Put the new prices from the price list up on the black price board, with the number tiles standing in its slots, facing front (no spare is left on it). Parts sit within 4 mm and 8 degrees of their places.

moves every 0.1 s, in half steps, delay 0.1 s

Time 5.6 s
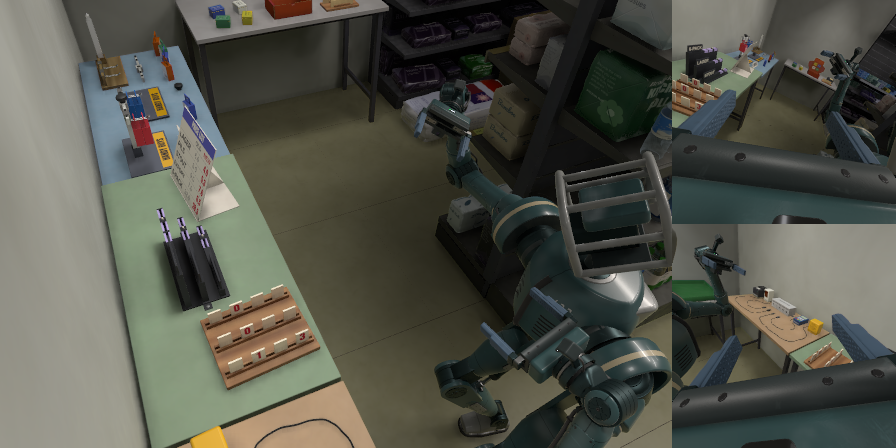C546 R569689502470506405411462526110e606757561 L586693389449506586583480552110e602762325

hold
R500496500 L500496500
R500486500e500486500 L500486500e500486500
R500472500e500472500 L500472500e500472500
R500458500e500458500 L500458500e500460500
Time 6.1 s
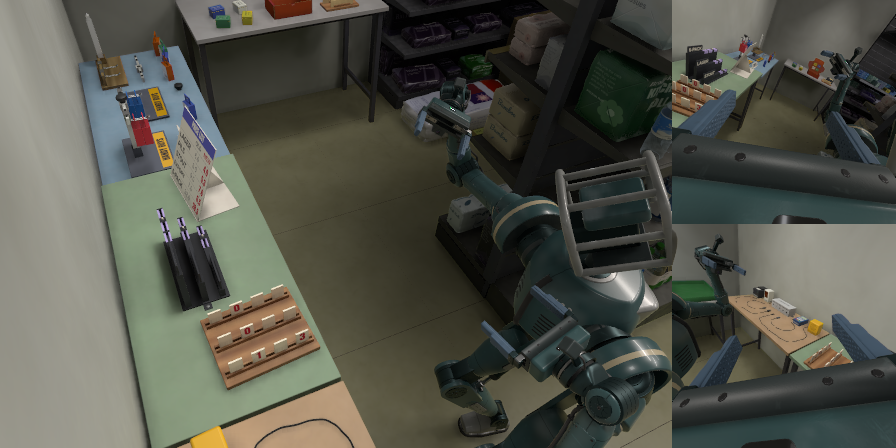C546 R569686502470506405411462526110e606756561 L586691389449506586583480552110e602761325

R500450500e502448502 L500450500e498448498
R500448500e503448503 L500448500e498448498
R500454500e502454502 L500454500e500454498
R500458500e500458500 L500460500e500460500
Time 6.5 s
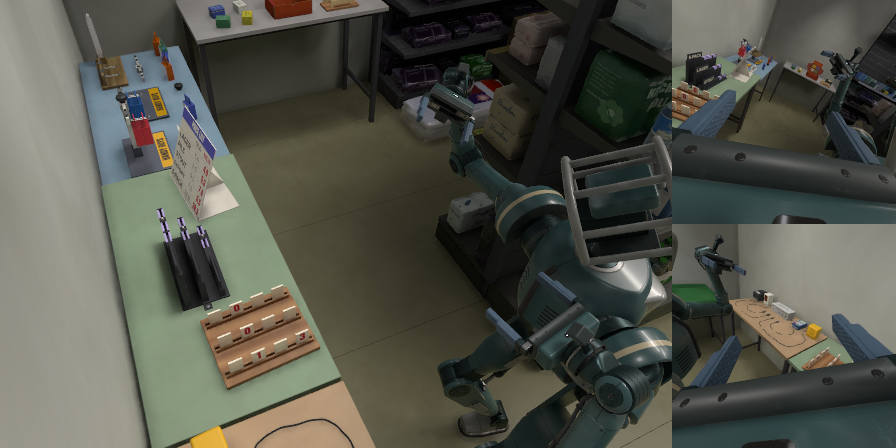C546 R569676502470506405411462526110e606746561 L586681389449506586583480552110e601751325

R500460500e500460500 L500460500e500460500
R500462500e500462498 L500462500e500462500
R500462500e500462498 L500460500e500460500
R500462500e498462498 L500462500e500462500
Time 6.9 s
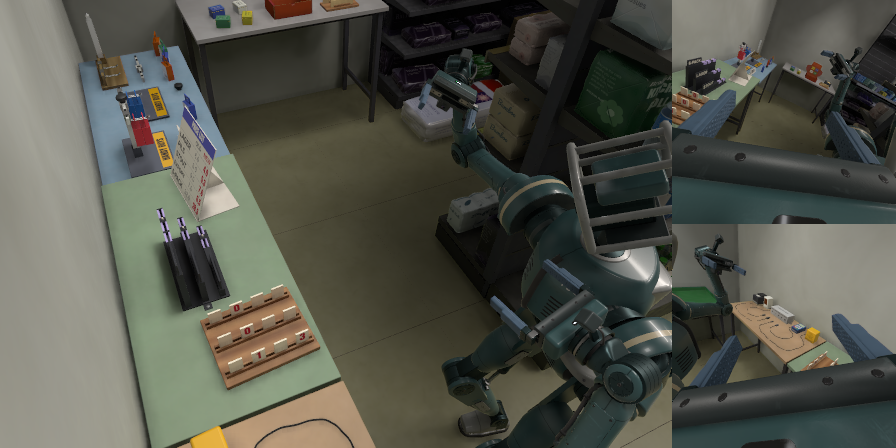C546 R569668502470506405411462526110e607737561 L586672389449506586583480552110e601742325

R500462500e500462500 L500462500e500462500
R500462500e500464500 L500464500e500464500
R500464500e500464500 L500464500e500464500
R500466500e500466500 L500466500e500466500
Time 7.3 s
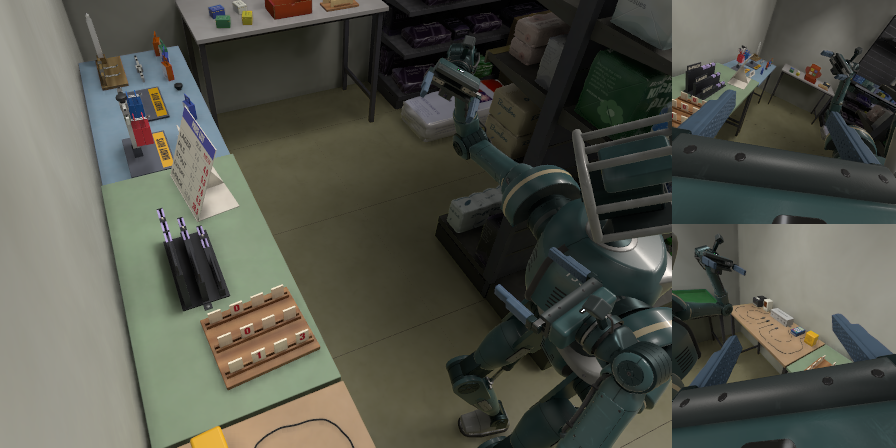C546 R569660502470506405411462526110e606729561 L586664389449506586583480552110e601734325

R500468500e500468500 L500466500e500466500
R500474500e497474497 L500474500e502474502
R500486500e495488495 L500486500e505488503
L500498500
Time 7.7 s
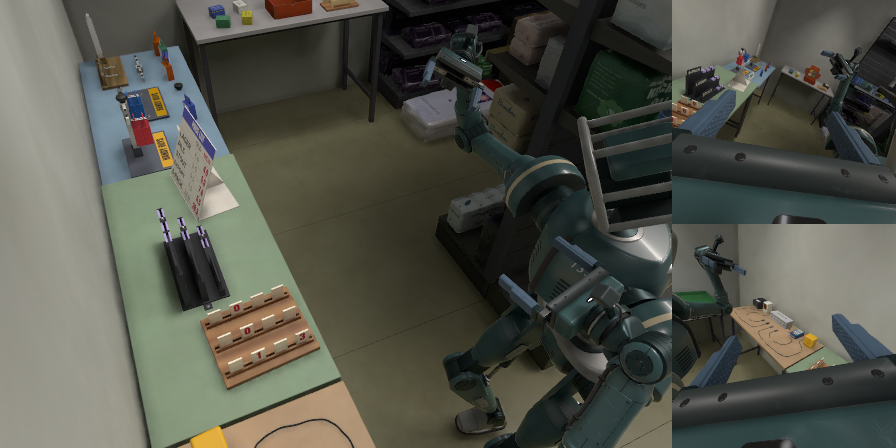C546 R569654502470506405411462526110e606722561 L586659389449506586583480552110e601728325

hold
hold
hold
hold
B502498501
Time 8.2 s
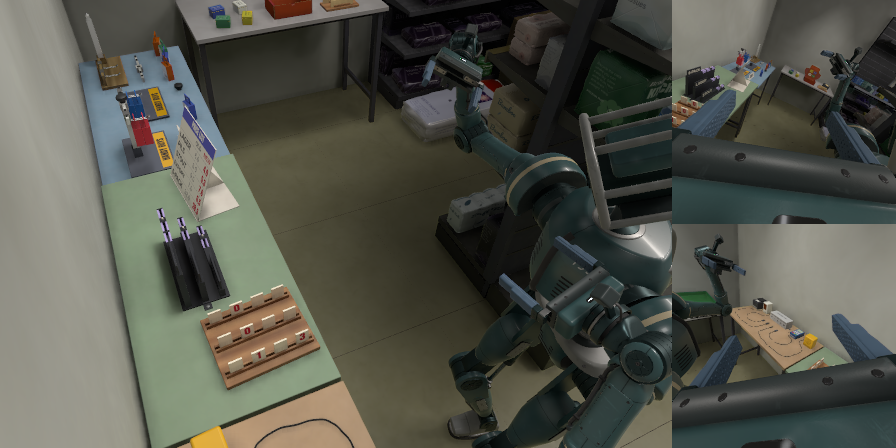C546 R569654502470506405411462526110e606722560 L586658389449506586583480552110e602728325

B507494502
B513489504
B519484505
B525479507
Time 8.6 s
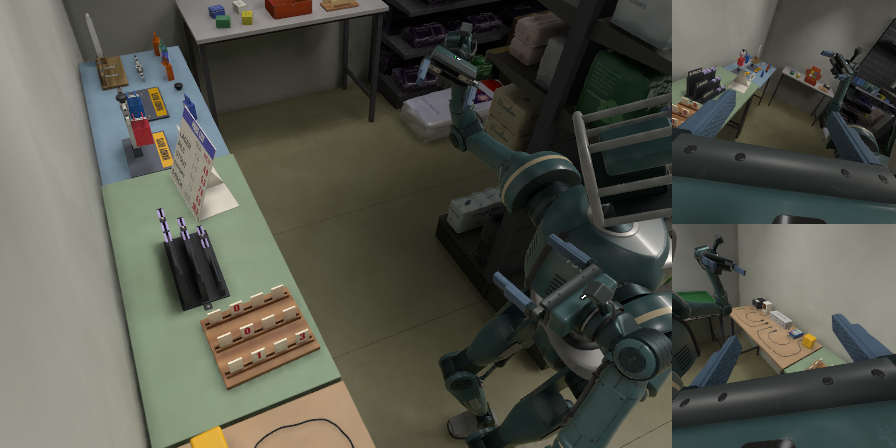C546 R564654504470506405411462525110e602722562 L582658391448506585583480552110e599728326

B530475508
B534472510
B537469511
B541466512
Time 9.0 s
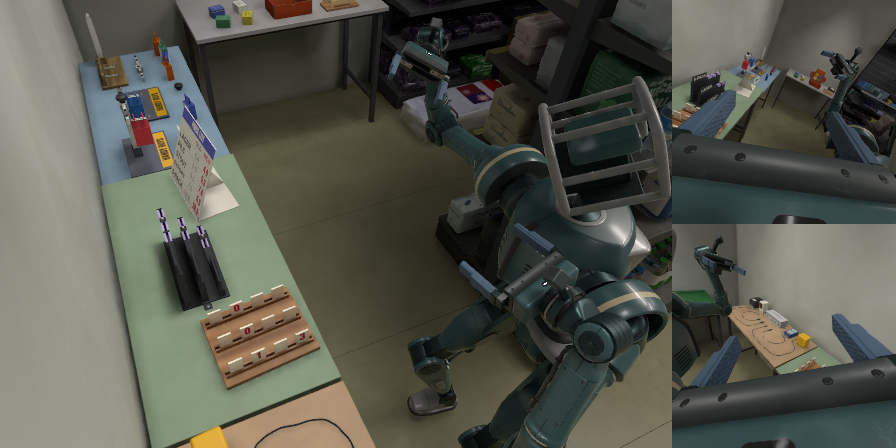C546 R550654509472506404411462523110e586722568 L571658396446506584582480554110e588728332

B543464512
B545463513
B546462513
B546462513
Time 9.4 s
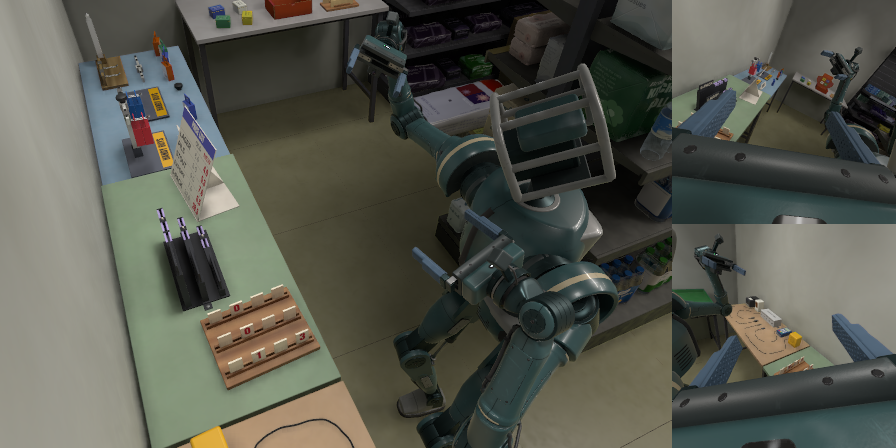C546 R524654516476506403410462519110e561722576 L549658405443506582580480557110e572728341

B546462513
B544463513
B542465512
B539467511
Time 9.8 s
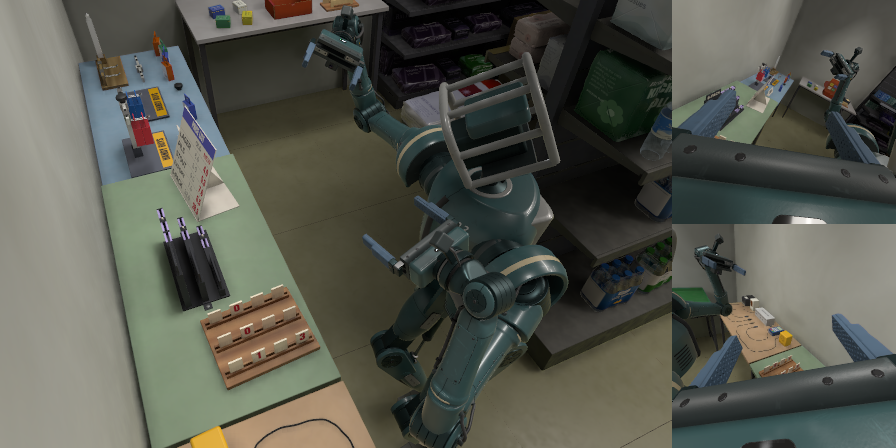C546 R499654523480506402409462516110e533722584 L528658412440506579577480560110e553728349

B537470511
B533473510
B528477508
B522481506
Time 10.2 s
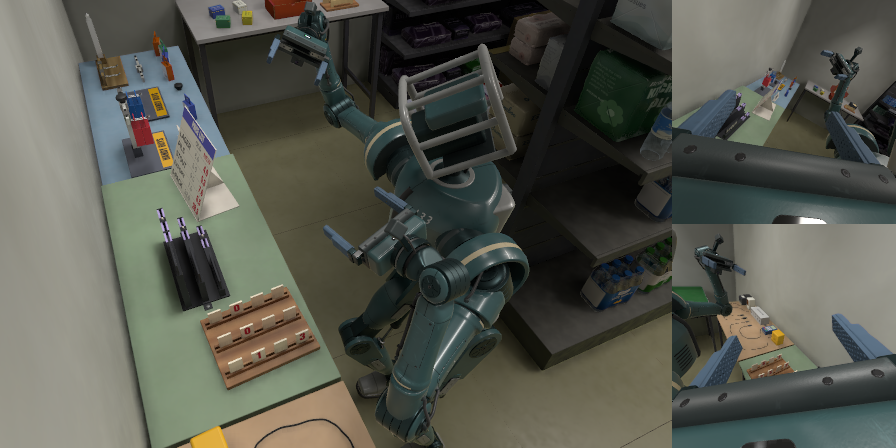C546 R479654527483506402409462513110e511722589 L512658417437506578575480563110e538728355

B517486505
B511491503
B505495502
hold
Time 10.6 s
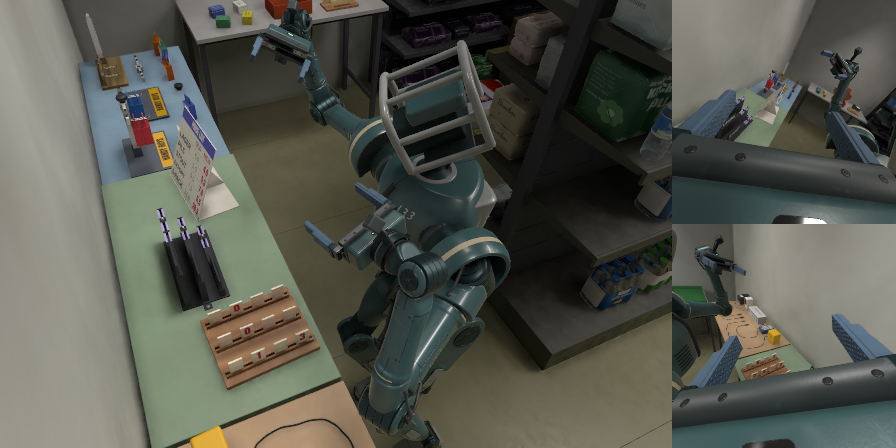C546 R471654529484506401408462512110e499722592 L504658419436506577575480563110e531728358

hold
hold
hold
hold
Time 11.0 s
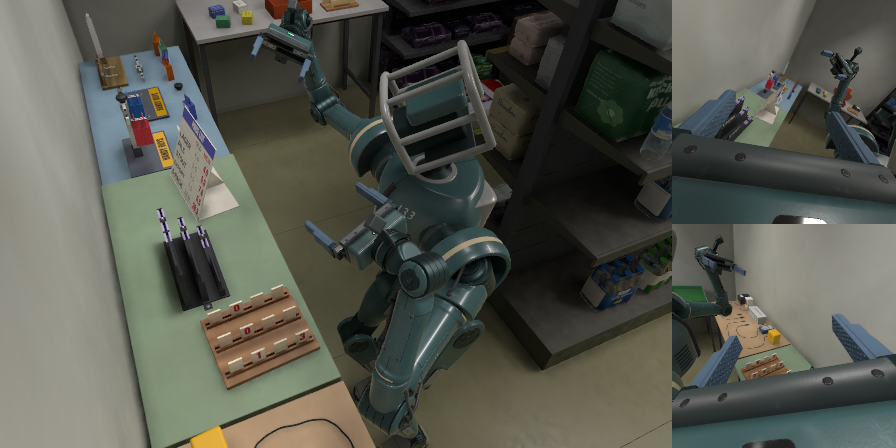C546 R471654529484506401408462512110e499722592 L505658419436506577575480564110e530728358

hold
hold
Re489504493
Re481508487
Re473508482
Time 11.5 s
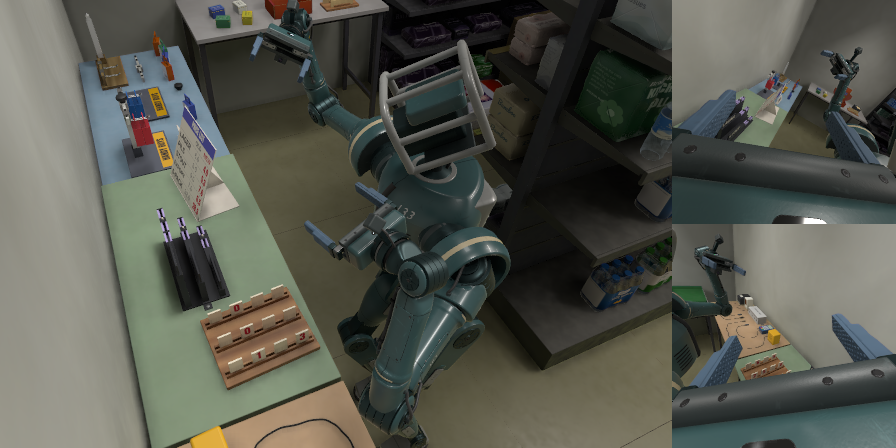C546 R471654529484506401408462512110e498722591 L505658419436506577575480564110e530728358

Re477508484
hold
hold
hold
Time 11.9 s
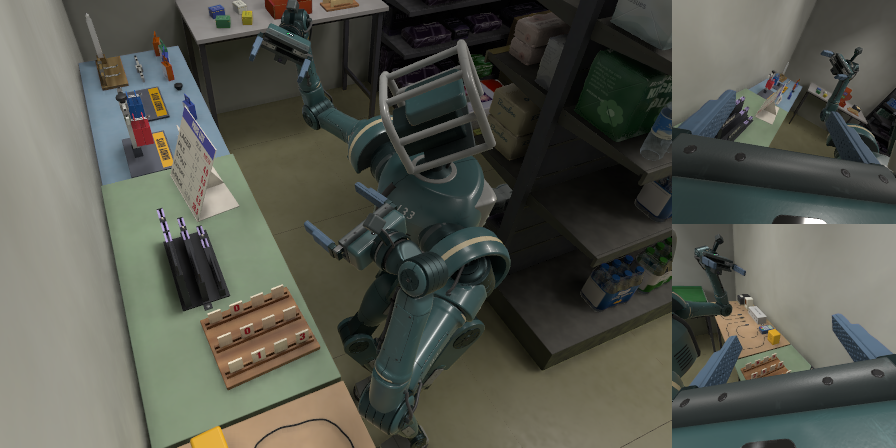C546 R471654529484506401408462512110e494724588 L505658419436506577575480564110e530728358

R488500499
R472502496
R447506494502504500500
R425510489504508500500
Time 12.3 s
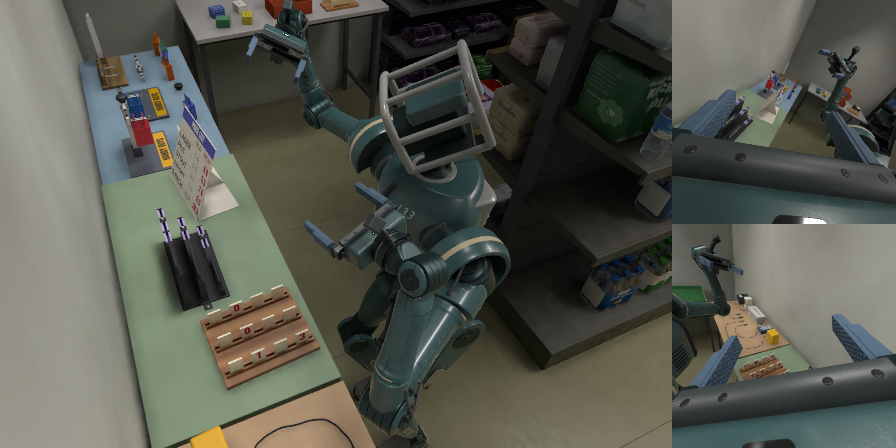C546 R468654528484506401408462512110e494723589 L505658419436506577575480564110e530728358

R403512489506516500500
R391514487508524499500e509462513
R385520492510532499500e515452517
R385526496514538497500e526446522
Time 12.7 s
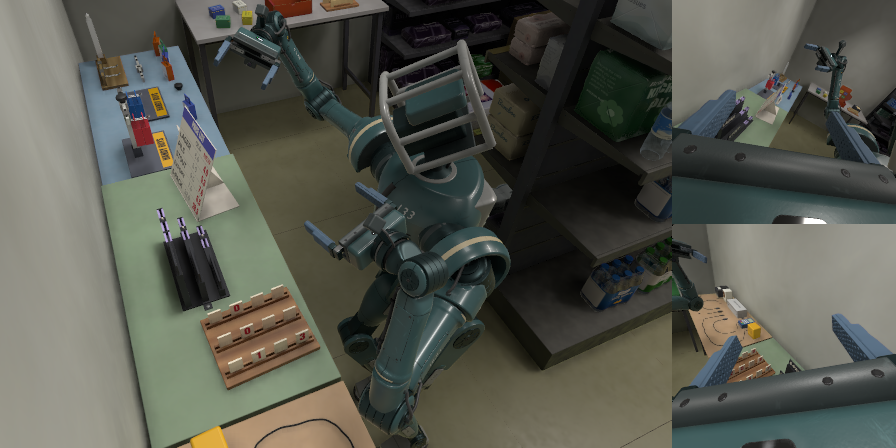C546 R450656526475511404410461520110e496717591 L505658419436506577575480564110e530728358

R386538506518544495500e521448519
R389548516522548495500e500470502 Le500500500
R397560523525552488500
R408568528529556484500
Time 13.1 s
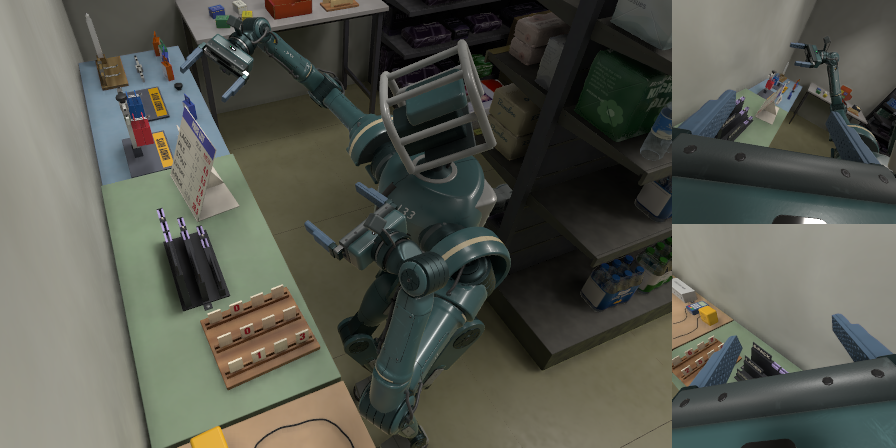C546 R424665527445525420419460543110e499708594 L505658419436506577575480564110e530728358

R424568533533556478500
R440566536532554472500
R454562537532550466500
R464558537531546460500
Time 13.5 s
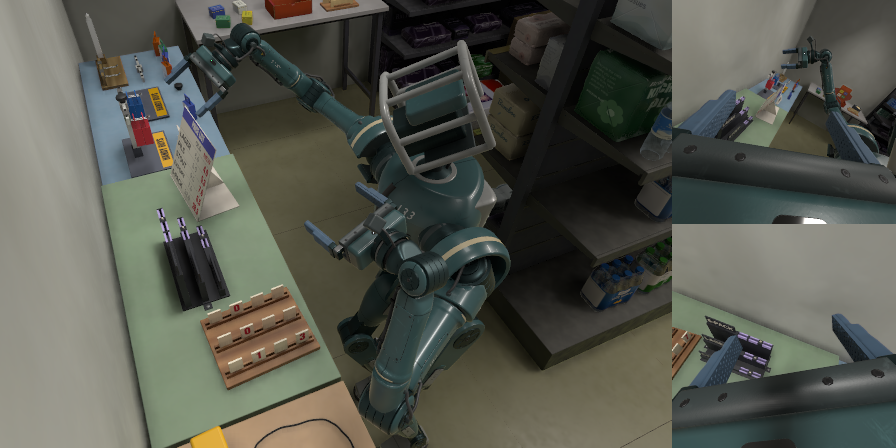C546 R409679534428551454432461563110e490709588 L505658419436506577575480564110e530728358

R474552536527544456500
R484550535525542454500
R492550535523540450500e459468453 Le500502500
R498548534519540451500e471460462
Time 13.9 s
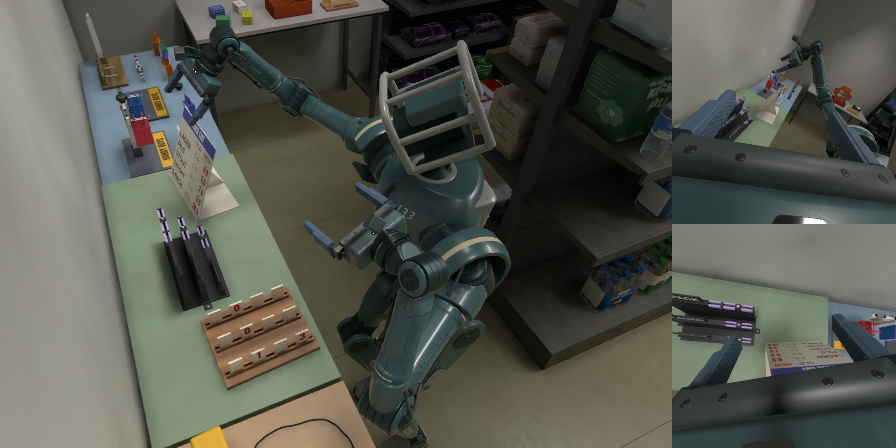C546 R404689541437576483441467574110e478705577 L505658419436506577575480564110e530728358

R504544534513540453500e480454471
R506542534509536457500e493452482
R508544536505532460500e503454492
R509554543502532464500e506466498
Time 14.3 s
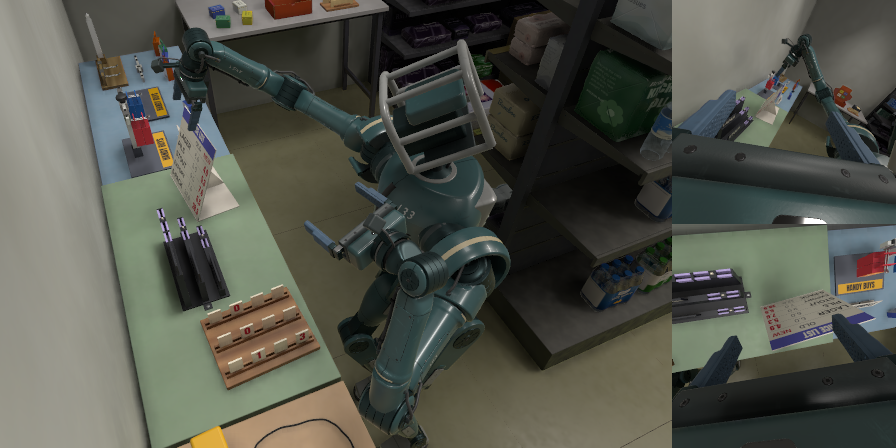C546 R404699547465594506453478586110e474696571 L505658419436506577575480564110e530728358

R507552540500526472500e504480500
R502540530501514486500e509494507
R501524518502506496500
hold
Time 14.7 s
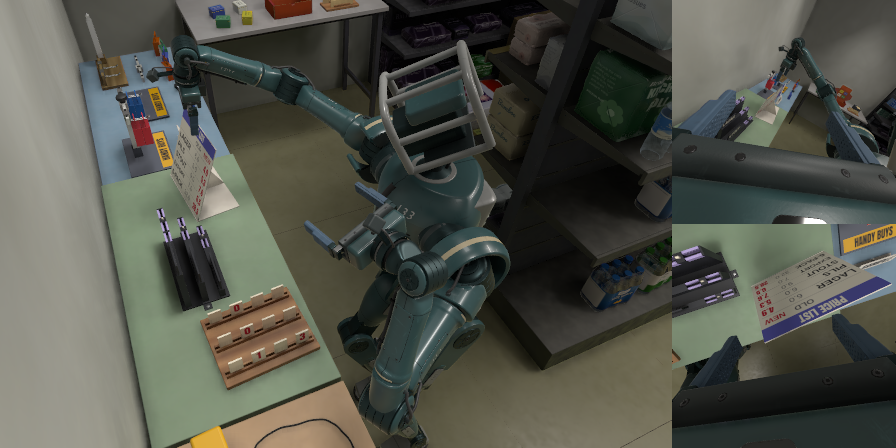C546 R405709555486598511466485593110e475691571 L505658419436506577575480564110e530728358

R500502500500500500500
hold
hold
R505506490500498500500
R512514477498496502500e509500513
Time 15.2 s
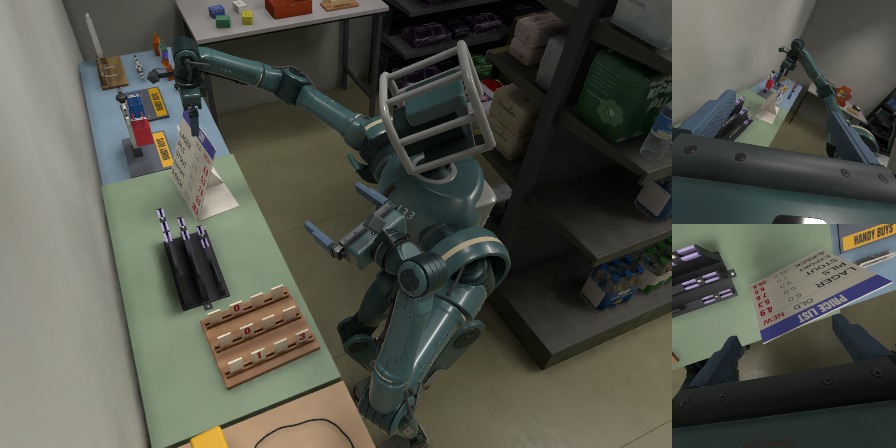C546 R405710556487598511467485593110e475692572 L505658419436506577575480564110e530728358

R523528456496488506500e524510530
R534540436491478513500
R538550417485462519500
R542552407478450524500
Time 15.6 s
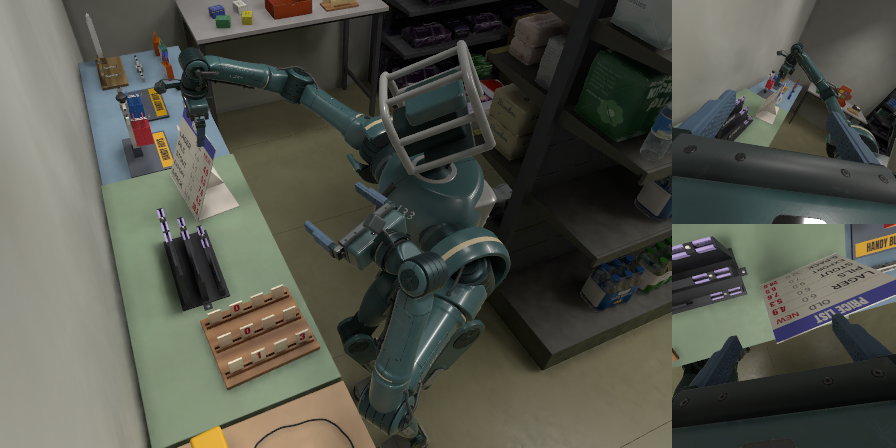C546 R410715547481598507459485590110e479694577 L505658419436506577575480564110e530728358

R545554401474444526500
R549552400470444524500
R551550398467444520500
R551548398467444518500
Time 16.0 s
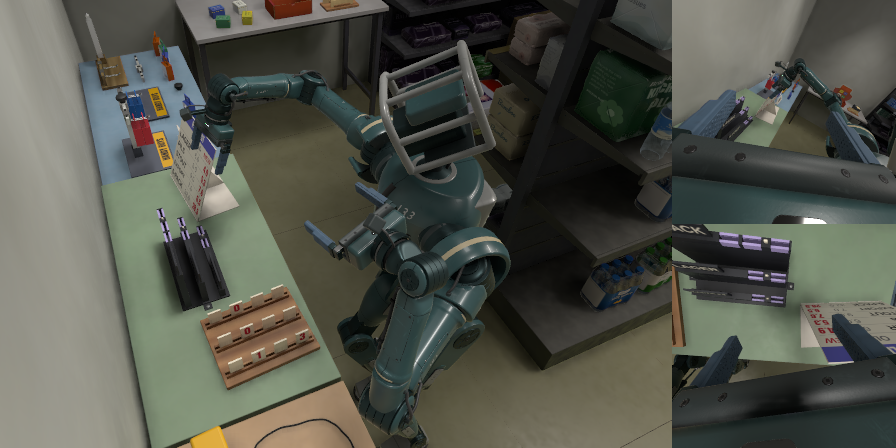C546 R419726528466592481431489571110e489701587 L505658419436506577575480564110e530728358

R553550400465442514500
R555550400463442513500
R557548400461442509500
R559548402460444505500
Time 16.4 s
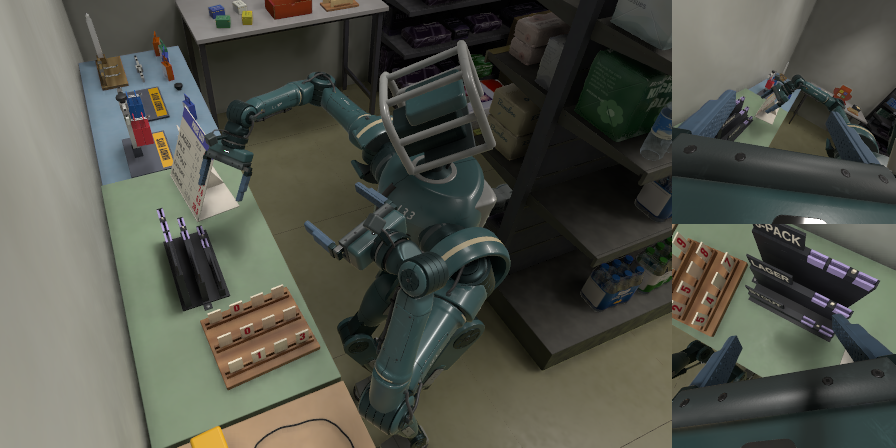C546 R430737507472580447409494540110e495705592 L505658419436506577575480564110e530728358

R559548402462444501500
R560548406464446498500
R556546412470454498500
R549542424478468498500
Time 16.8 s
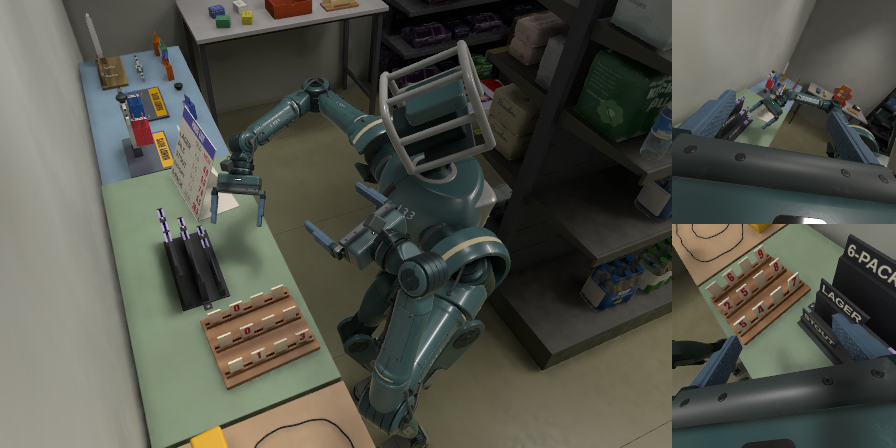C546 R443746487498562421400499502110e491710589 L505658419436506577575480564110e530728358

R534530446488482499500e470516474
R520520467
R509508485
hold
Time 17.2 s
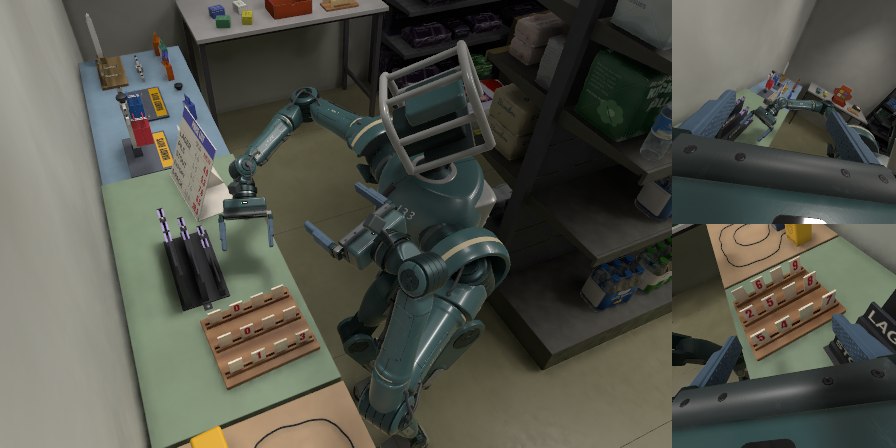C546 R450753475511553416401500487110e485714584 L505658419436506577575480564110e530728358

R500500500
R500500500
R500500498500500500460
R505502490500498500460
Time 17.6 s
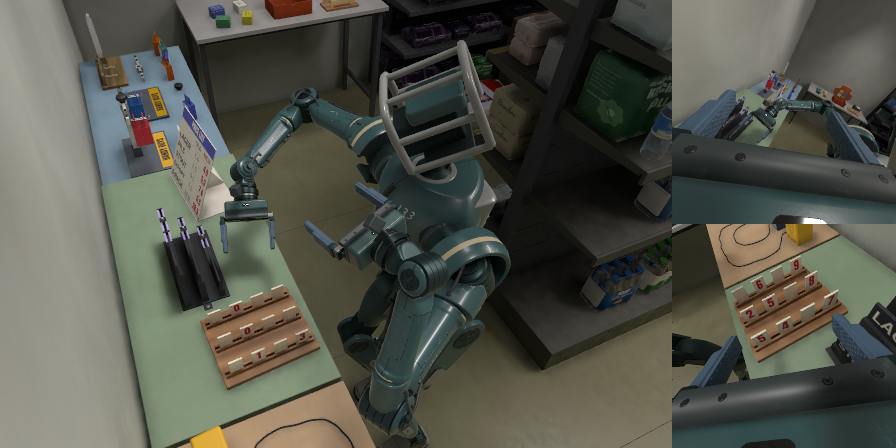C546 R451754474511553416401500487110e485714583 L505658419436506577575480564110e530728358

R510504473500498500460
R521510448502492500460
R529514428506488502460
R536518411508482501464
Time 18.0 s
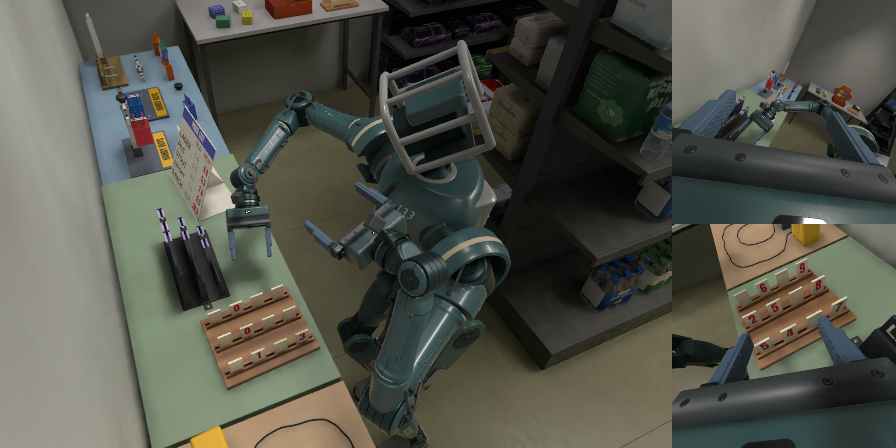C546 R454755466514554417401500483075e481715580 L505658419436506577575480564110e530728358

R541520403508478501500
R543522399510476503500
R543522399510478503500e445504400
R541526401508478503500e453502393
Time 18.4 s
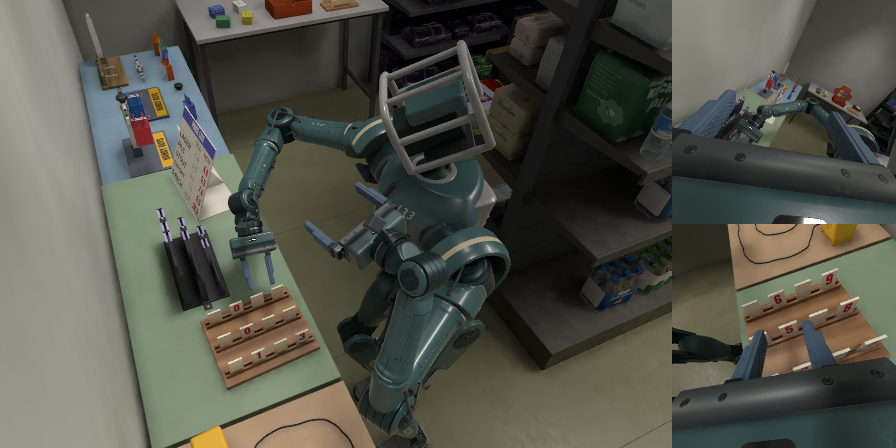C546 R462759449524559423405500470044e469718563 L505658419436506577575480564110e530728358

R542532405508478503500
R538538415506482504500
R531540428504488504500
R521536452
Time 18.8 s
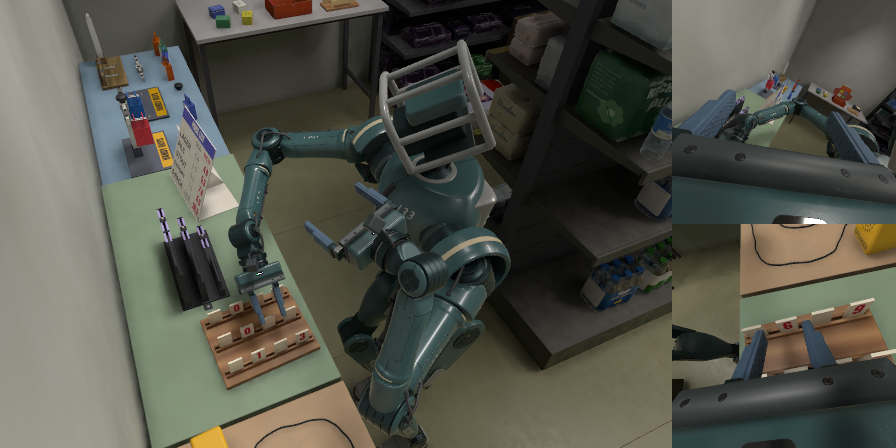C546 R470765429534564431410500455043e461720541 L505658419436506577575480564110e531728358

R510528473
R503516490
hold
hold
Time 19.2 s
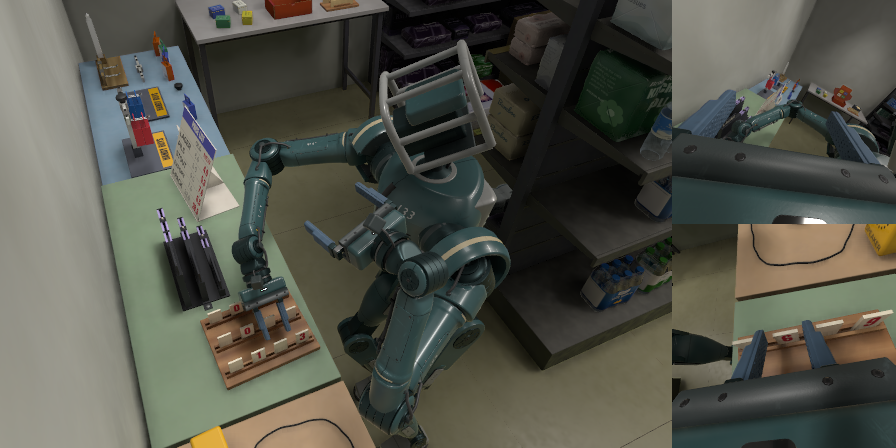C546 R473771422535565432411500453043e460723533 L505658419436506577575480564110e531728358

hold
R502512498
R506524496
R507530491
R507530489
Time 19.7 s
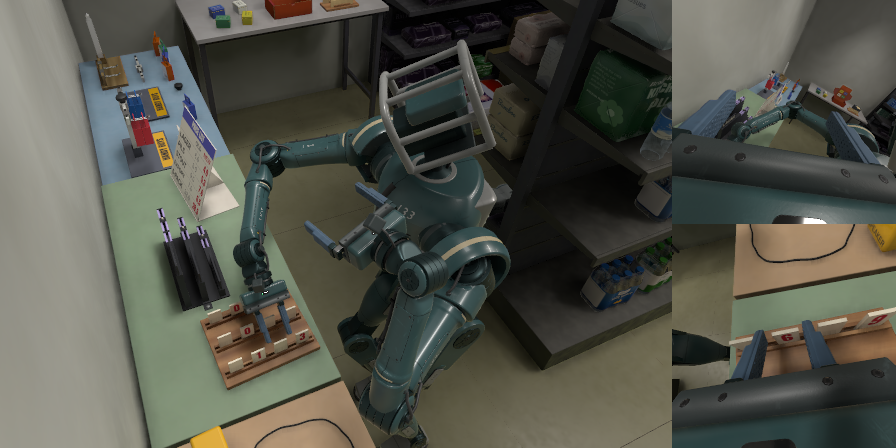C546 R474774421535565432411500454043e461724532 L505658419436506577575480564110e531728358

R505526490
R503522492
R502512494
hold
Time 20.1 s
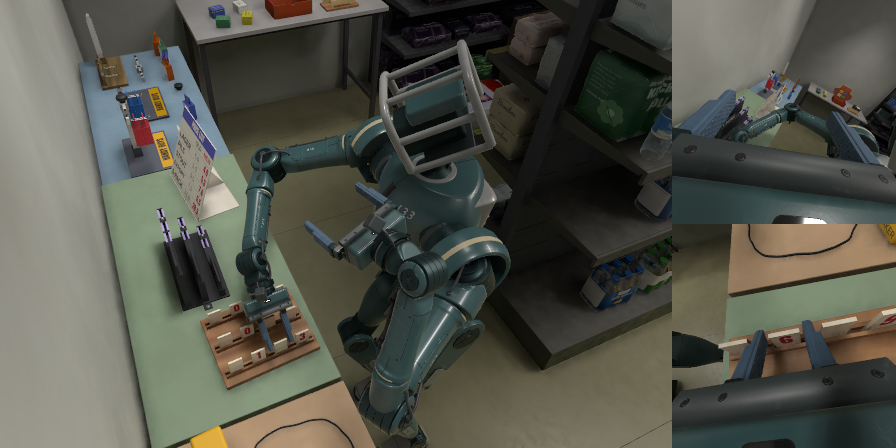C546 R475779419535565432411500454043e461728530 L505658419436506577575480564110e530728358

R500500500
hold
R500500500500500500497
hold
R500500500500500498497
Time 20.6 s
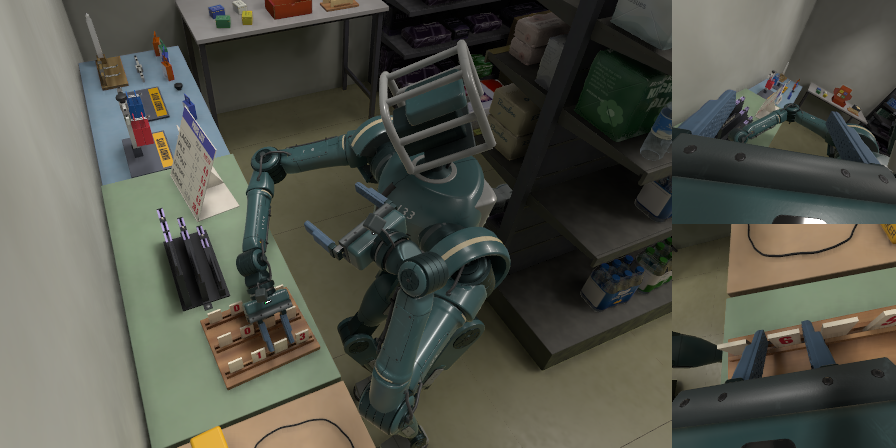C546 R475780419535565432411500454040e461728529 L505658419436506577575480564110e530728358

hold
R500500500500500500497
hold
R500498500500500500497
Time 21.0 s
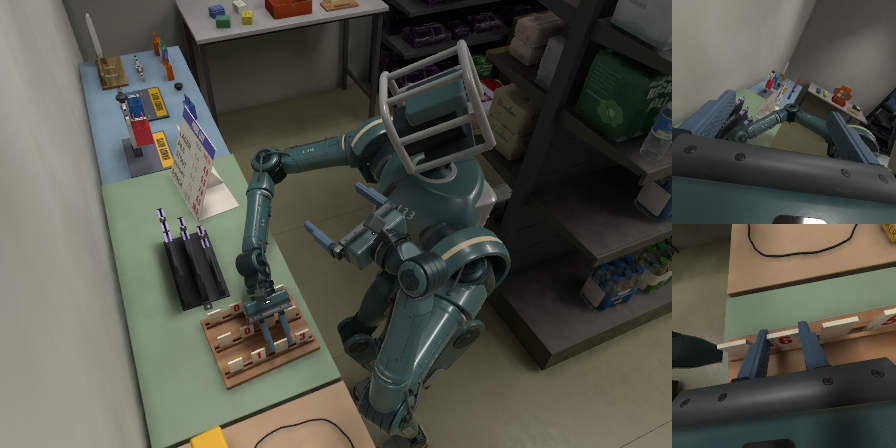C546 R475780419536564432411500454034e461728529 L505658419436506577575480564110e530728358

hold
R500498500500500500497
R500490500
R500476500500500500497
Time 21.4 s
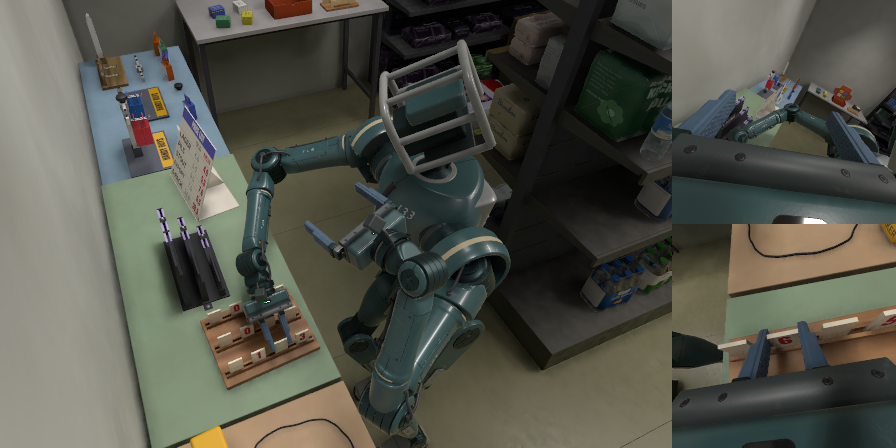C546 R475779419536564432411500454033e461728529 L505658419436506577575480564110e530728358

R496460502
R493448511
R480442531500502500500
R464444555500504500500e500464558
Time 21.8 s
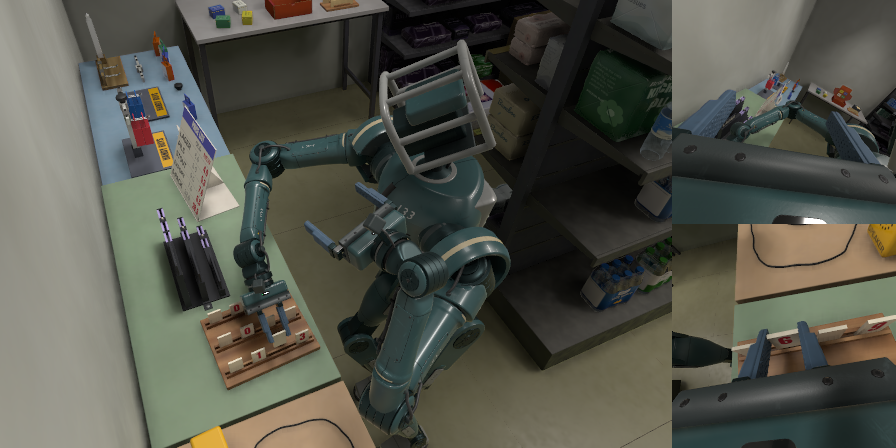C546 R474771420535565432411500454033e460724531 L505658419436506577575480564110e530728358

R449456574500516500500
R440470584500528500500
R434482589500542500500
R432486589502550500500
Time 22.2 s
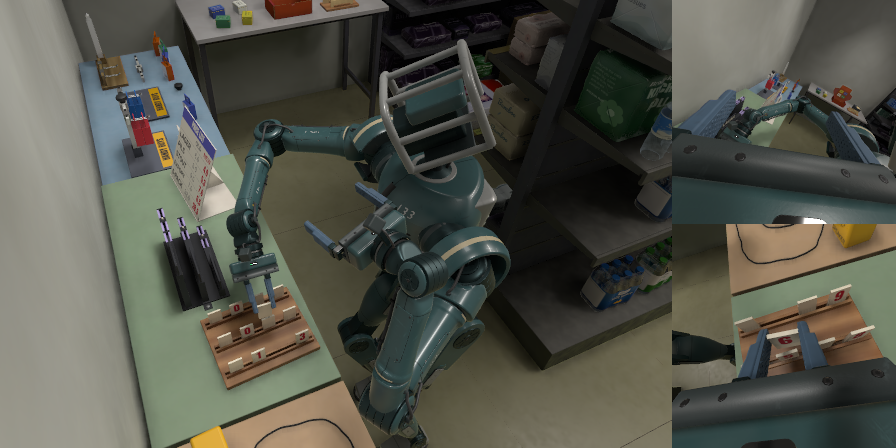C546 R463762436525565428406500467033e462717547 L505658419436506577575480564110e531728358

R432490589502554500500
R430492591500554500500
R430494593500554500500e545474575
R430494593500556500500e547478567
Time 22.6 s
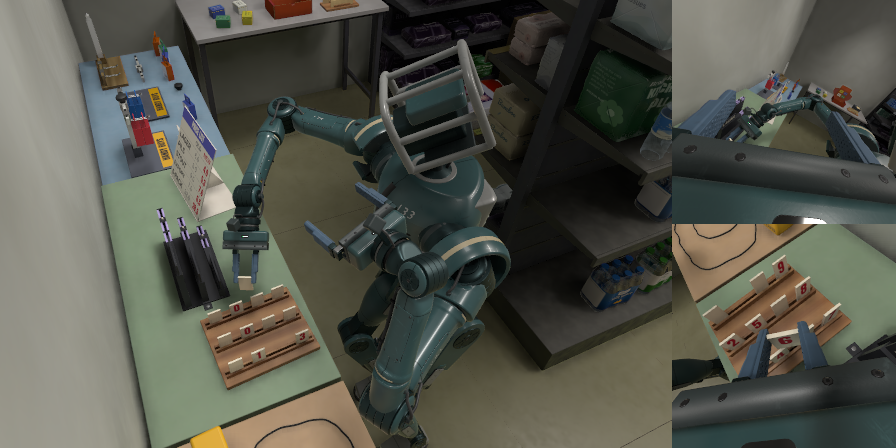C546 R448760455496565424400500506033e470711566 L505658419436506577575480564110e531728358

R430494593500556500500e548488561
R430498595500556500500e548494555
R430500597502556500500
R429500599502556500500
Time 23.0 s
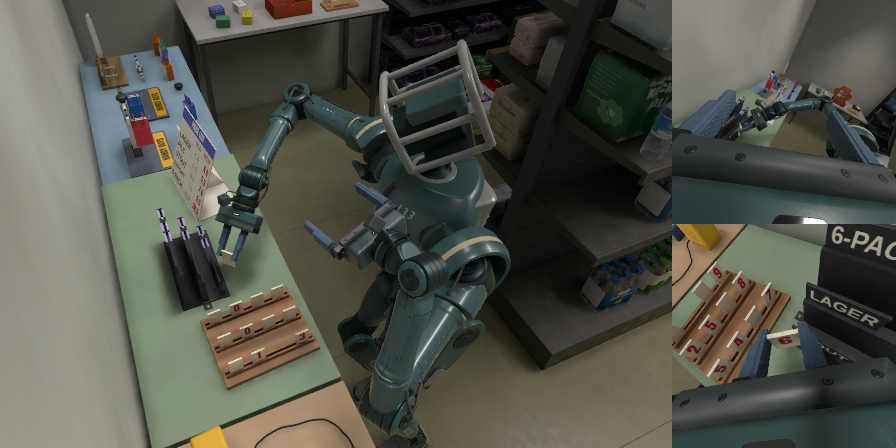C546 R434759475466565432410500544033e480708579 L505658419436506577575480564110e530728358

R429500599500556500500
R431502601500556500500
R433504601500554500500
R435508601500552500500
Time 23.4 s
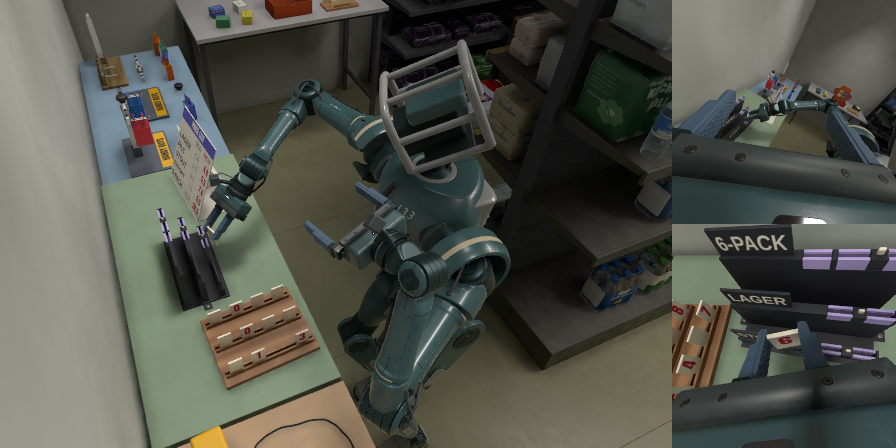C546 R419759496443565450435500576033e488709586 L505658419436506577575480564110e531728358

R438516596500544500500
R444526588500532500500
R458534567502518500500
R475538542
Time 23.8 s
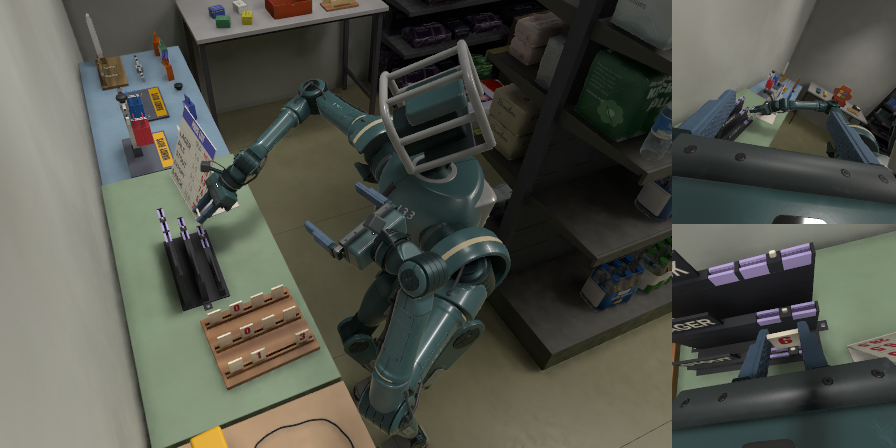C546 R407764515431565468458500591033e491710589 L505658419436506577575480564110e531728358

R487536521
R495530508
Re496498498
R500506500
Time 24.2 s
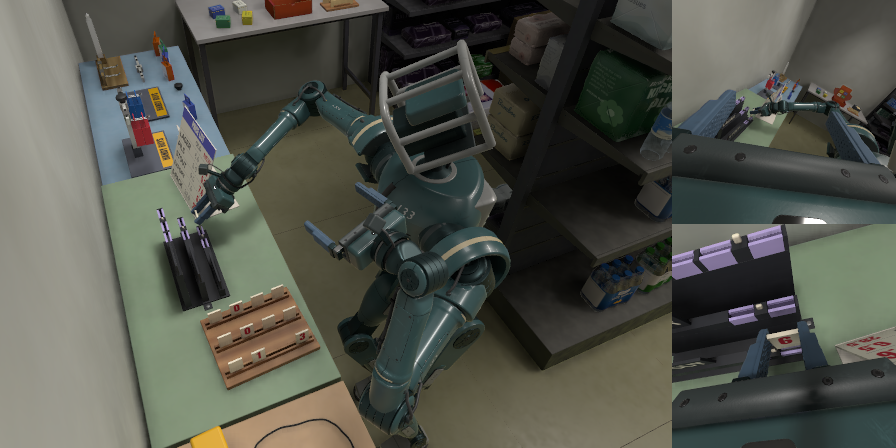C546 R404770519431565469459500591033e491711589 L505658419436506577575480564110e531728358

hold
hold
R500504500
R498508500
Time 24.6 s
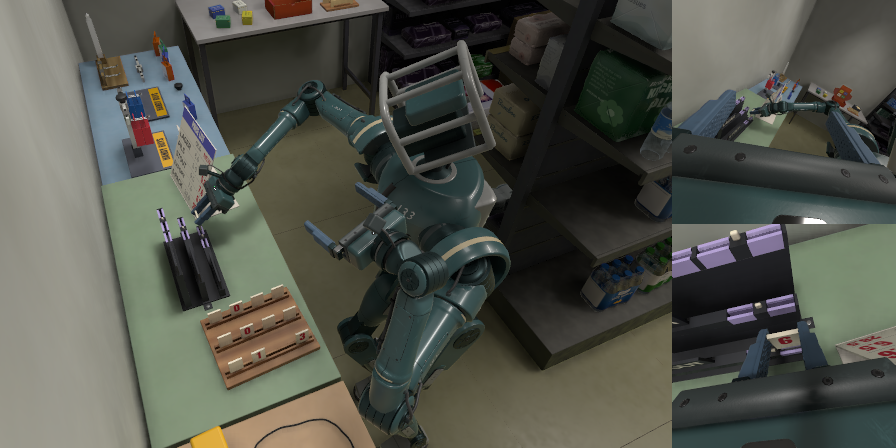C546 R404771519431565469459500591033e491711588 L505658419436506577575480564110e530728358

R498512500498500500500
R500514502
R500516502
R500516500
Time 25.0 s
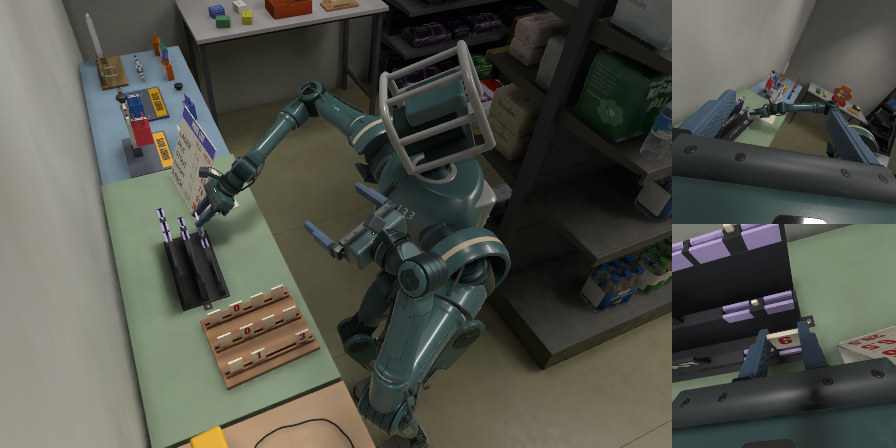C546 R404773519431565469459500591033e490711588 L505658419436506577575480564110e530728358

R500514498
R500514500
R500514500
R500516500
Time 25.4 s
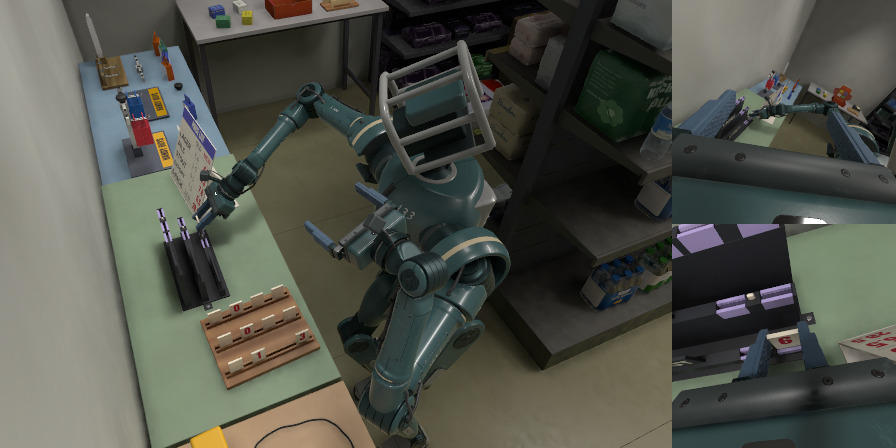C546 R404777519431565469459500591033e490712588 L505658419436506577575480564110e530728358

R500514500
R500510500
R500506500
hold
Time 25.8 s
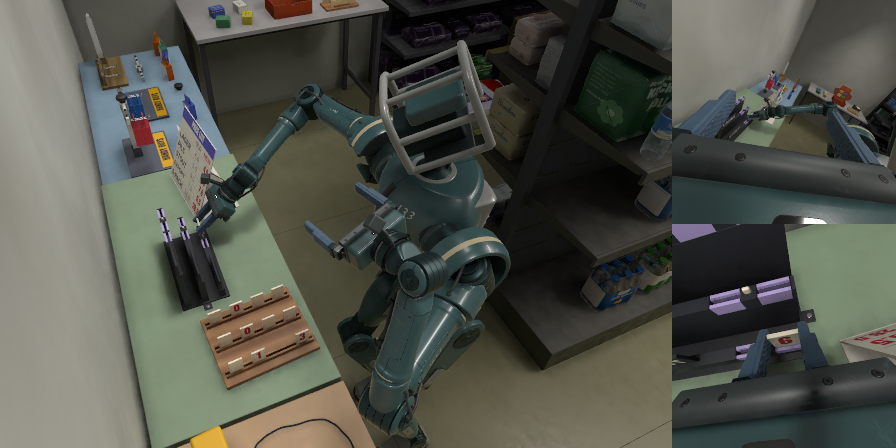C546 R404779519431565469459500591033e489713587 L505658419436506577575480564110e530728358

R500502500500500498500
hold
hold
R500502500500500500510
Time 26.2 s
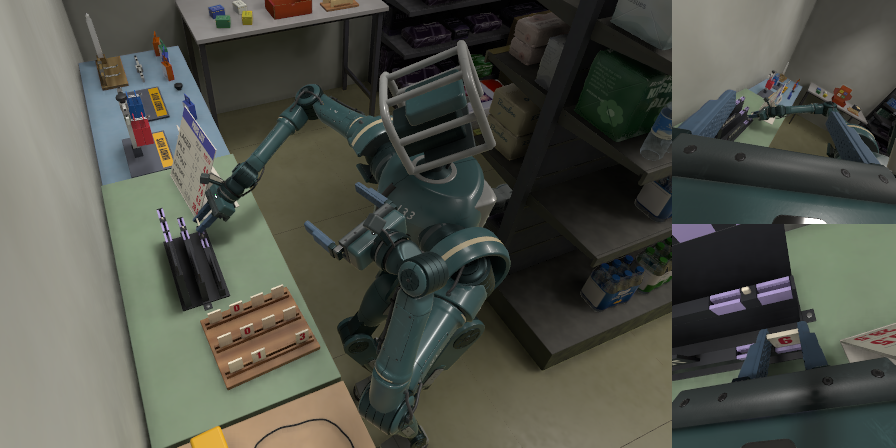C546 R404779519431565469459501591033e489713587 L505658419436506577575480564110e530728358

hold
R500502500
hold
R500498500
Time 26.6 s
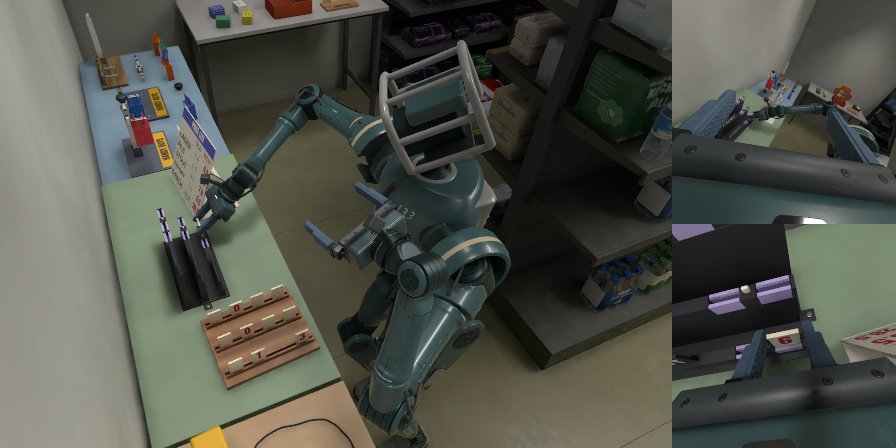C546 R404779519431566469459501591043e489713587 L505658419436506577575480564110e530728358

R504488502
R508474501
R514454497
R519440485500498500500
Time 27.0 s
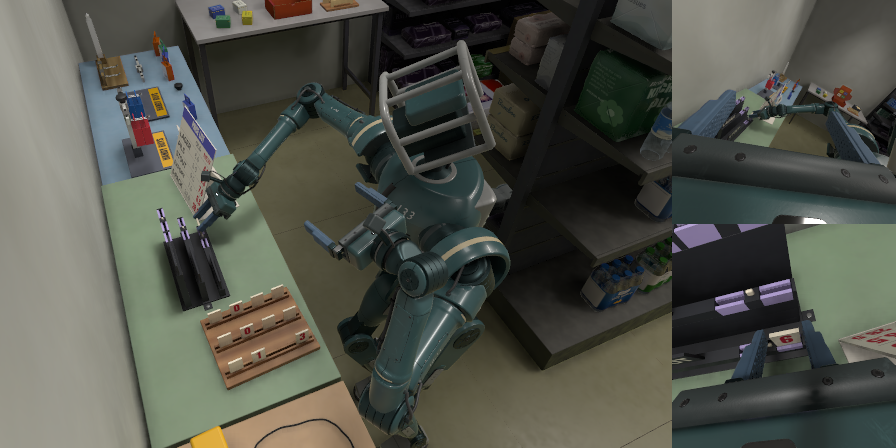C546 R405776519431566469459501591043e490713588 L505658419436506577575480564110e530728358

R525434454502486496500
R529438426505472490500
R529448404509454485500e462480475
R529460396513440483500e447476462
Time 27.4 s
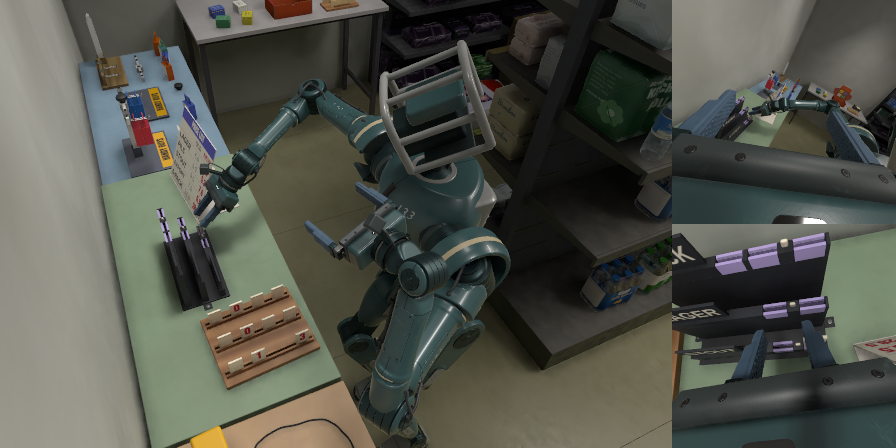C546 R411762508439569462447501585043e491710588 L505658419436506577575480564110e530728358

R529466392517432483500
R531472392519430483500
R531478392521430487500
R531482394521430489500
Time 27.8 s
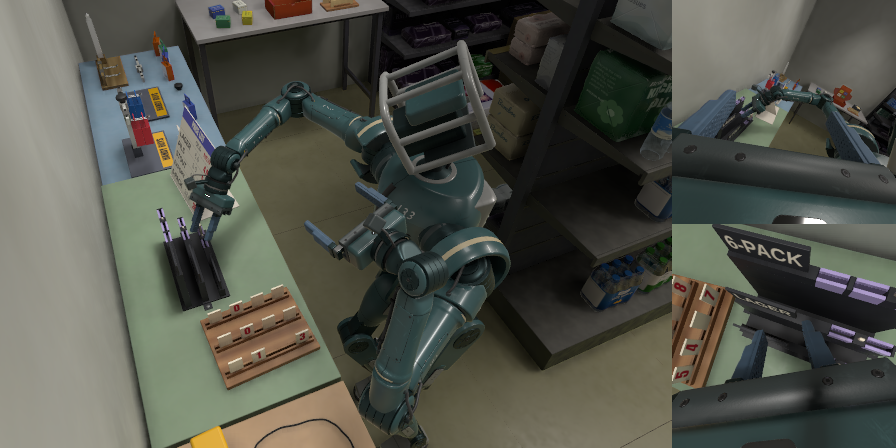C546 R417756486470581449414500551043e478705578 L505658419436506577575480564110e530728358

R529488394522430493500
R527494394524432494500
R527502396524432498500
R527508398524432502500
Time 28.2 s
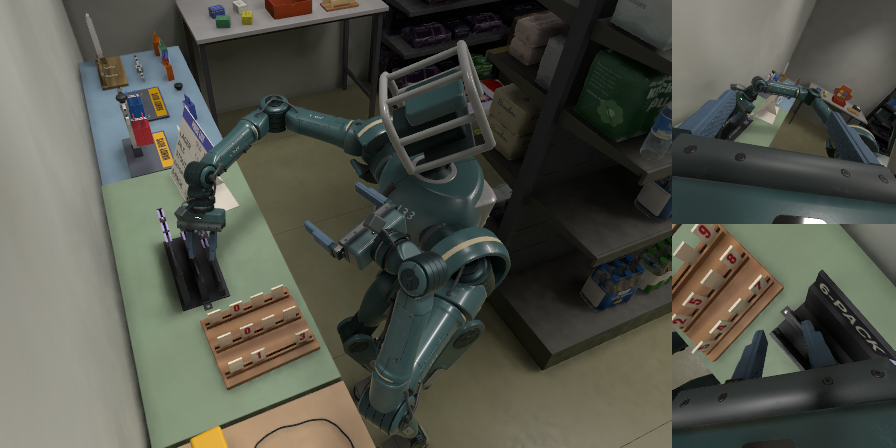C546 R423754464499590456400500504043e464704556 L505658419436506577575480564110e530728358

R528526408522436504500e473498372
R527542420521442507500e486506385
R520564442515458507500e494520414
R513574463508474505500e500528446
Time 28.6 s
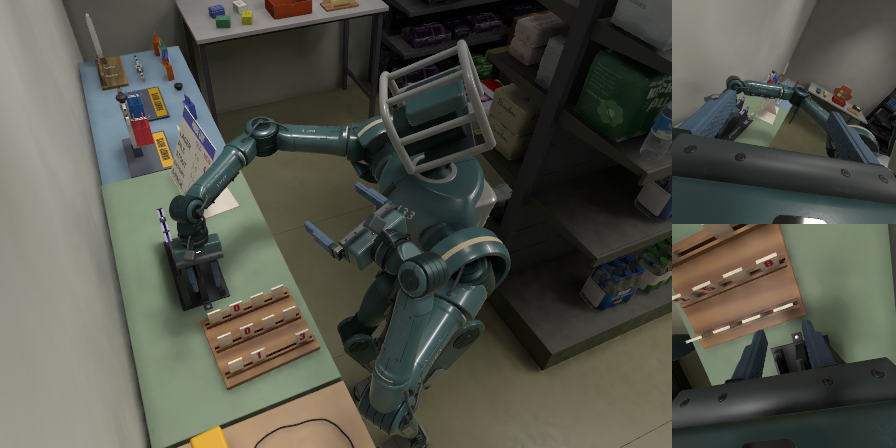C546 R428760446512596473408500460043e458703529 L505658419436506577575480564110e531728358

R507562481502488502500
R503540492
R502518496
R500506500
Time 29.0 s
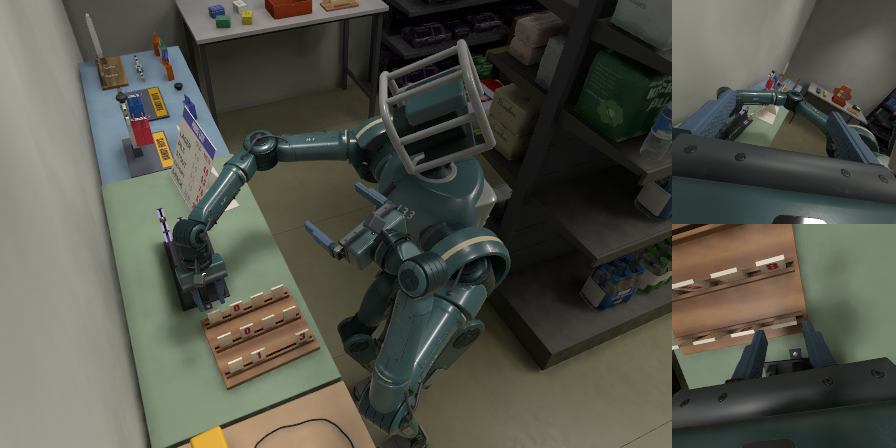C546 R430772442513596476412500453043e458709521 L505658419436506577575480564110e531728358

hold
hold
hold
hold
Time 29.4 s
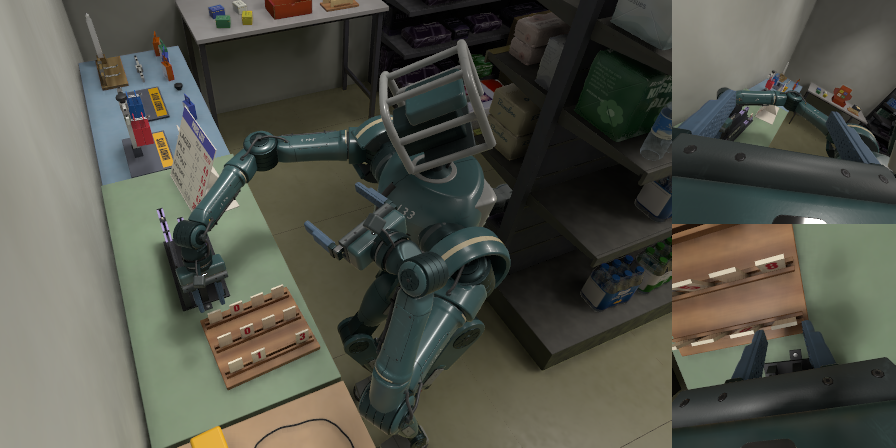C546 R430772442512596476412500453043e458709521 L505658419436506577575480564110e531728358

hold
R502512496
R504524494502502502500
R504534494
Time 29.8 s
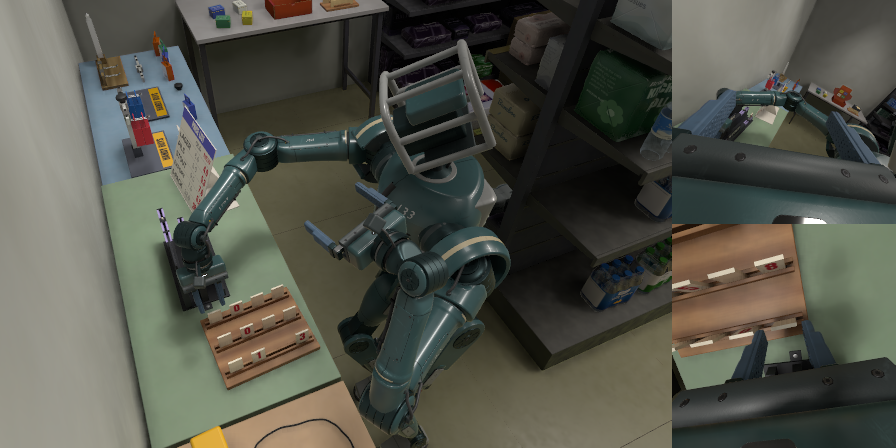C546 R430772442512596476411500453043e458709521 L505658419436506577575480564110e531728358

R502534496
R502530496
R502524496
hold
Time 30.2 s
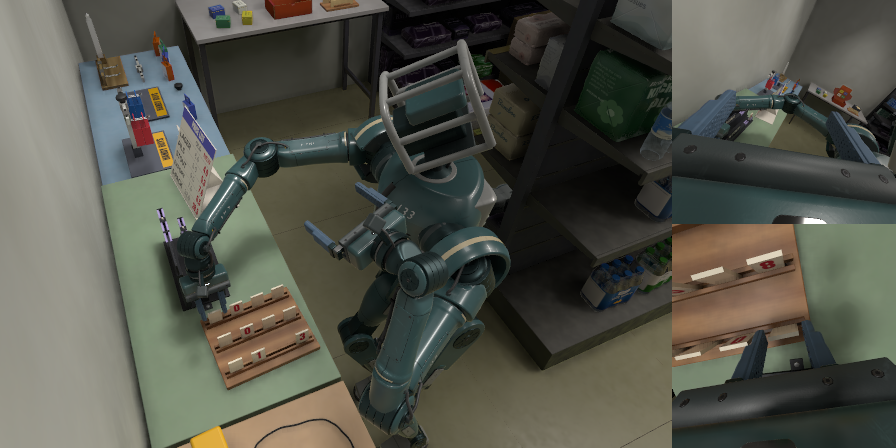C546 R431780441511597477411499454043e459713519 L505658419436506577575480564110e531728358

hold
R500500500
hold
R500500500500500500497
hold
R500500500500500500497
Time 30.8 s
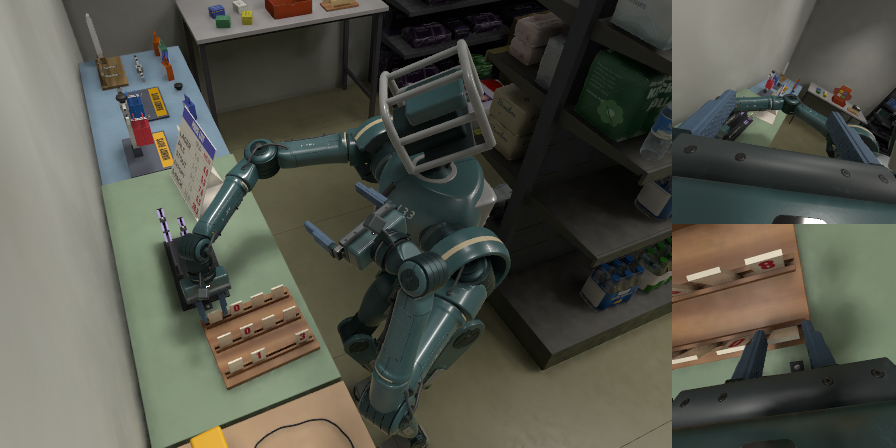C546 R431781440511597477411499454042e459713519 L505658419436506577575480564110e531728358

R500500500500500500497
hold
R500500500500500500497
hold
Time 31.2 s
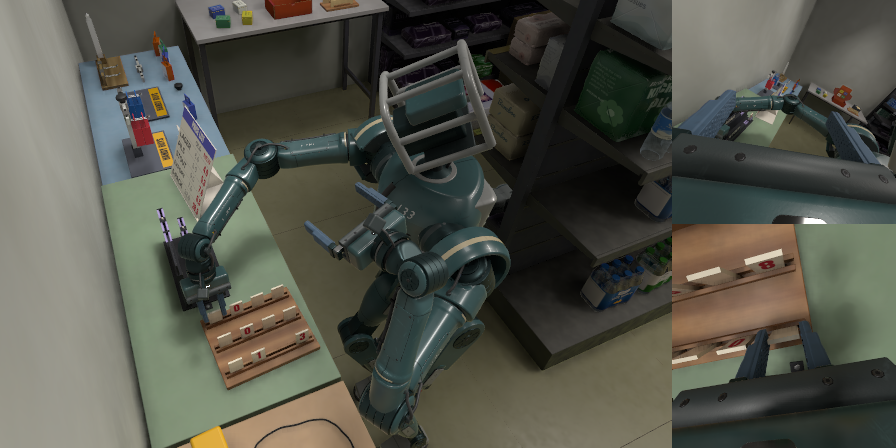C546 R431781440511597477411499454037e459713519 L505658419436506577575480564110e531728358

R500500500500500500497
hold
R500500500500500500497
R500498500
R500488500500500500497
R500474500
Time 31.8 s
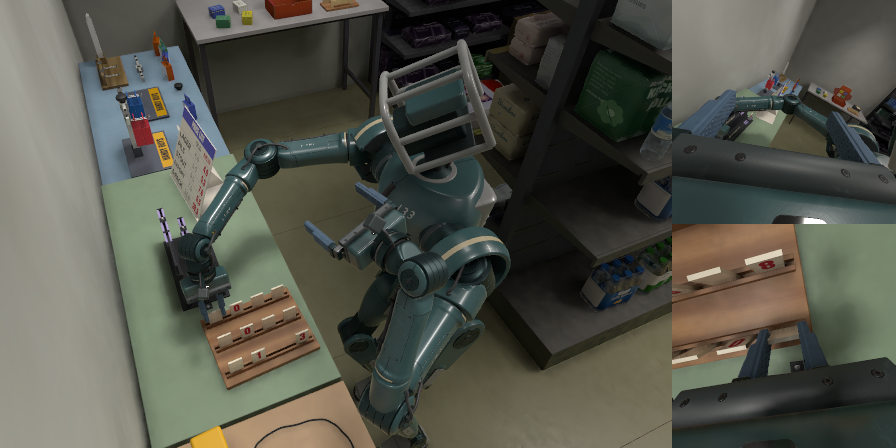C546 R431781440511597477411499454033e459713519 L505658419436506577575480564110e531728358

R500454502
R500436504
R501418516500506500500
R502412534500516500500
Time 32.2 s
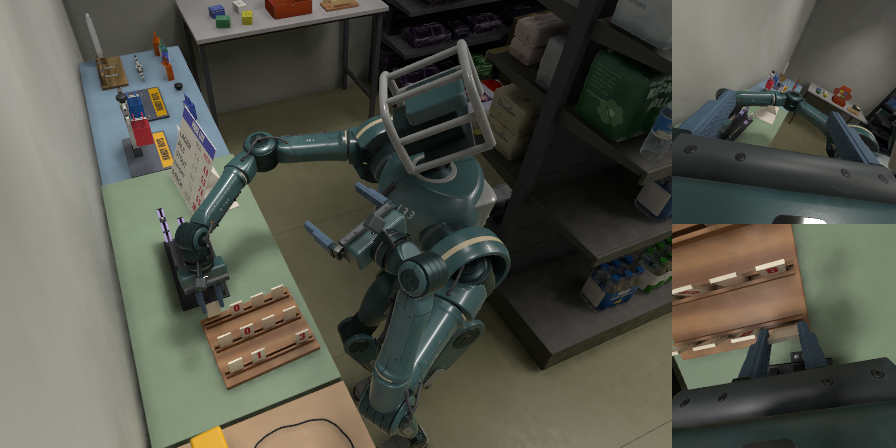C546 R431772441511597477411499454033e458709520 L505658419436506577575480564110e531728358

R500428560500536498500
R499454578500556498500
R490478591500568498500
R482492593500572500500e520482593
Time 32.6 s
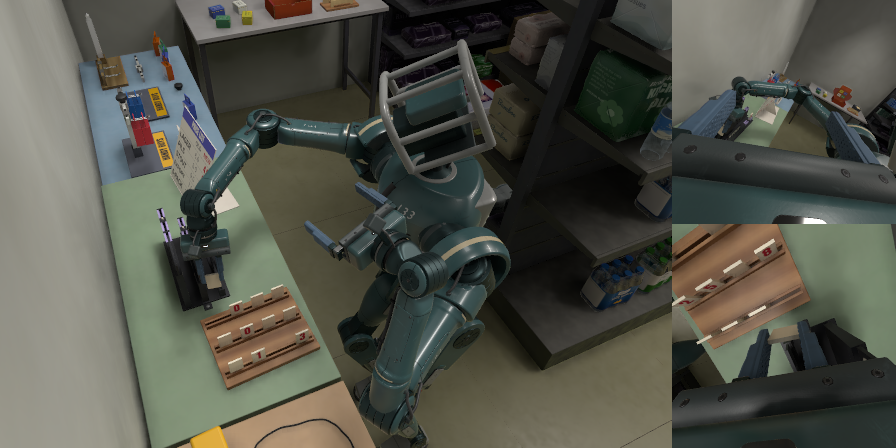C546 R431757454504597474401500483033e459701535 L505658419436506577575480564110e531728358

R473502596500574500500e526484588
R468510594500576498500
R464514595500576498500
R462516595500574500500
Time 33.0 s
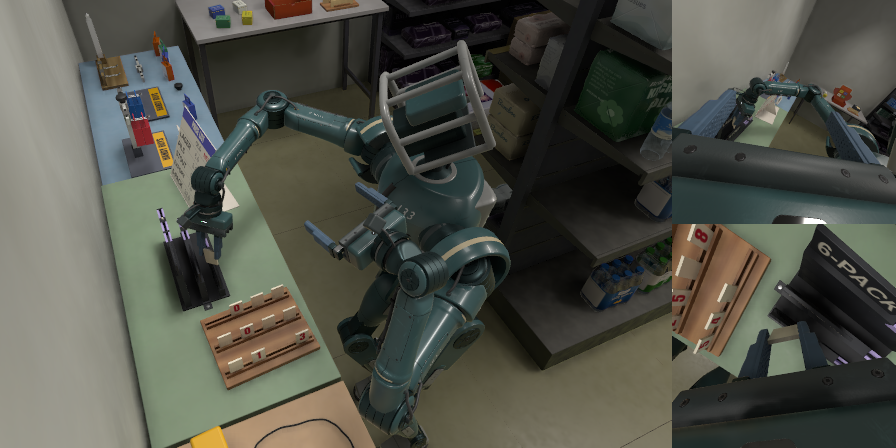C546 R425757474491596475407500536033e464698553 L505658419436506577575480564110e530728358

R460516595500574500500
R460518595500574500500
R460526593500570500500
R462536589500562500500e520508533
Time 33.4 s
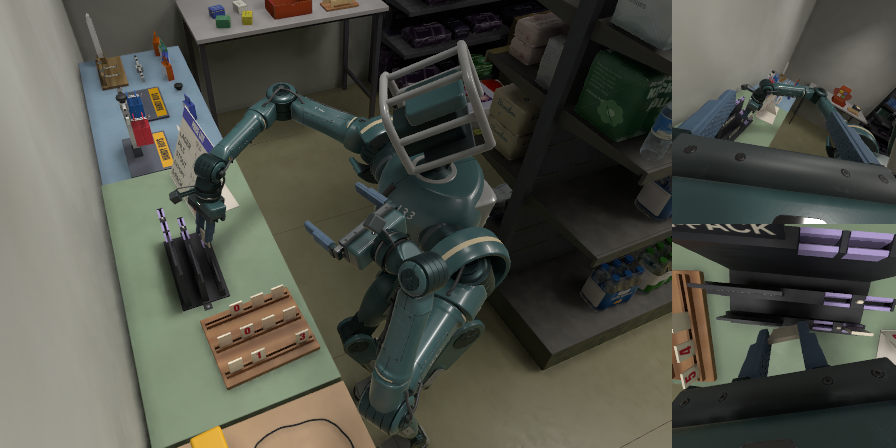C546 R417760492481596481433501574033e469699565 L505658419436506577575480564110e530728358

R471546568500540500500e513508521
R481548543500518500500
R491544521
R497532510
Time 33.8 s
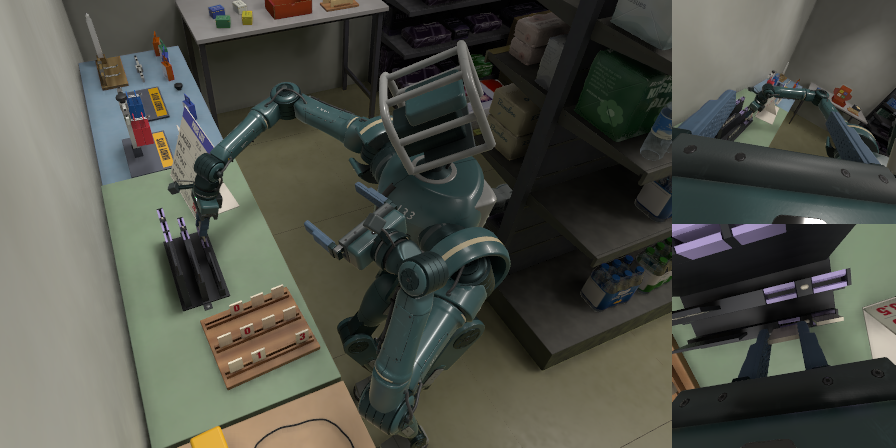C546 R411770507476596488460502591033e472702569 L505658419436506577575480564110e530728358

R500516502
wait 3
R500500500
R500502500
R500506498
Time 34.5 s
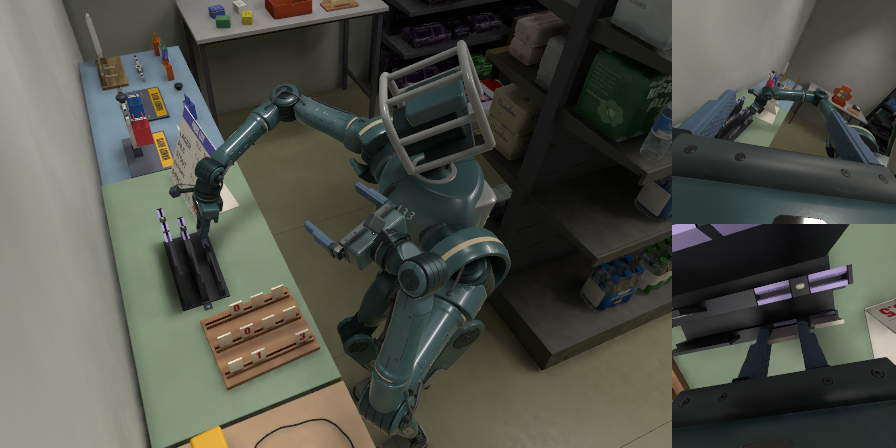C546 R411774507476596488459501591033e472703569 L505658419436506577575480564110e530728358

R500510498502500500500
R500512498
R500514500
R500514500500502502500
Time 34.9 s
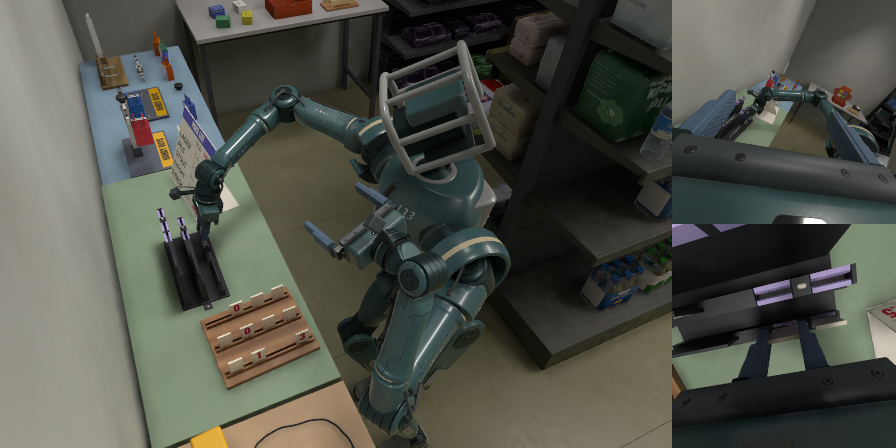C546 R411775507476596489459501591033e471704569 L505658419436506577575480564110e530728358

R500514500
R500514498500500500500
R500514500
R500512500
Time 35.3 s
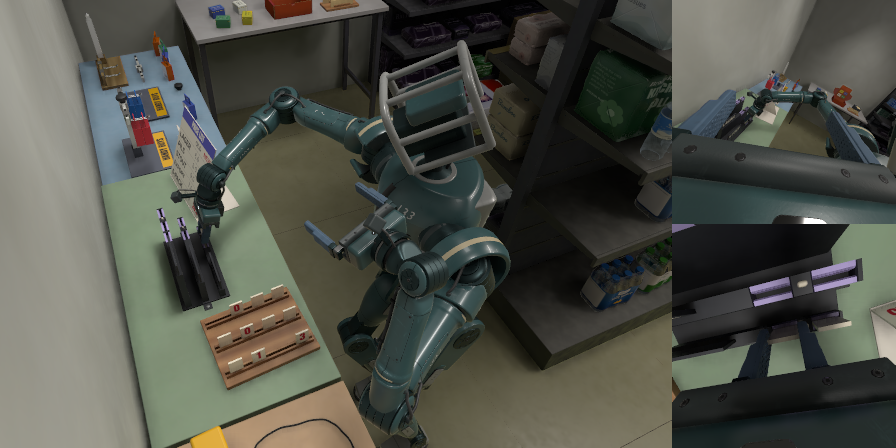C546 R411778507476596489460500592033e471705568 L505658419436506577575480564110e530728358

R500508500
hold
hold
R500502500500500500510
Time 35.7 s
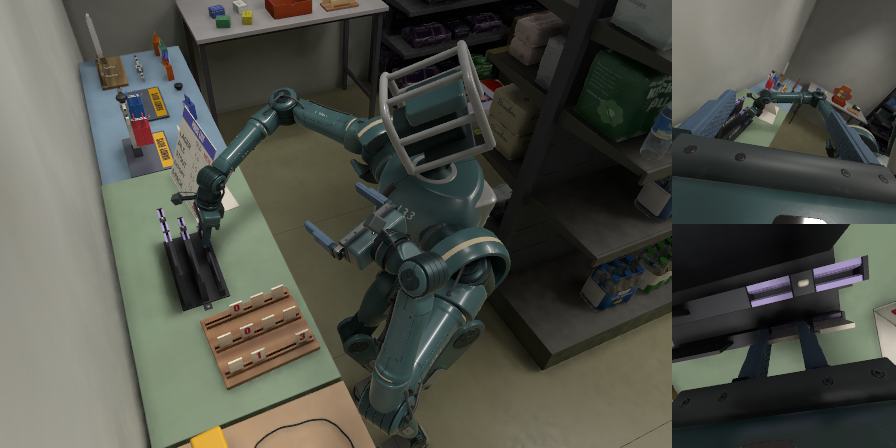C546 R411780507476596489460500592033e471705568 L505658419436506577575480564110e530728358

hold
hold
hold
R500498500
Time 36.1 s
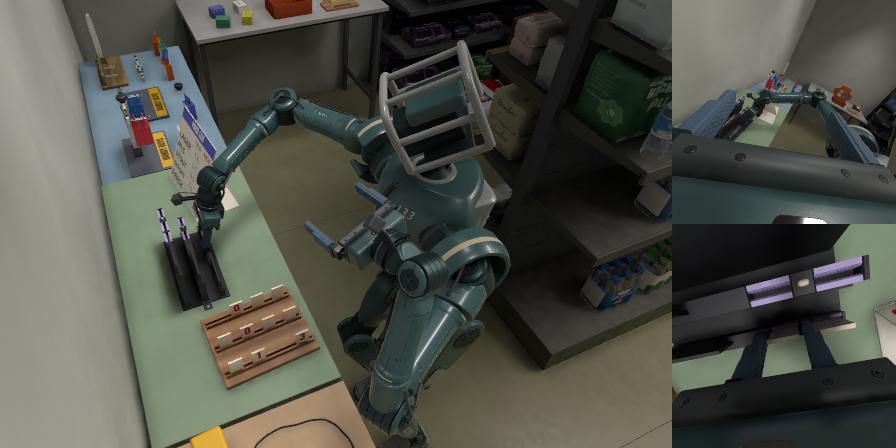C546 R411780507476596489460500592043e471706568 L505658419436506577575480564110e530728358

R500488500
R502474500
R508458493
R515450483500498500500
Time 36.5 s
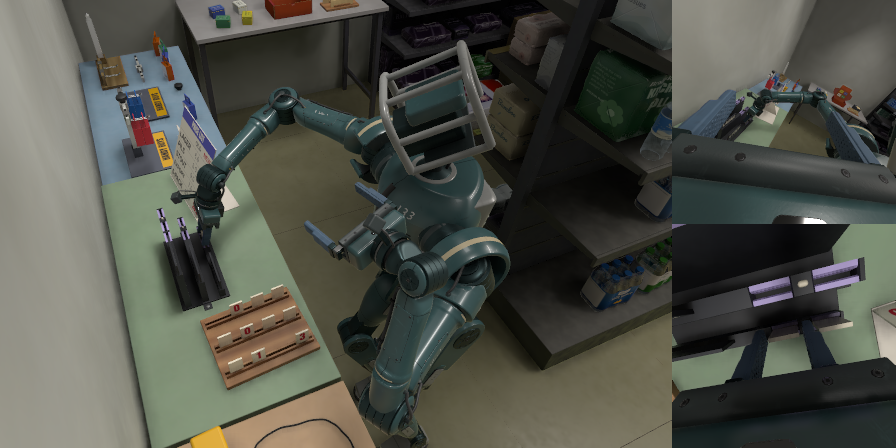C546 R411779507476596489460500592043e471705569 L505658419436506577575480564110e530728358

R527452456498492502500
R537462431496482506500
R544474409495466510500e489484481
R547484399491450515500
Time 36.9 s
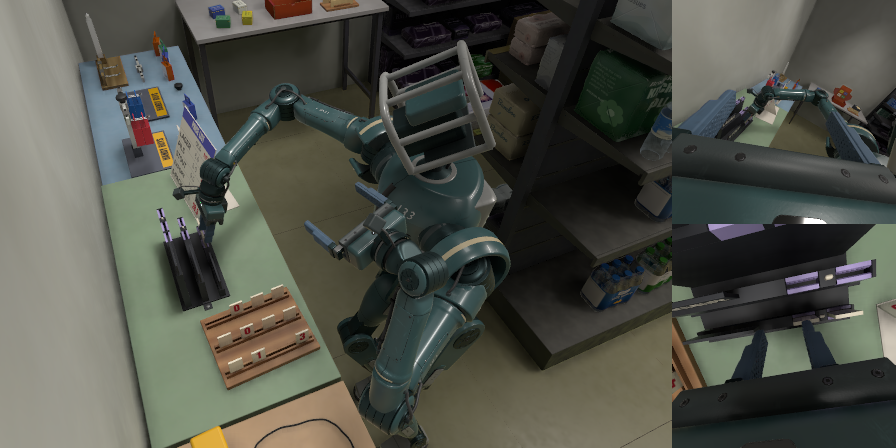C546 R416768499474596486454501589043e471702568 L505658419436506577575480564110e530728358

R547490397487442517500
R545494395483438515500
R545496393481438513500
R545498393481438511500
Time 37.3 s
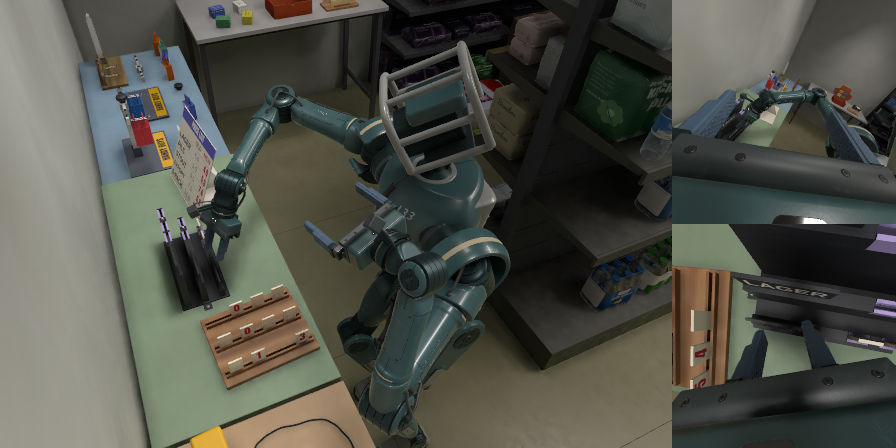C546 R426765477473591468424500565043e468702564 L505658419436506577575480564110e530728358

R545498391479438509500e479516459
R543500391478438507500e477520453
R539500391478438505500e476526442
R537502391478438504500
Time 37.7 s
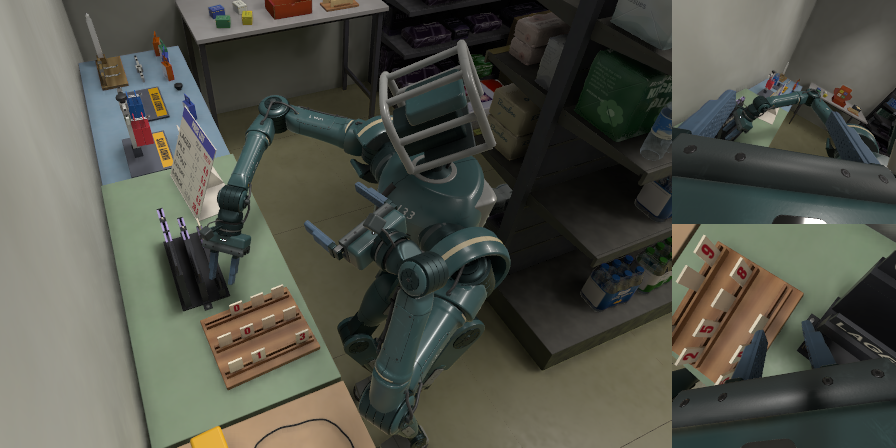C546 R434765458484584448405500530043e464705555 L505658419436506577575480564110e531728358

R533502392476438500500
R531504392476438498500
R527506392478442498500
R525510394482448495500
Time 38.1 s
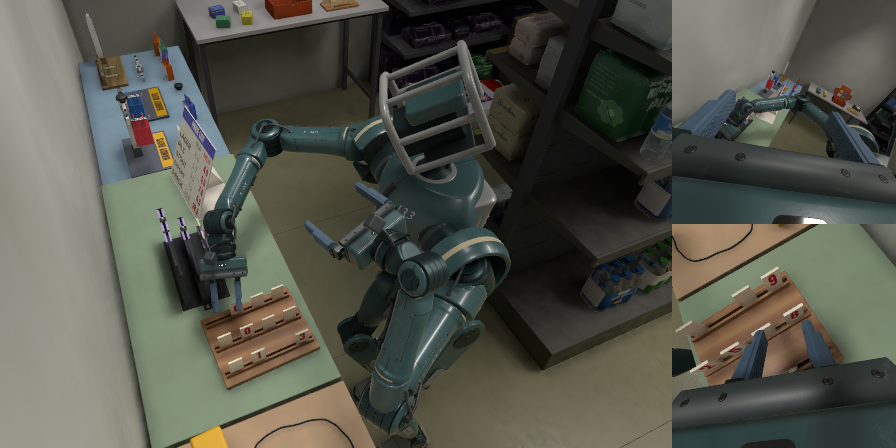C546 R442766432514573433402501481043e460716539 L505658419436506577575480564110e530728358

R522516406486462497500
R517520421492478499500
R510522447
R506520472
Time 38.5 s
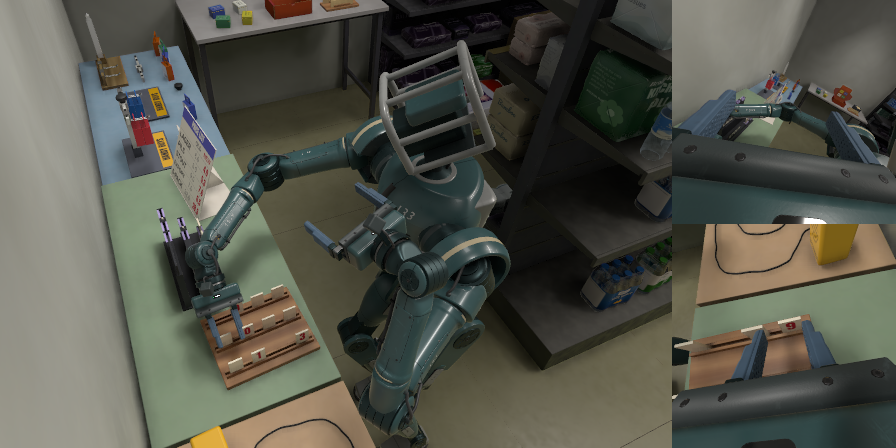C546 R447769412535565433411500454043e461725517 L505658419436506577575480564110e530728358

R501514490
hold
hold
R498500502500500500500
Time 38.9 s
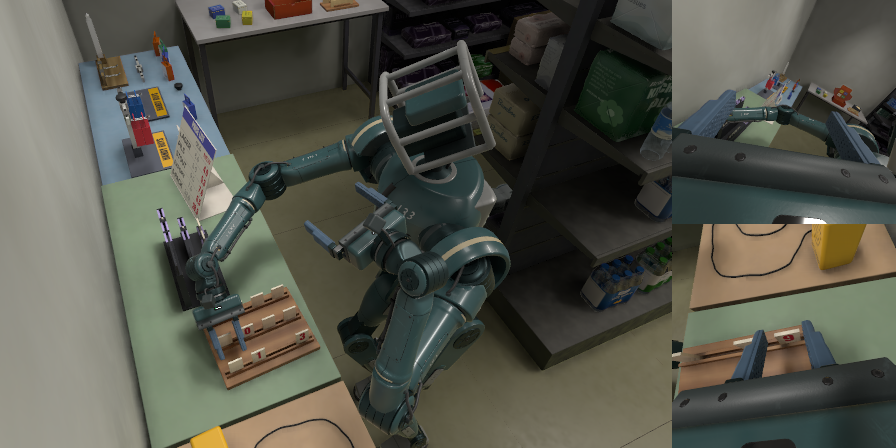C546 R448771408535565433411500453043e462727512 L505658419436506577575480564110e530728358

hold
hold
R500512496
R501524492500500498500
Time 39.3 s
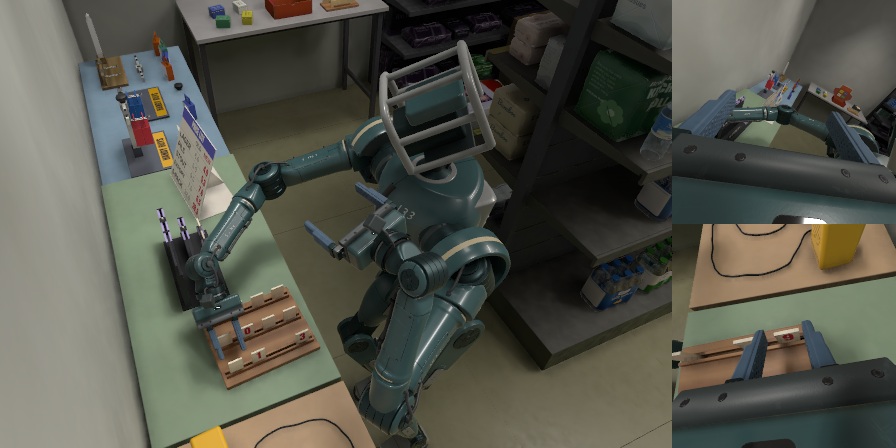C546 R448771408535565433412500453043e462727512 L505658419436506577575480564110e530728358

R505530488
R505528488
R505526490
R503522492
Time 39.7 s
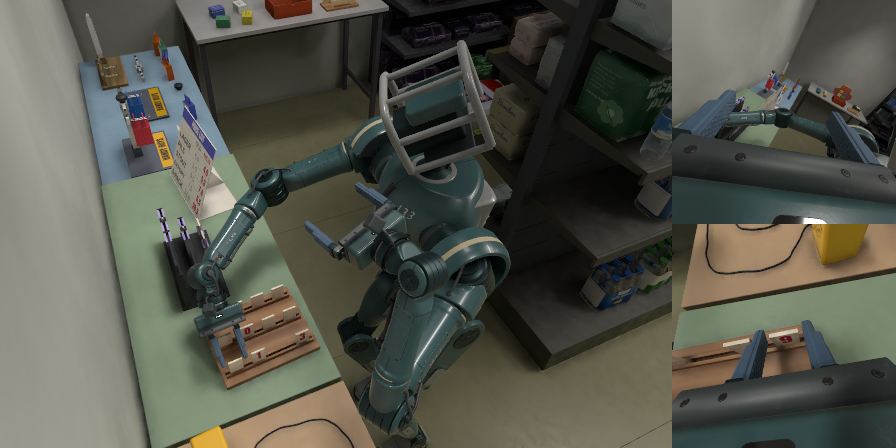C546 R449777406536565433412501453043e463729509 L505658419436506577575480564110e530728358

R504512494
hold
hold
hold
R500500502500500500497
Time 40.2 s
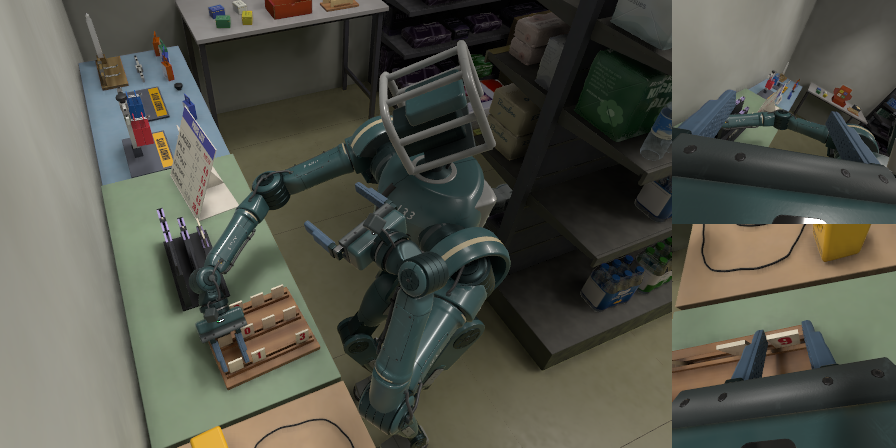C546 R449780405536565433412500453043e464731508 L505658419436506577575480564110e530728358

hold
R500500500500500500497
hold
R500500500500500500497
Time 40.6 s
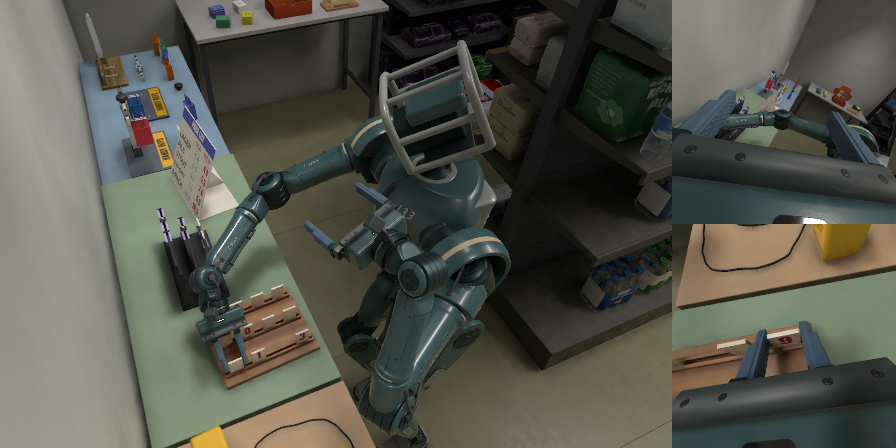C546 R449780405536565433412500453037e464731508 L505658419436506577575480564110e530728358

hold
R498500500500500500497
hold
R500498500500500500497
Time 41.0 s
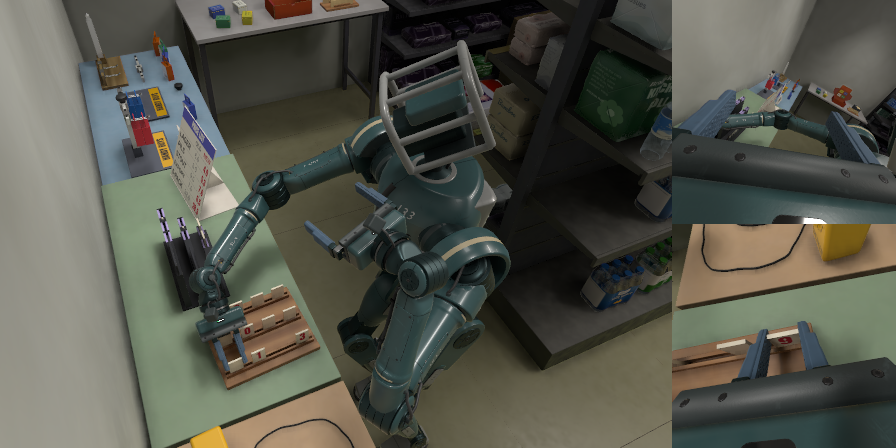C546 R449780405536565433412500453033e464731508 L505658419436506577575480564110e530728358

R500488500
R500474500500502500497
R498456502
R495444510
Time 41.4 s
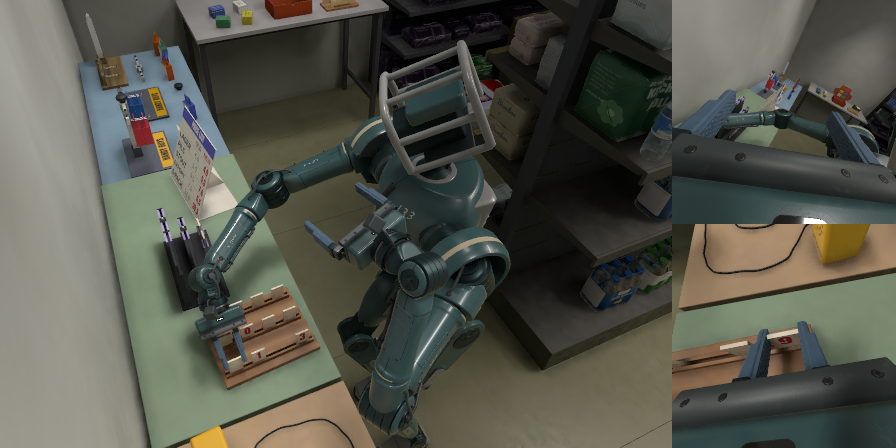C546 R449778405536565433411500454033e464730509 L505658419436506577575480564110e530728358

R484432533
R470428558500506500500
R459434577500518500500
R452448587500532500500e489462605
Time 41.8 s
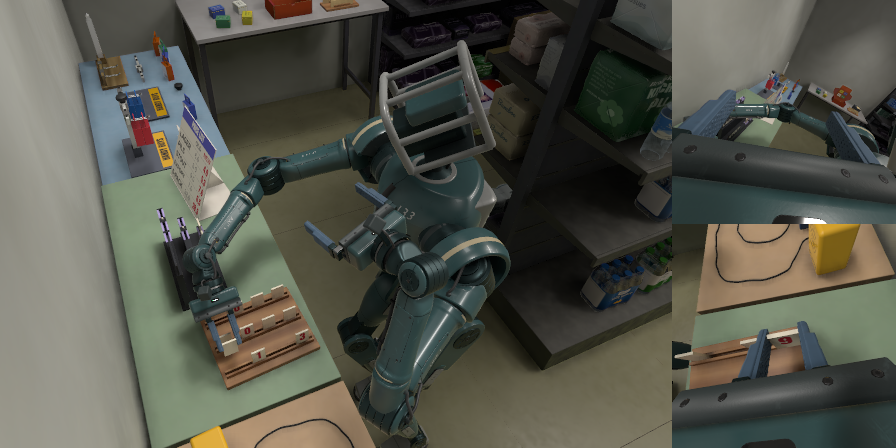C546 R447766410535565432411500455033e460723517 L505658419436506577575480564110e530728358

R448456592500542500500e500460616
R444460594498550498500e510460618
R444466596500554498500
R445470600500554500500
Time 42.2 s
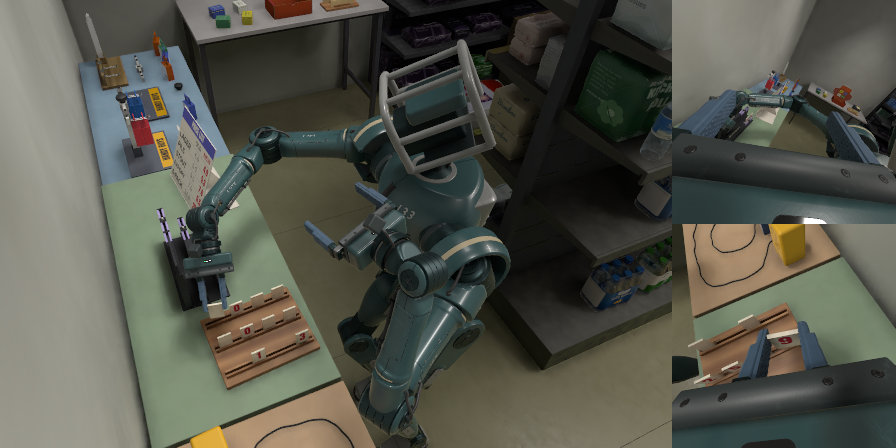C546 R435754430513564425402500483033e460715540 L505658419436506577575480564110e531728358

R445472600500554500500
R443474602500554500500
R443478604500554498500
R445482606500554498500
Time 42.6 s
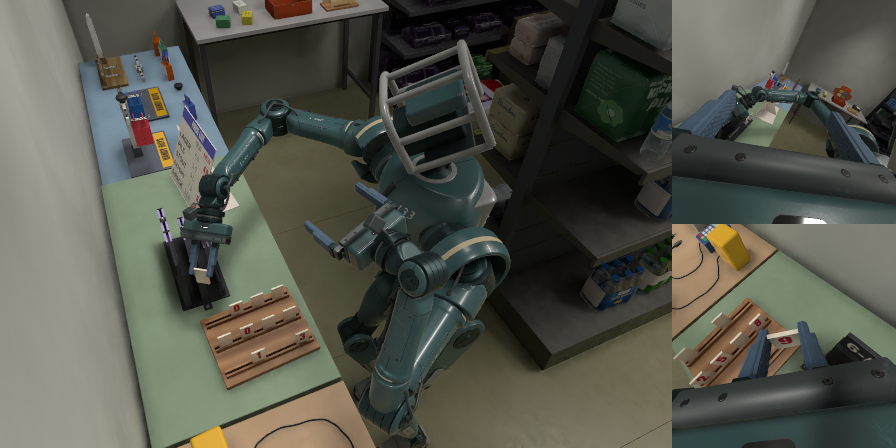C546 R423748451483564425402500522033e466707560 L505658419436506577575480564110e531728358

R445488608500554500500
R445494608502554500500
R445500610502554498500e535490544
R448504612500554498500
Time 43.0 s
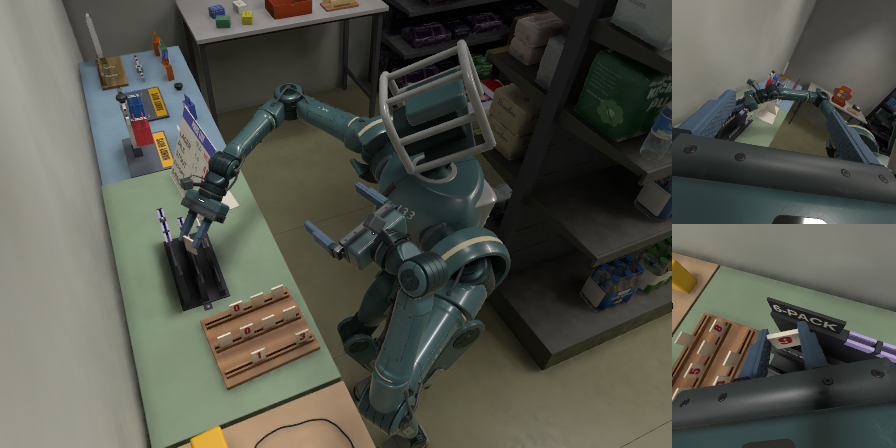C546 R412745474456564437418500557033e474704573 L505658419436506577575480564110e531728358

R450508612500554500500
R450516612500554500500
R453526607500544500500
R457534599500532500500
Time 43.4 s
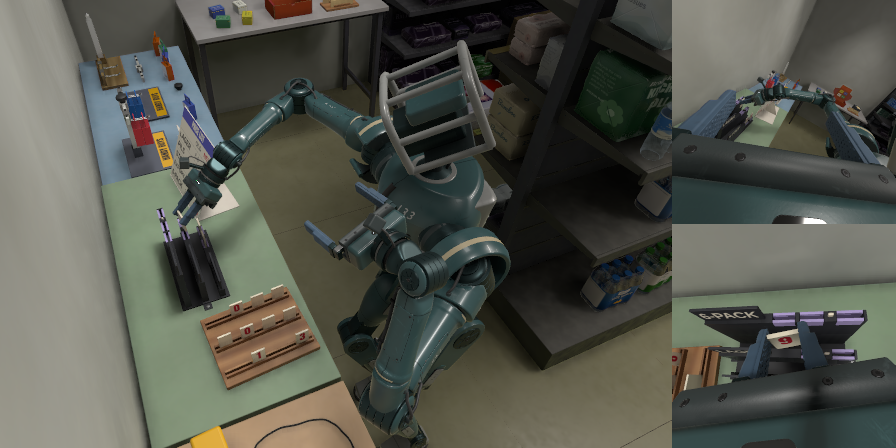C546 R401747497436565458446501584033e481704580 L505658419436506577575480564110e530728358

R469542576500518500500
R479544550
R490540525
R497530510e496500498
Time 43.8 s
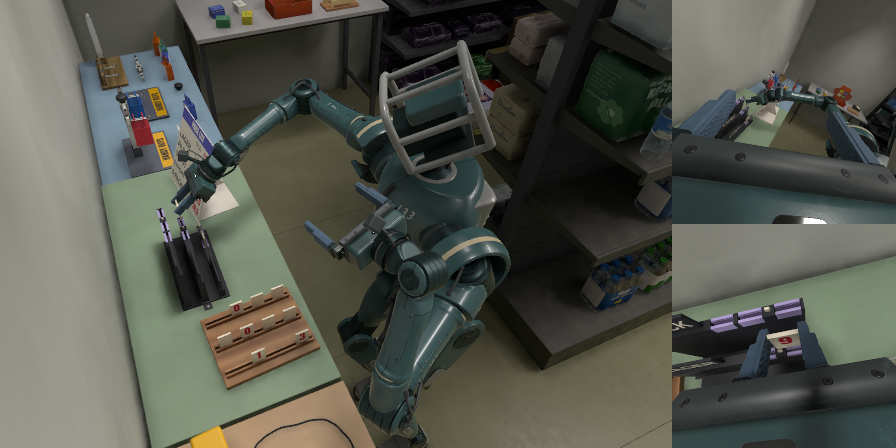C546 R394755513431565468459501591033e485707584 L505658419436506577575480564110e530728358

R500516502
R500504500
hold
hold
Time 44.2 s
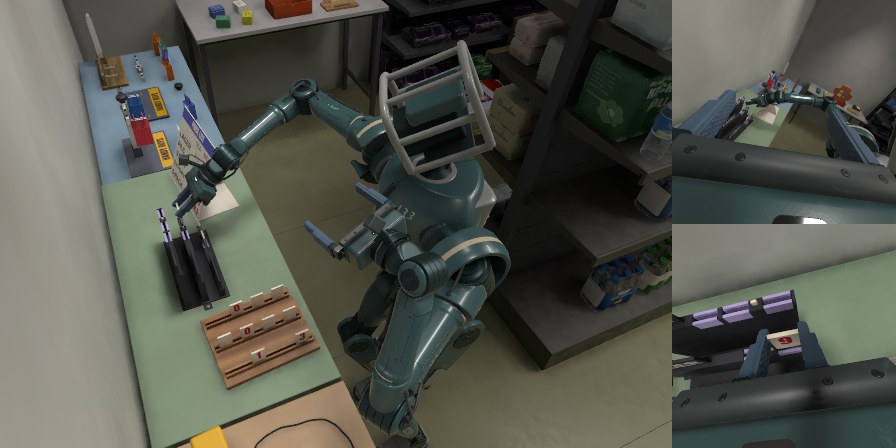C546 R393759515431565468459501591033e484707584 L505658419436506577575480564110e530728358

R500504498502500500500
R498508496
R498512496
R500514498
R500514498
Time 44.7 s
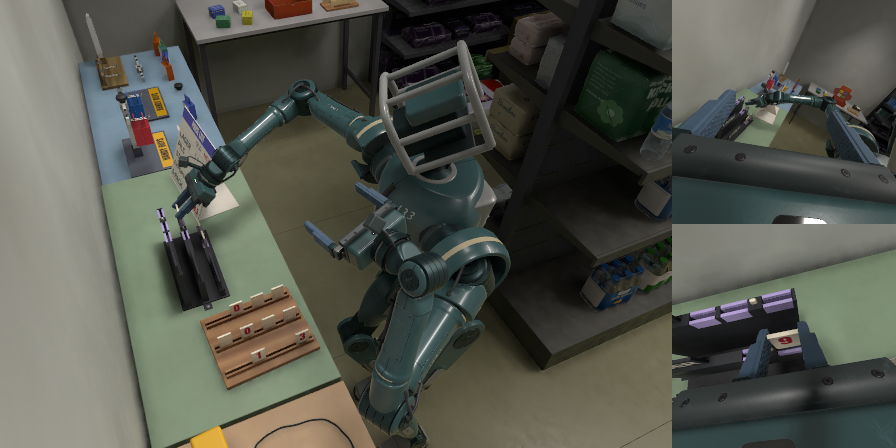C546 R393760514431565469459501591033e484707583 L505658419436506577575480564110e530728358

R500512500
R500514500
R500516500
R500512500
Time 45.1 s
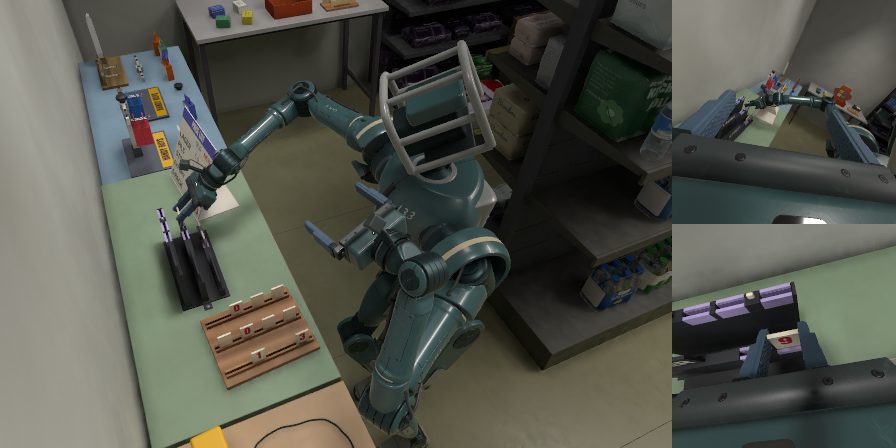C546 R393763514431565469459501591033e483708583 L505658419436506577575480564110e530728358

R500508500
R500506500
hold
R500504500502500498500
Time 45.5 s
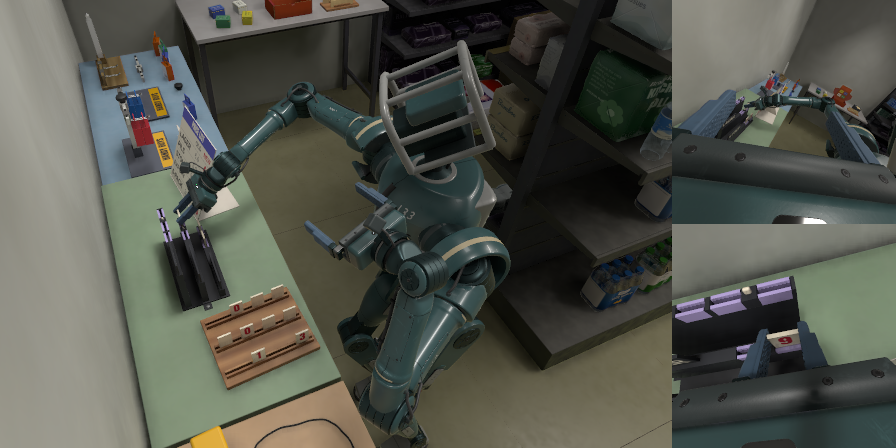C546 R393765514431565468459501591033e483709582 L505658419436506577575480564110e530728358

hold
hold
R500504500500500500510
hold
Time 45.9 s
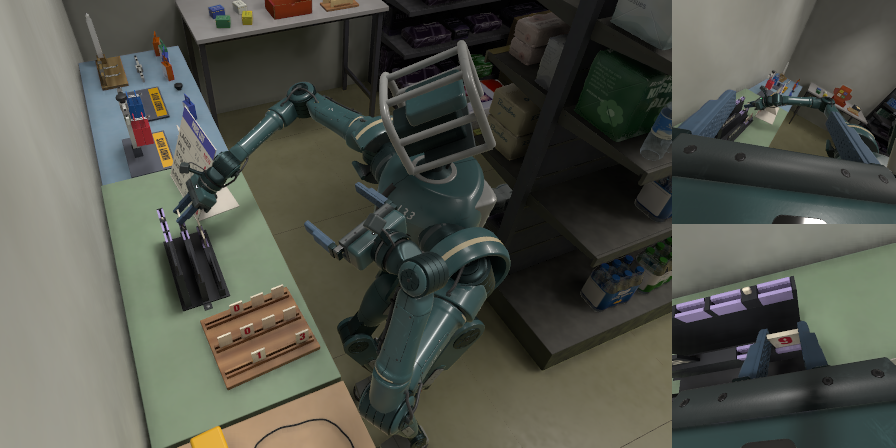C546 R393765514431565469459500591033e483709582 L505658419436506577575480564110e530728358

hold
hold
R500498502
R504486502
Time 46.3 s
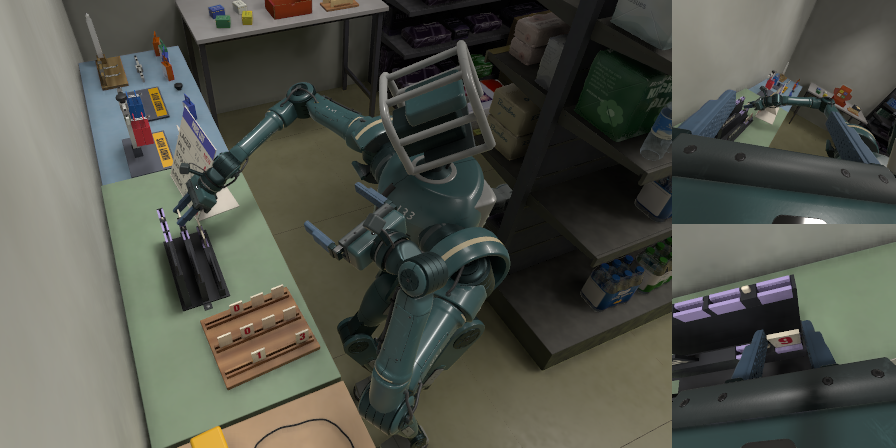C546 R393766514431565469459500591043e483709582 L505658419436506577575480564110e530728358

R508474501
R522460495
R539456481500498500500
R561462456500480500500
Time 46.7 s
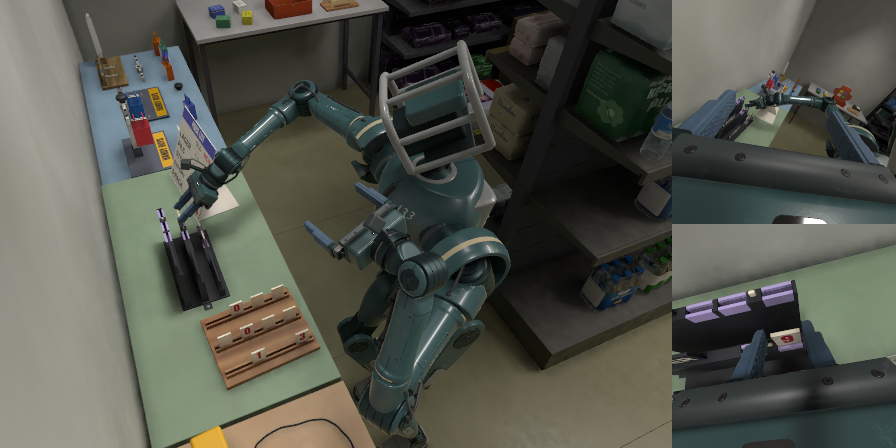C546 R395761514431565469459500591043e485708584 L505658419436506577575480564110e530728358

R576476433500460500500
R581492422500442500500
R581502420500430500500
R577510421498426500500e492494497
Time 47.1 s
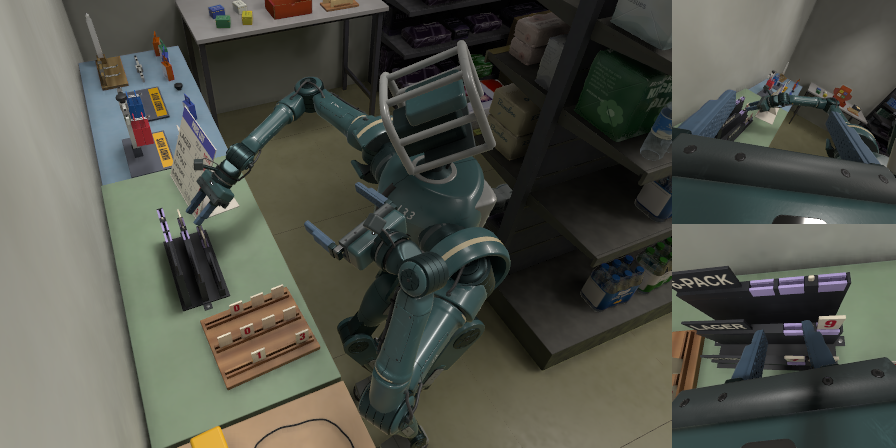C546 R410755502441565453438500578043e488707587 L505658419436506577575480564110e530728358

R577514419498424500500
R577516421498424500500
R577520423498424500500
R577520425498424500500
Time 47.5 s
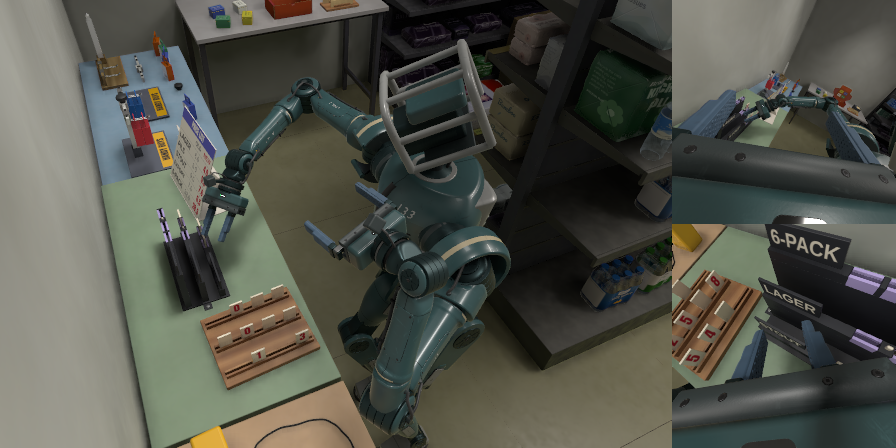C546 R424757488468565431409500542043e485707584 L505658419436506577575480564110e531728358

R577522427498424500500
R579524428498424500500
R575528431498428500500e447526429
R568534435498444500500e453524429
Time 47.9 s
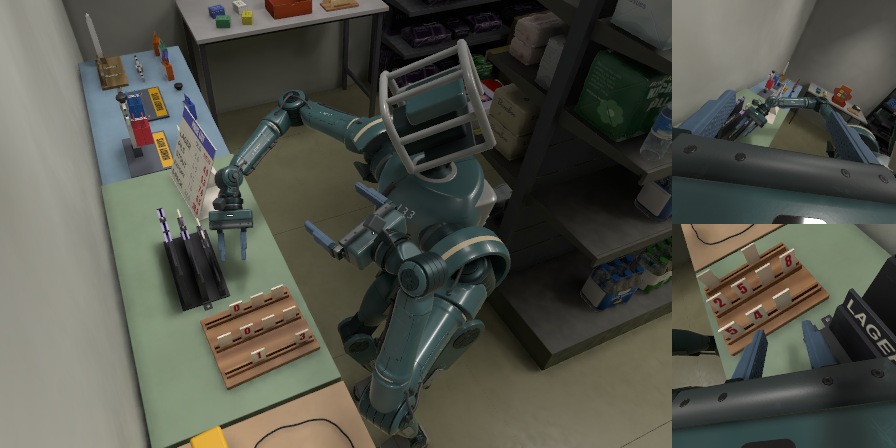C546 R442763471513564425402500482043e475712574 L505658419436506577575480564110e531728358

R558538442498462500500e466524440
R541534459500480500500e481518463
R522528476e491514479
R505516490e498504494
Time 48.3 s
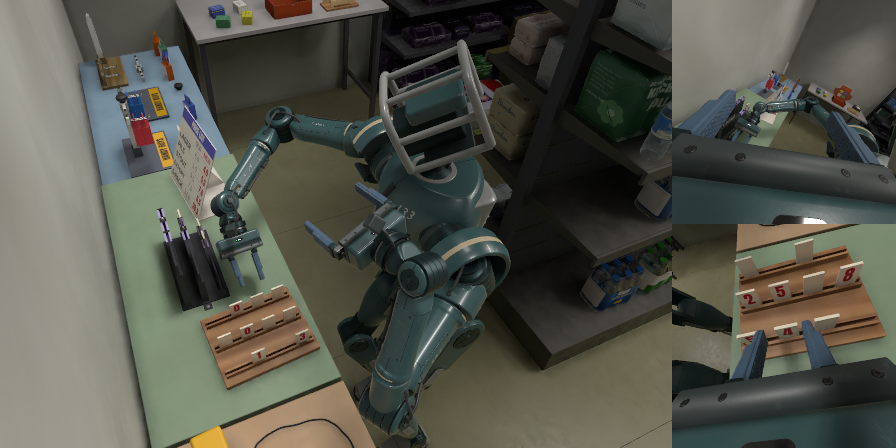C546 R454769459535563431411500454043e468717562 L505658419436506577575480564110e531728358

hold
hold
hold
R502510494
R503520486
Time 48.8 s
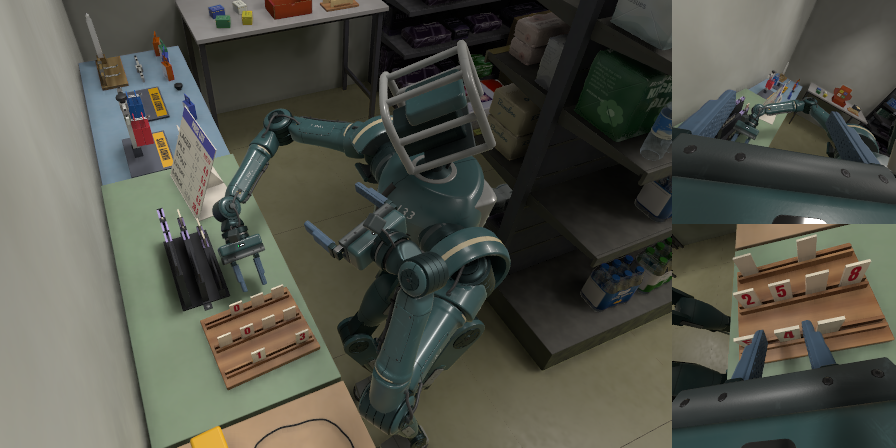C546 R455772457536564432412500453043e467718560 L505658419436506577575480564110e531728358

R507528483500500498500
R507528485
R505526490
R503522492
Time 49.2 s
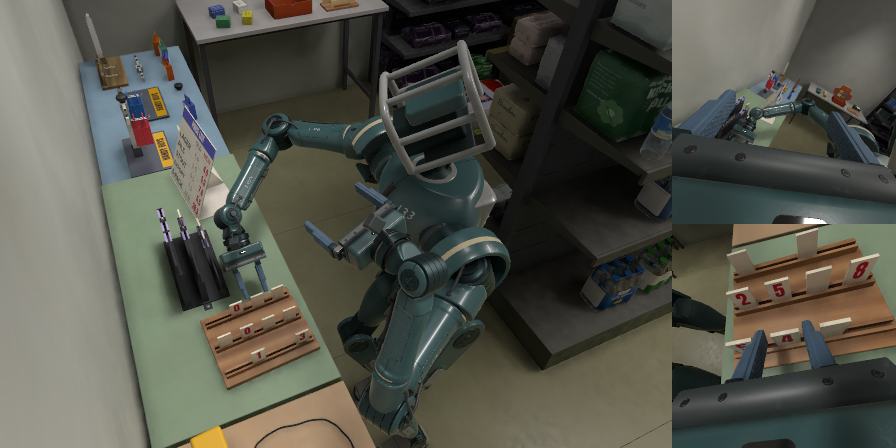C546 R456777454536563432412500453043e467721558 L505658419436506577575480564110e531728358

R502512496
R502504498
hold
hold
R500500500500500500497
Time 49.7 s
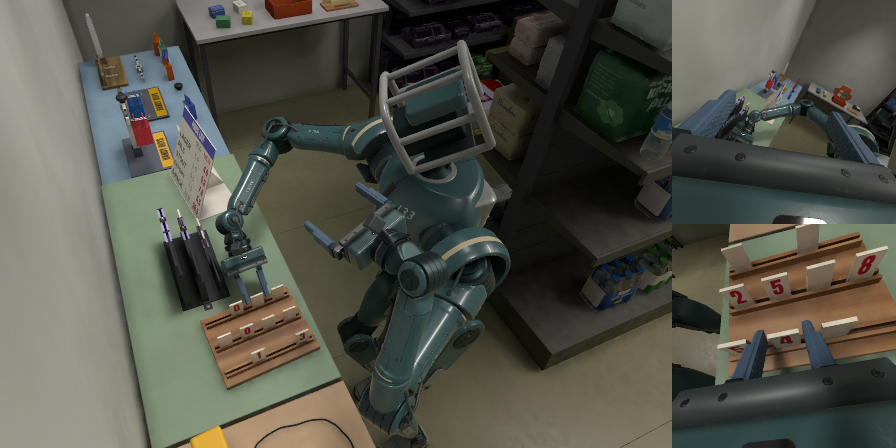C546 R457780453536563432411500453043e466722556 L505658419436506577575480564110e531728358

hold
R500500500500500500497
R500500500500500500497
hold
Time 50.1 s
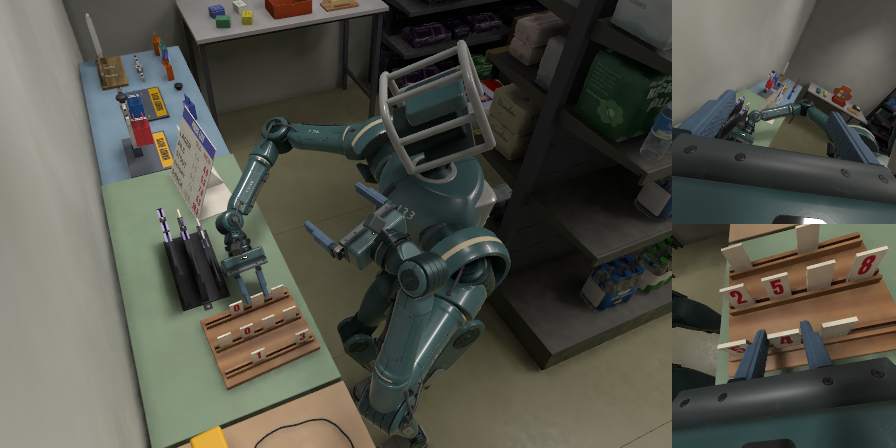C546 R457780453536563432411500453037e466722556 L505658419436506577575480564110e531728358

R500500500500500500497
hold
R500500500500500500497
hold
R500500500500500500497
R500498500
R500488500500500500497
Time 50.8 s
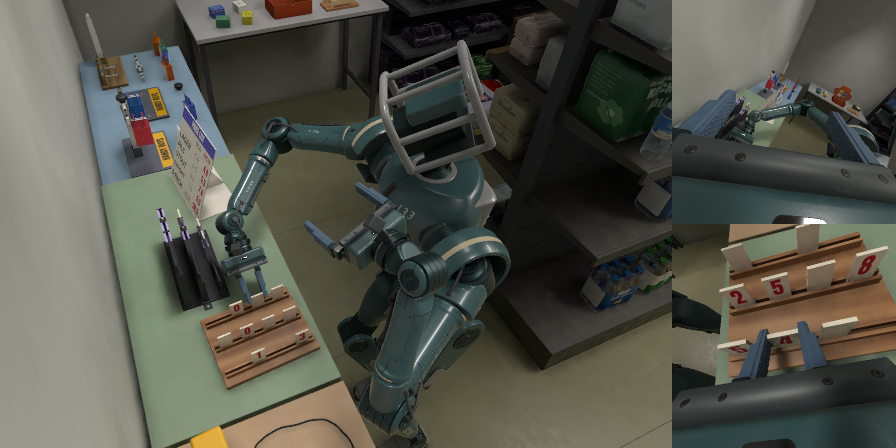C546 R457780453536563432411500453033e466722556 L505658419436506577575480564110e531728358

R498474500
R496456502
R490442507500502500500
R472432524500508500500
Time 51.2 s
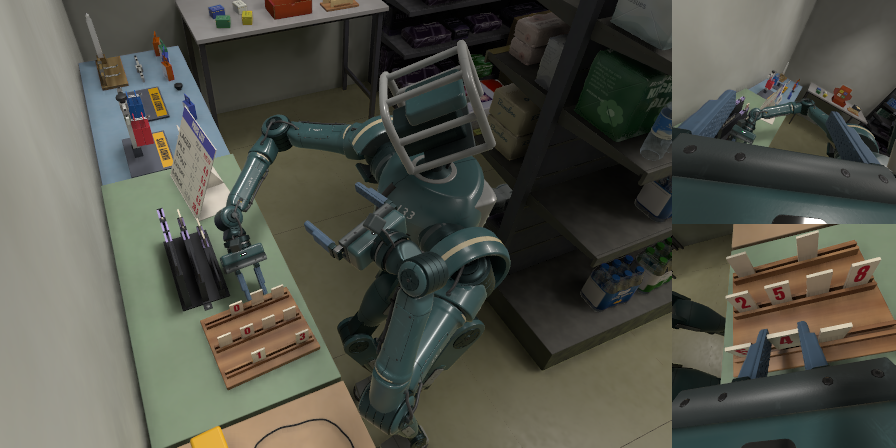C546 R457776453536563432412500453033e466720557 L505658419436506577575480564110e531728358

R451428539500516500500
R435442551500538500500
R429460553500560500500e536466564
R426470555500570500500e543466565
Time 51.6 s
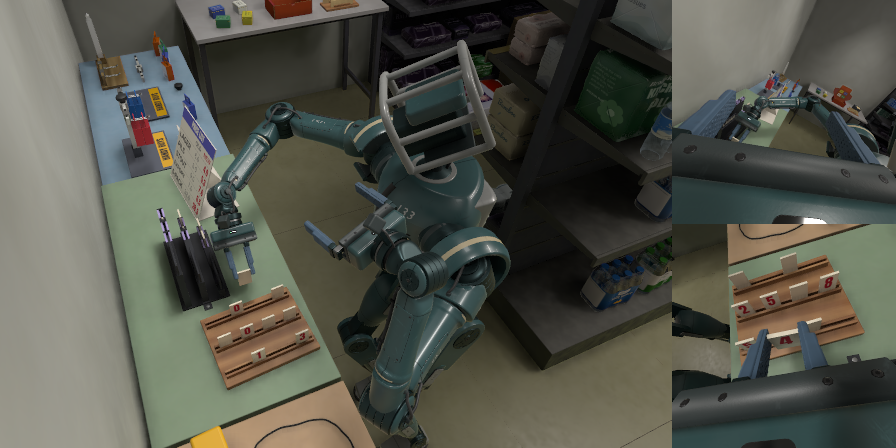C546 R449762459530563429408500462033e470713565 L505658419436506577575480564110e531728358

R424472557500572500500e540464555
R422476559500574500500
R424478559500574500500
R428482559500572500500
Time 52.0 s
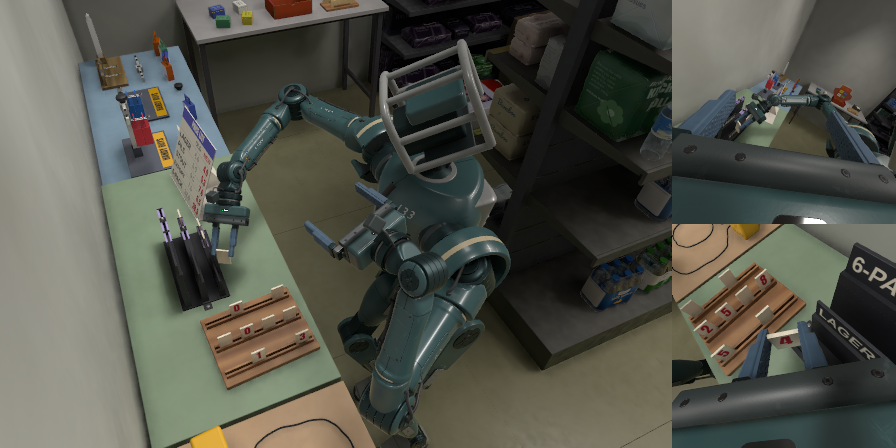C546 R432755472487564424402500517033e478706577 L505658419436506577575480564110e531728358

R432486559500570498500
R430490563500570498500e511504511
R424490567500572500500
R423494571500572502500
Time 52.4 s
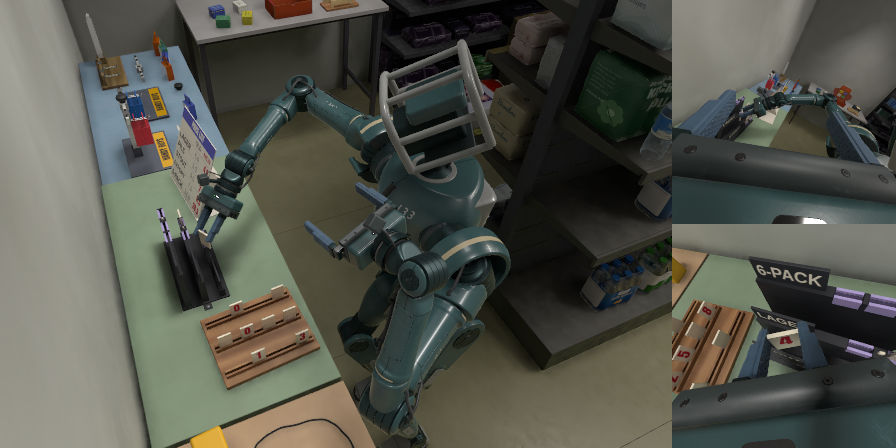C546 R419752483456564437418501558033e482703581 L505658419436506577575480564110e531728358

R425500573500566502500
R438518560500546500500
R455534543500522500500
R476540524
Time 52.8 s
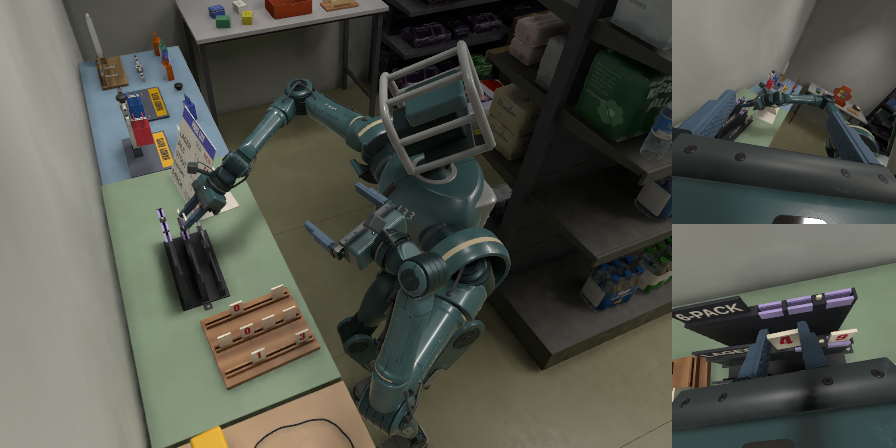C546 R404752498432563464454501589033e481705580 L505658419436506577575480564110e530728358

R491532511
R500518502
R502508500
hold
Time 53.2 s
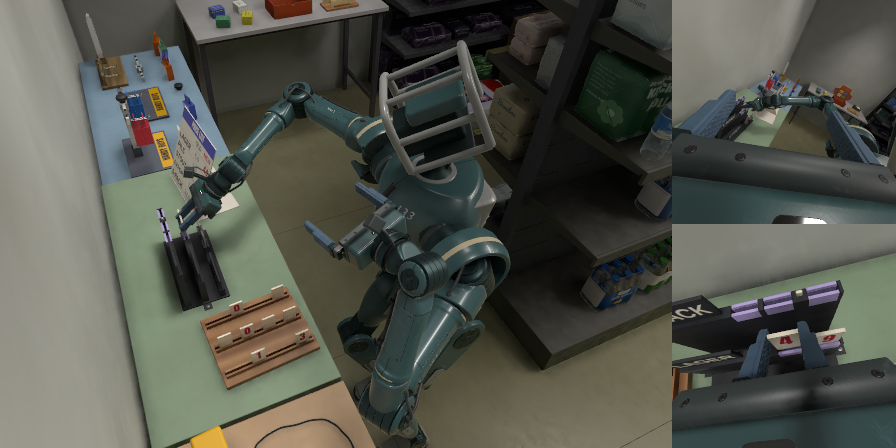C546 R399759502430564468459501591033e480708580 L505658419436506577575480564110e530728358

hold
R498504500500502500500
R498510498
R498514498
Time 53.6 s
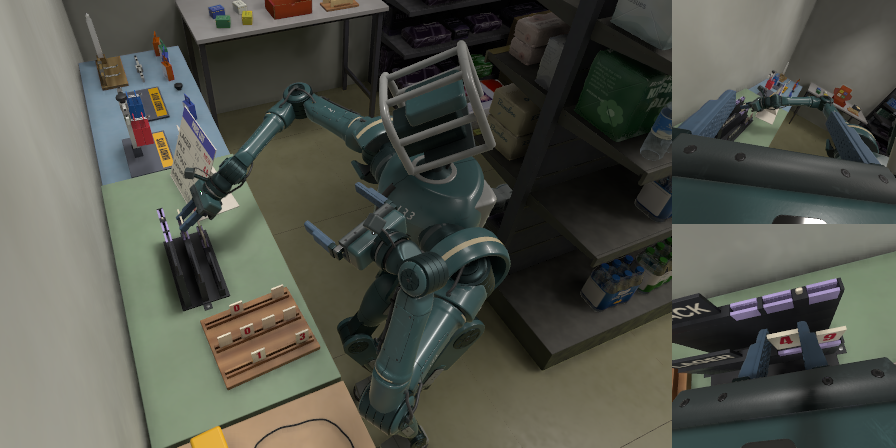C546 R399760502430564468459501591033e480708580 L505658419436506577575480564110e530728358

R500514498
R500516500
R500516500
R498520500
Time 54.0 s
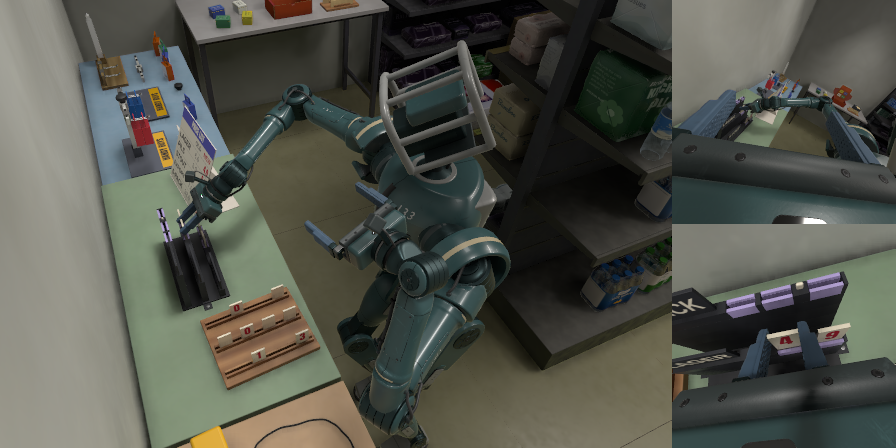C546 R399762502430563468459501591033e480709579 L505658419436506577575480564110e530728358

R498514500
hold
R500502500
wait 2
R500502500500500500510
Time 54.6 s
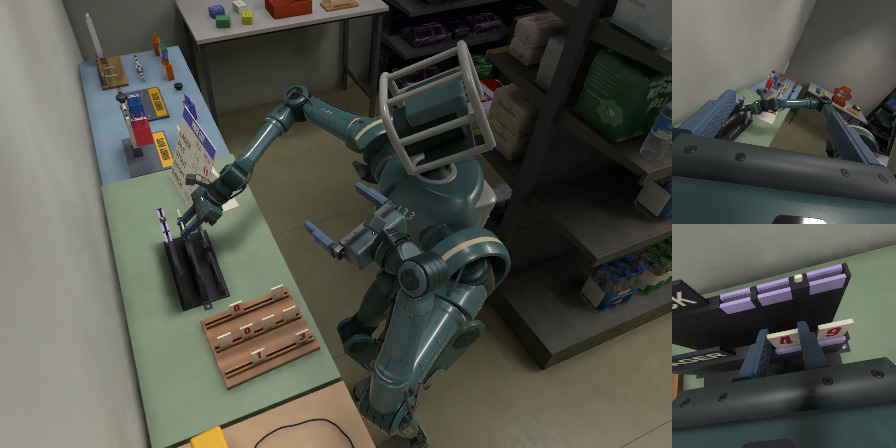C546 R399765502430563468459501591033e479710579 L505658419436506577575480564110e530728358

hold
hold
hold
R502492500e498490498
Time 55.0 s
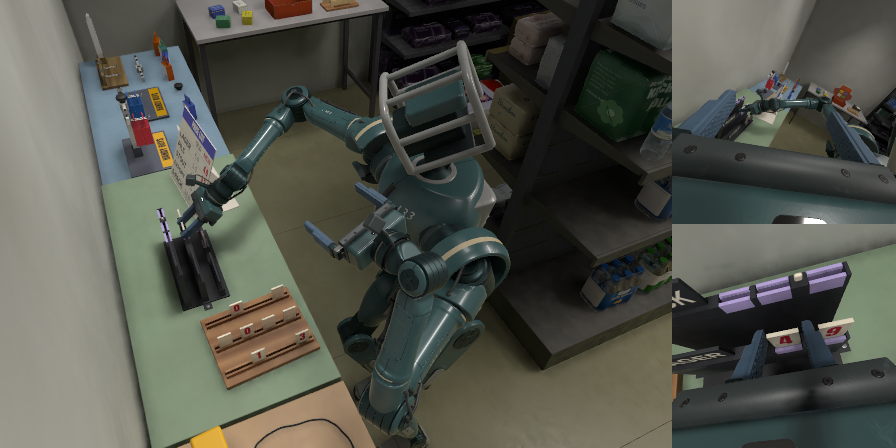C546 R399765502430563468459501591043e479710579 L505658419436506577575480564110e530728358

R504482502
R516468499
R534458496
R555458482500490500500
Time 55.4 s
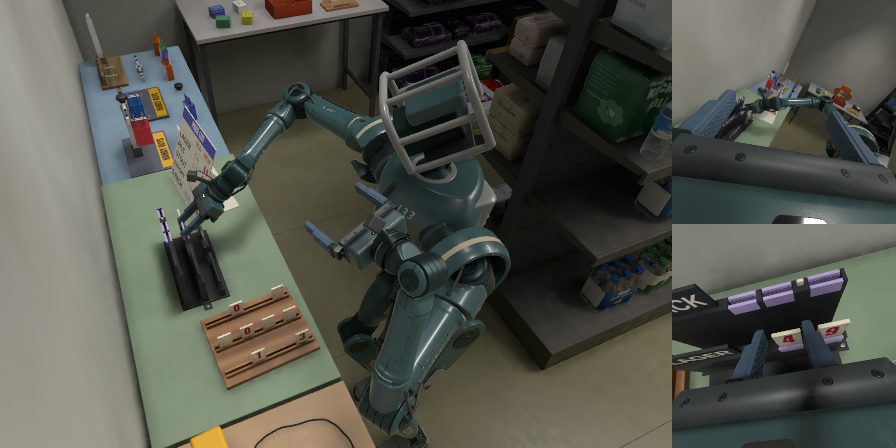C546 R401761502430563468459501591043e480708580 L505658419436506577575480564110e531728358

R576468463500468500500
R587484450500448500500
R589498446500434500500
R585506446500430498500
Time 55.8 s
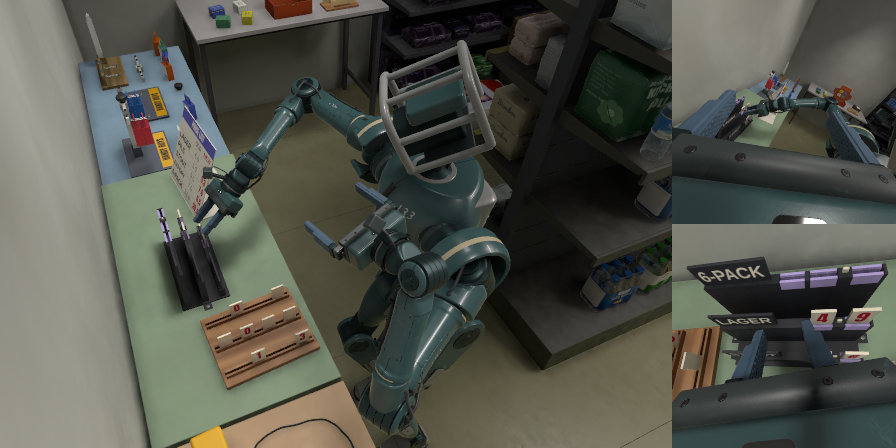C546 R417755494440563451437501578043e486706585 L505658419436506577575480564110e531728358

R579510450500432500500
R577512451500434500500
R577516453500434500500
R577518453500432500500e477504484
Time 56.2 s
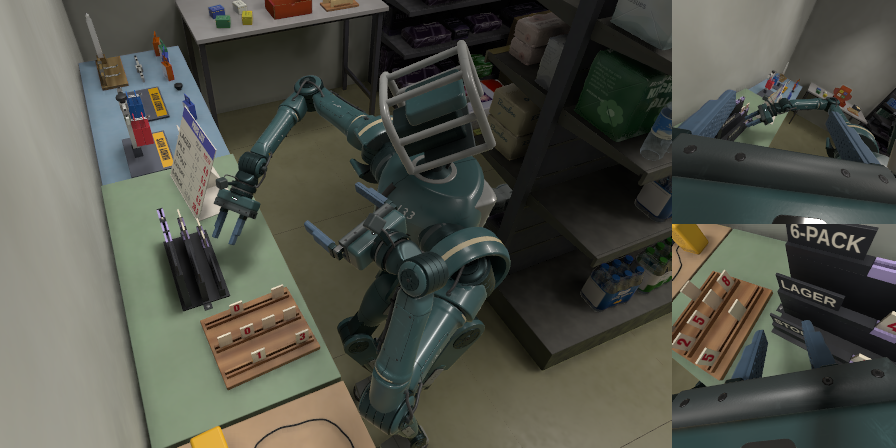C546 R432757485465564431411500545043e488706586 L505658419436506577575480564110e531728358

R581518452498428500500e472506478
R587520454498426500500
R587522454498426500500
R585526456500428500500
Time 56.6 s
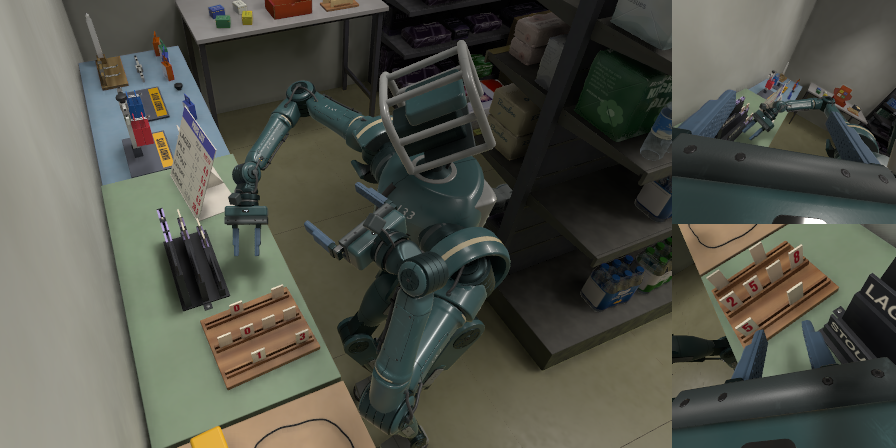C546 R449761475503564423400500497043e482708582 L505658419436506577575480564110e531728358

R579534456500442500500
R569538457500460500500
R546536469500478500500
R523528480
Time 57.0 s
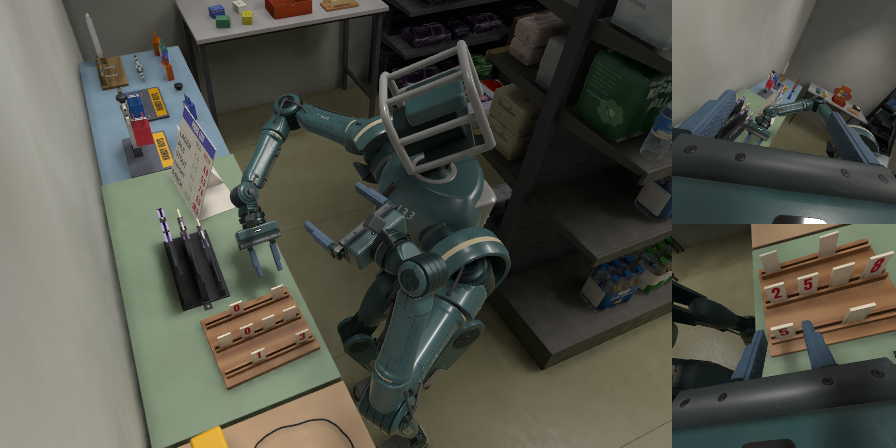C546 R465768466534564431410500456043e474712572 L505658419436506577575480564110e531728358

R507516491
hold
hold
hold
R502510496
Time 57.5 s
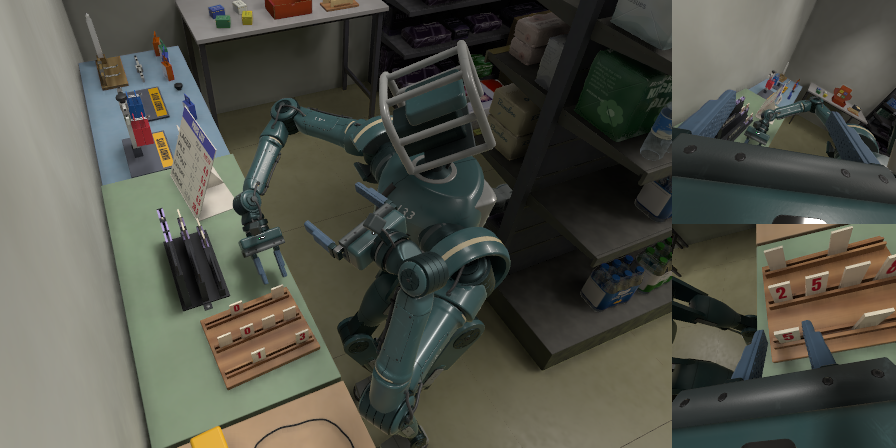C546 R468771464536564432412500453043e472714569 L505658419436506577575480564110e531728358

R503522490
R505532488
R505532488
R505528490e493506488
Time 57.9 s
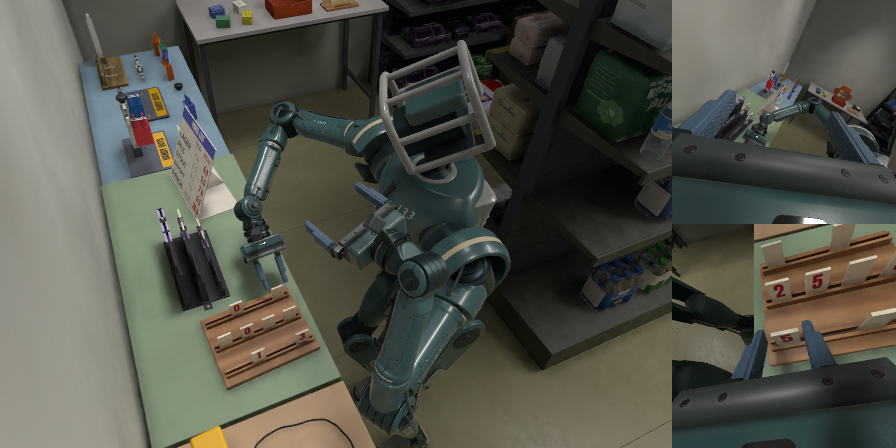C546 R469776462536564432412500453043e471716567 L505658419436506577575480564110e531728358

R505520490
R504512494
hold
hold
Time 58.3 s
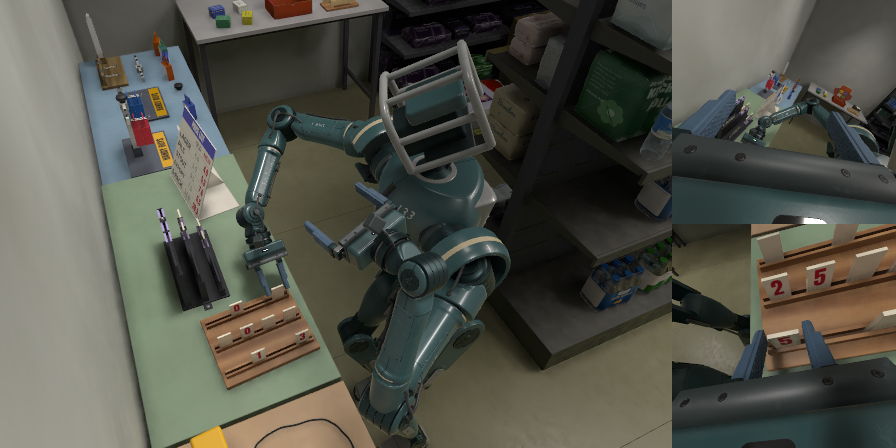C546 R470780460536563432412500453043e470718565 L505658419436506577575480564110e531728358

hold
R500500500500502500497
hold
R500500502500500500497
hold
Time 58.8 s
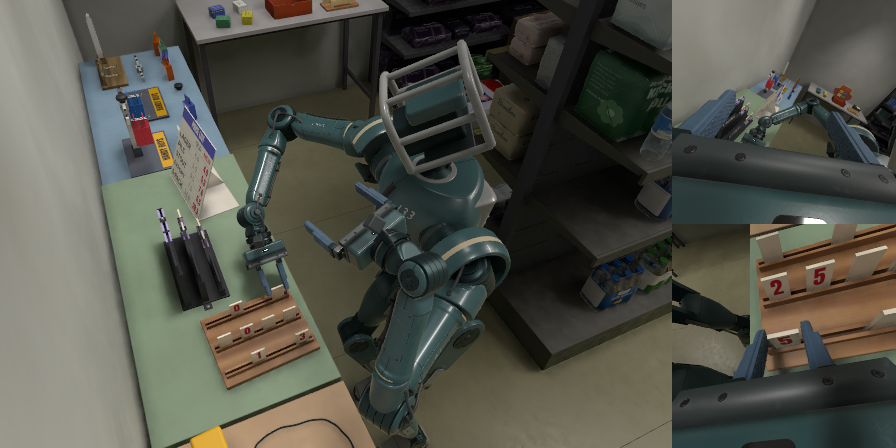C546 R470780460535564431411500454037e470718565 L505658419436506577575480564110e531728358

R500500500500500500497
hold
R500500500500500500497
hold
R500500500500500500497
hold
R500494500500500500497
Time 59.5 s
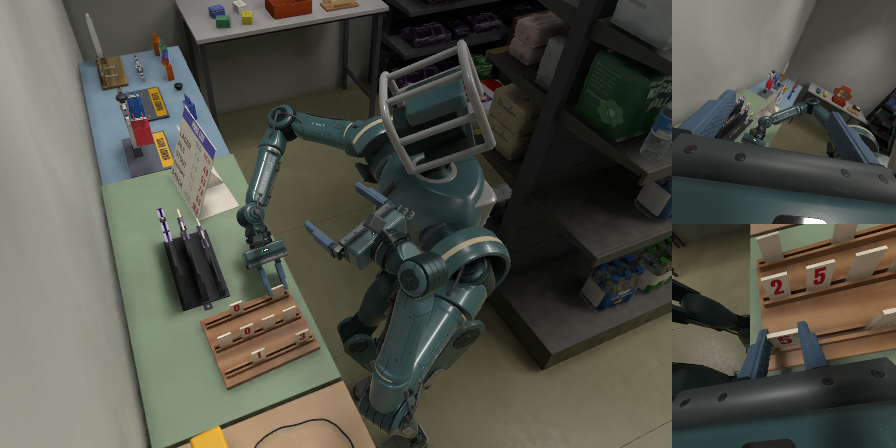C546 R470780460536564431411500454033e470718565 L505658419436506577575480564110e531728358

R500482500
R498466500
R494450502
R479436511500502500500
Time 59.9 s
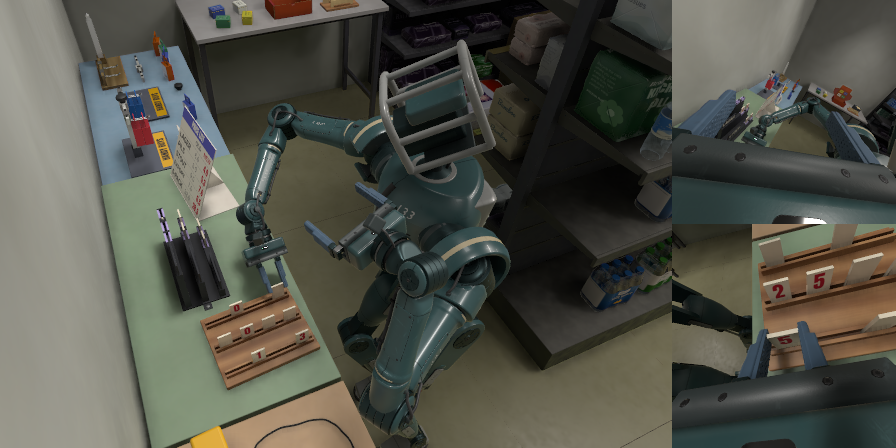C546 R470776460536564432411500454033e470716566 L505658419436506577575480564110e531728358

R458428525500504500500
R434432537500518500500
R415442544498536500500
R403452549498554500500
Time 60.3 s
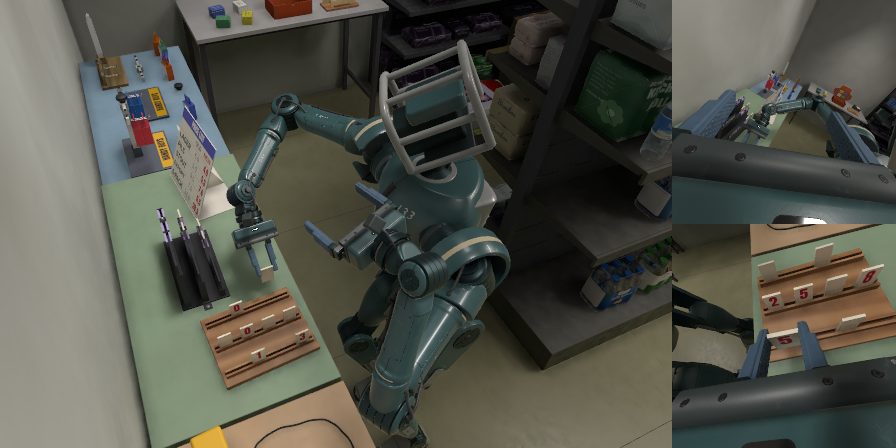C546 R462762465532564430409500459033e473711571 L505658419436506577575480564110e531728358

R397456551500564498500e537472546
R397460553500566498500e537472538
R395460553500568500500
R398460555500568500500
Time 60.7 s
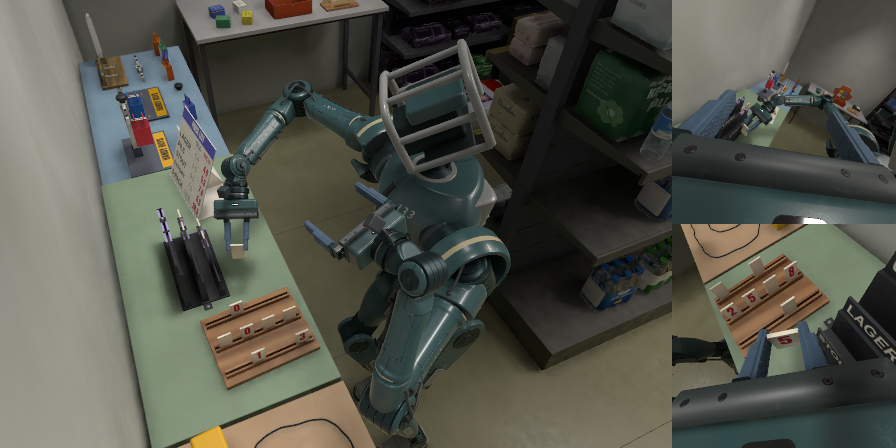C546 R441753475500563422400501500033e481705580 L505658419436506577575480564110e531728358

R398460557500568500500
R396462561500568500500
R394468563500570500500
R394470565500570500500
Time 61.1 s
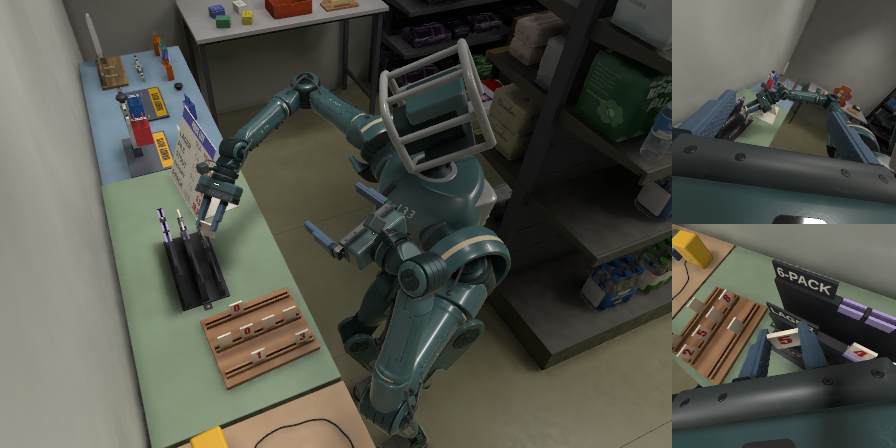C546 R422746486468563429409501541033e485702584 L505658419436506577575480564110e531728358

R396474565500570500500e483478481
R396480567500564500500
R400490565500554500500
R416508556500538500500
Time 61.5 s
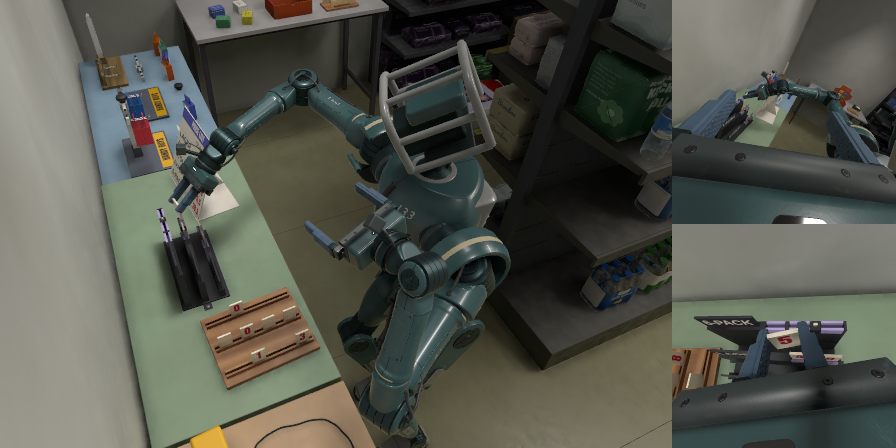C546 R397739501436563456444501583033e483698581 L505658419436506577575480564110e531728358

R439526540502520500500
R463534523
R483532509
R494524502
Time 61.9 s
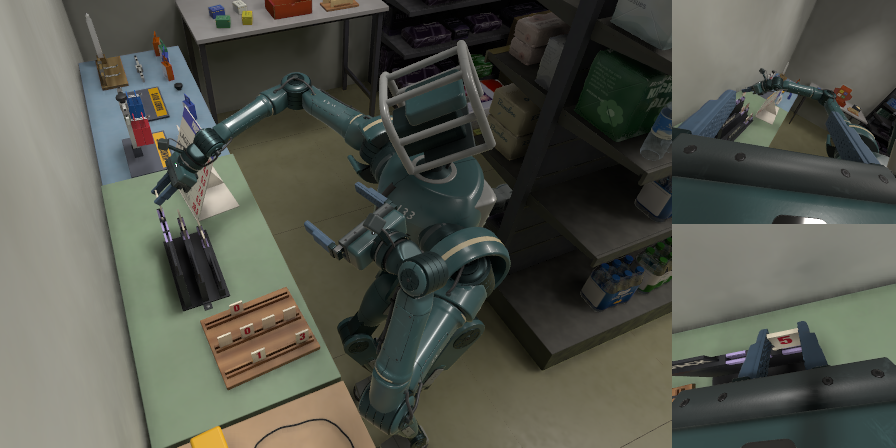C546 R383743510430563468459501591033e478699577 L505658419436506577575480564110e531728358

hold
hold
hold
hold
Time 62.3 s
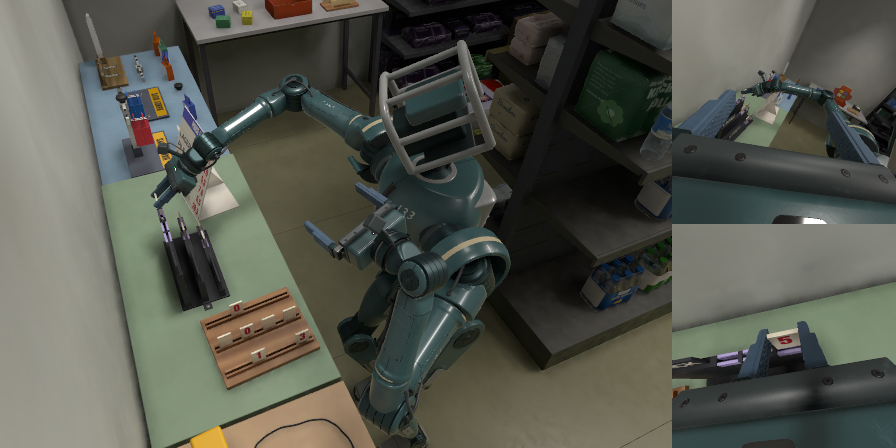C546 R383746510430563468459501591033e478700577 L505658419436506577575480564110e531728358

R500504498
R500508496
R502514496502500500500
R502514498
R500516500
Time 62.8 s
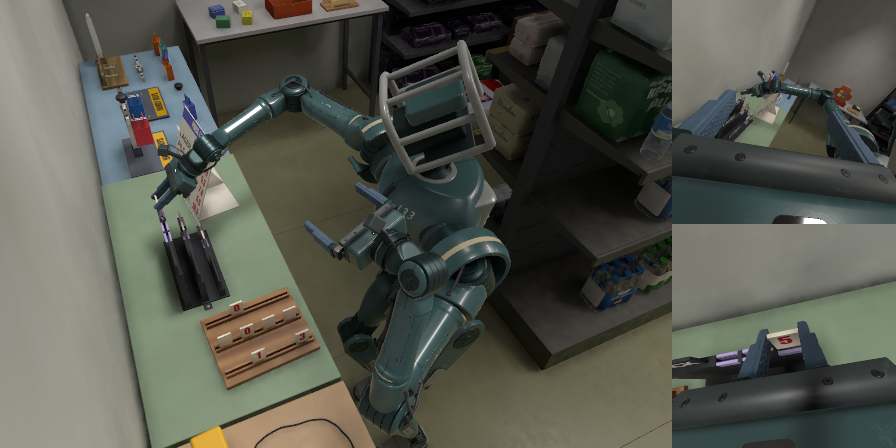C546 R383747510430563468459501591033e477700576 L505658419436506577575480564110e531728358

R500516500
R500516500
R500512500
R500506500
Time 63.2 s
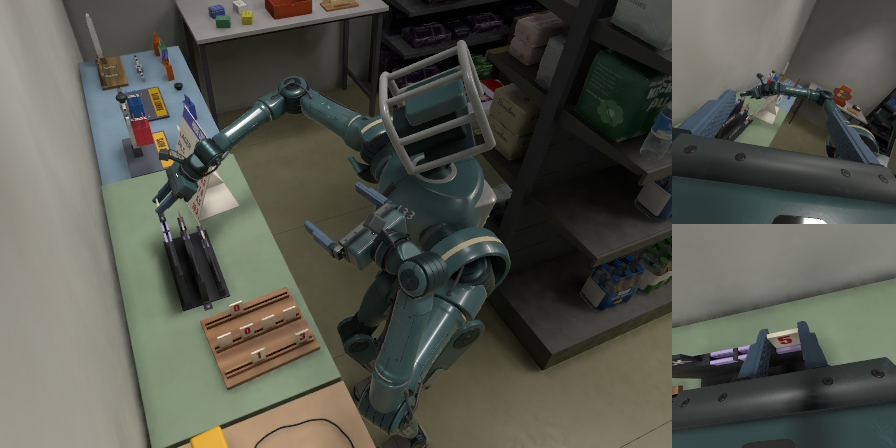C546 R383750509430564468459500591033e477701576 L505658419436506577575480564110e531728358

R500502500
hold
hold
R500500500500500500510
hold
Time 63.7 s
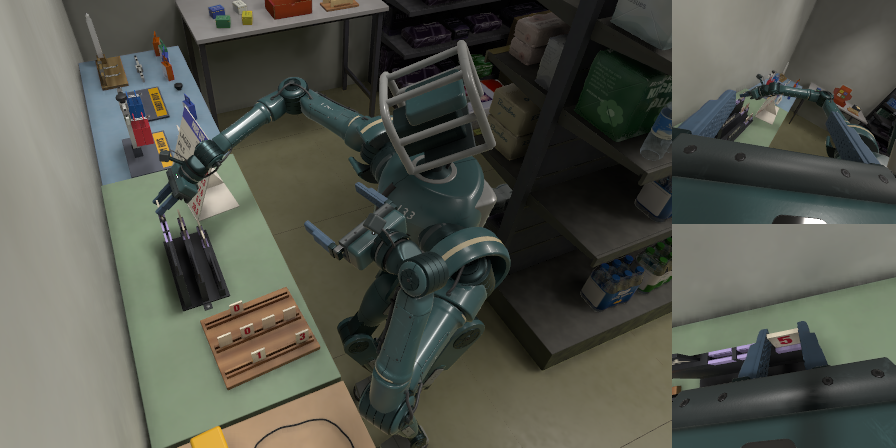C546 R383751509430564468459500591033e477701576 L505658419436506577575480564110e531728358

hold
R500500500
R502494502
R504484502
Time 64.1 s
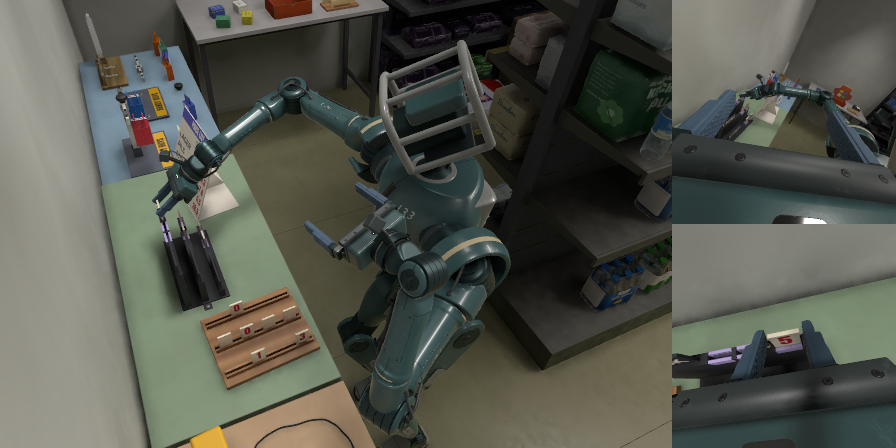C546 R383751509430564468459500591043e477701576 L505658419436506577575480564110e531728358

R514470497e509484507
R525458490
R542460471500496500500
R558472446500488498500
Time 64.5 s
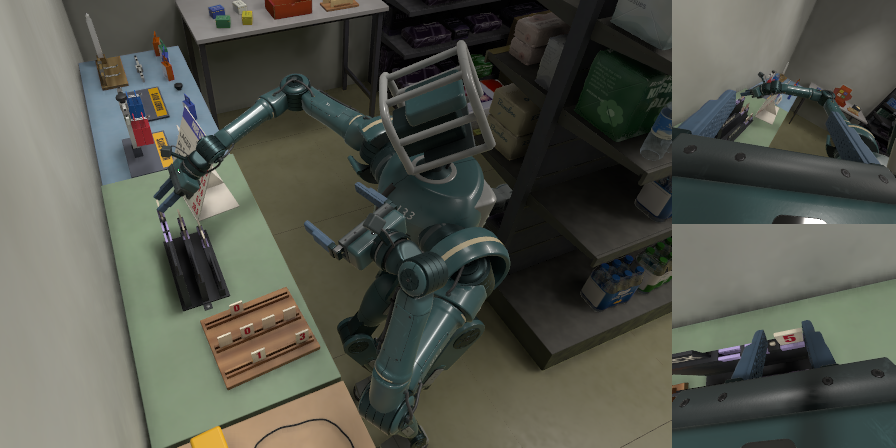C546 R385747509429563468459500591043e479699577 L505658419436506577575480564110e530728358

R571488423500472498500
R576502411500456500500
R580512408500446500500e498498498
R582516410500440498500e493496492
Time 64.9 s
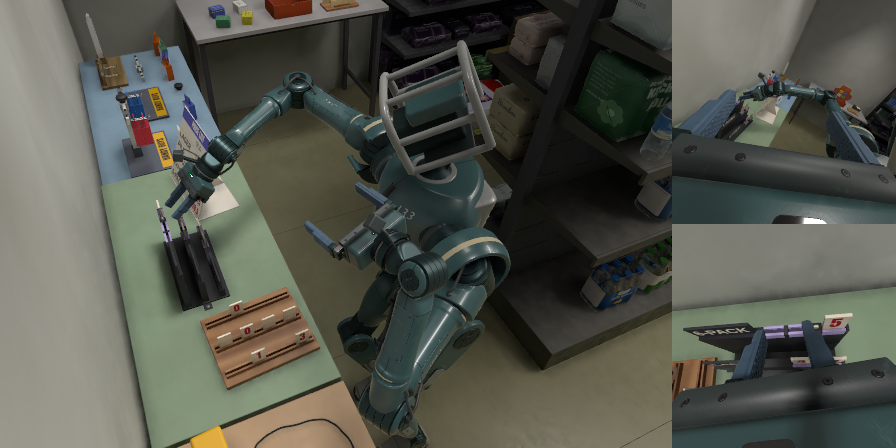C546 R397742497435564459447500585043e480699578 L505658419436506577575480564110e530728358

R582520412500438498500e489500489
R584524414500438500500e483506481
R584526416500438500500
R585528418500438500500
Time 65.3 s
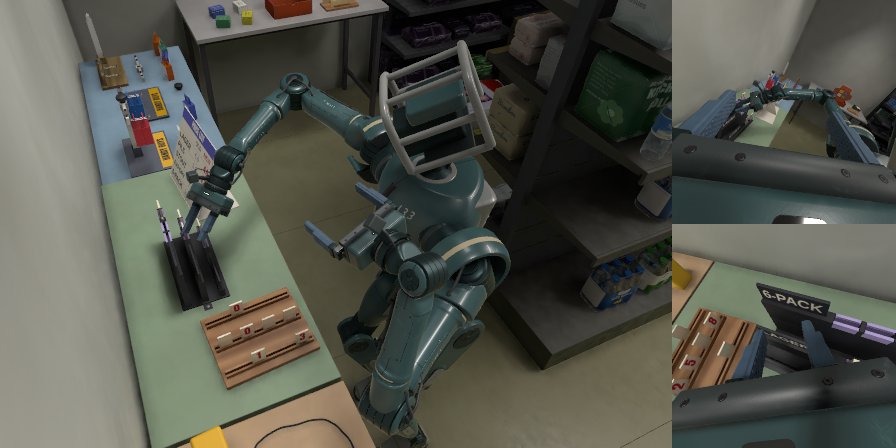C546 R417746476461564434414500551043e477699576 L505658419436506577575480564110e531728358

R580530416500438500500
R576532415500438500500
R566536411500438500500
R554540406500438500500
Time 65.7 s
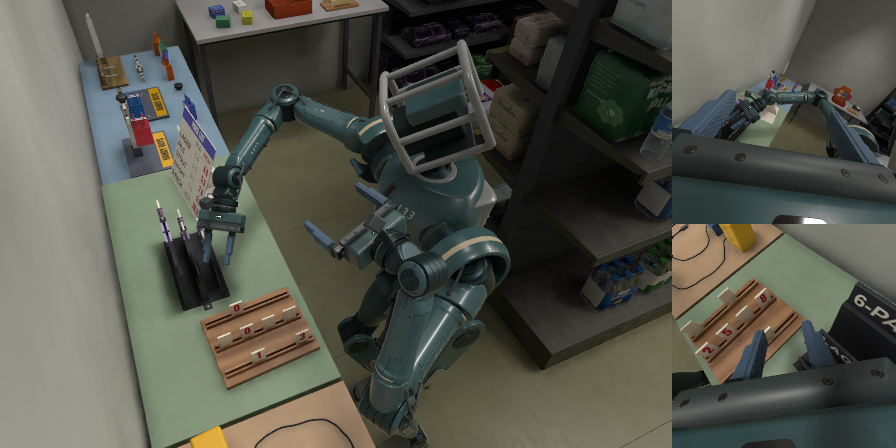C546 R434753459493565424400500509043e470704567 L505658419436506577575480564110e531728358

R532542406500440500500
R504544406500444502500
R488544413500454502500
R483546423500470502500
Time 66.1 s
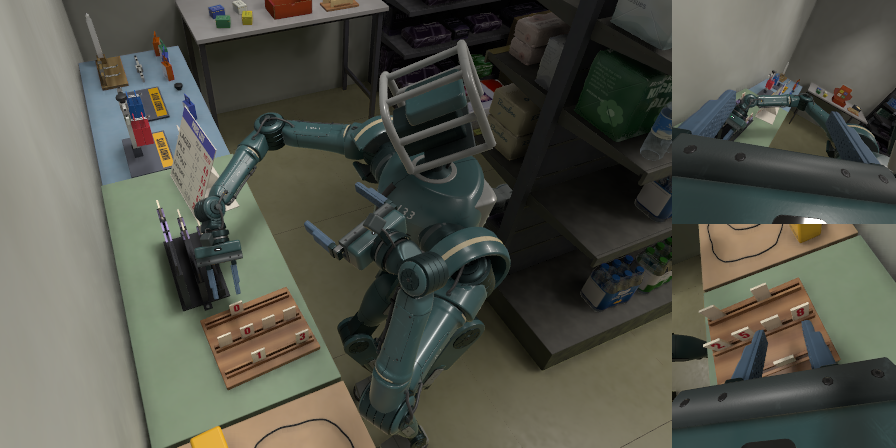C546 R441760442522565427404500471043e461714545 L505658419436506577575480564110e531728358

R484544443500486502500
R492534464
R497522484
hold
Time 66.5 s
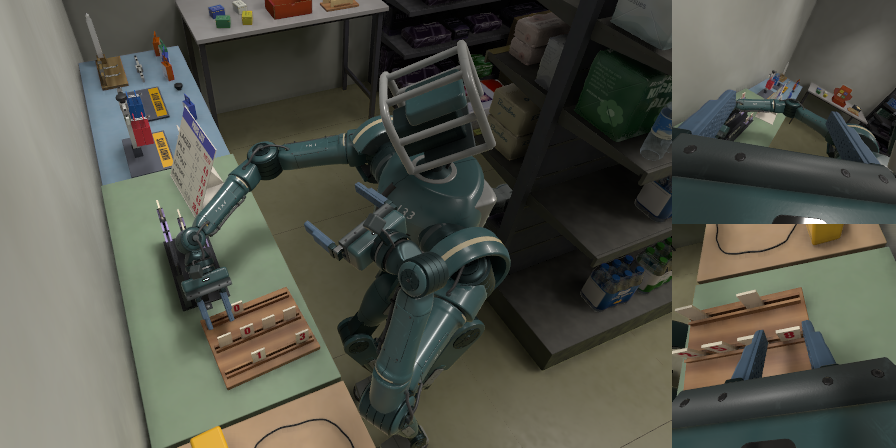C546 R438770426536565433412500453043e460721525 L505658419436506577575480564110e531728358

hold
R498500500
hold
hold
R502506496
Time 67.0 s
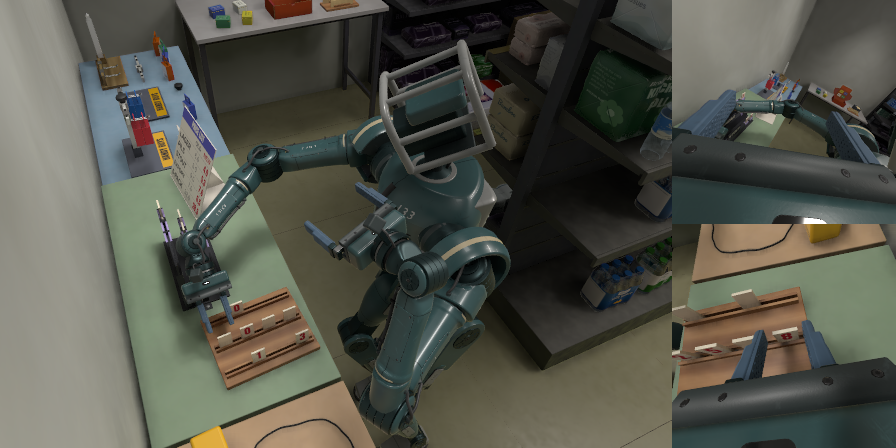C546 R438771426535565433412499453043e460722525 L505658419436506577575480564110e531728358

R504514494500500498500
R505524490
R505528490
R505526490
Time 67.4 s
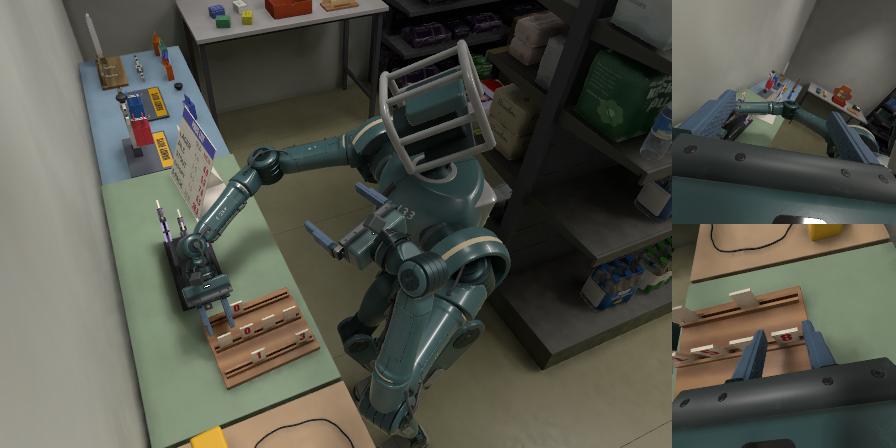C546 R439773425536565433412500453043e460723523 L505658419436506577575480564110e531728358

R505522492e501506490
R503518492e501502492
R502514494
R502508496
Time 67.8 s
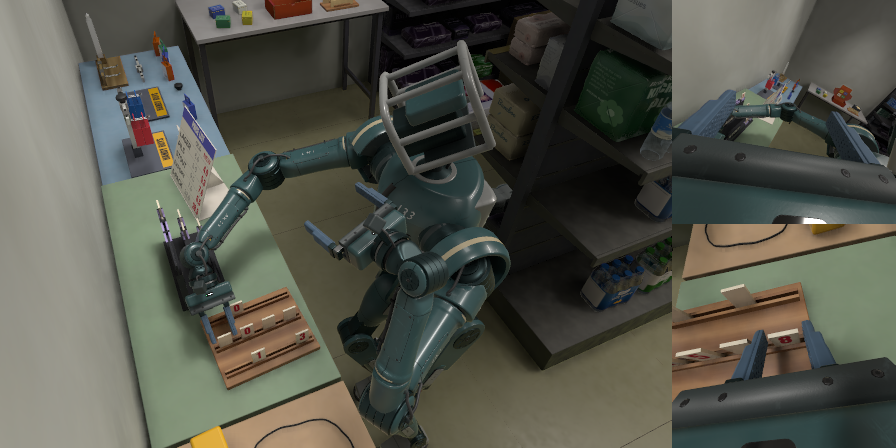C546 R440779423536565433412500453043e461725521 L505658419436506577575480564110e531728358

hold
hold
R500500500500500500497
hold
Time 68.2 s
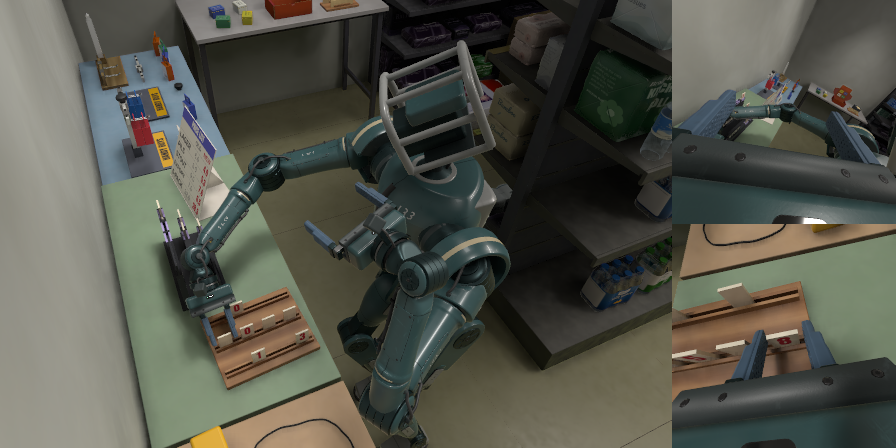C546 R440780422536565433412500453043e461726520 L505658419436506577575480564110e530728358

R500500500500500500497
hold
R500500500500500500497
hold
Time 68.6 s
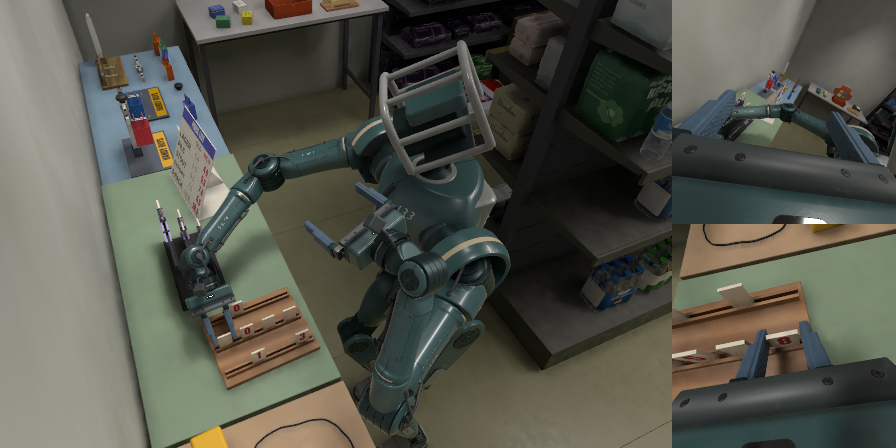C546 R440780422536565433412500453034e461726520 L505658419436506577575480564110e531728358

R500500500500500500497
hold
R500498500500500500497
R500488500
R500476500500502500497
R500458502
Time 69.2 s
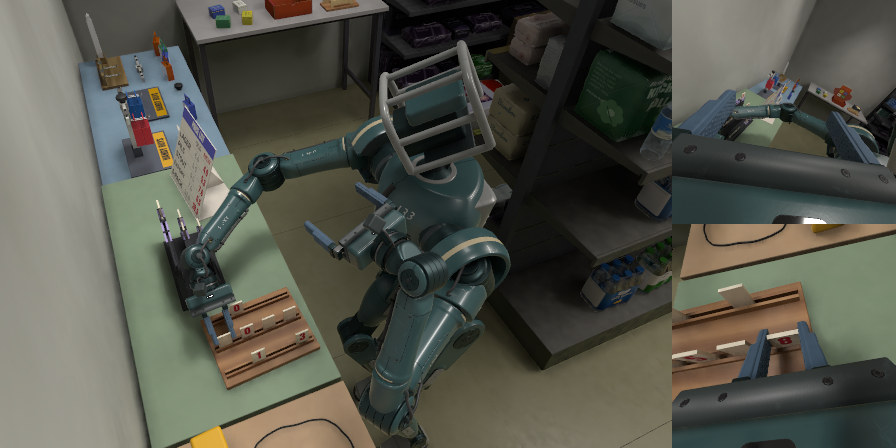C546 R440779422536565433412500453033e461725520 L505658419436506577575480564110e531728358

R499446508
R496430528500502500500
R493424551500508498500
R487428573500526500500
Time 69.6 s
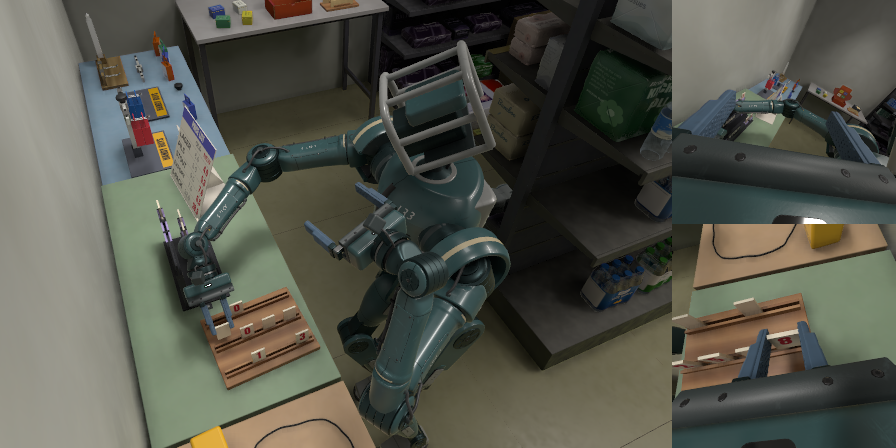C546 R440770423535565432411500454033e459720525 L505658419436506577575480564110e531728358

R480440588500544500500
R468450592500558500500e527442626
R454452591500566500500
R444454586500568498500
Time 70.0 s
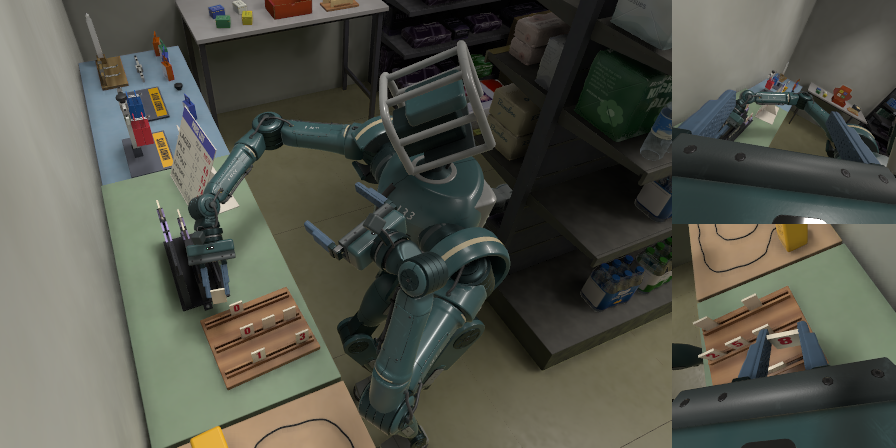C546 R435755442514565425402500482033e462709549 L505658419436506577575480563110e530728358

R436456585500568498500
R428458585500568500500
R422460586500570500500
R420466586500570498500
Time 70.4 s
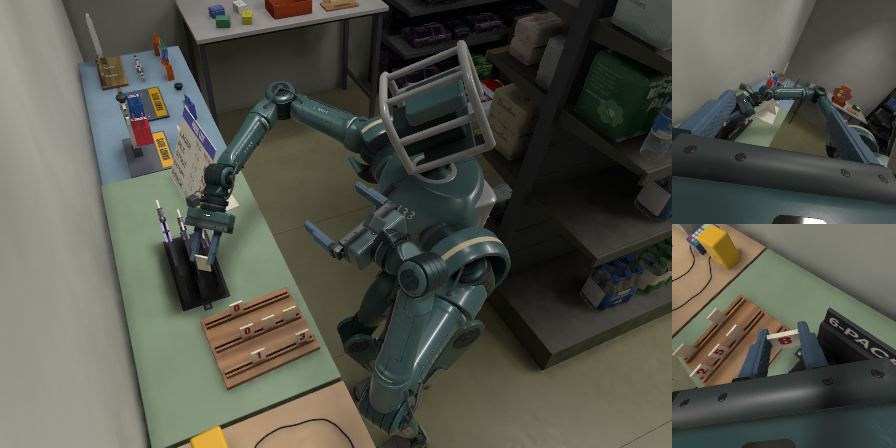C546 R422746460477565427405500530033e470697565 L505658419436506577575480564110e531728358

R420470588500570498500e521466521
R418476592500570500500e515476513
R418480592502568500500
R420492592502560500500
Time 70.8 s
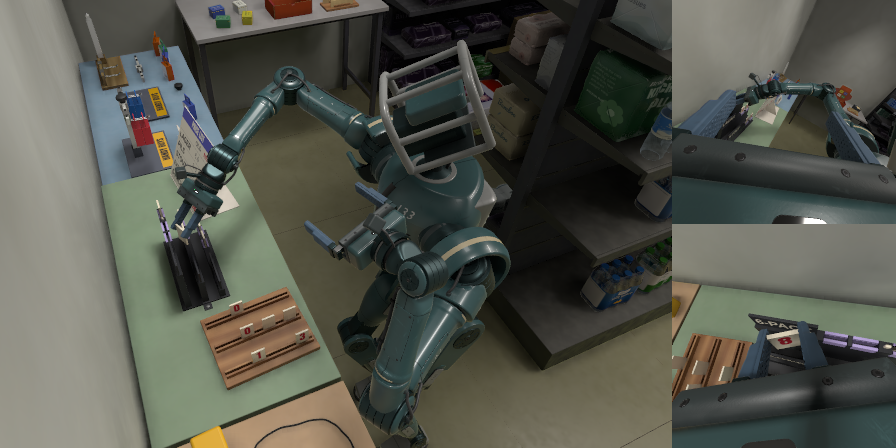C546 R408740475449565443426501567033e475689570 L505658419436506577575480564110e531728358

R426504583500548500500
R444522564500528500500
R465532541
R483534521e498510500
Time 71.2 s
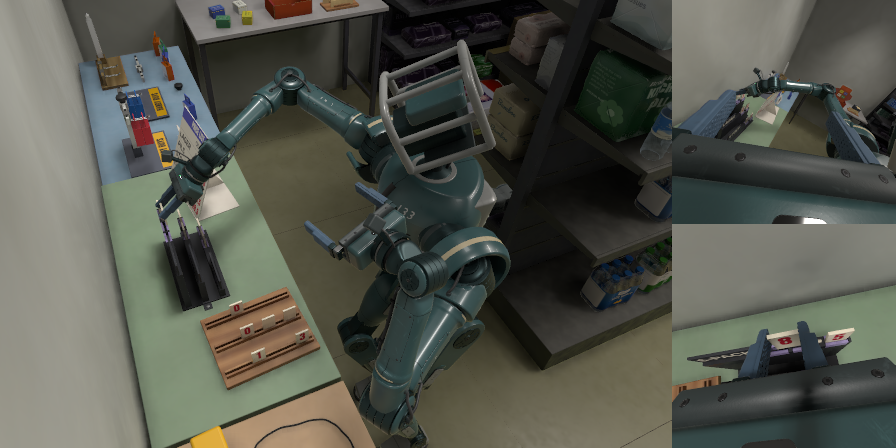C546 R391740494431565468458501591033e474691571 L505658419436506577575480564110e531728358

R493528509e498504498
R498516500
hold
R500500500500502500500
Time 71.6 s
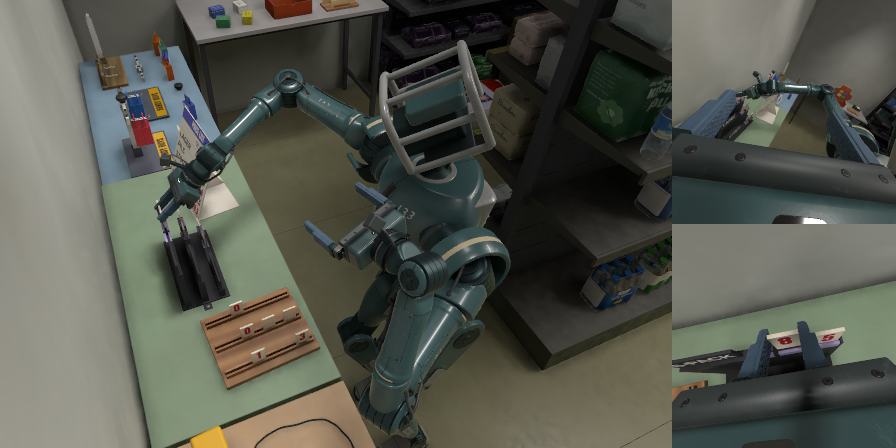C546 R388745497431565468459500591033e474692570 L505658419436506577575480564110e531728358

hold
hold
R500506498
R500510496502498500500
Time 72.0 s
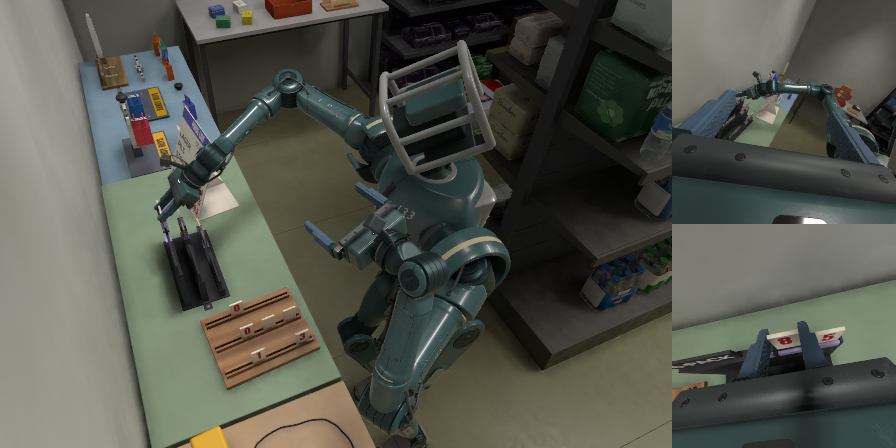C546 R388745497431565469460501591033e474692570 L505658419436506577575480564110e531728358

R500514496
R500516498
R500518500
R500518500
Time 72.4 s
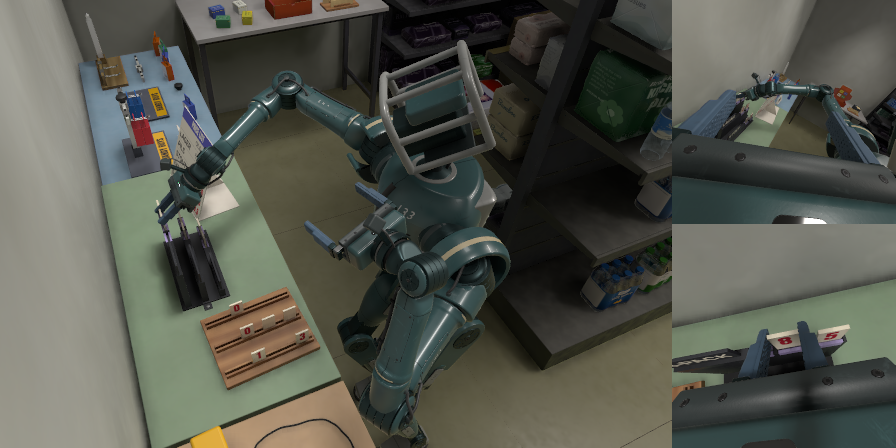C546 R388748497431565469459500591033e473693570 L505658419436506577575480564110e531728358

R500516500
R500512500
R500508500
hold
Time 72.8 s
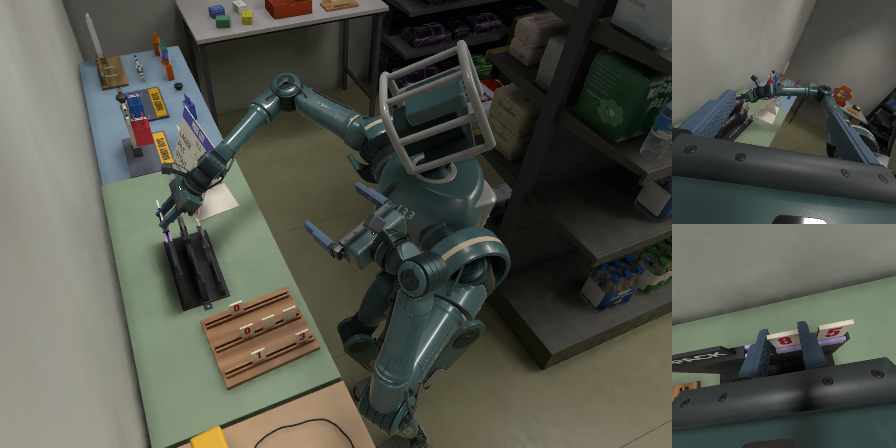C546 R388751497431565469459500591033e473695569 L505658419436506577575480564110e531728358

hold
hold
R500504500500500500510
hold
hold
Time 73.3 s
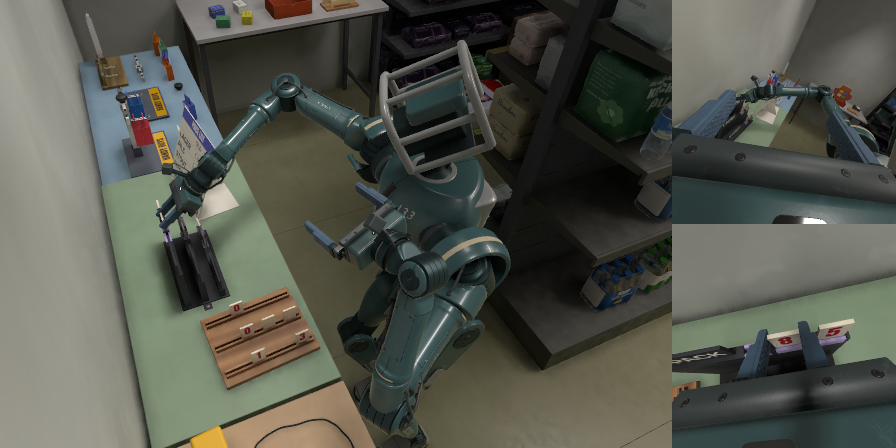C546 R388751497431565469459500591035e473695569 L505658419436506577575480564110e531728358

hold
R502492500
R504482502
R514468501
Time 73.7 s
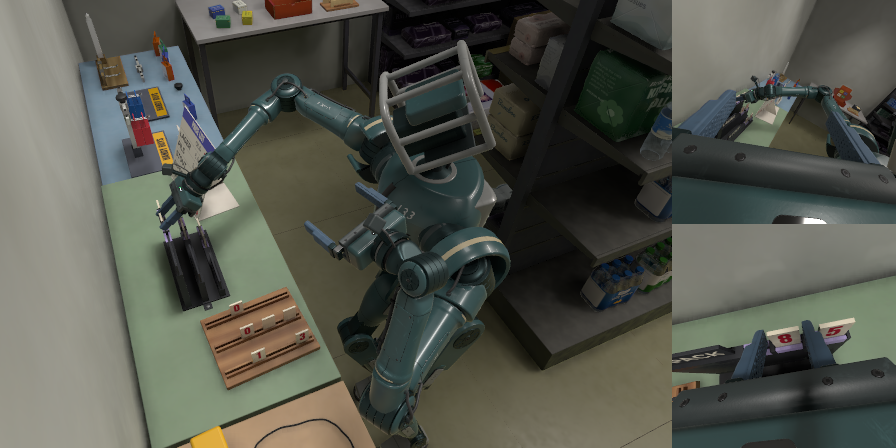C546 R388752497431565469459500591043e473695569 L505658419436506577575480564110e531728358

R530460496
R553462480e515482515
R576476463500500498500e511484509
R589492450500498498500e504490502
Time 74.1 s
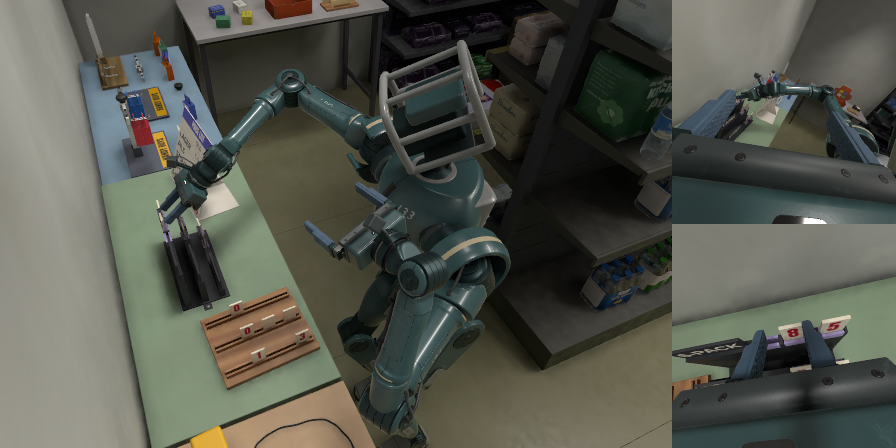C546 R395744495431565469459500591043e475692572 L505658419436506577575480564110e531728358

R592506442502498498500
R592516438502498496500
R590520436
R588524434500498496500e471496456
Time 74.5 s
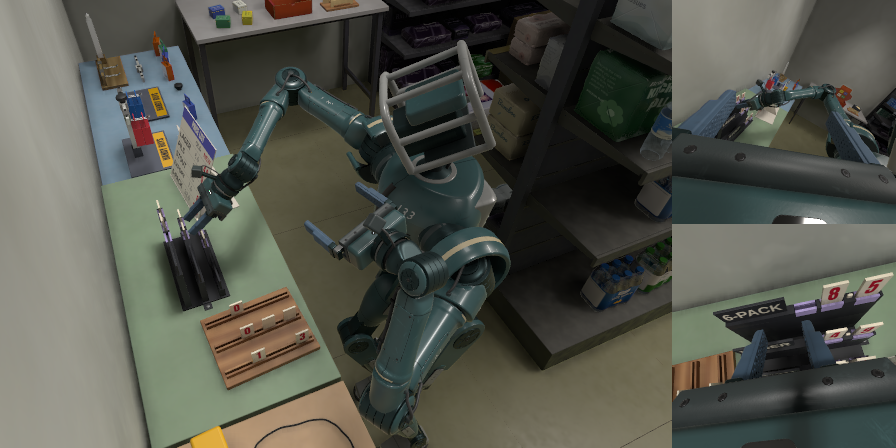C546 R414744484432566469458500591043e475691571 L505658419436506577575480564110e531728358

R586530432502496496500e466494444
R586532434e463500434
R586534436502498498500e463504428
R588534440500498496500e466504420
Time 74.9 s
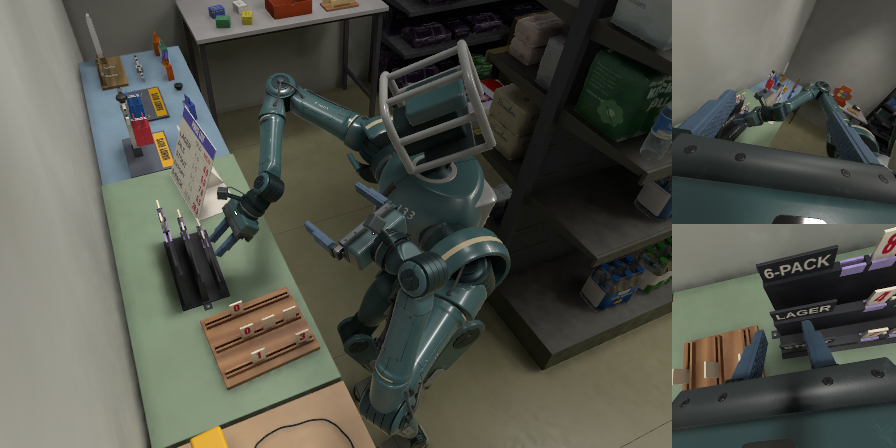C546 R432750470434568468456500590043e468691560 L505658419436506577575480564110e531728358

R592534444500498496500
R595534447502498496500
R595534451502496496500
R597534455e481524401
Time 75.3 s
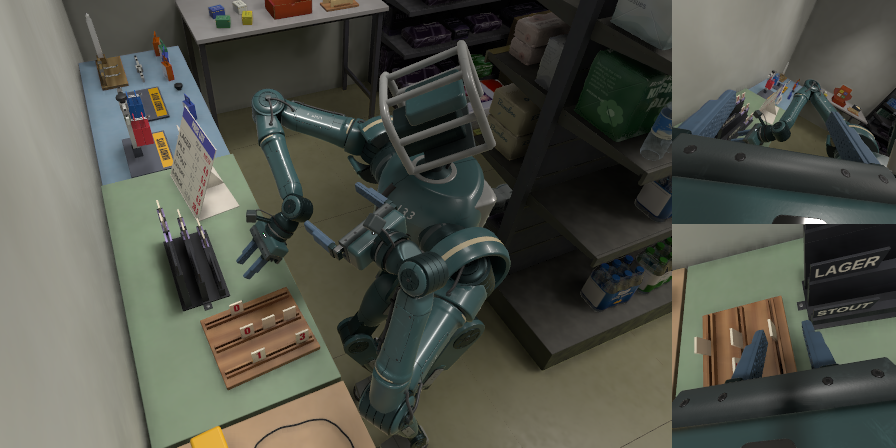C546 R449756460436570468456501590043e461693542 L505658419436506577575480564110e531728358

R597534457500498498500e489530393
R591536460e496534390
R582540464
R560540472
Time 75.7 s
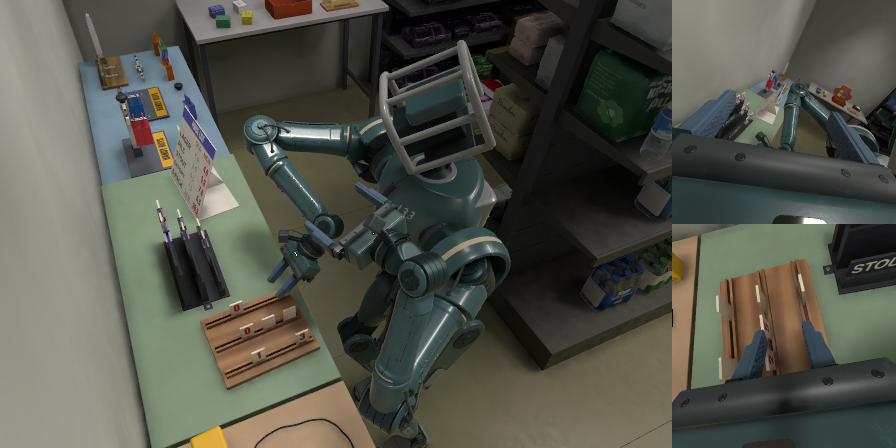C546 R471765450438571467454501589043e458699521 L505658419436506577575480564110e531728358

R533534482502498498500
R511522489
hold
R500504500
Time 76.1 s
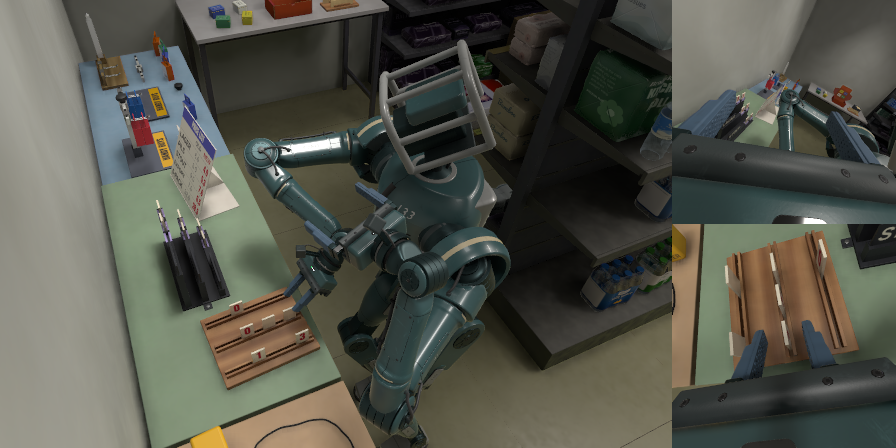C546 R480771445439572467453501588043e460706509 L505658419436506577575480564110e531728358

hold
hold
R496506498500500500473
R494514496
R492524495
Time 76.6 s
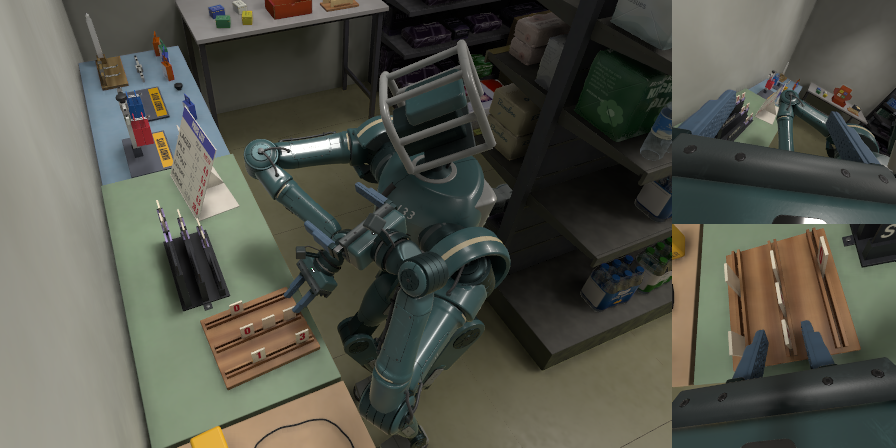C546 R480772445439572467453501588041e460707509 L505658419436506577575480564110e531728358

R490528495
R490528495
R492522497
R494518496
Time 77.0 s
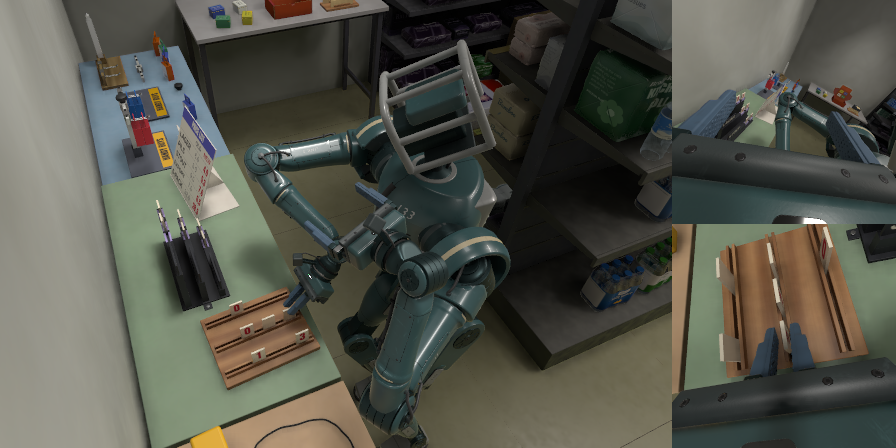C546 R478777444439572467453501588016e460710509 L505658419436506577575480564110e531728358

R496514498
R496508498
hold
R500500500
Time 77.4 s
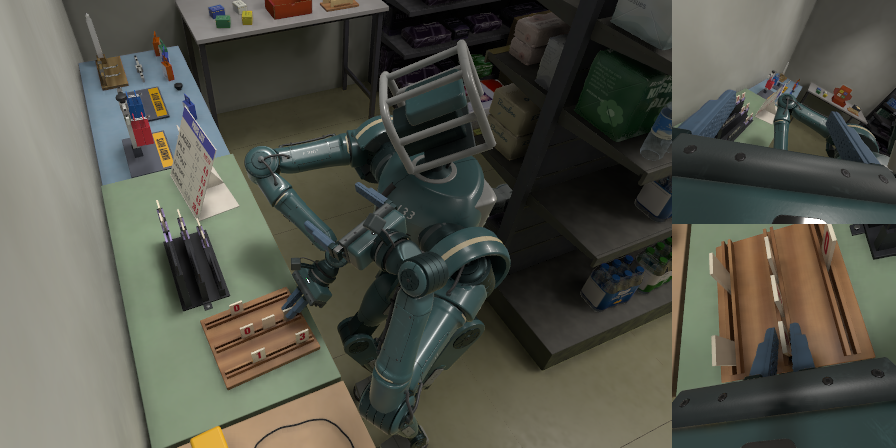C546 R476781443439572467453501588016e460712509 L505658419436506577575480564110e531728358

hold
hold
hold
R500500500500500500484
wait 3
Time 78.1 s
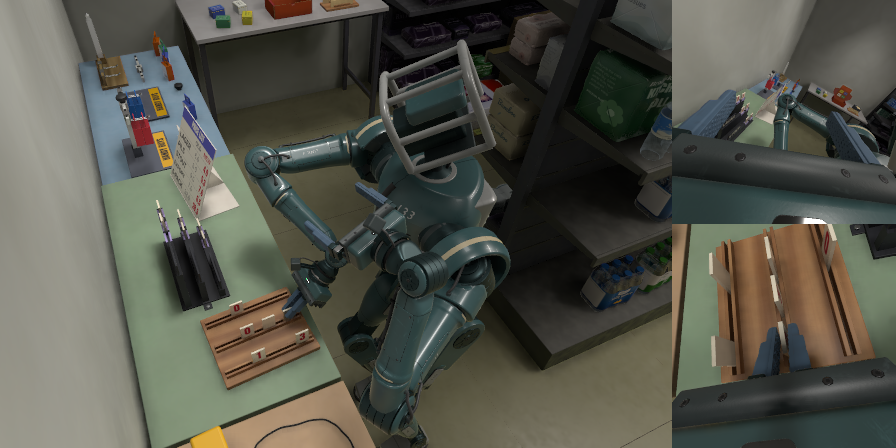C546 R476781443439572467453501588012e460712509 L505658419436506577575480564110e531728358

hold
hold
R500494500e500492498
R500484500e500484498
R500468500e498474502
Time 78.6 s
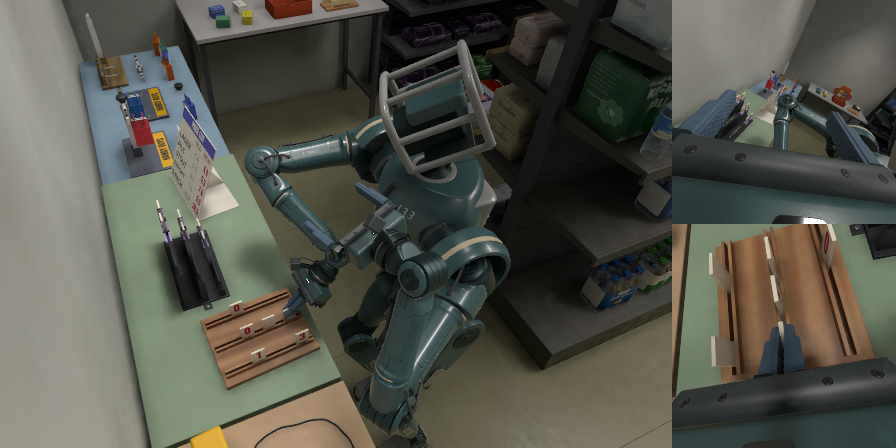C546 R476780443439572467453501588004e460711509 L505658419436506577575480564110e531728358

R496454502
R482440507
R461430517500502500500
R440428530500514500500
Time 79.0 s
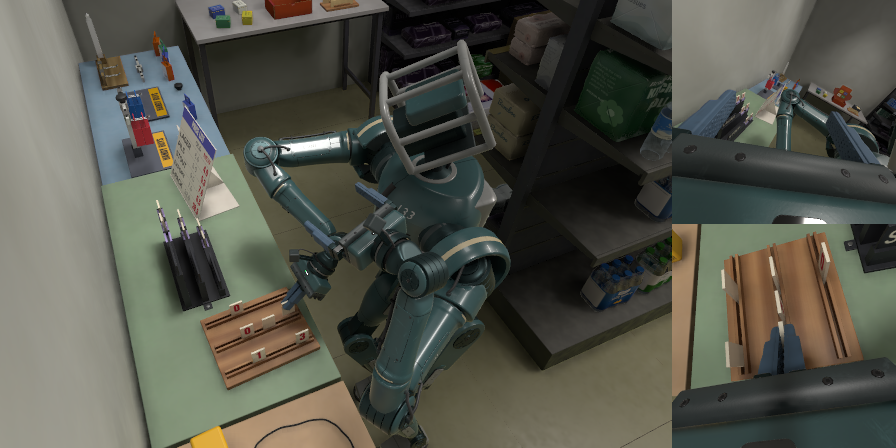C546 R475771444439572467453501588004e459705512 L505658419436506577575480564110e531728358

R423438541500530500500e500454558
R411448546500544500500e501464548
R407454550500554500500e504474532
R408456554500560500500
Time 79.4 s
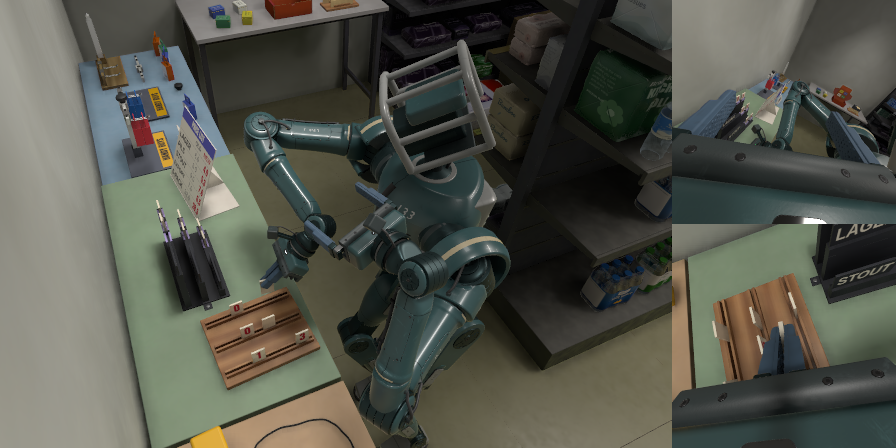C546 R460758452434572479470501595004e459695524 L505658419436506577575480564110e531728358

R410454554500564502500
R411454554500564502500
R413454552500562500500
R415454554500562500500e504480500
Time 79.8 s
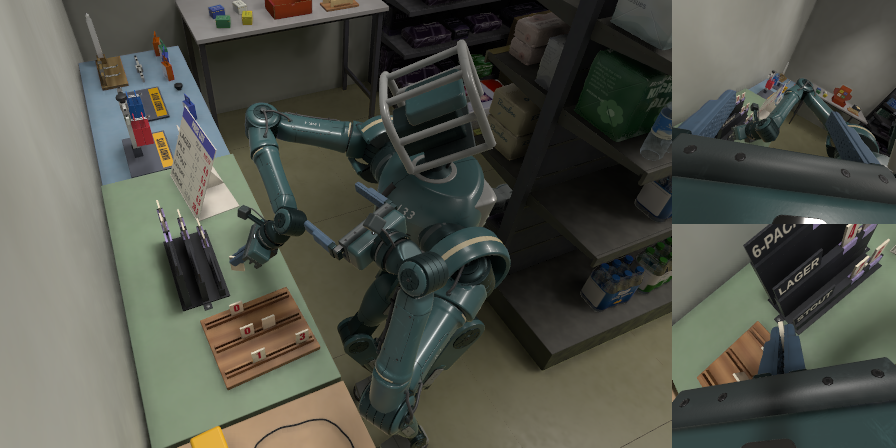C546 R443750461431572505509501600004e459692528 L505658419436506577575480564110e531728358

R415456554500562500500e509460487
R415460552502560502500e512450475
R413462552500560502500e508466469
R413470552500562502500
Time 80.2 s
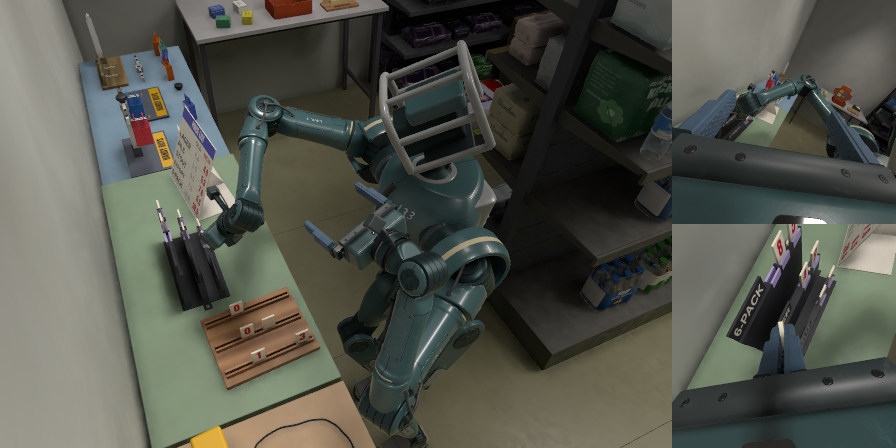C546 R425741473441572535552501586004e461685526 L505658419436506577575480564110e531728358

R411478552500562500500
R413494548500554500500
R415510544500540502500
R430526537502524502500
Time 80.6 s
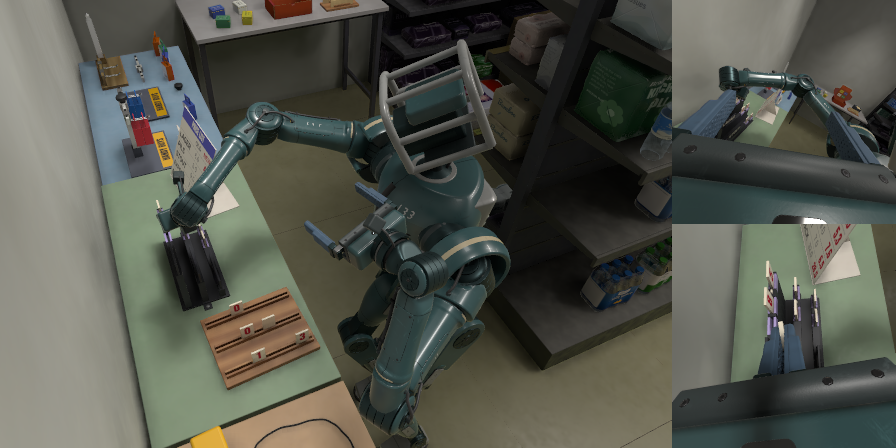C546 R405735484465573559586500551004e461687517 L505658419436506577575480564110e531728358

R451540523502510502500
R475544512500502502500
R488536505
R496522502
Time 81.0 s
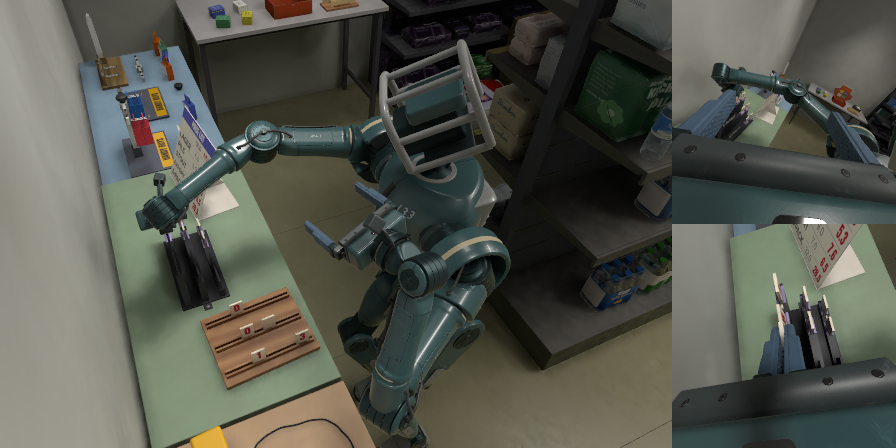C546 R394741490472572563592501540004e460694510 L505658419436506577575480564110e531728358

R498510498
R500504498
hold
hold
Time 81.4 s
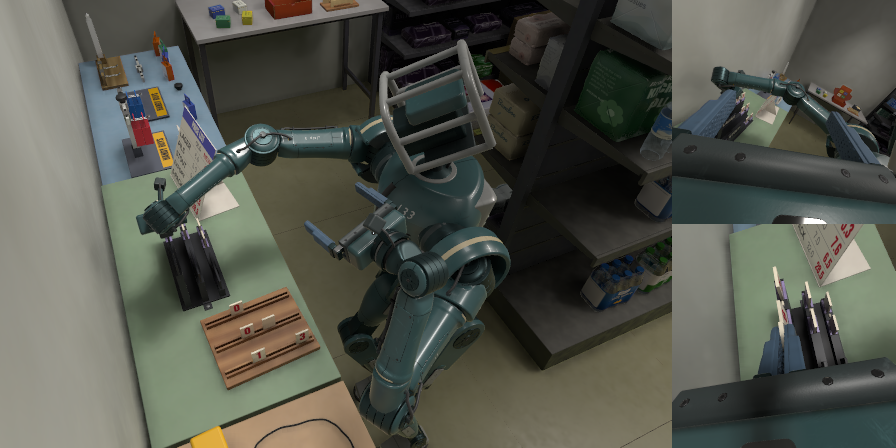C546 R393745490471572563591501541004e460696510 L505658419436506577575480564110e531728358

R500506500
R500510500
R500514500
R500516500502500500500
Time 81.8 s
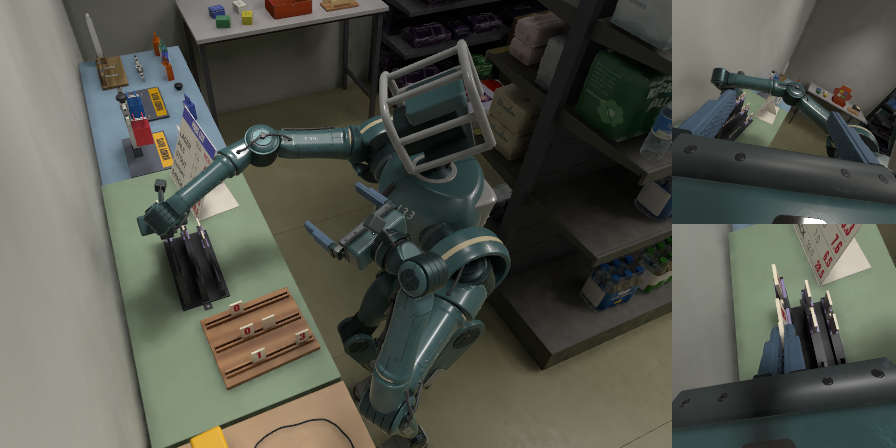C546 R393746490471572563591501541004e460696510 L505658419436506577575480564110e531728358

R500516500
R500516500
R500516500
R500518500
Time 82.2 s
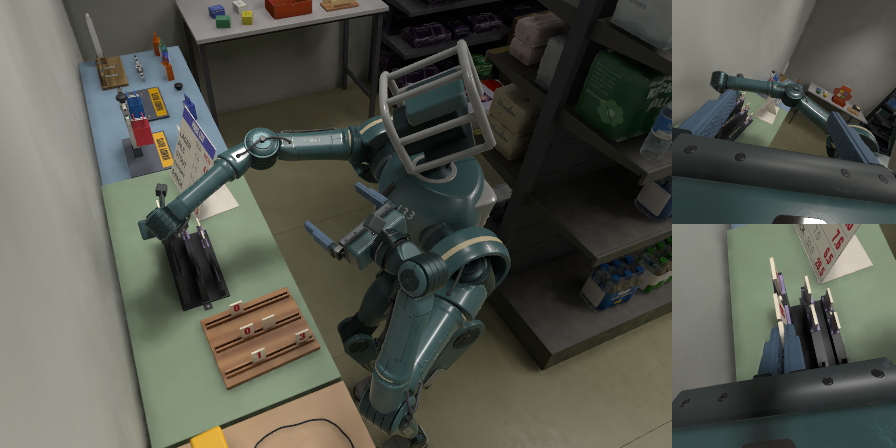C546 R393750490471572563591501541004e460698510 L505658419436506577575480564110e531728358

R500516500
R500512500
R500506500
hold
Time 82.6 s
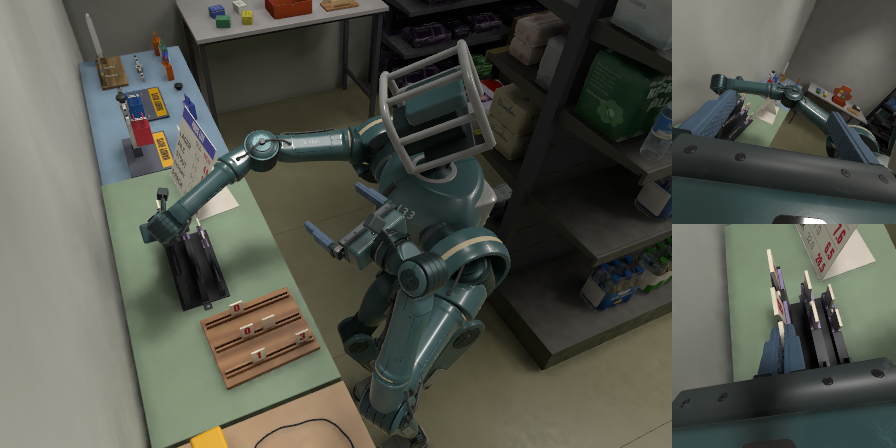C546 R393753490471572563591501541004e460700509 L505658419436506577575480564110e531728358

hold
R500504500500500498540
R500504500500500498540
R500502500500500500540
R500498500500500500540
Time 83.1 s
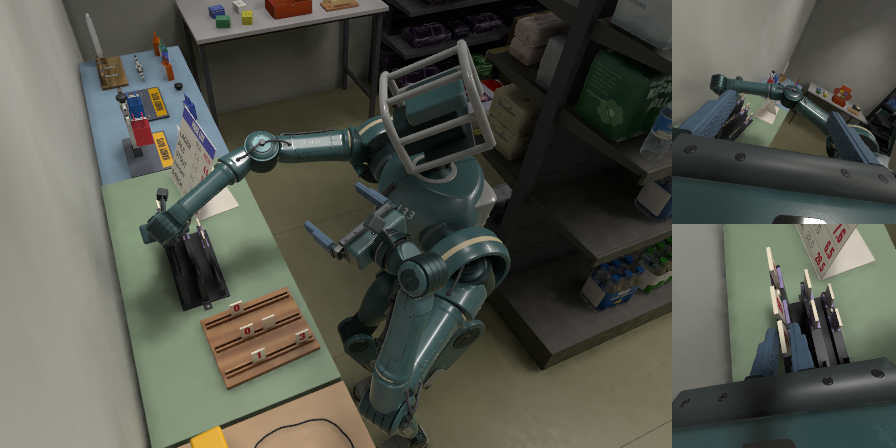C546 R393753490472572563591500541020e460700509 L505658419436506577575480564110e531728358

R500498502500500500540
R500500500500500500540
R500500500500500500540
R500500500500500500539
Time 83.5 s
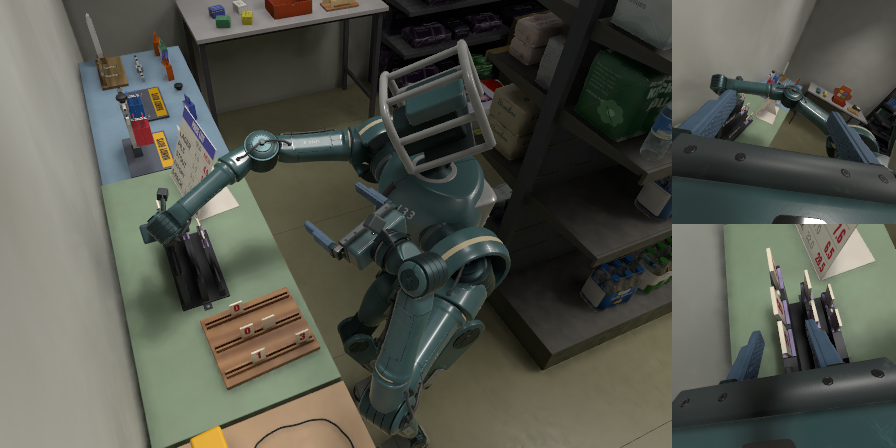C546 R393753490472572563591500541056e460700509 L505658419436506577575480564110e531728358

hold
hold
hold
hold
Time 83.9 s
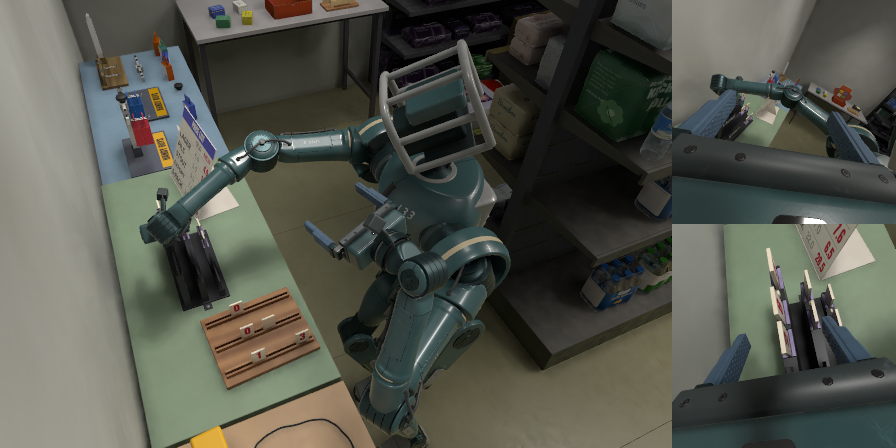C546 R393753490472572563591500541087e460700509 L505658419436506577575480564110e531728358

R500498500
R502488496
R504474494
R512454493
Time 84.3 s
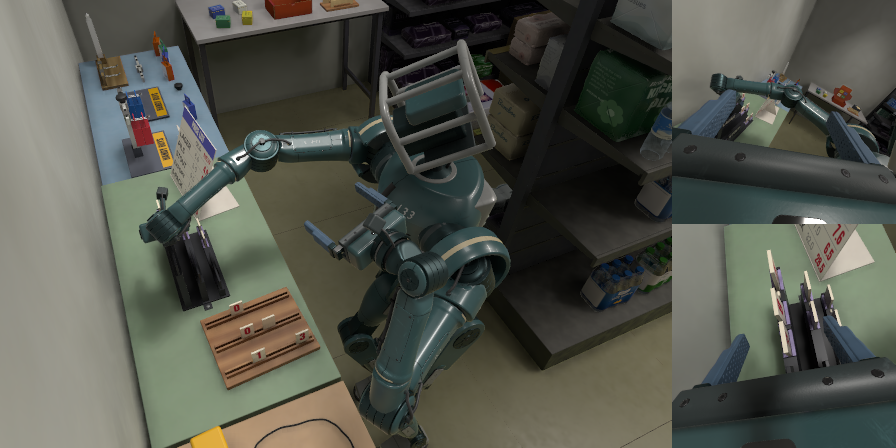C546 R394752490472572563591500541090e460700509 L505658419436506577575480564110e531728358

R516442499496498502500
R516450505488492507500
R515466507479486513500
R513478507473482516500
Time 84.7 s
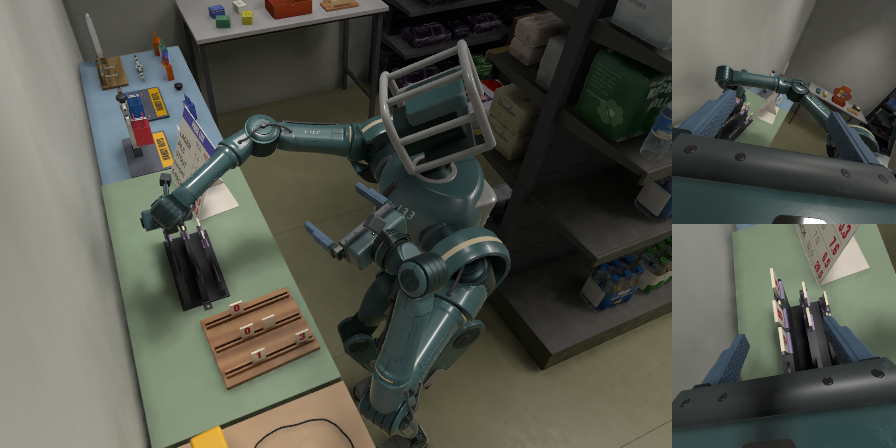C546 R397741490467574558589506544090e460692515 L505658419436506577575480564110e531728358

R513480507471480516500
R512480505471480516500
R513480507471480516500
R515484507471480516500
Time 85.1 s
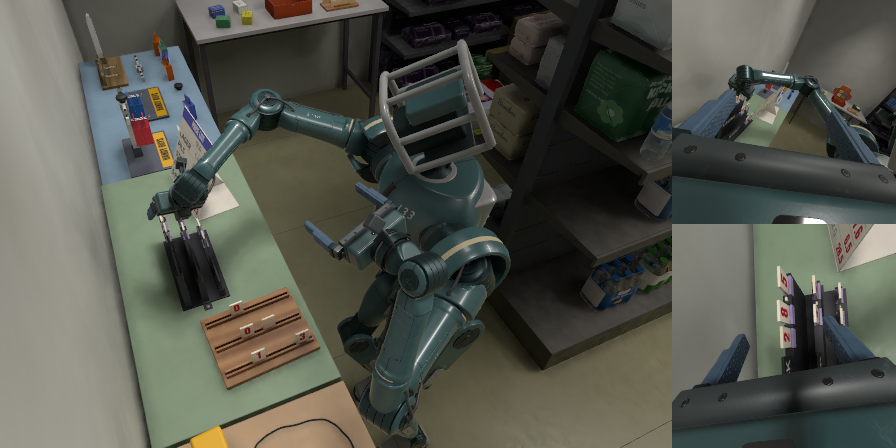C546 R399737491450579536580527553090e461687535 L505658419436506577575480563110e531728358

R515484509471482514500
R515484509471482514500
R515480509471480514500
R517480513473482512500
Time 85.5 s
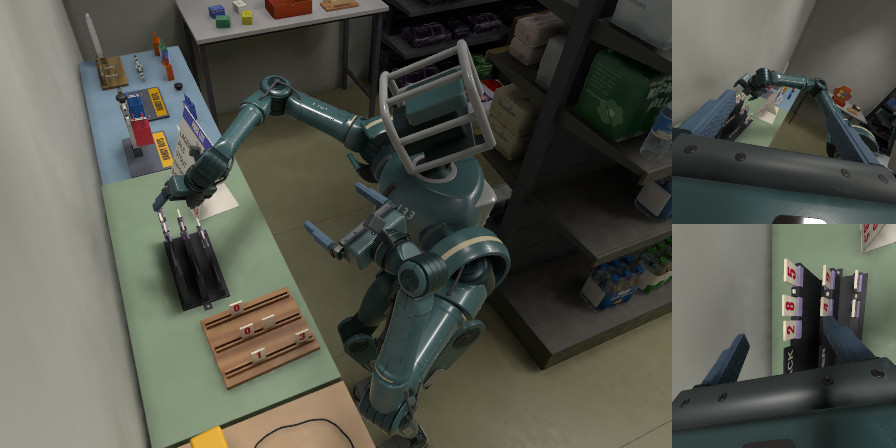C546 R402733493439578515570544555090e466687553 L505658419436506577575480563110e531728358

R521476517475484510500
R521480519484490505500e532504552
R519482517494496502500
R511490509
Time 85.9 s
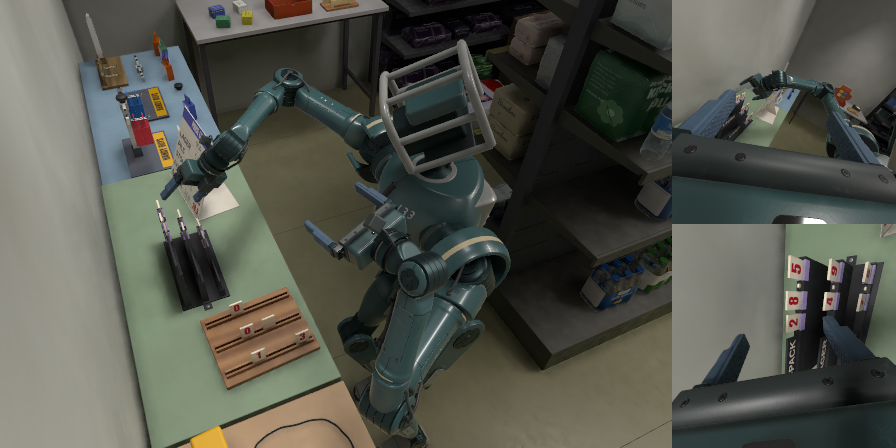C546 R407728496433574494560559554090e473690568 L505658419436506577575480564110e531728358

hold
hold
hold
R500500500
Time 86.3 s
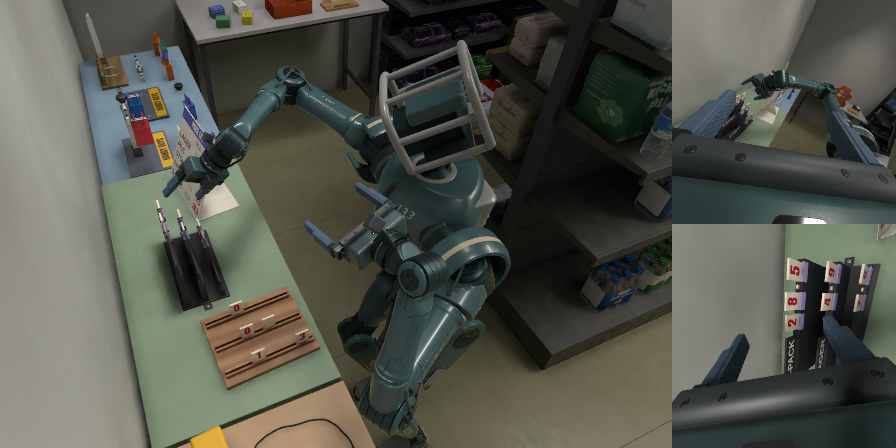C546 R407727497433574494560559554090e474690570 L505658419436506577575480564110e531728358

hold
hold
hold
hold
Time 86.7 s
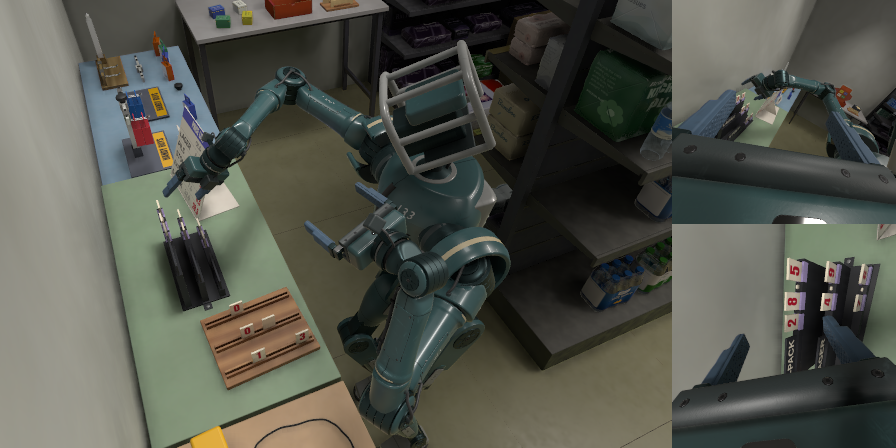C546 R407727497433574494560559554090e474690570 L505658419436506577575480564110e531728358

hold
hold
hold
hold
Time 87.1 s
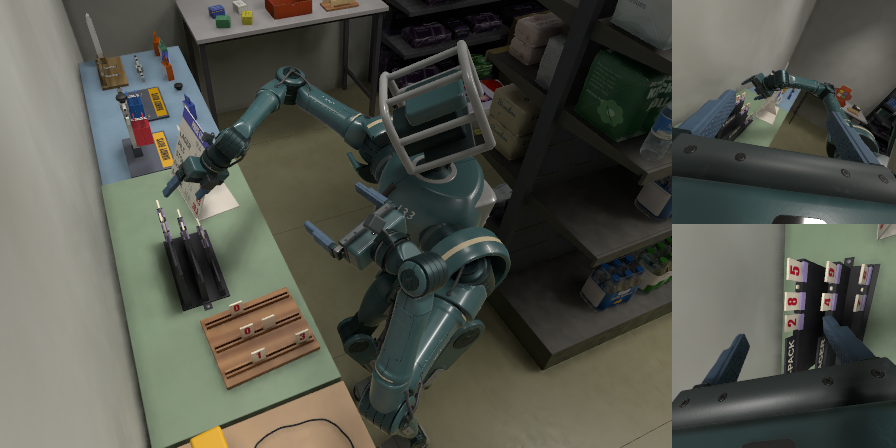C546 R407727497433574494560559554090e474690570 L505658419436506577575480564110e531728358

hold
hold
hold
hold
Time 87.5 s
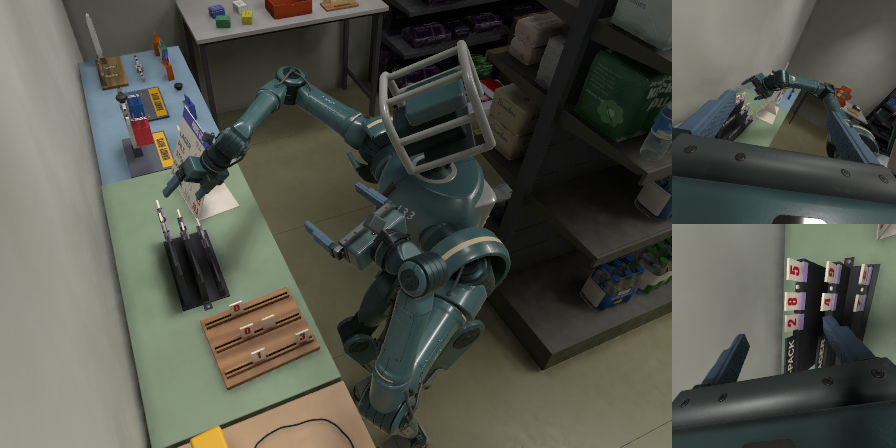C546 R407727497433574494560559554090e474690570 L505658419436506577575480564110e531728358

done
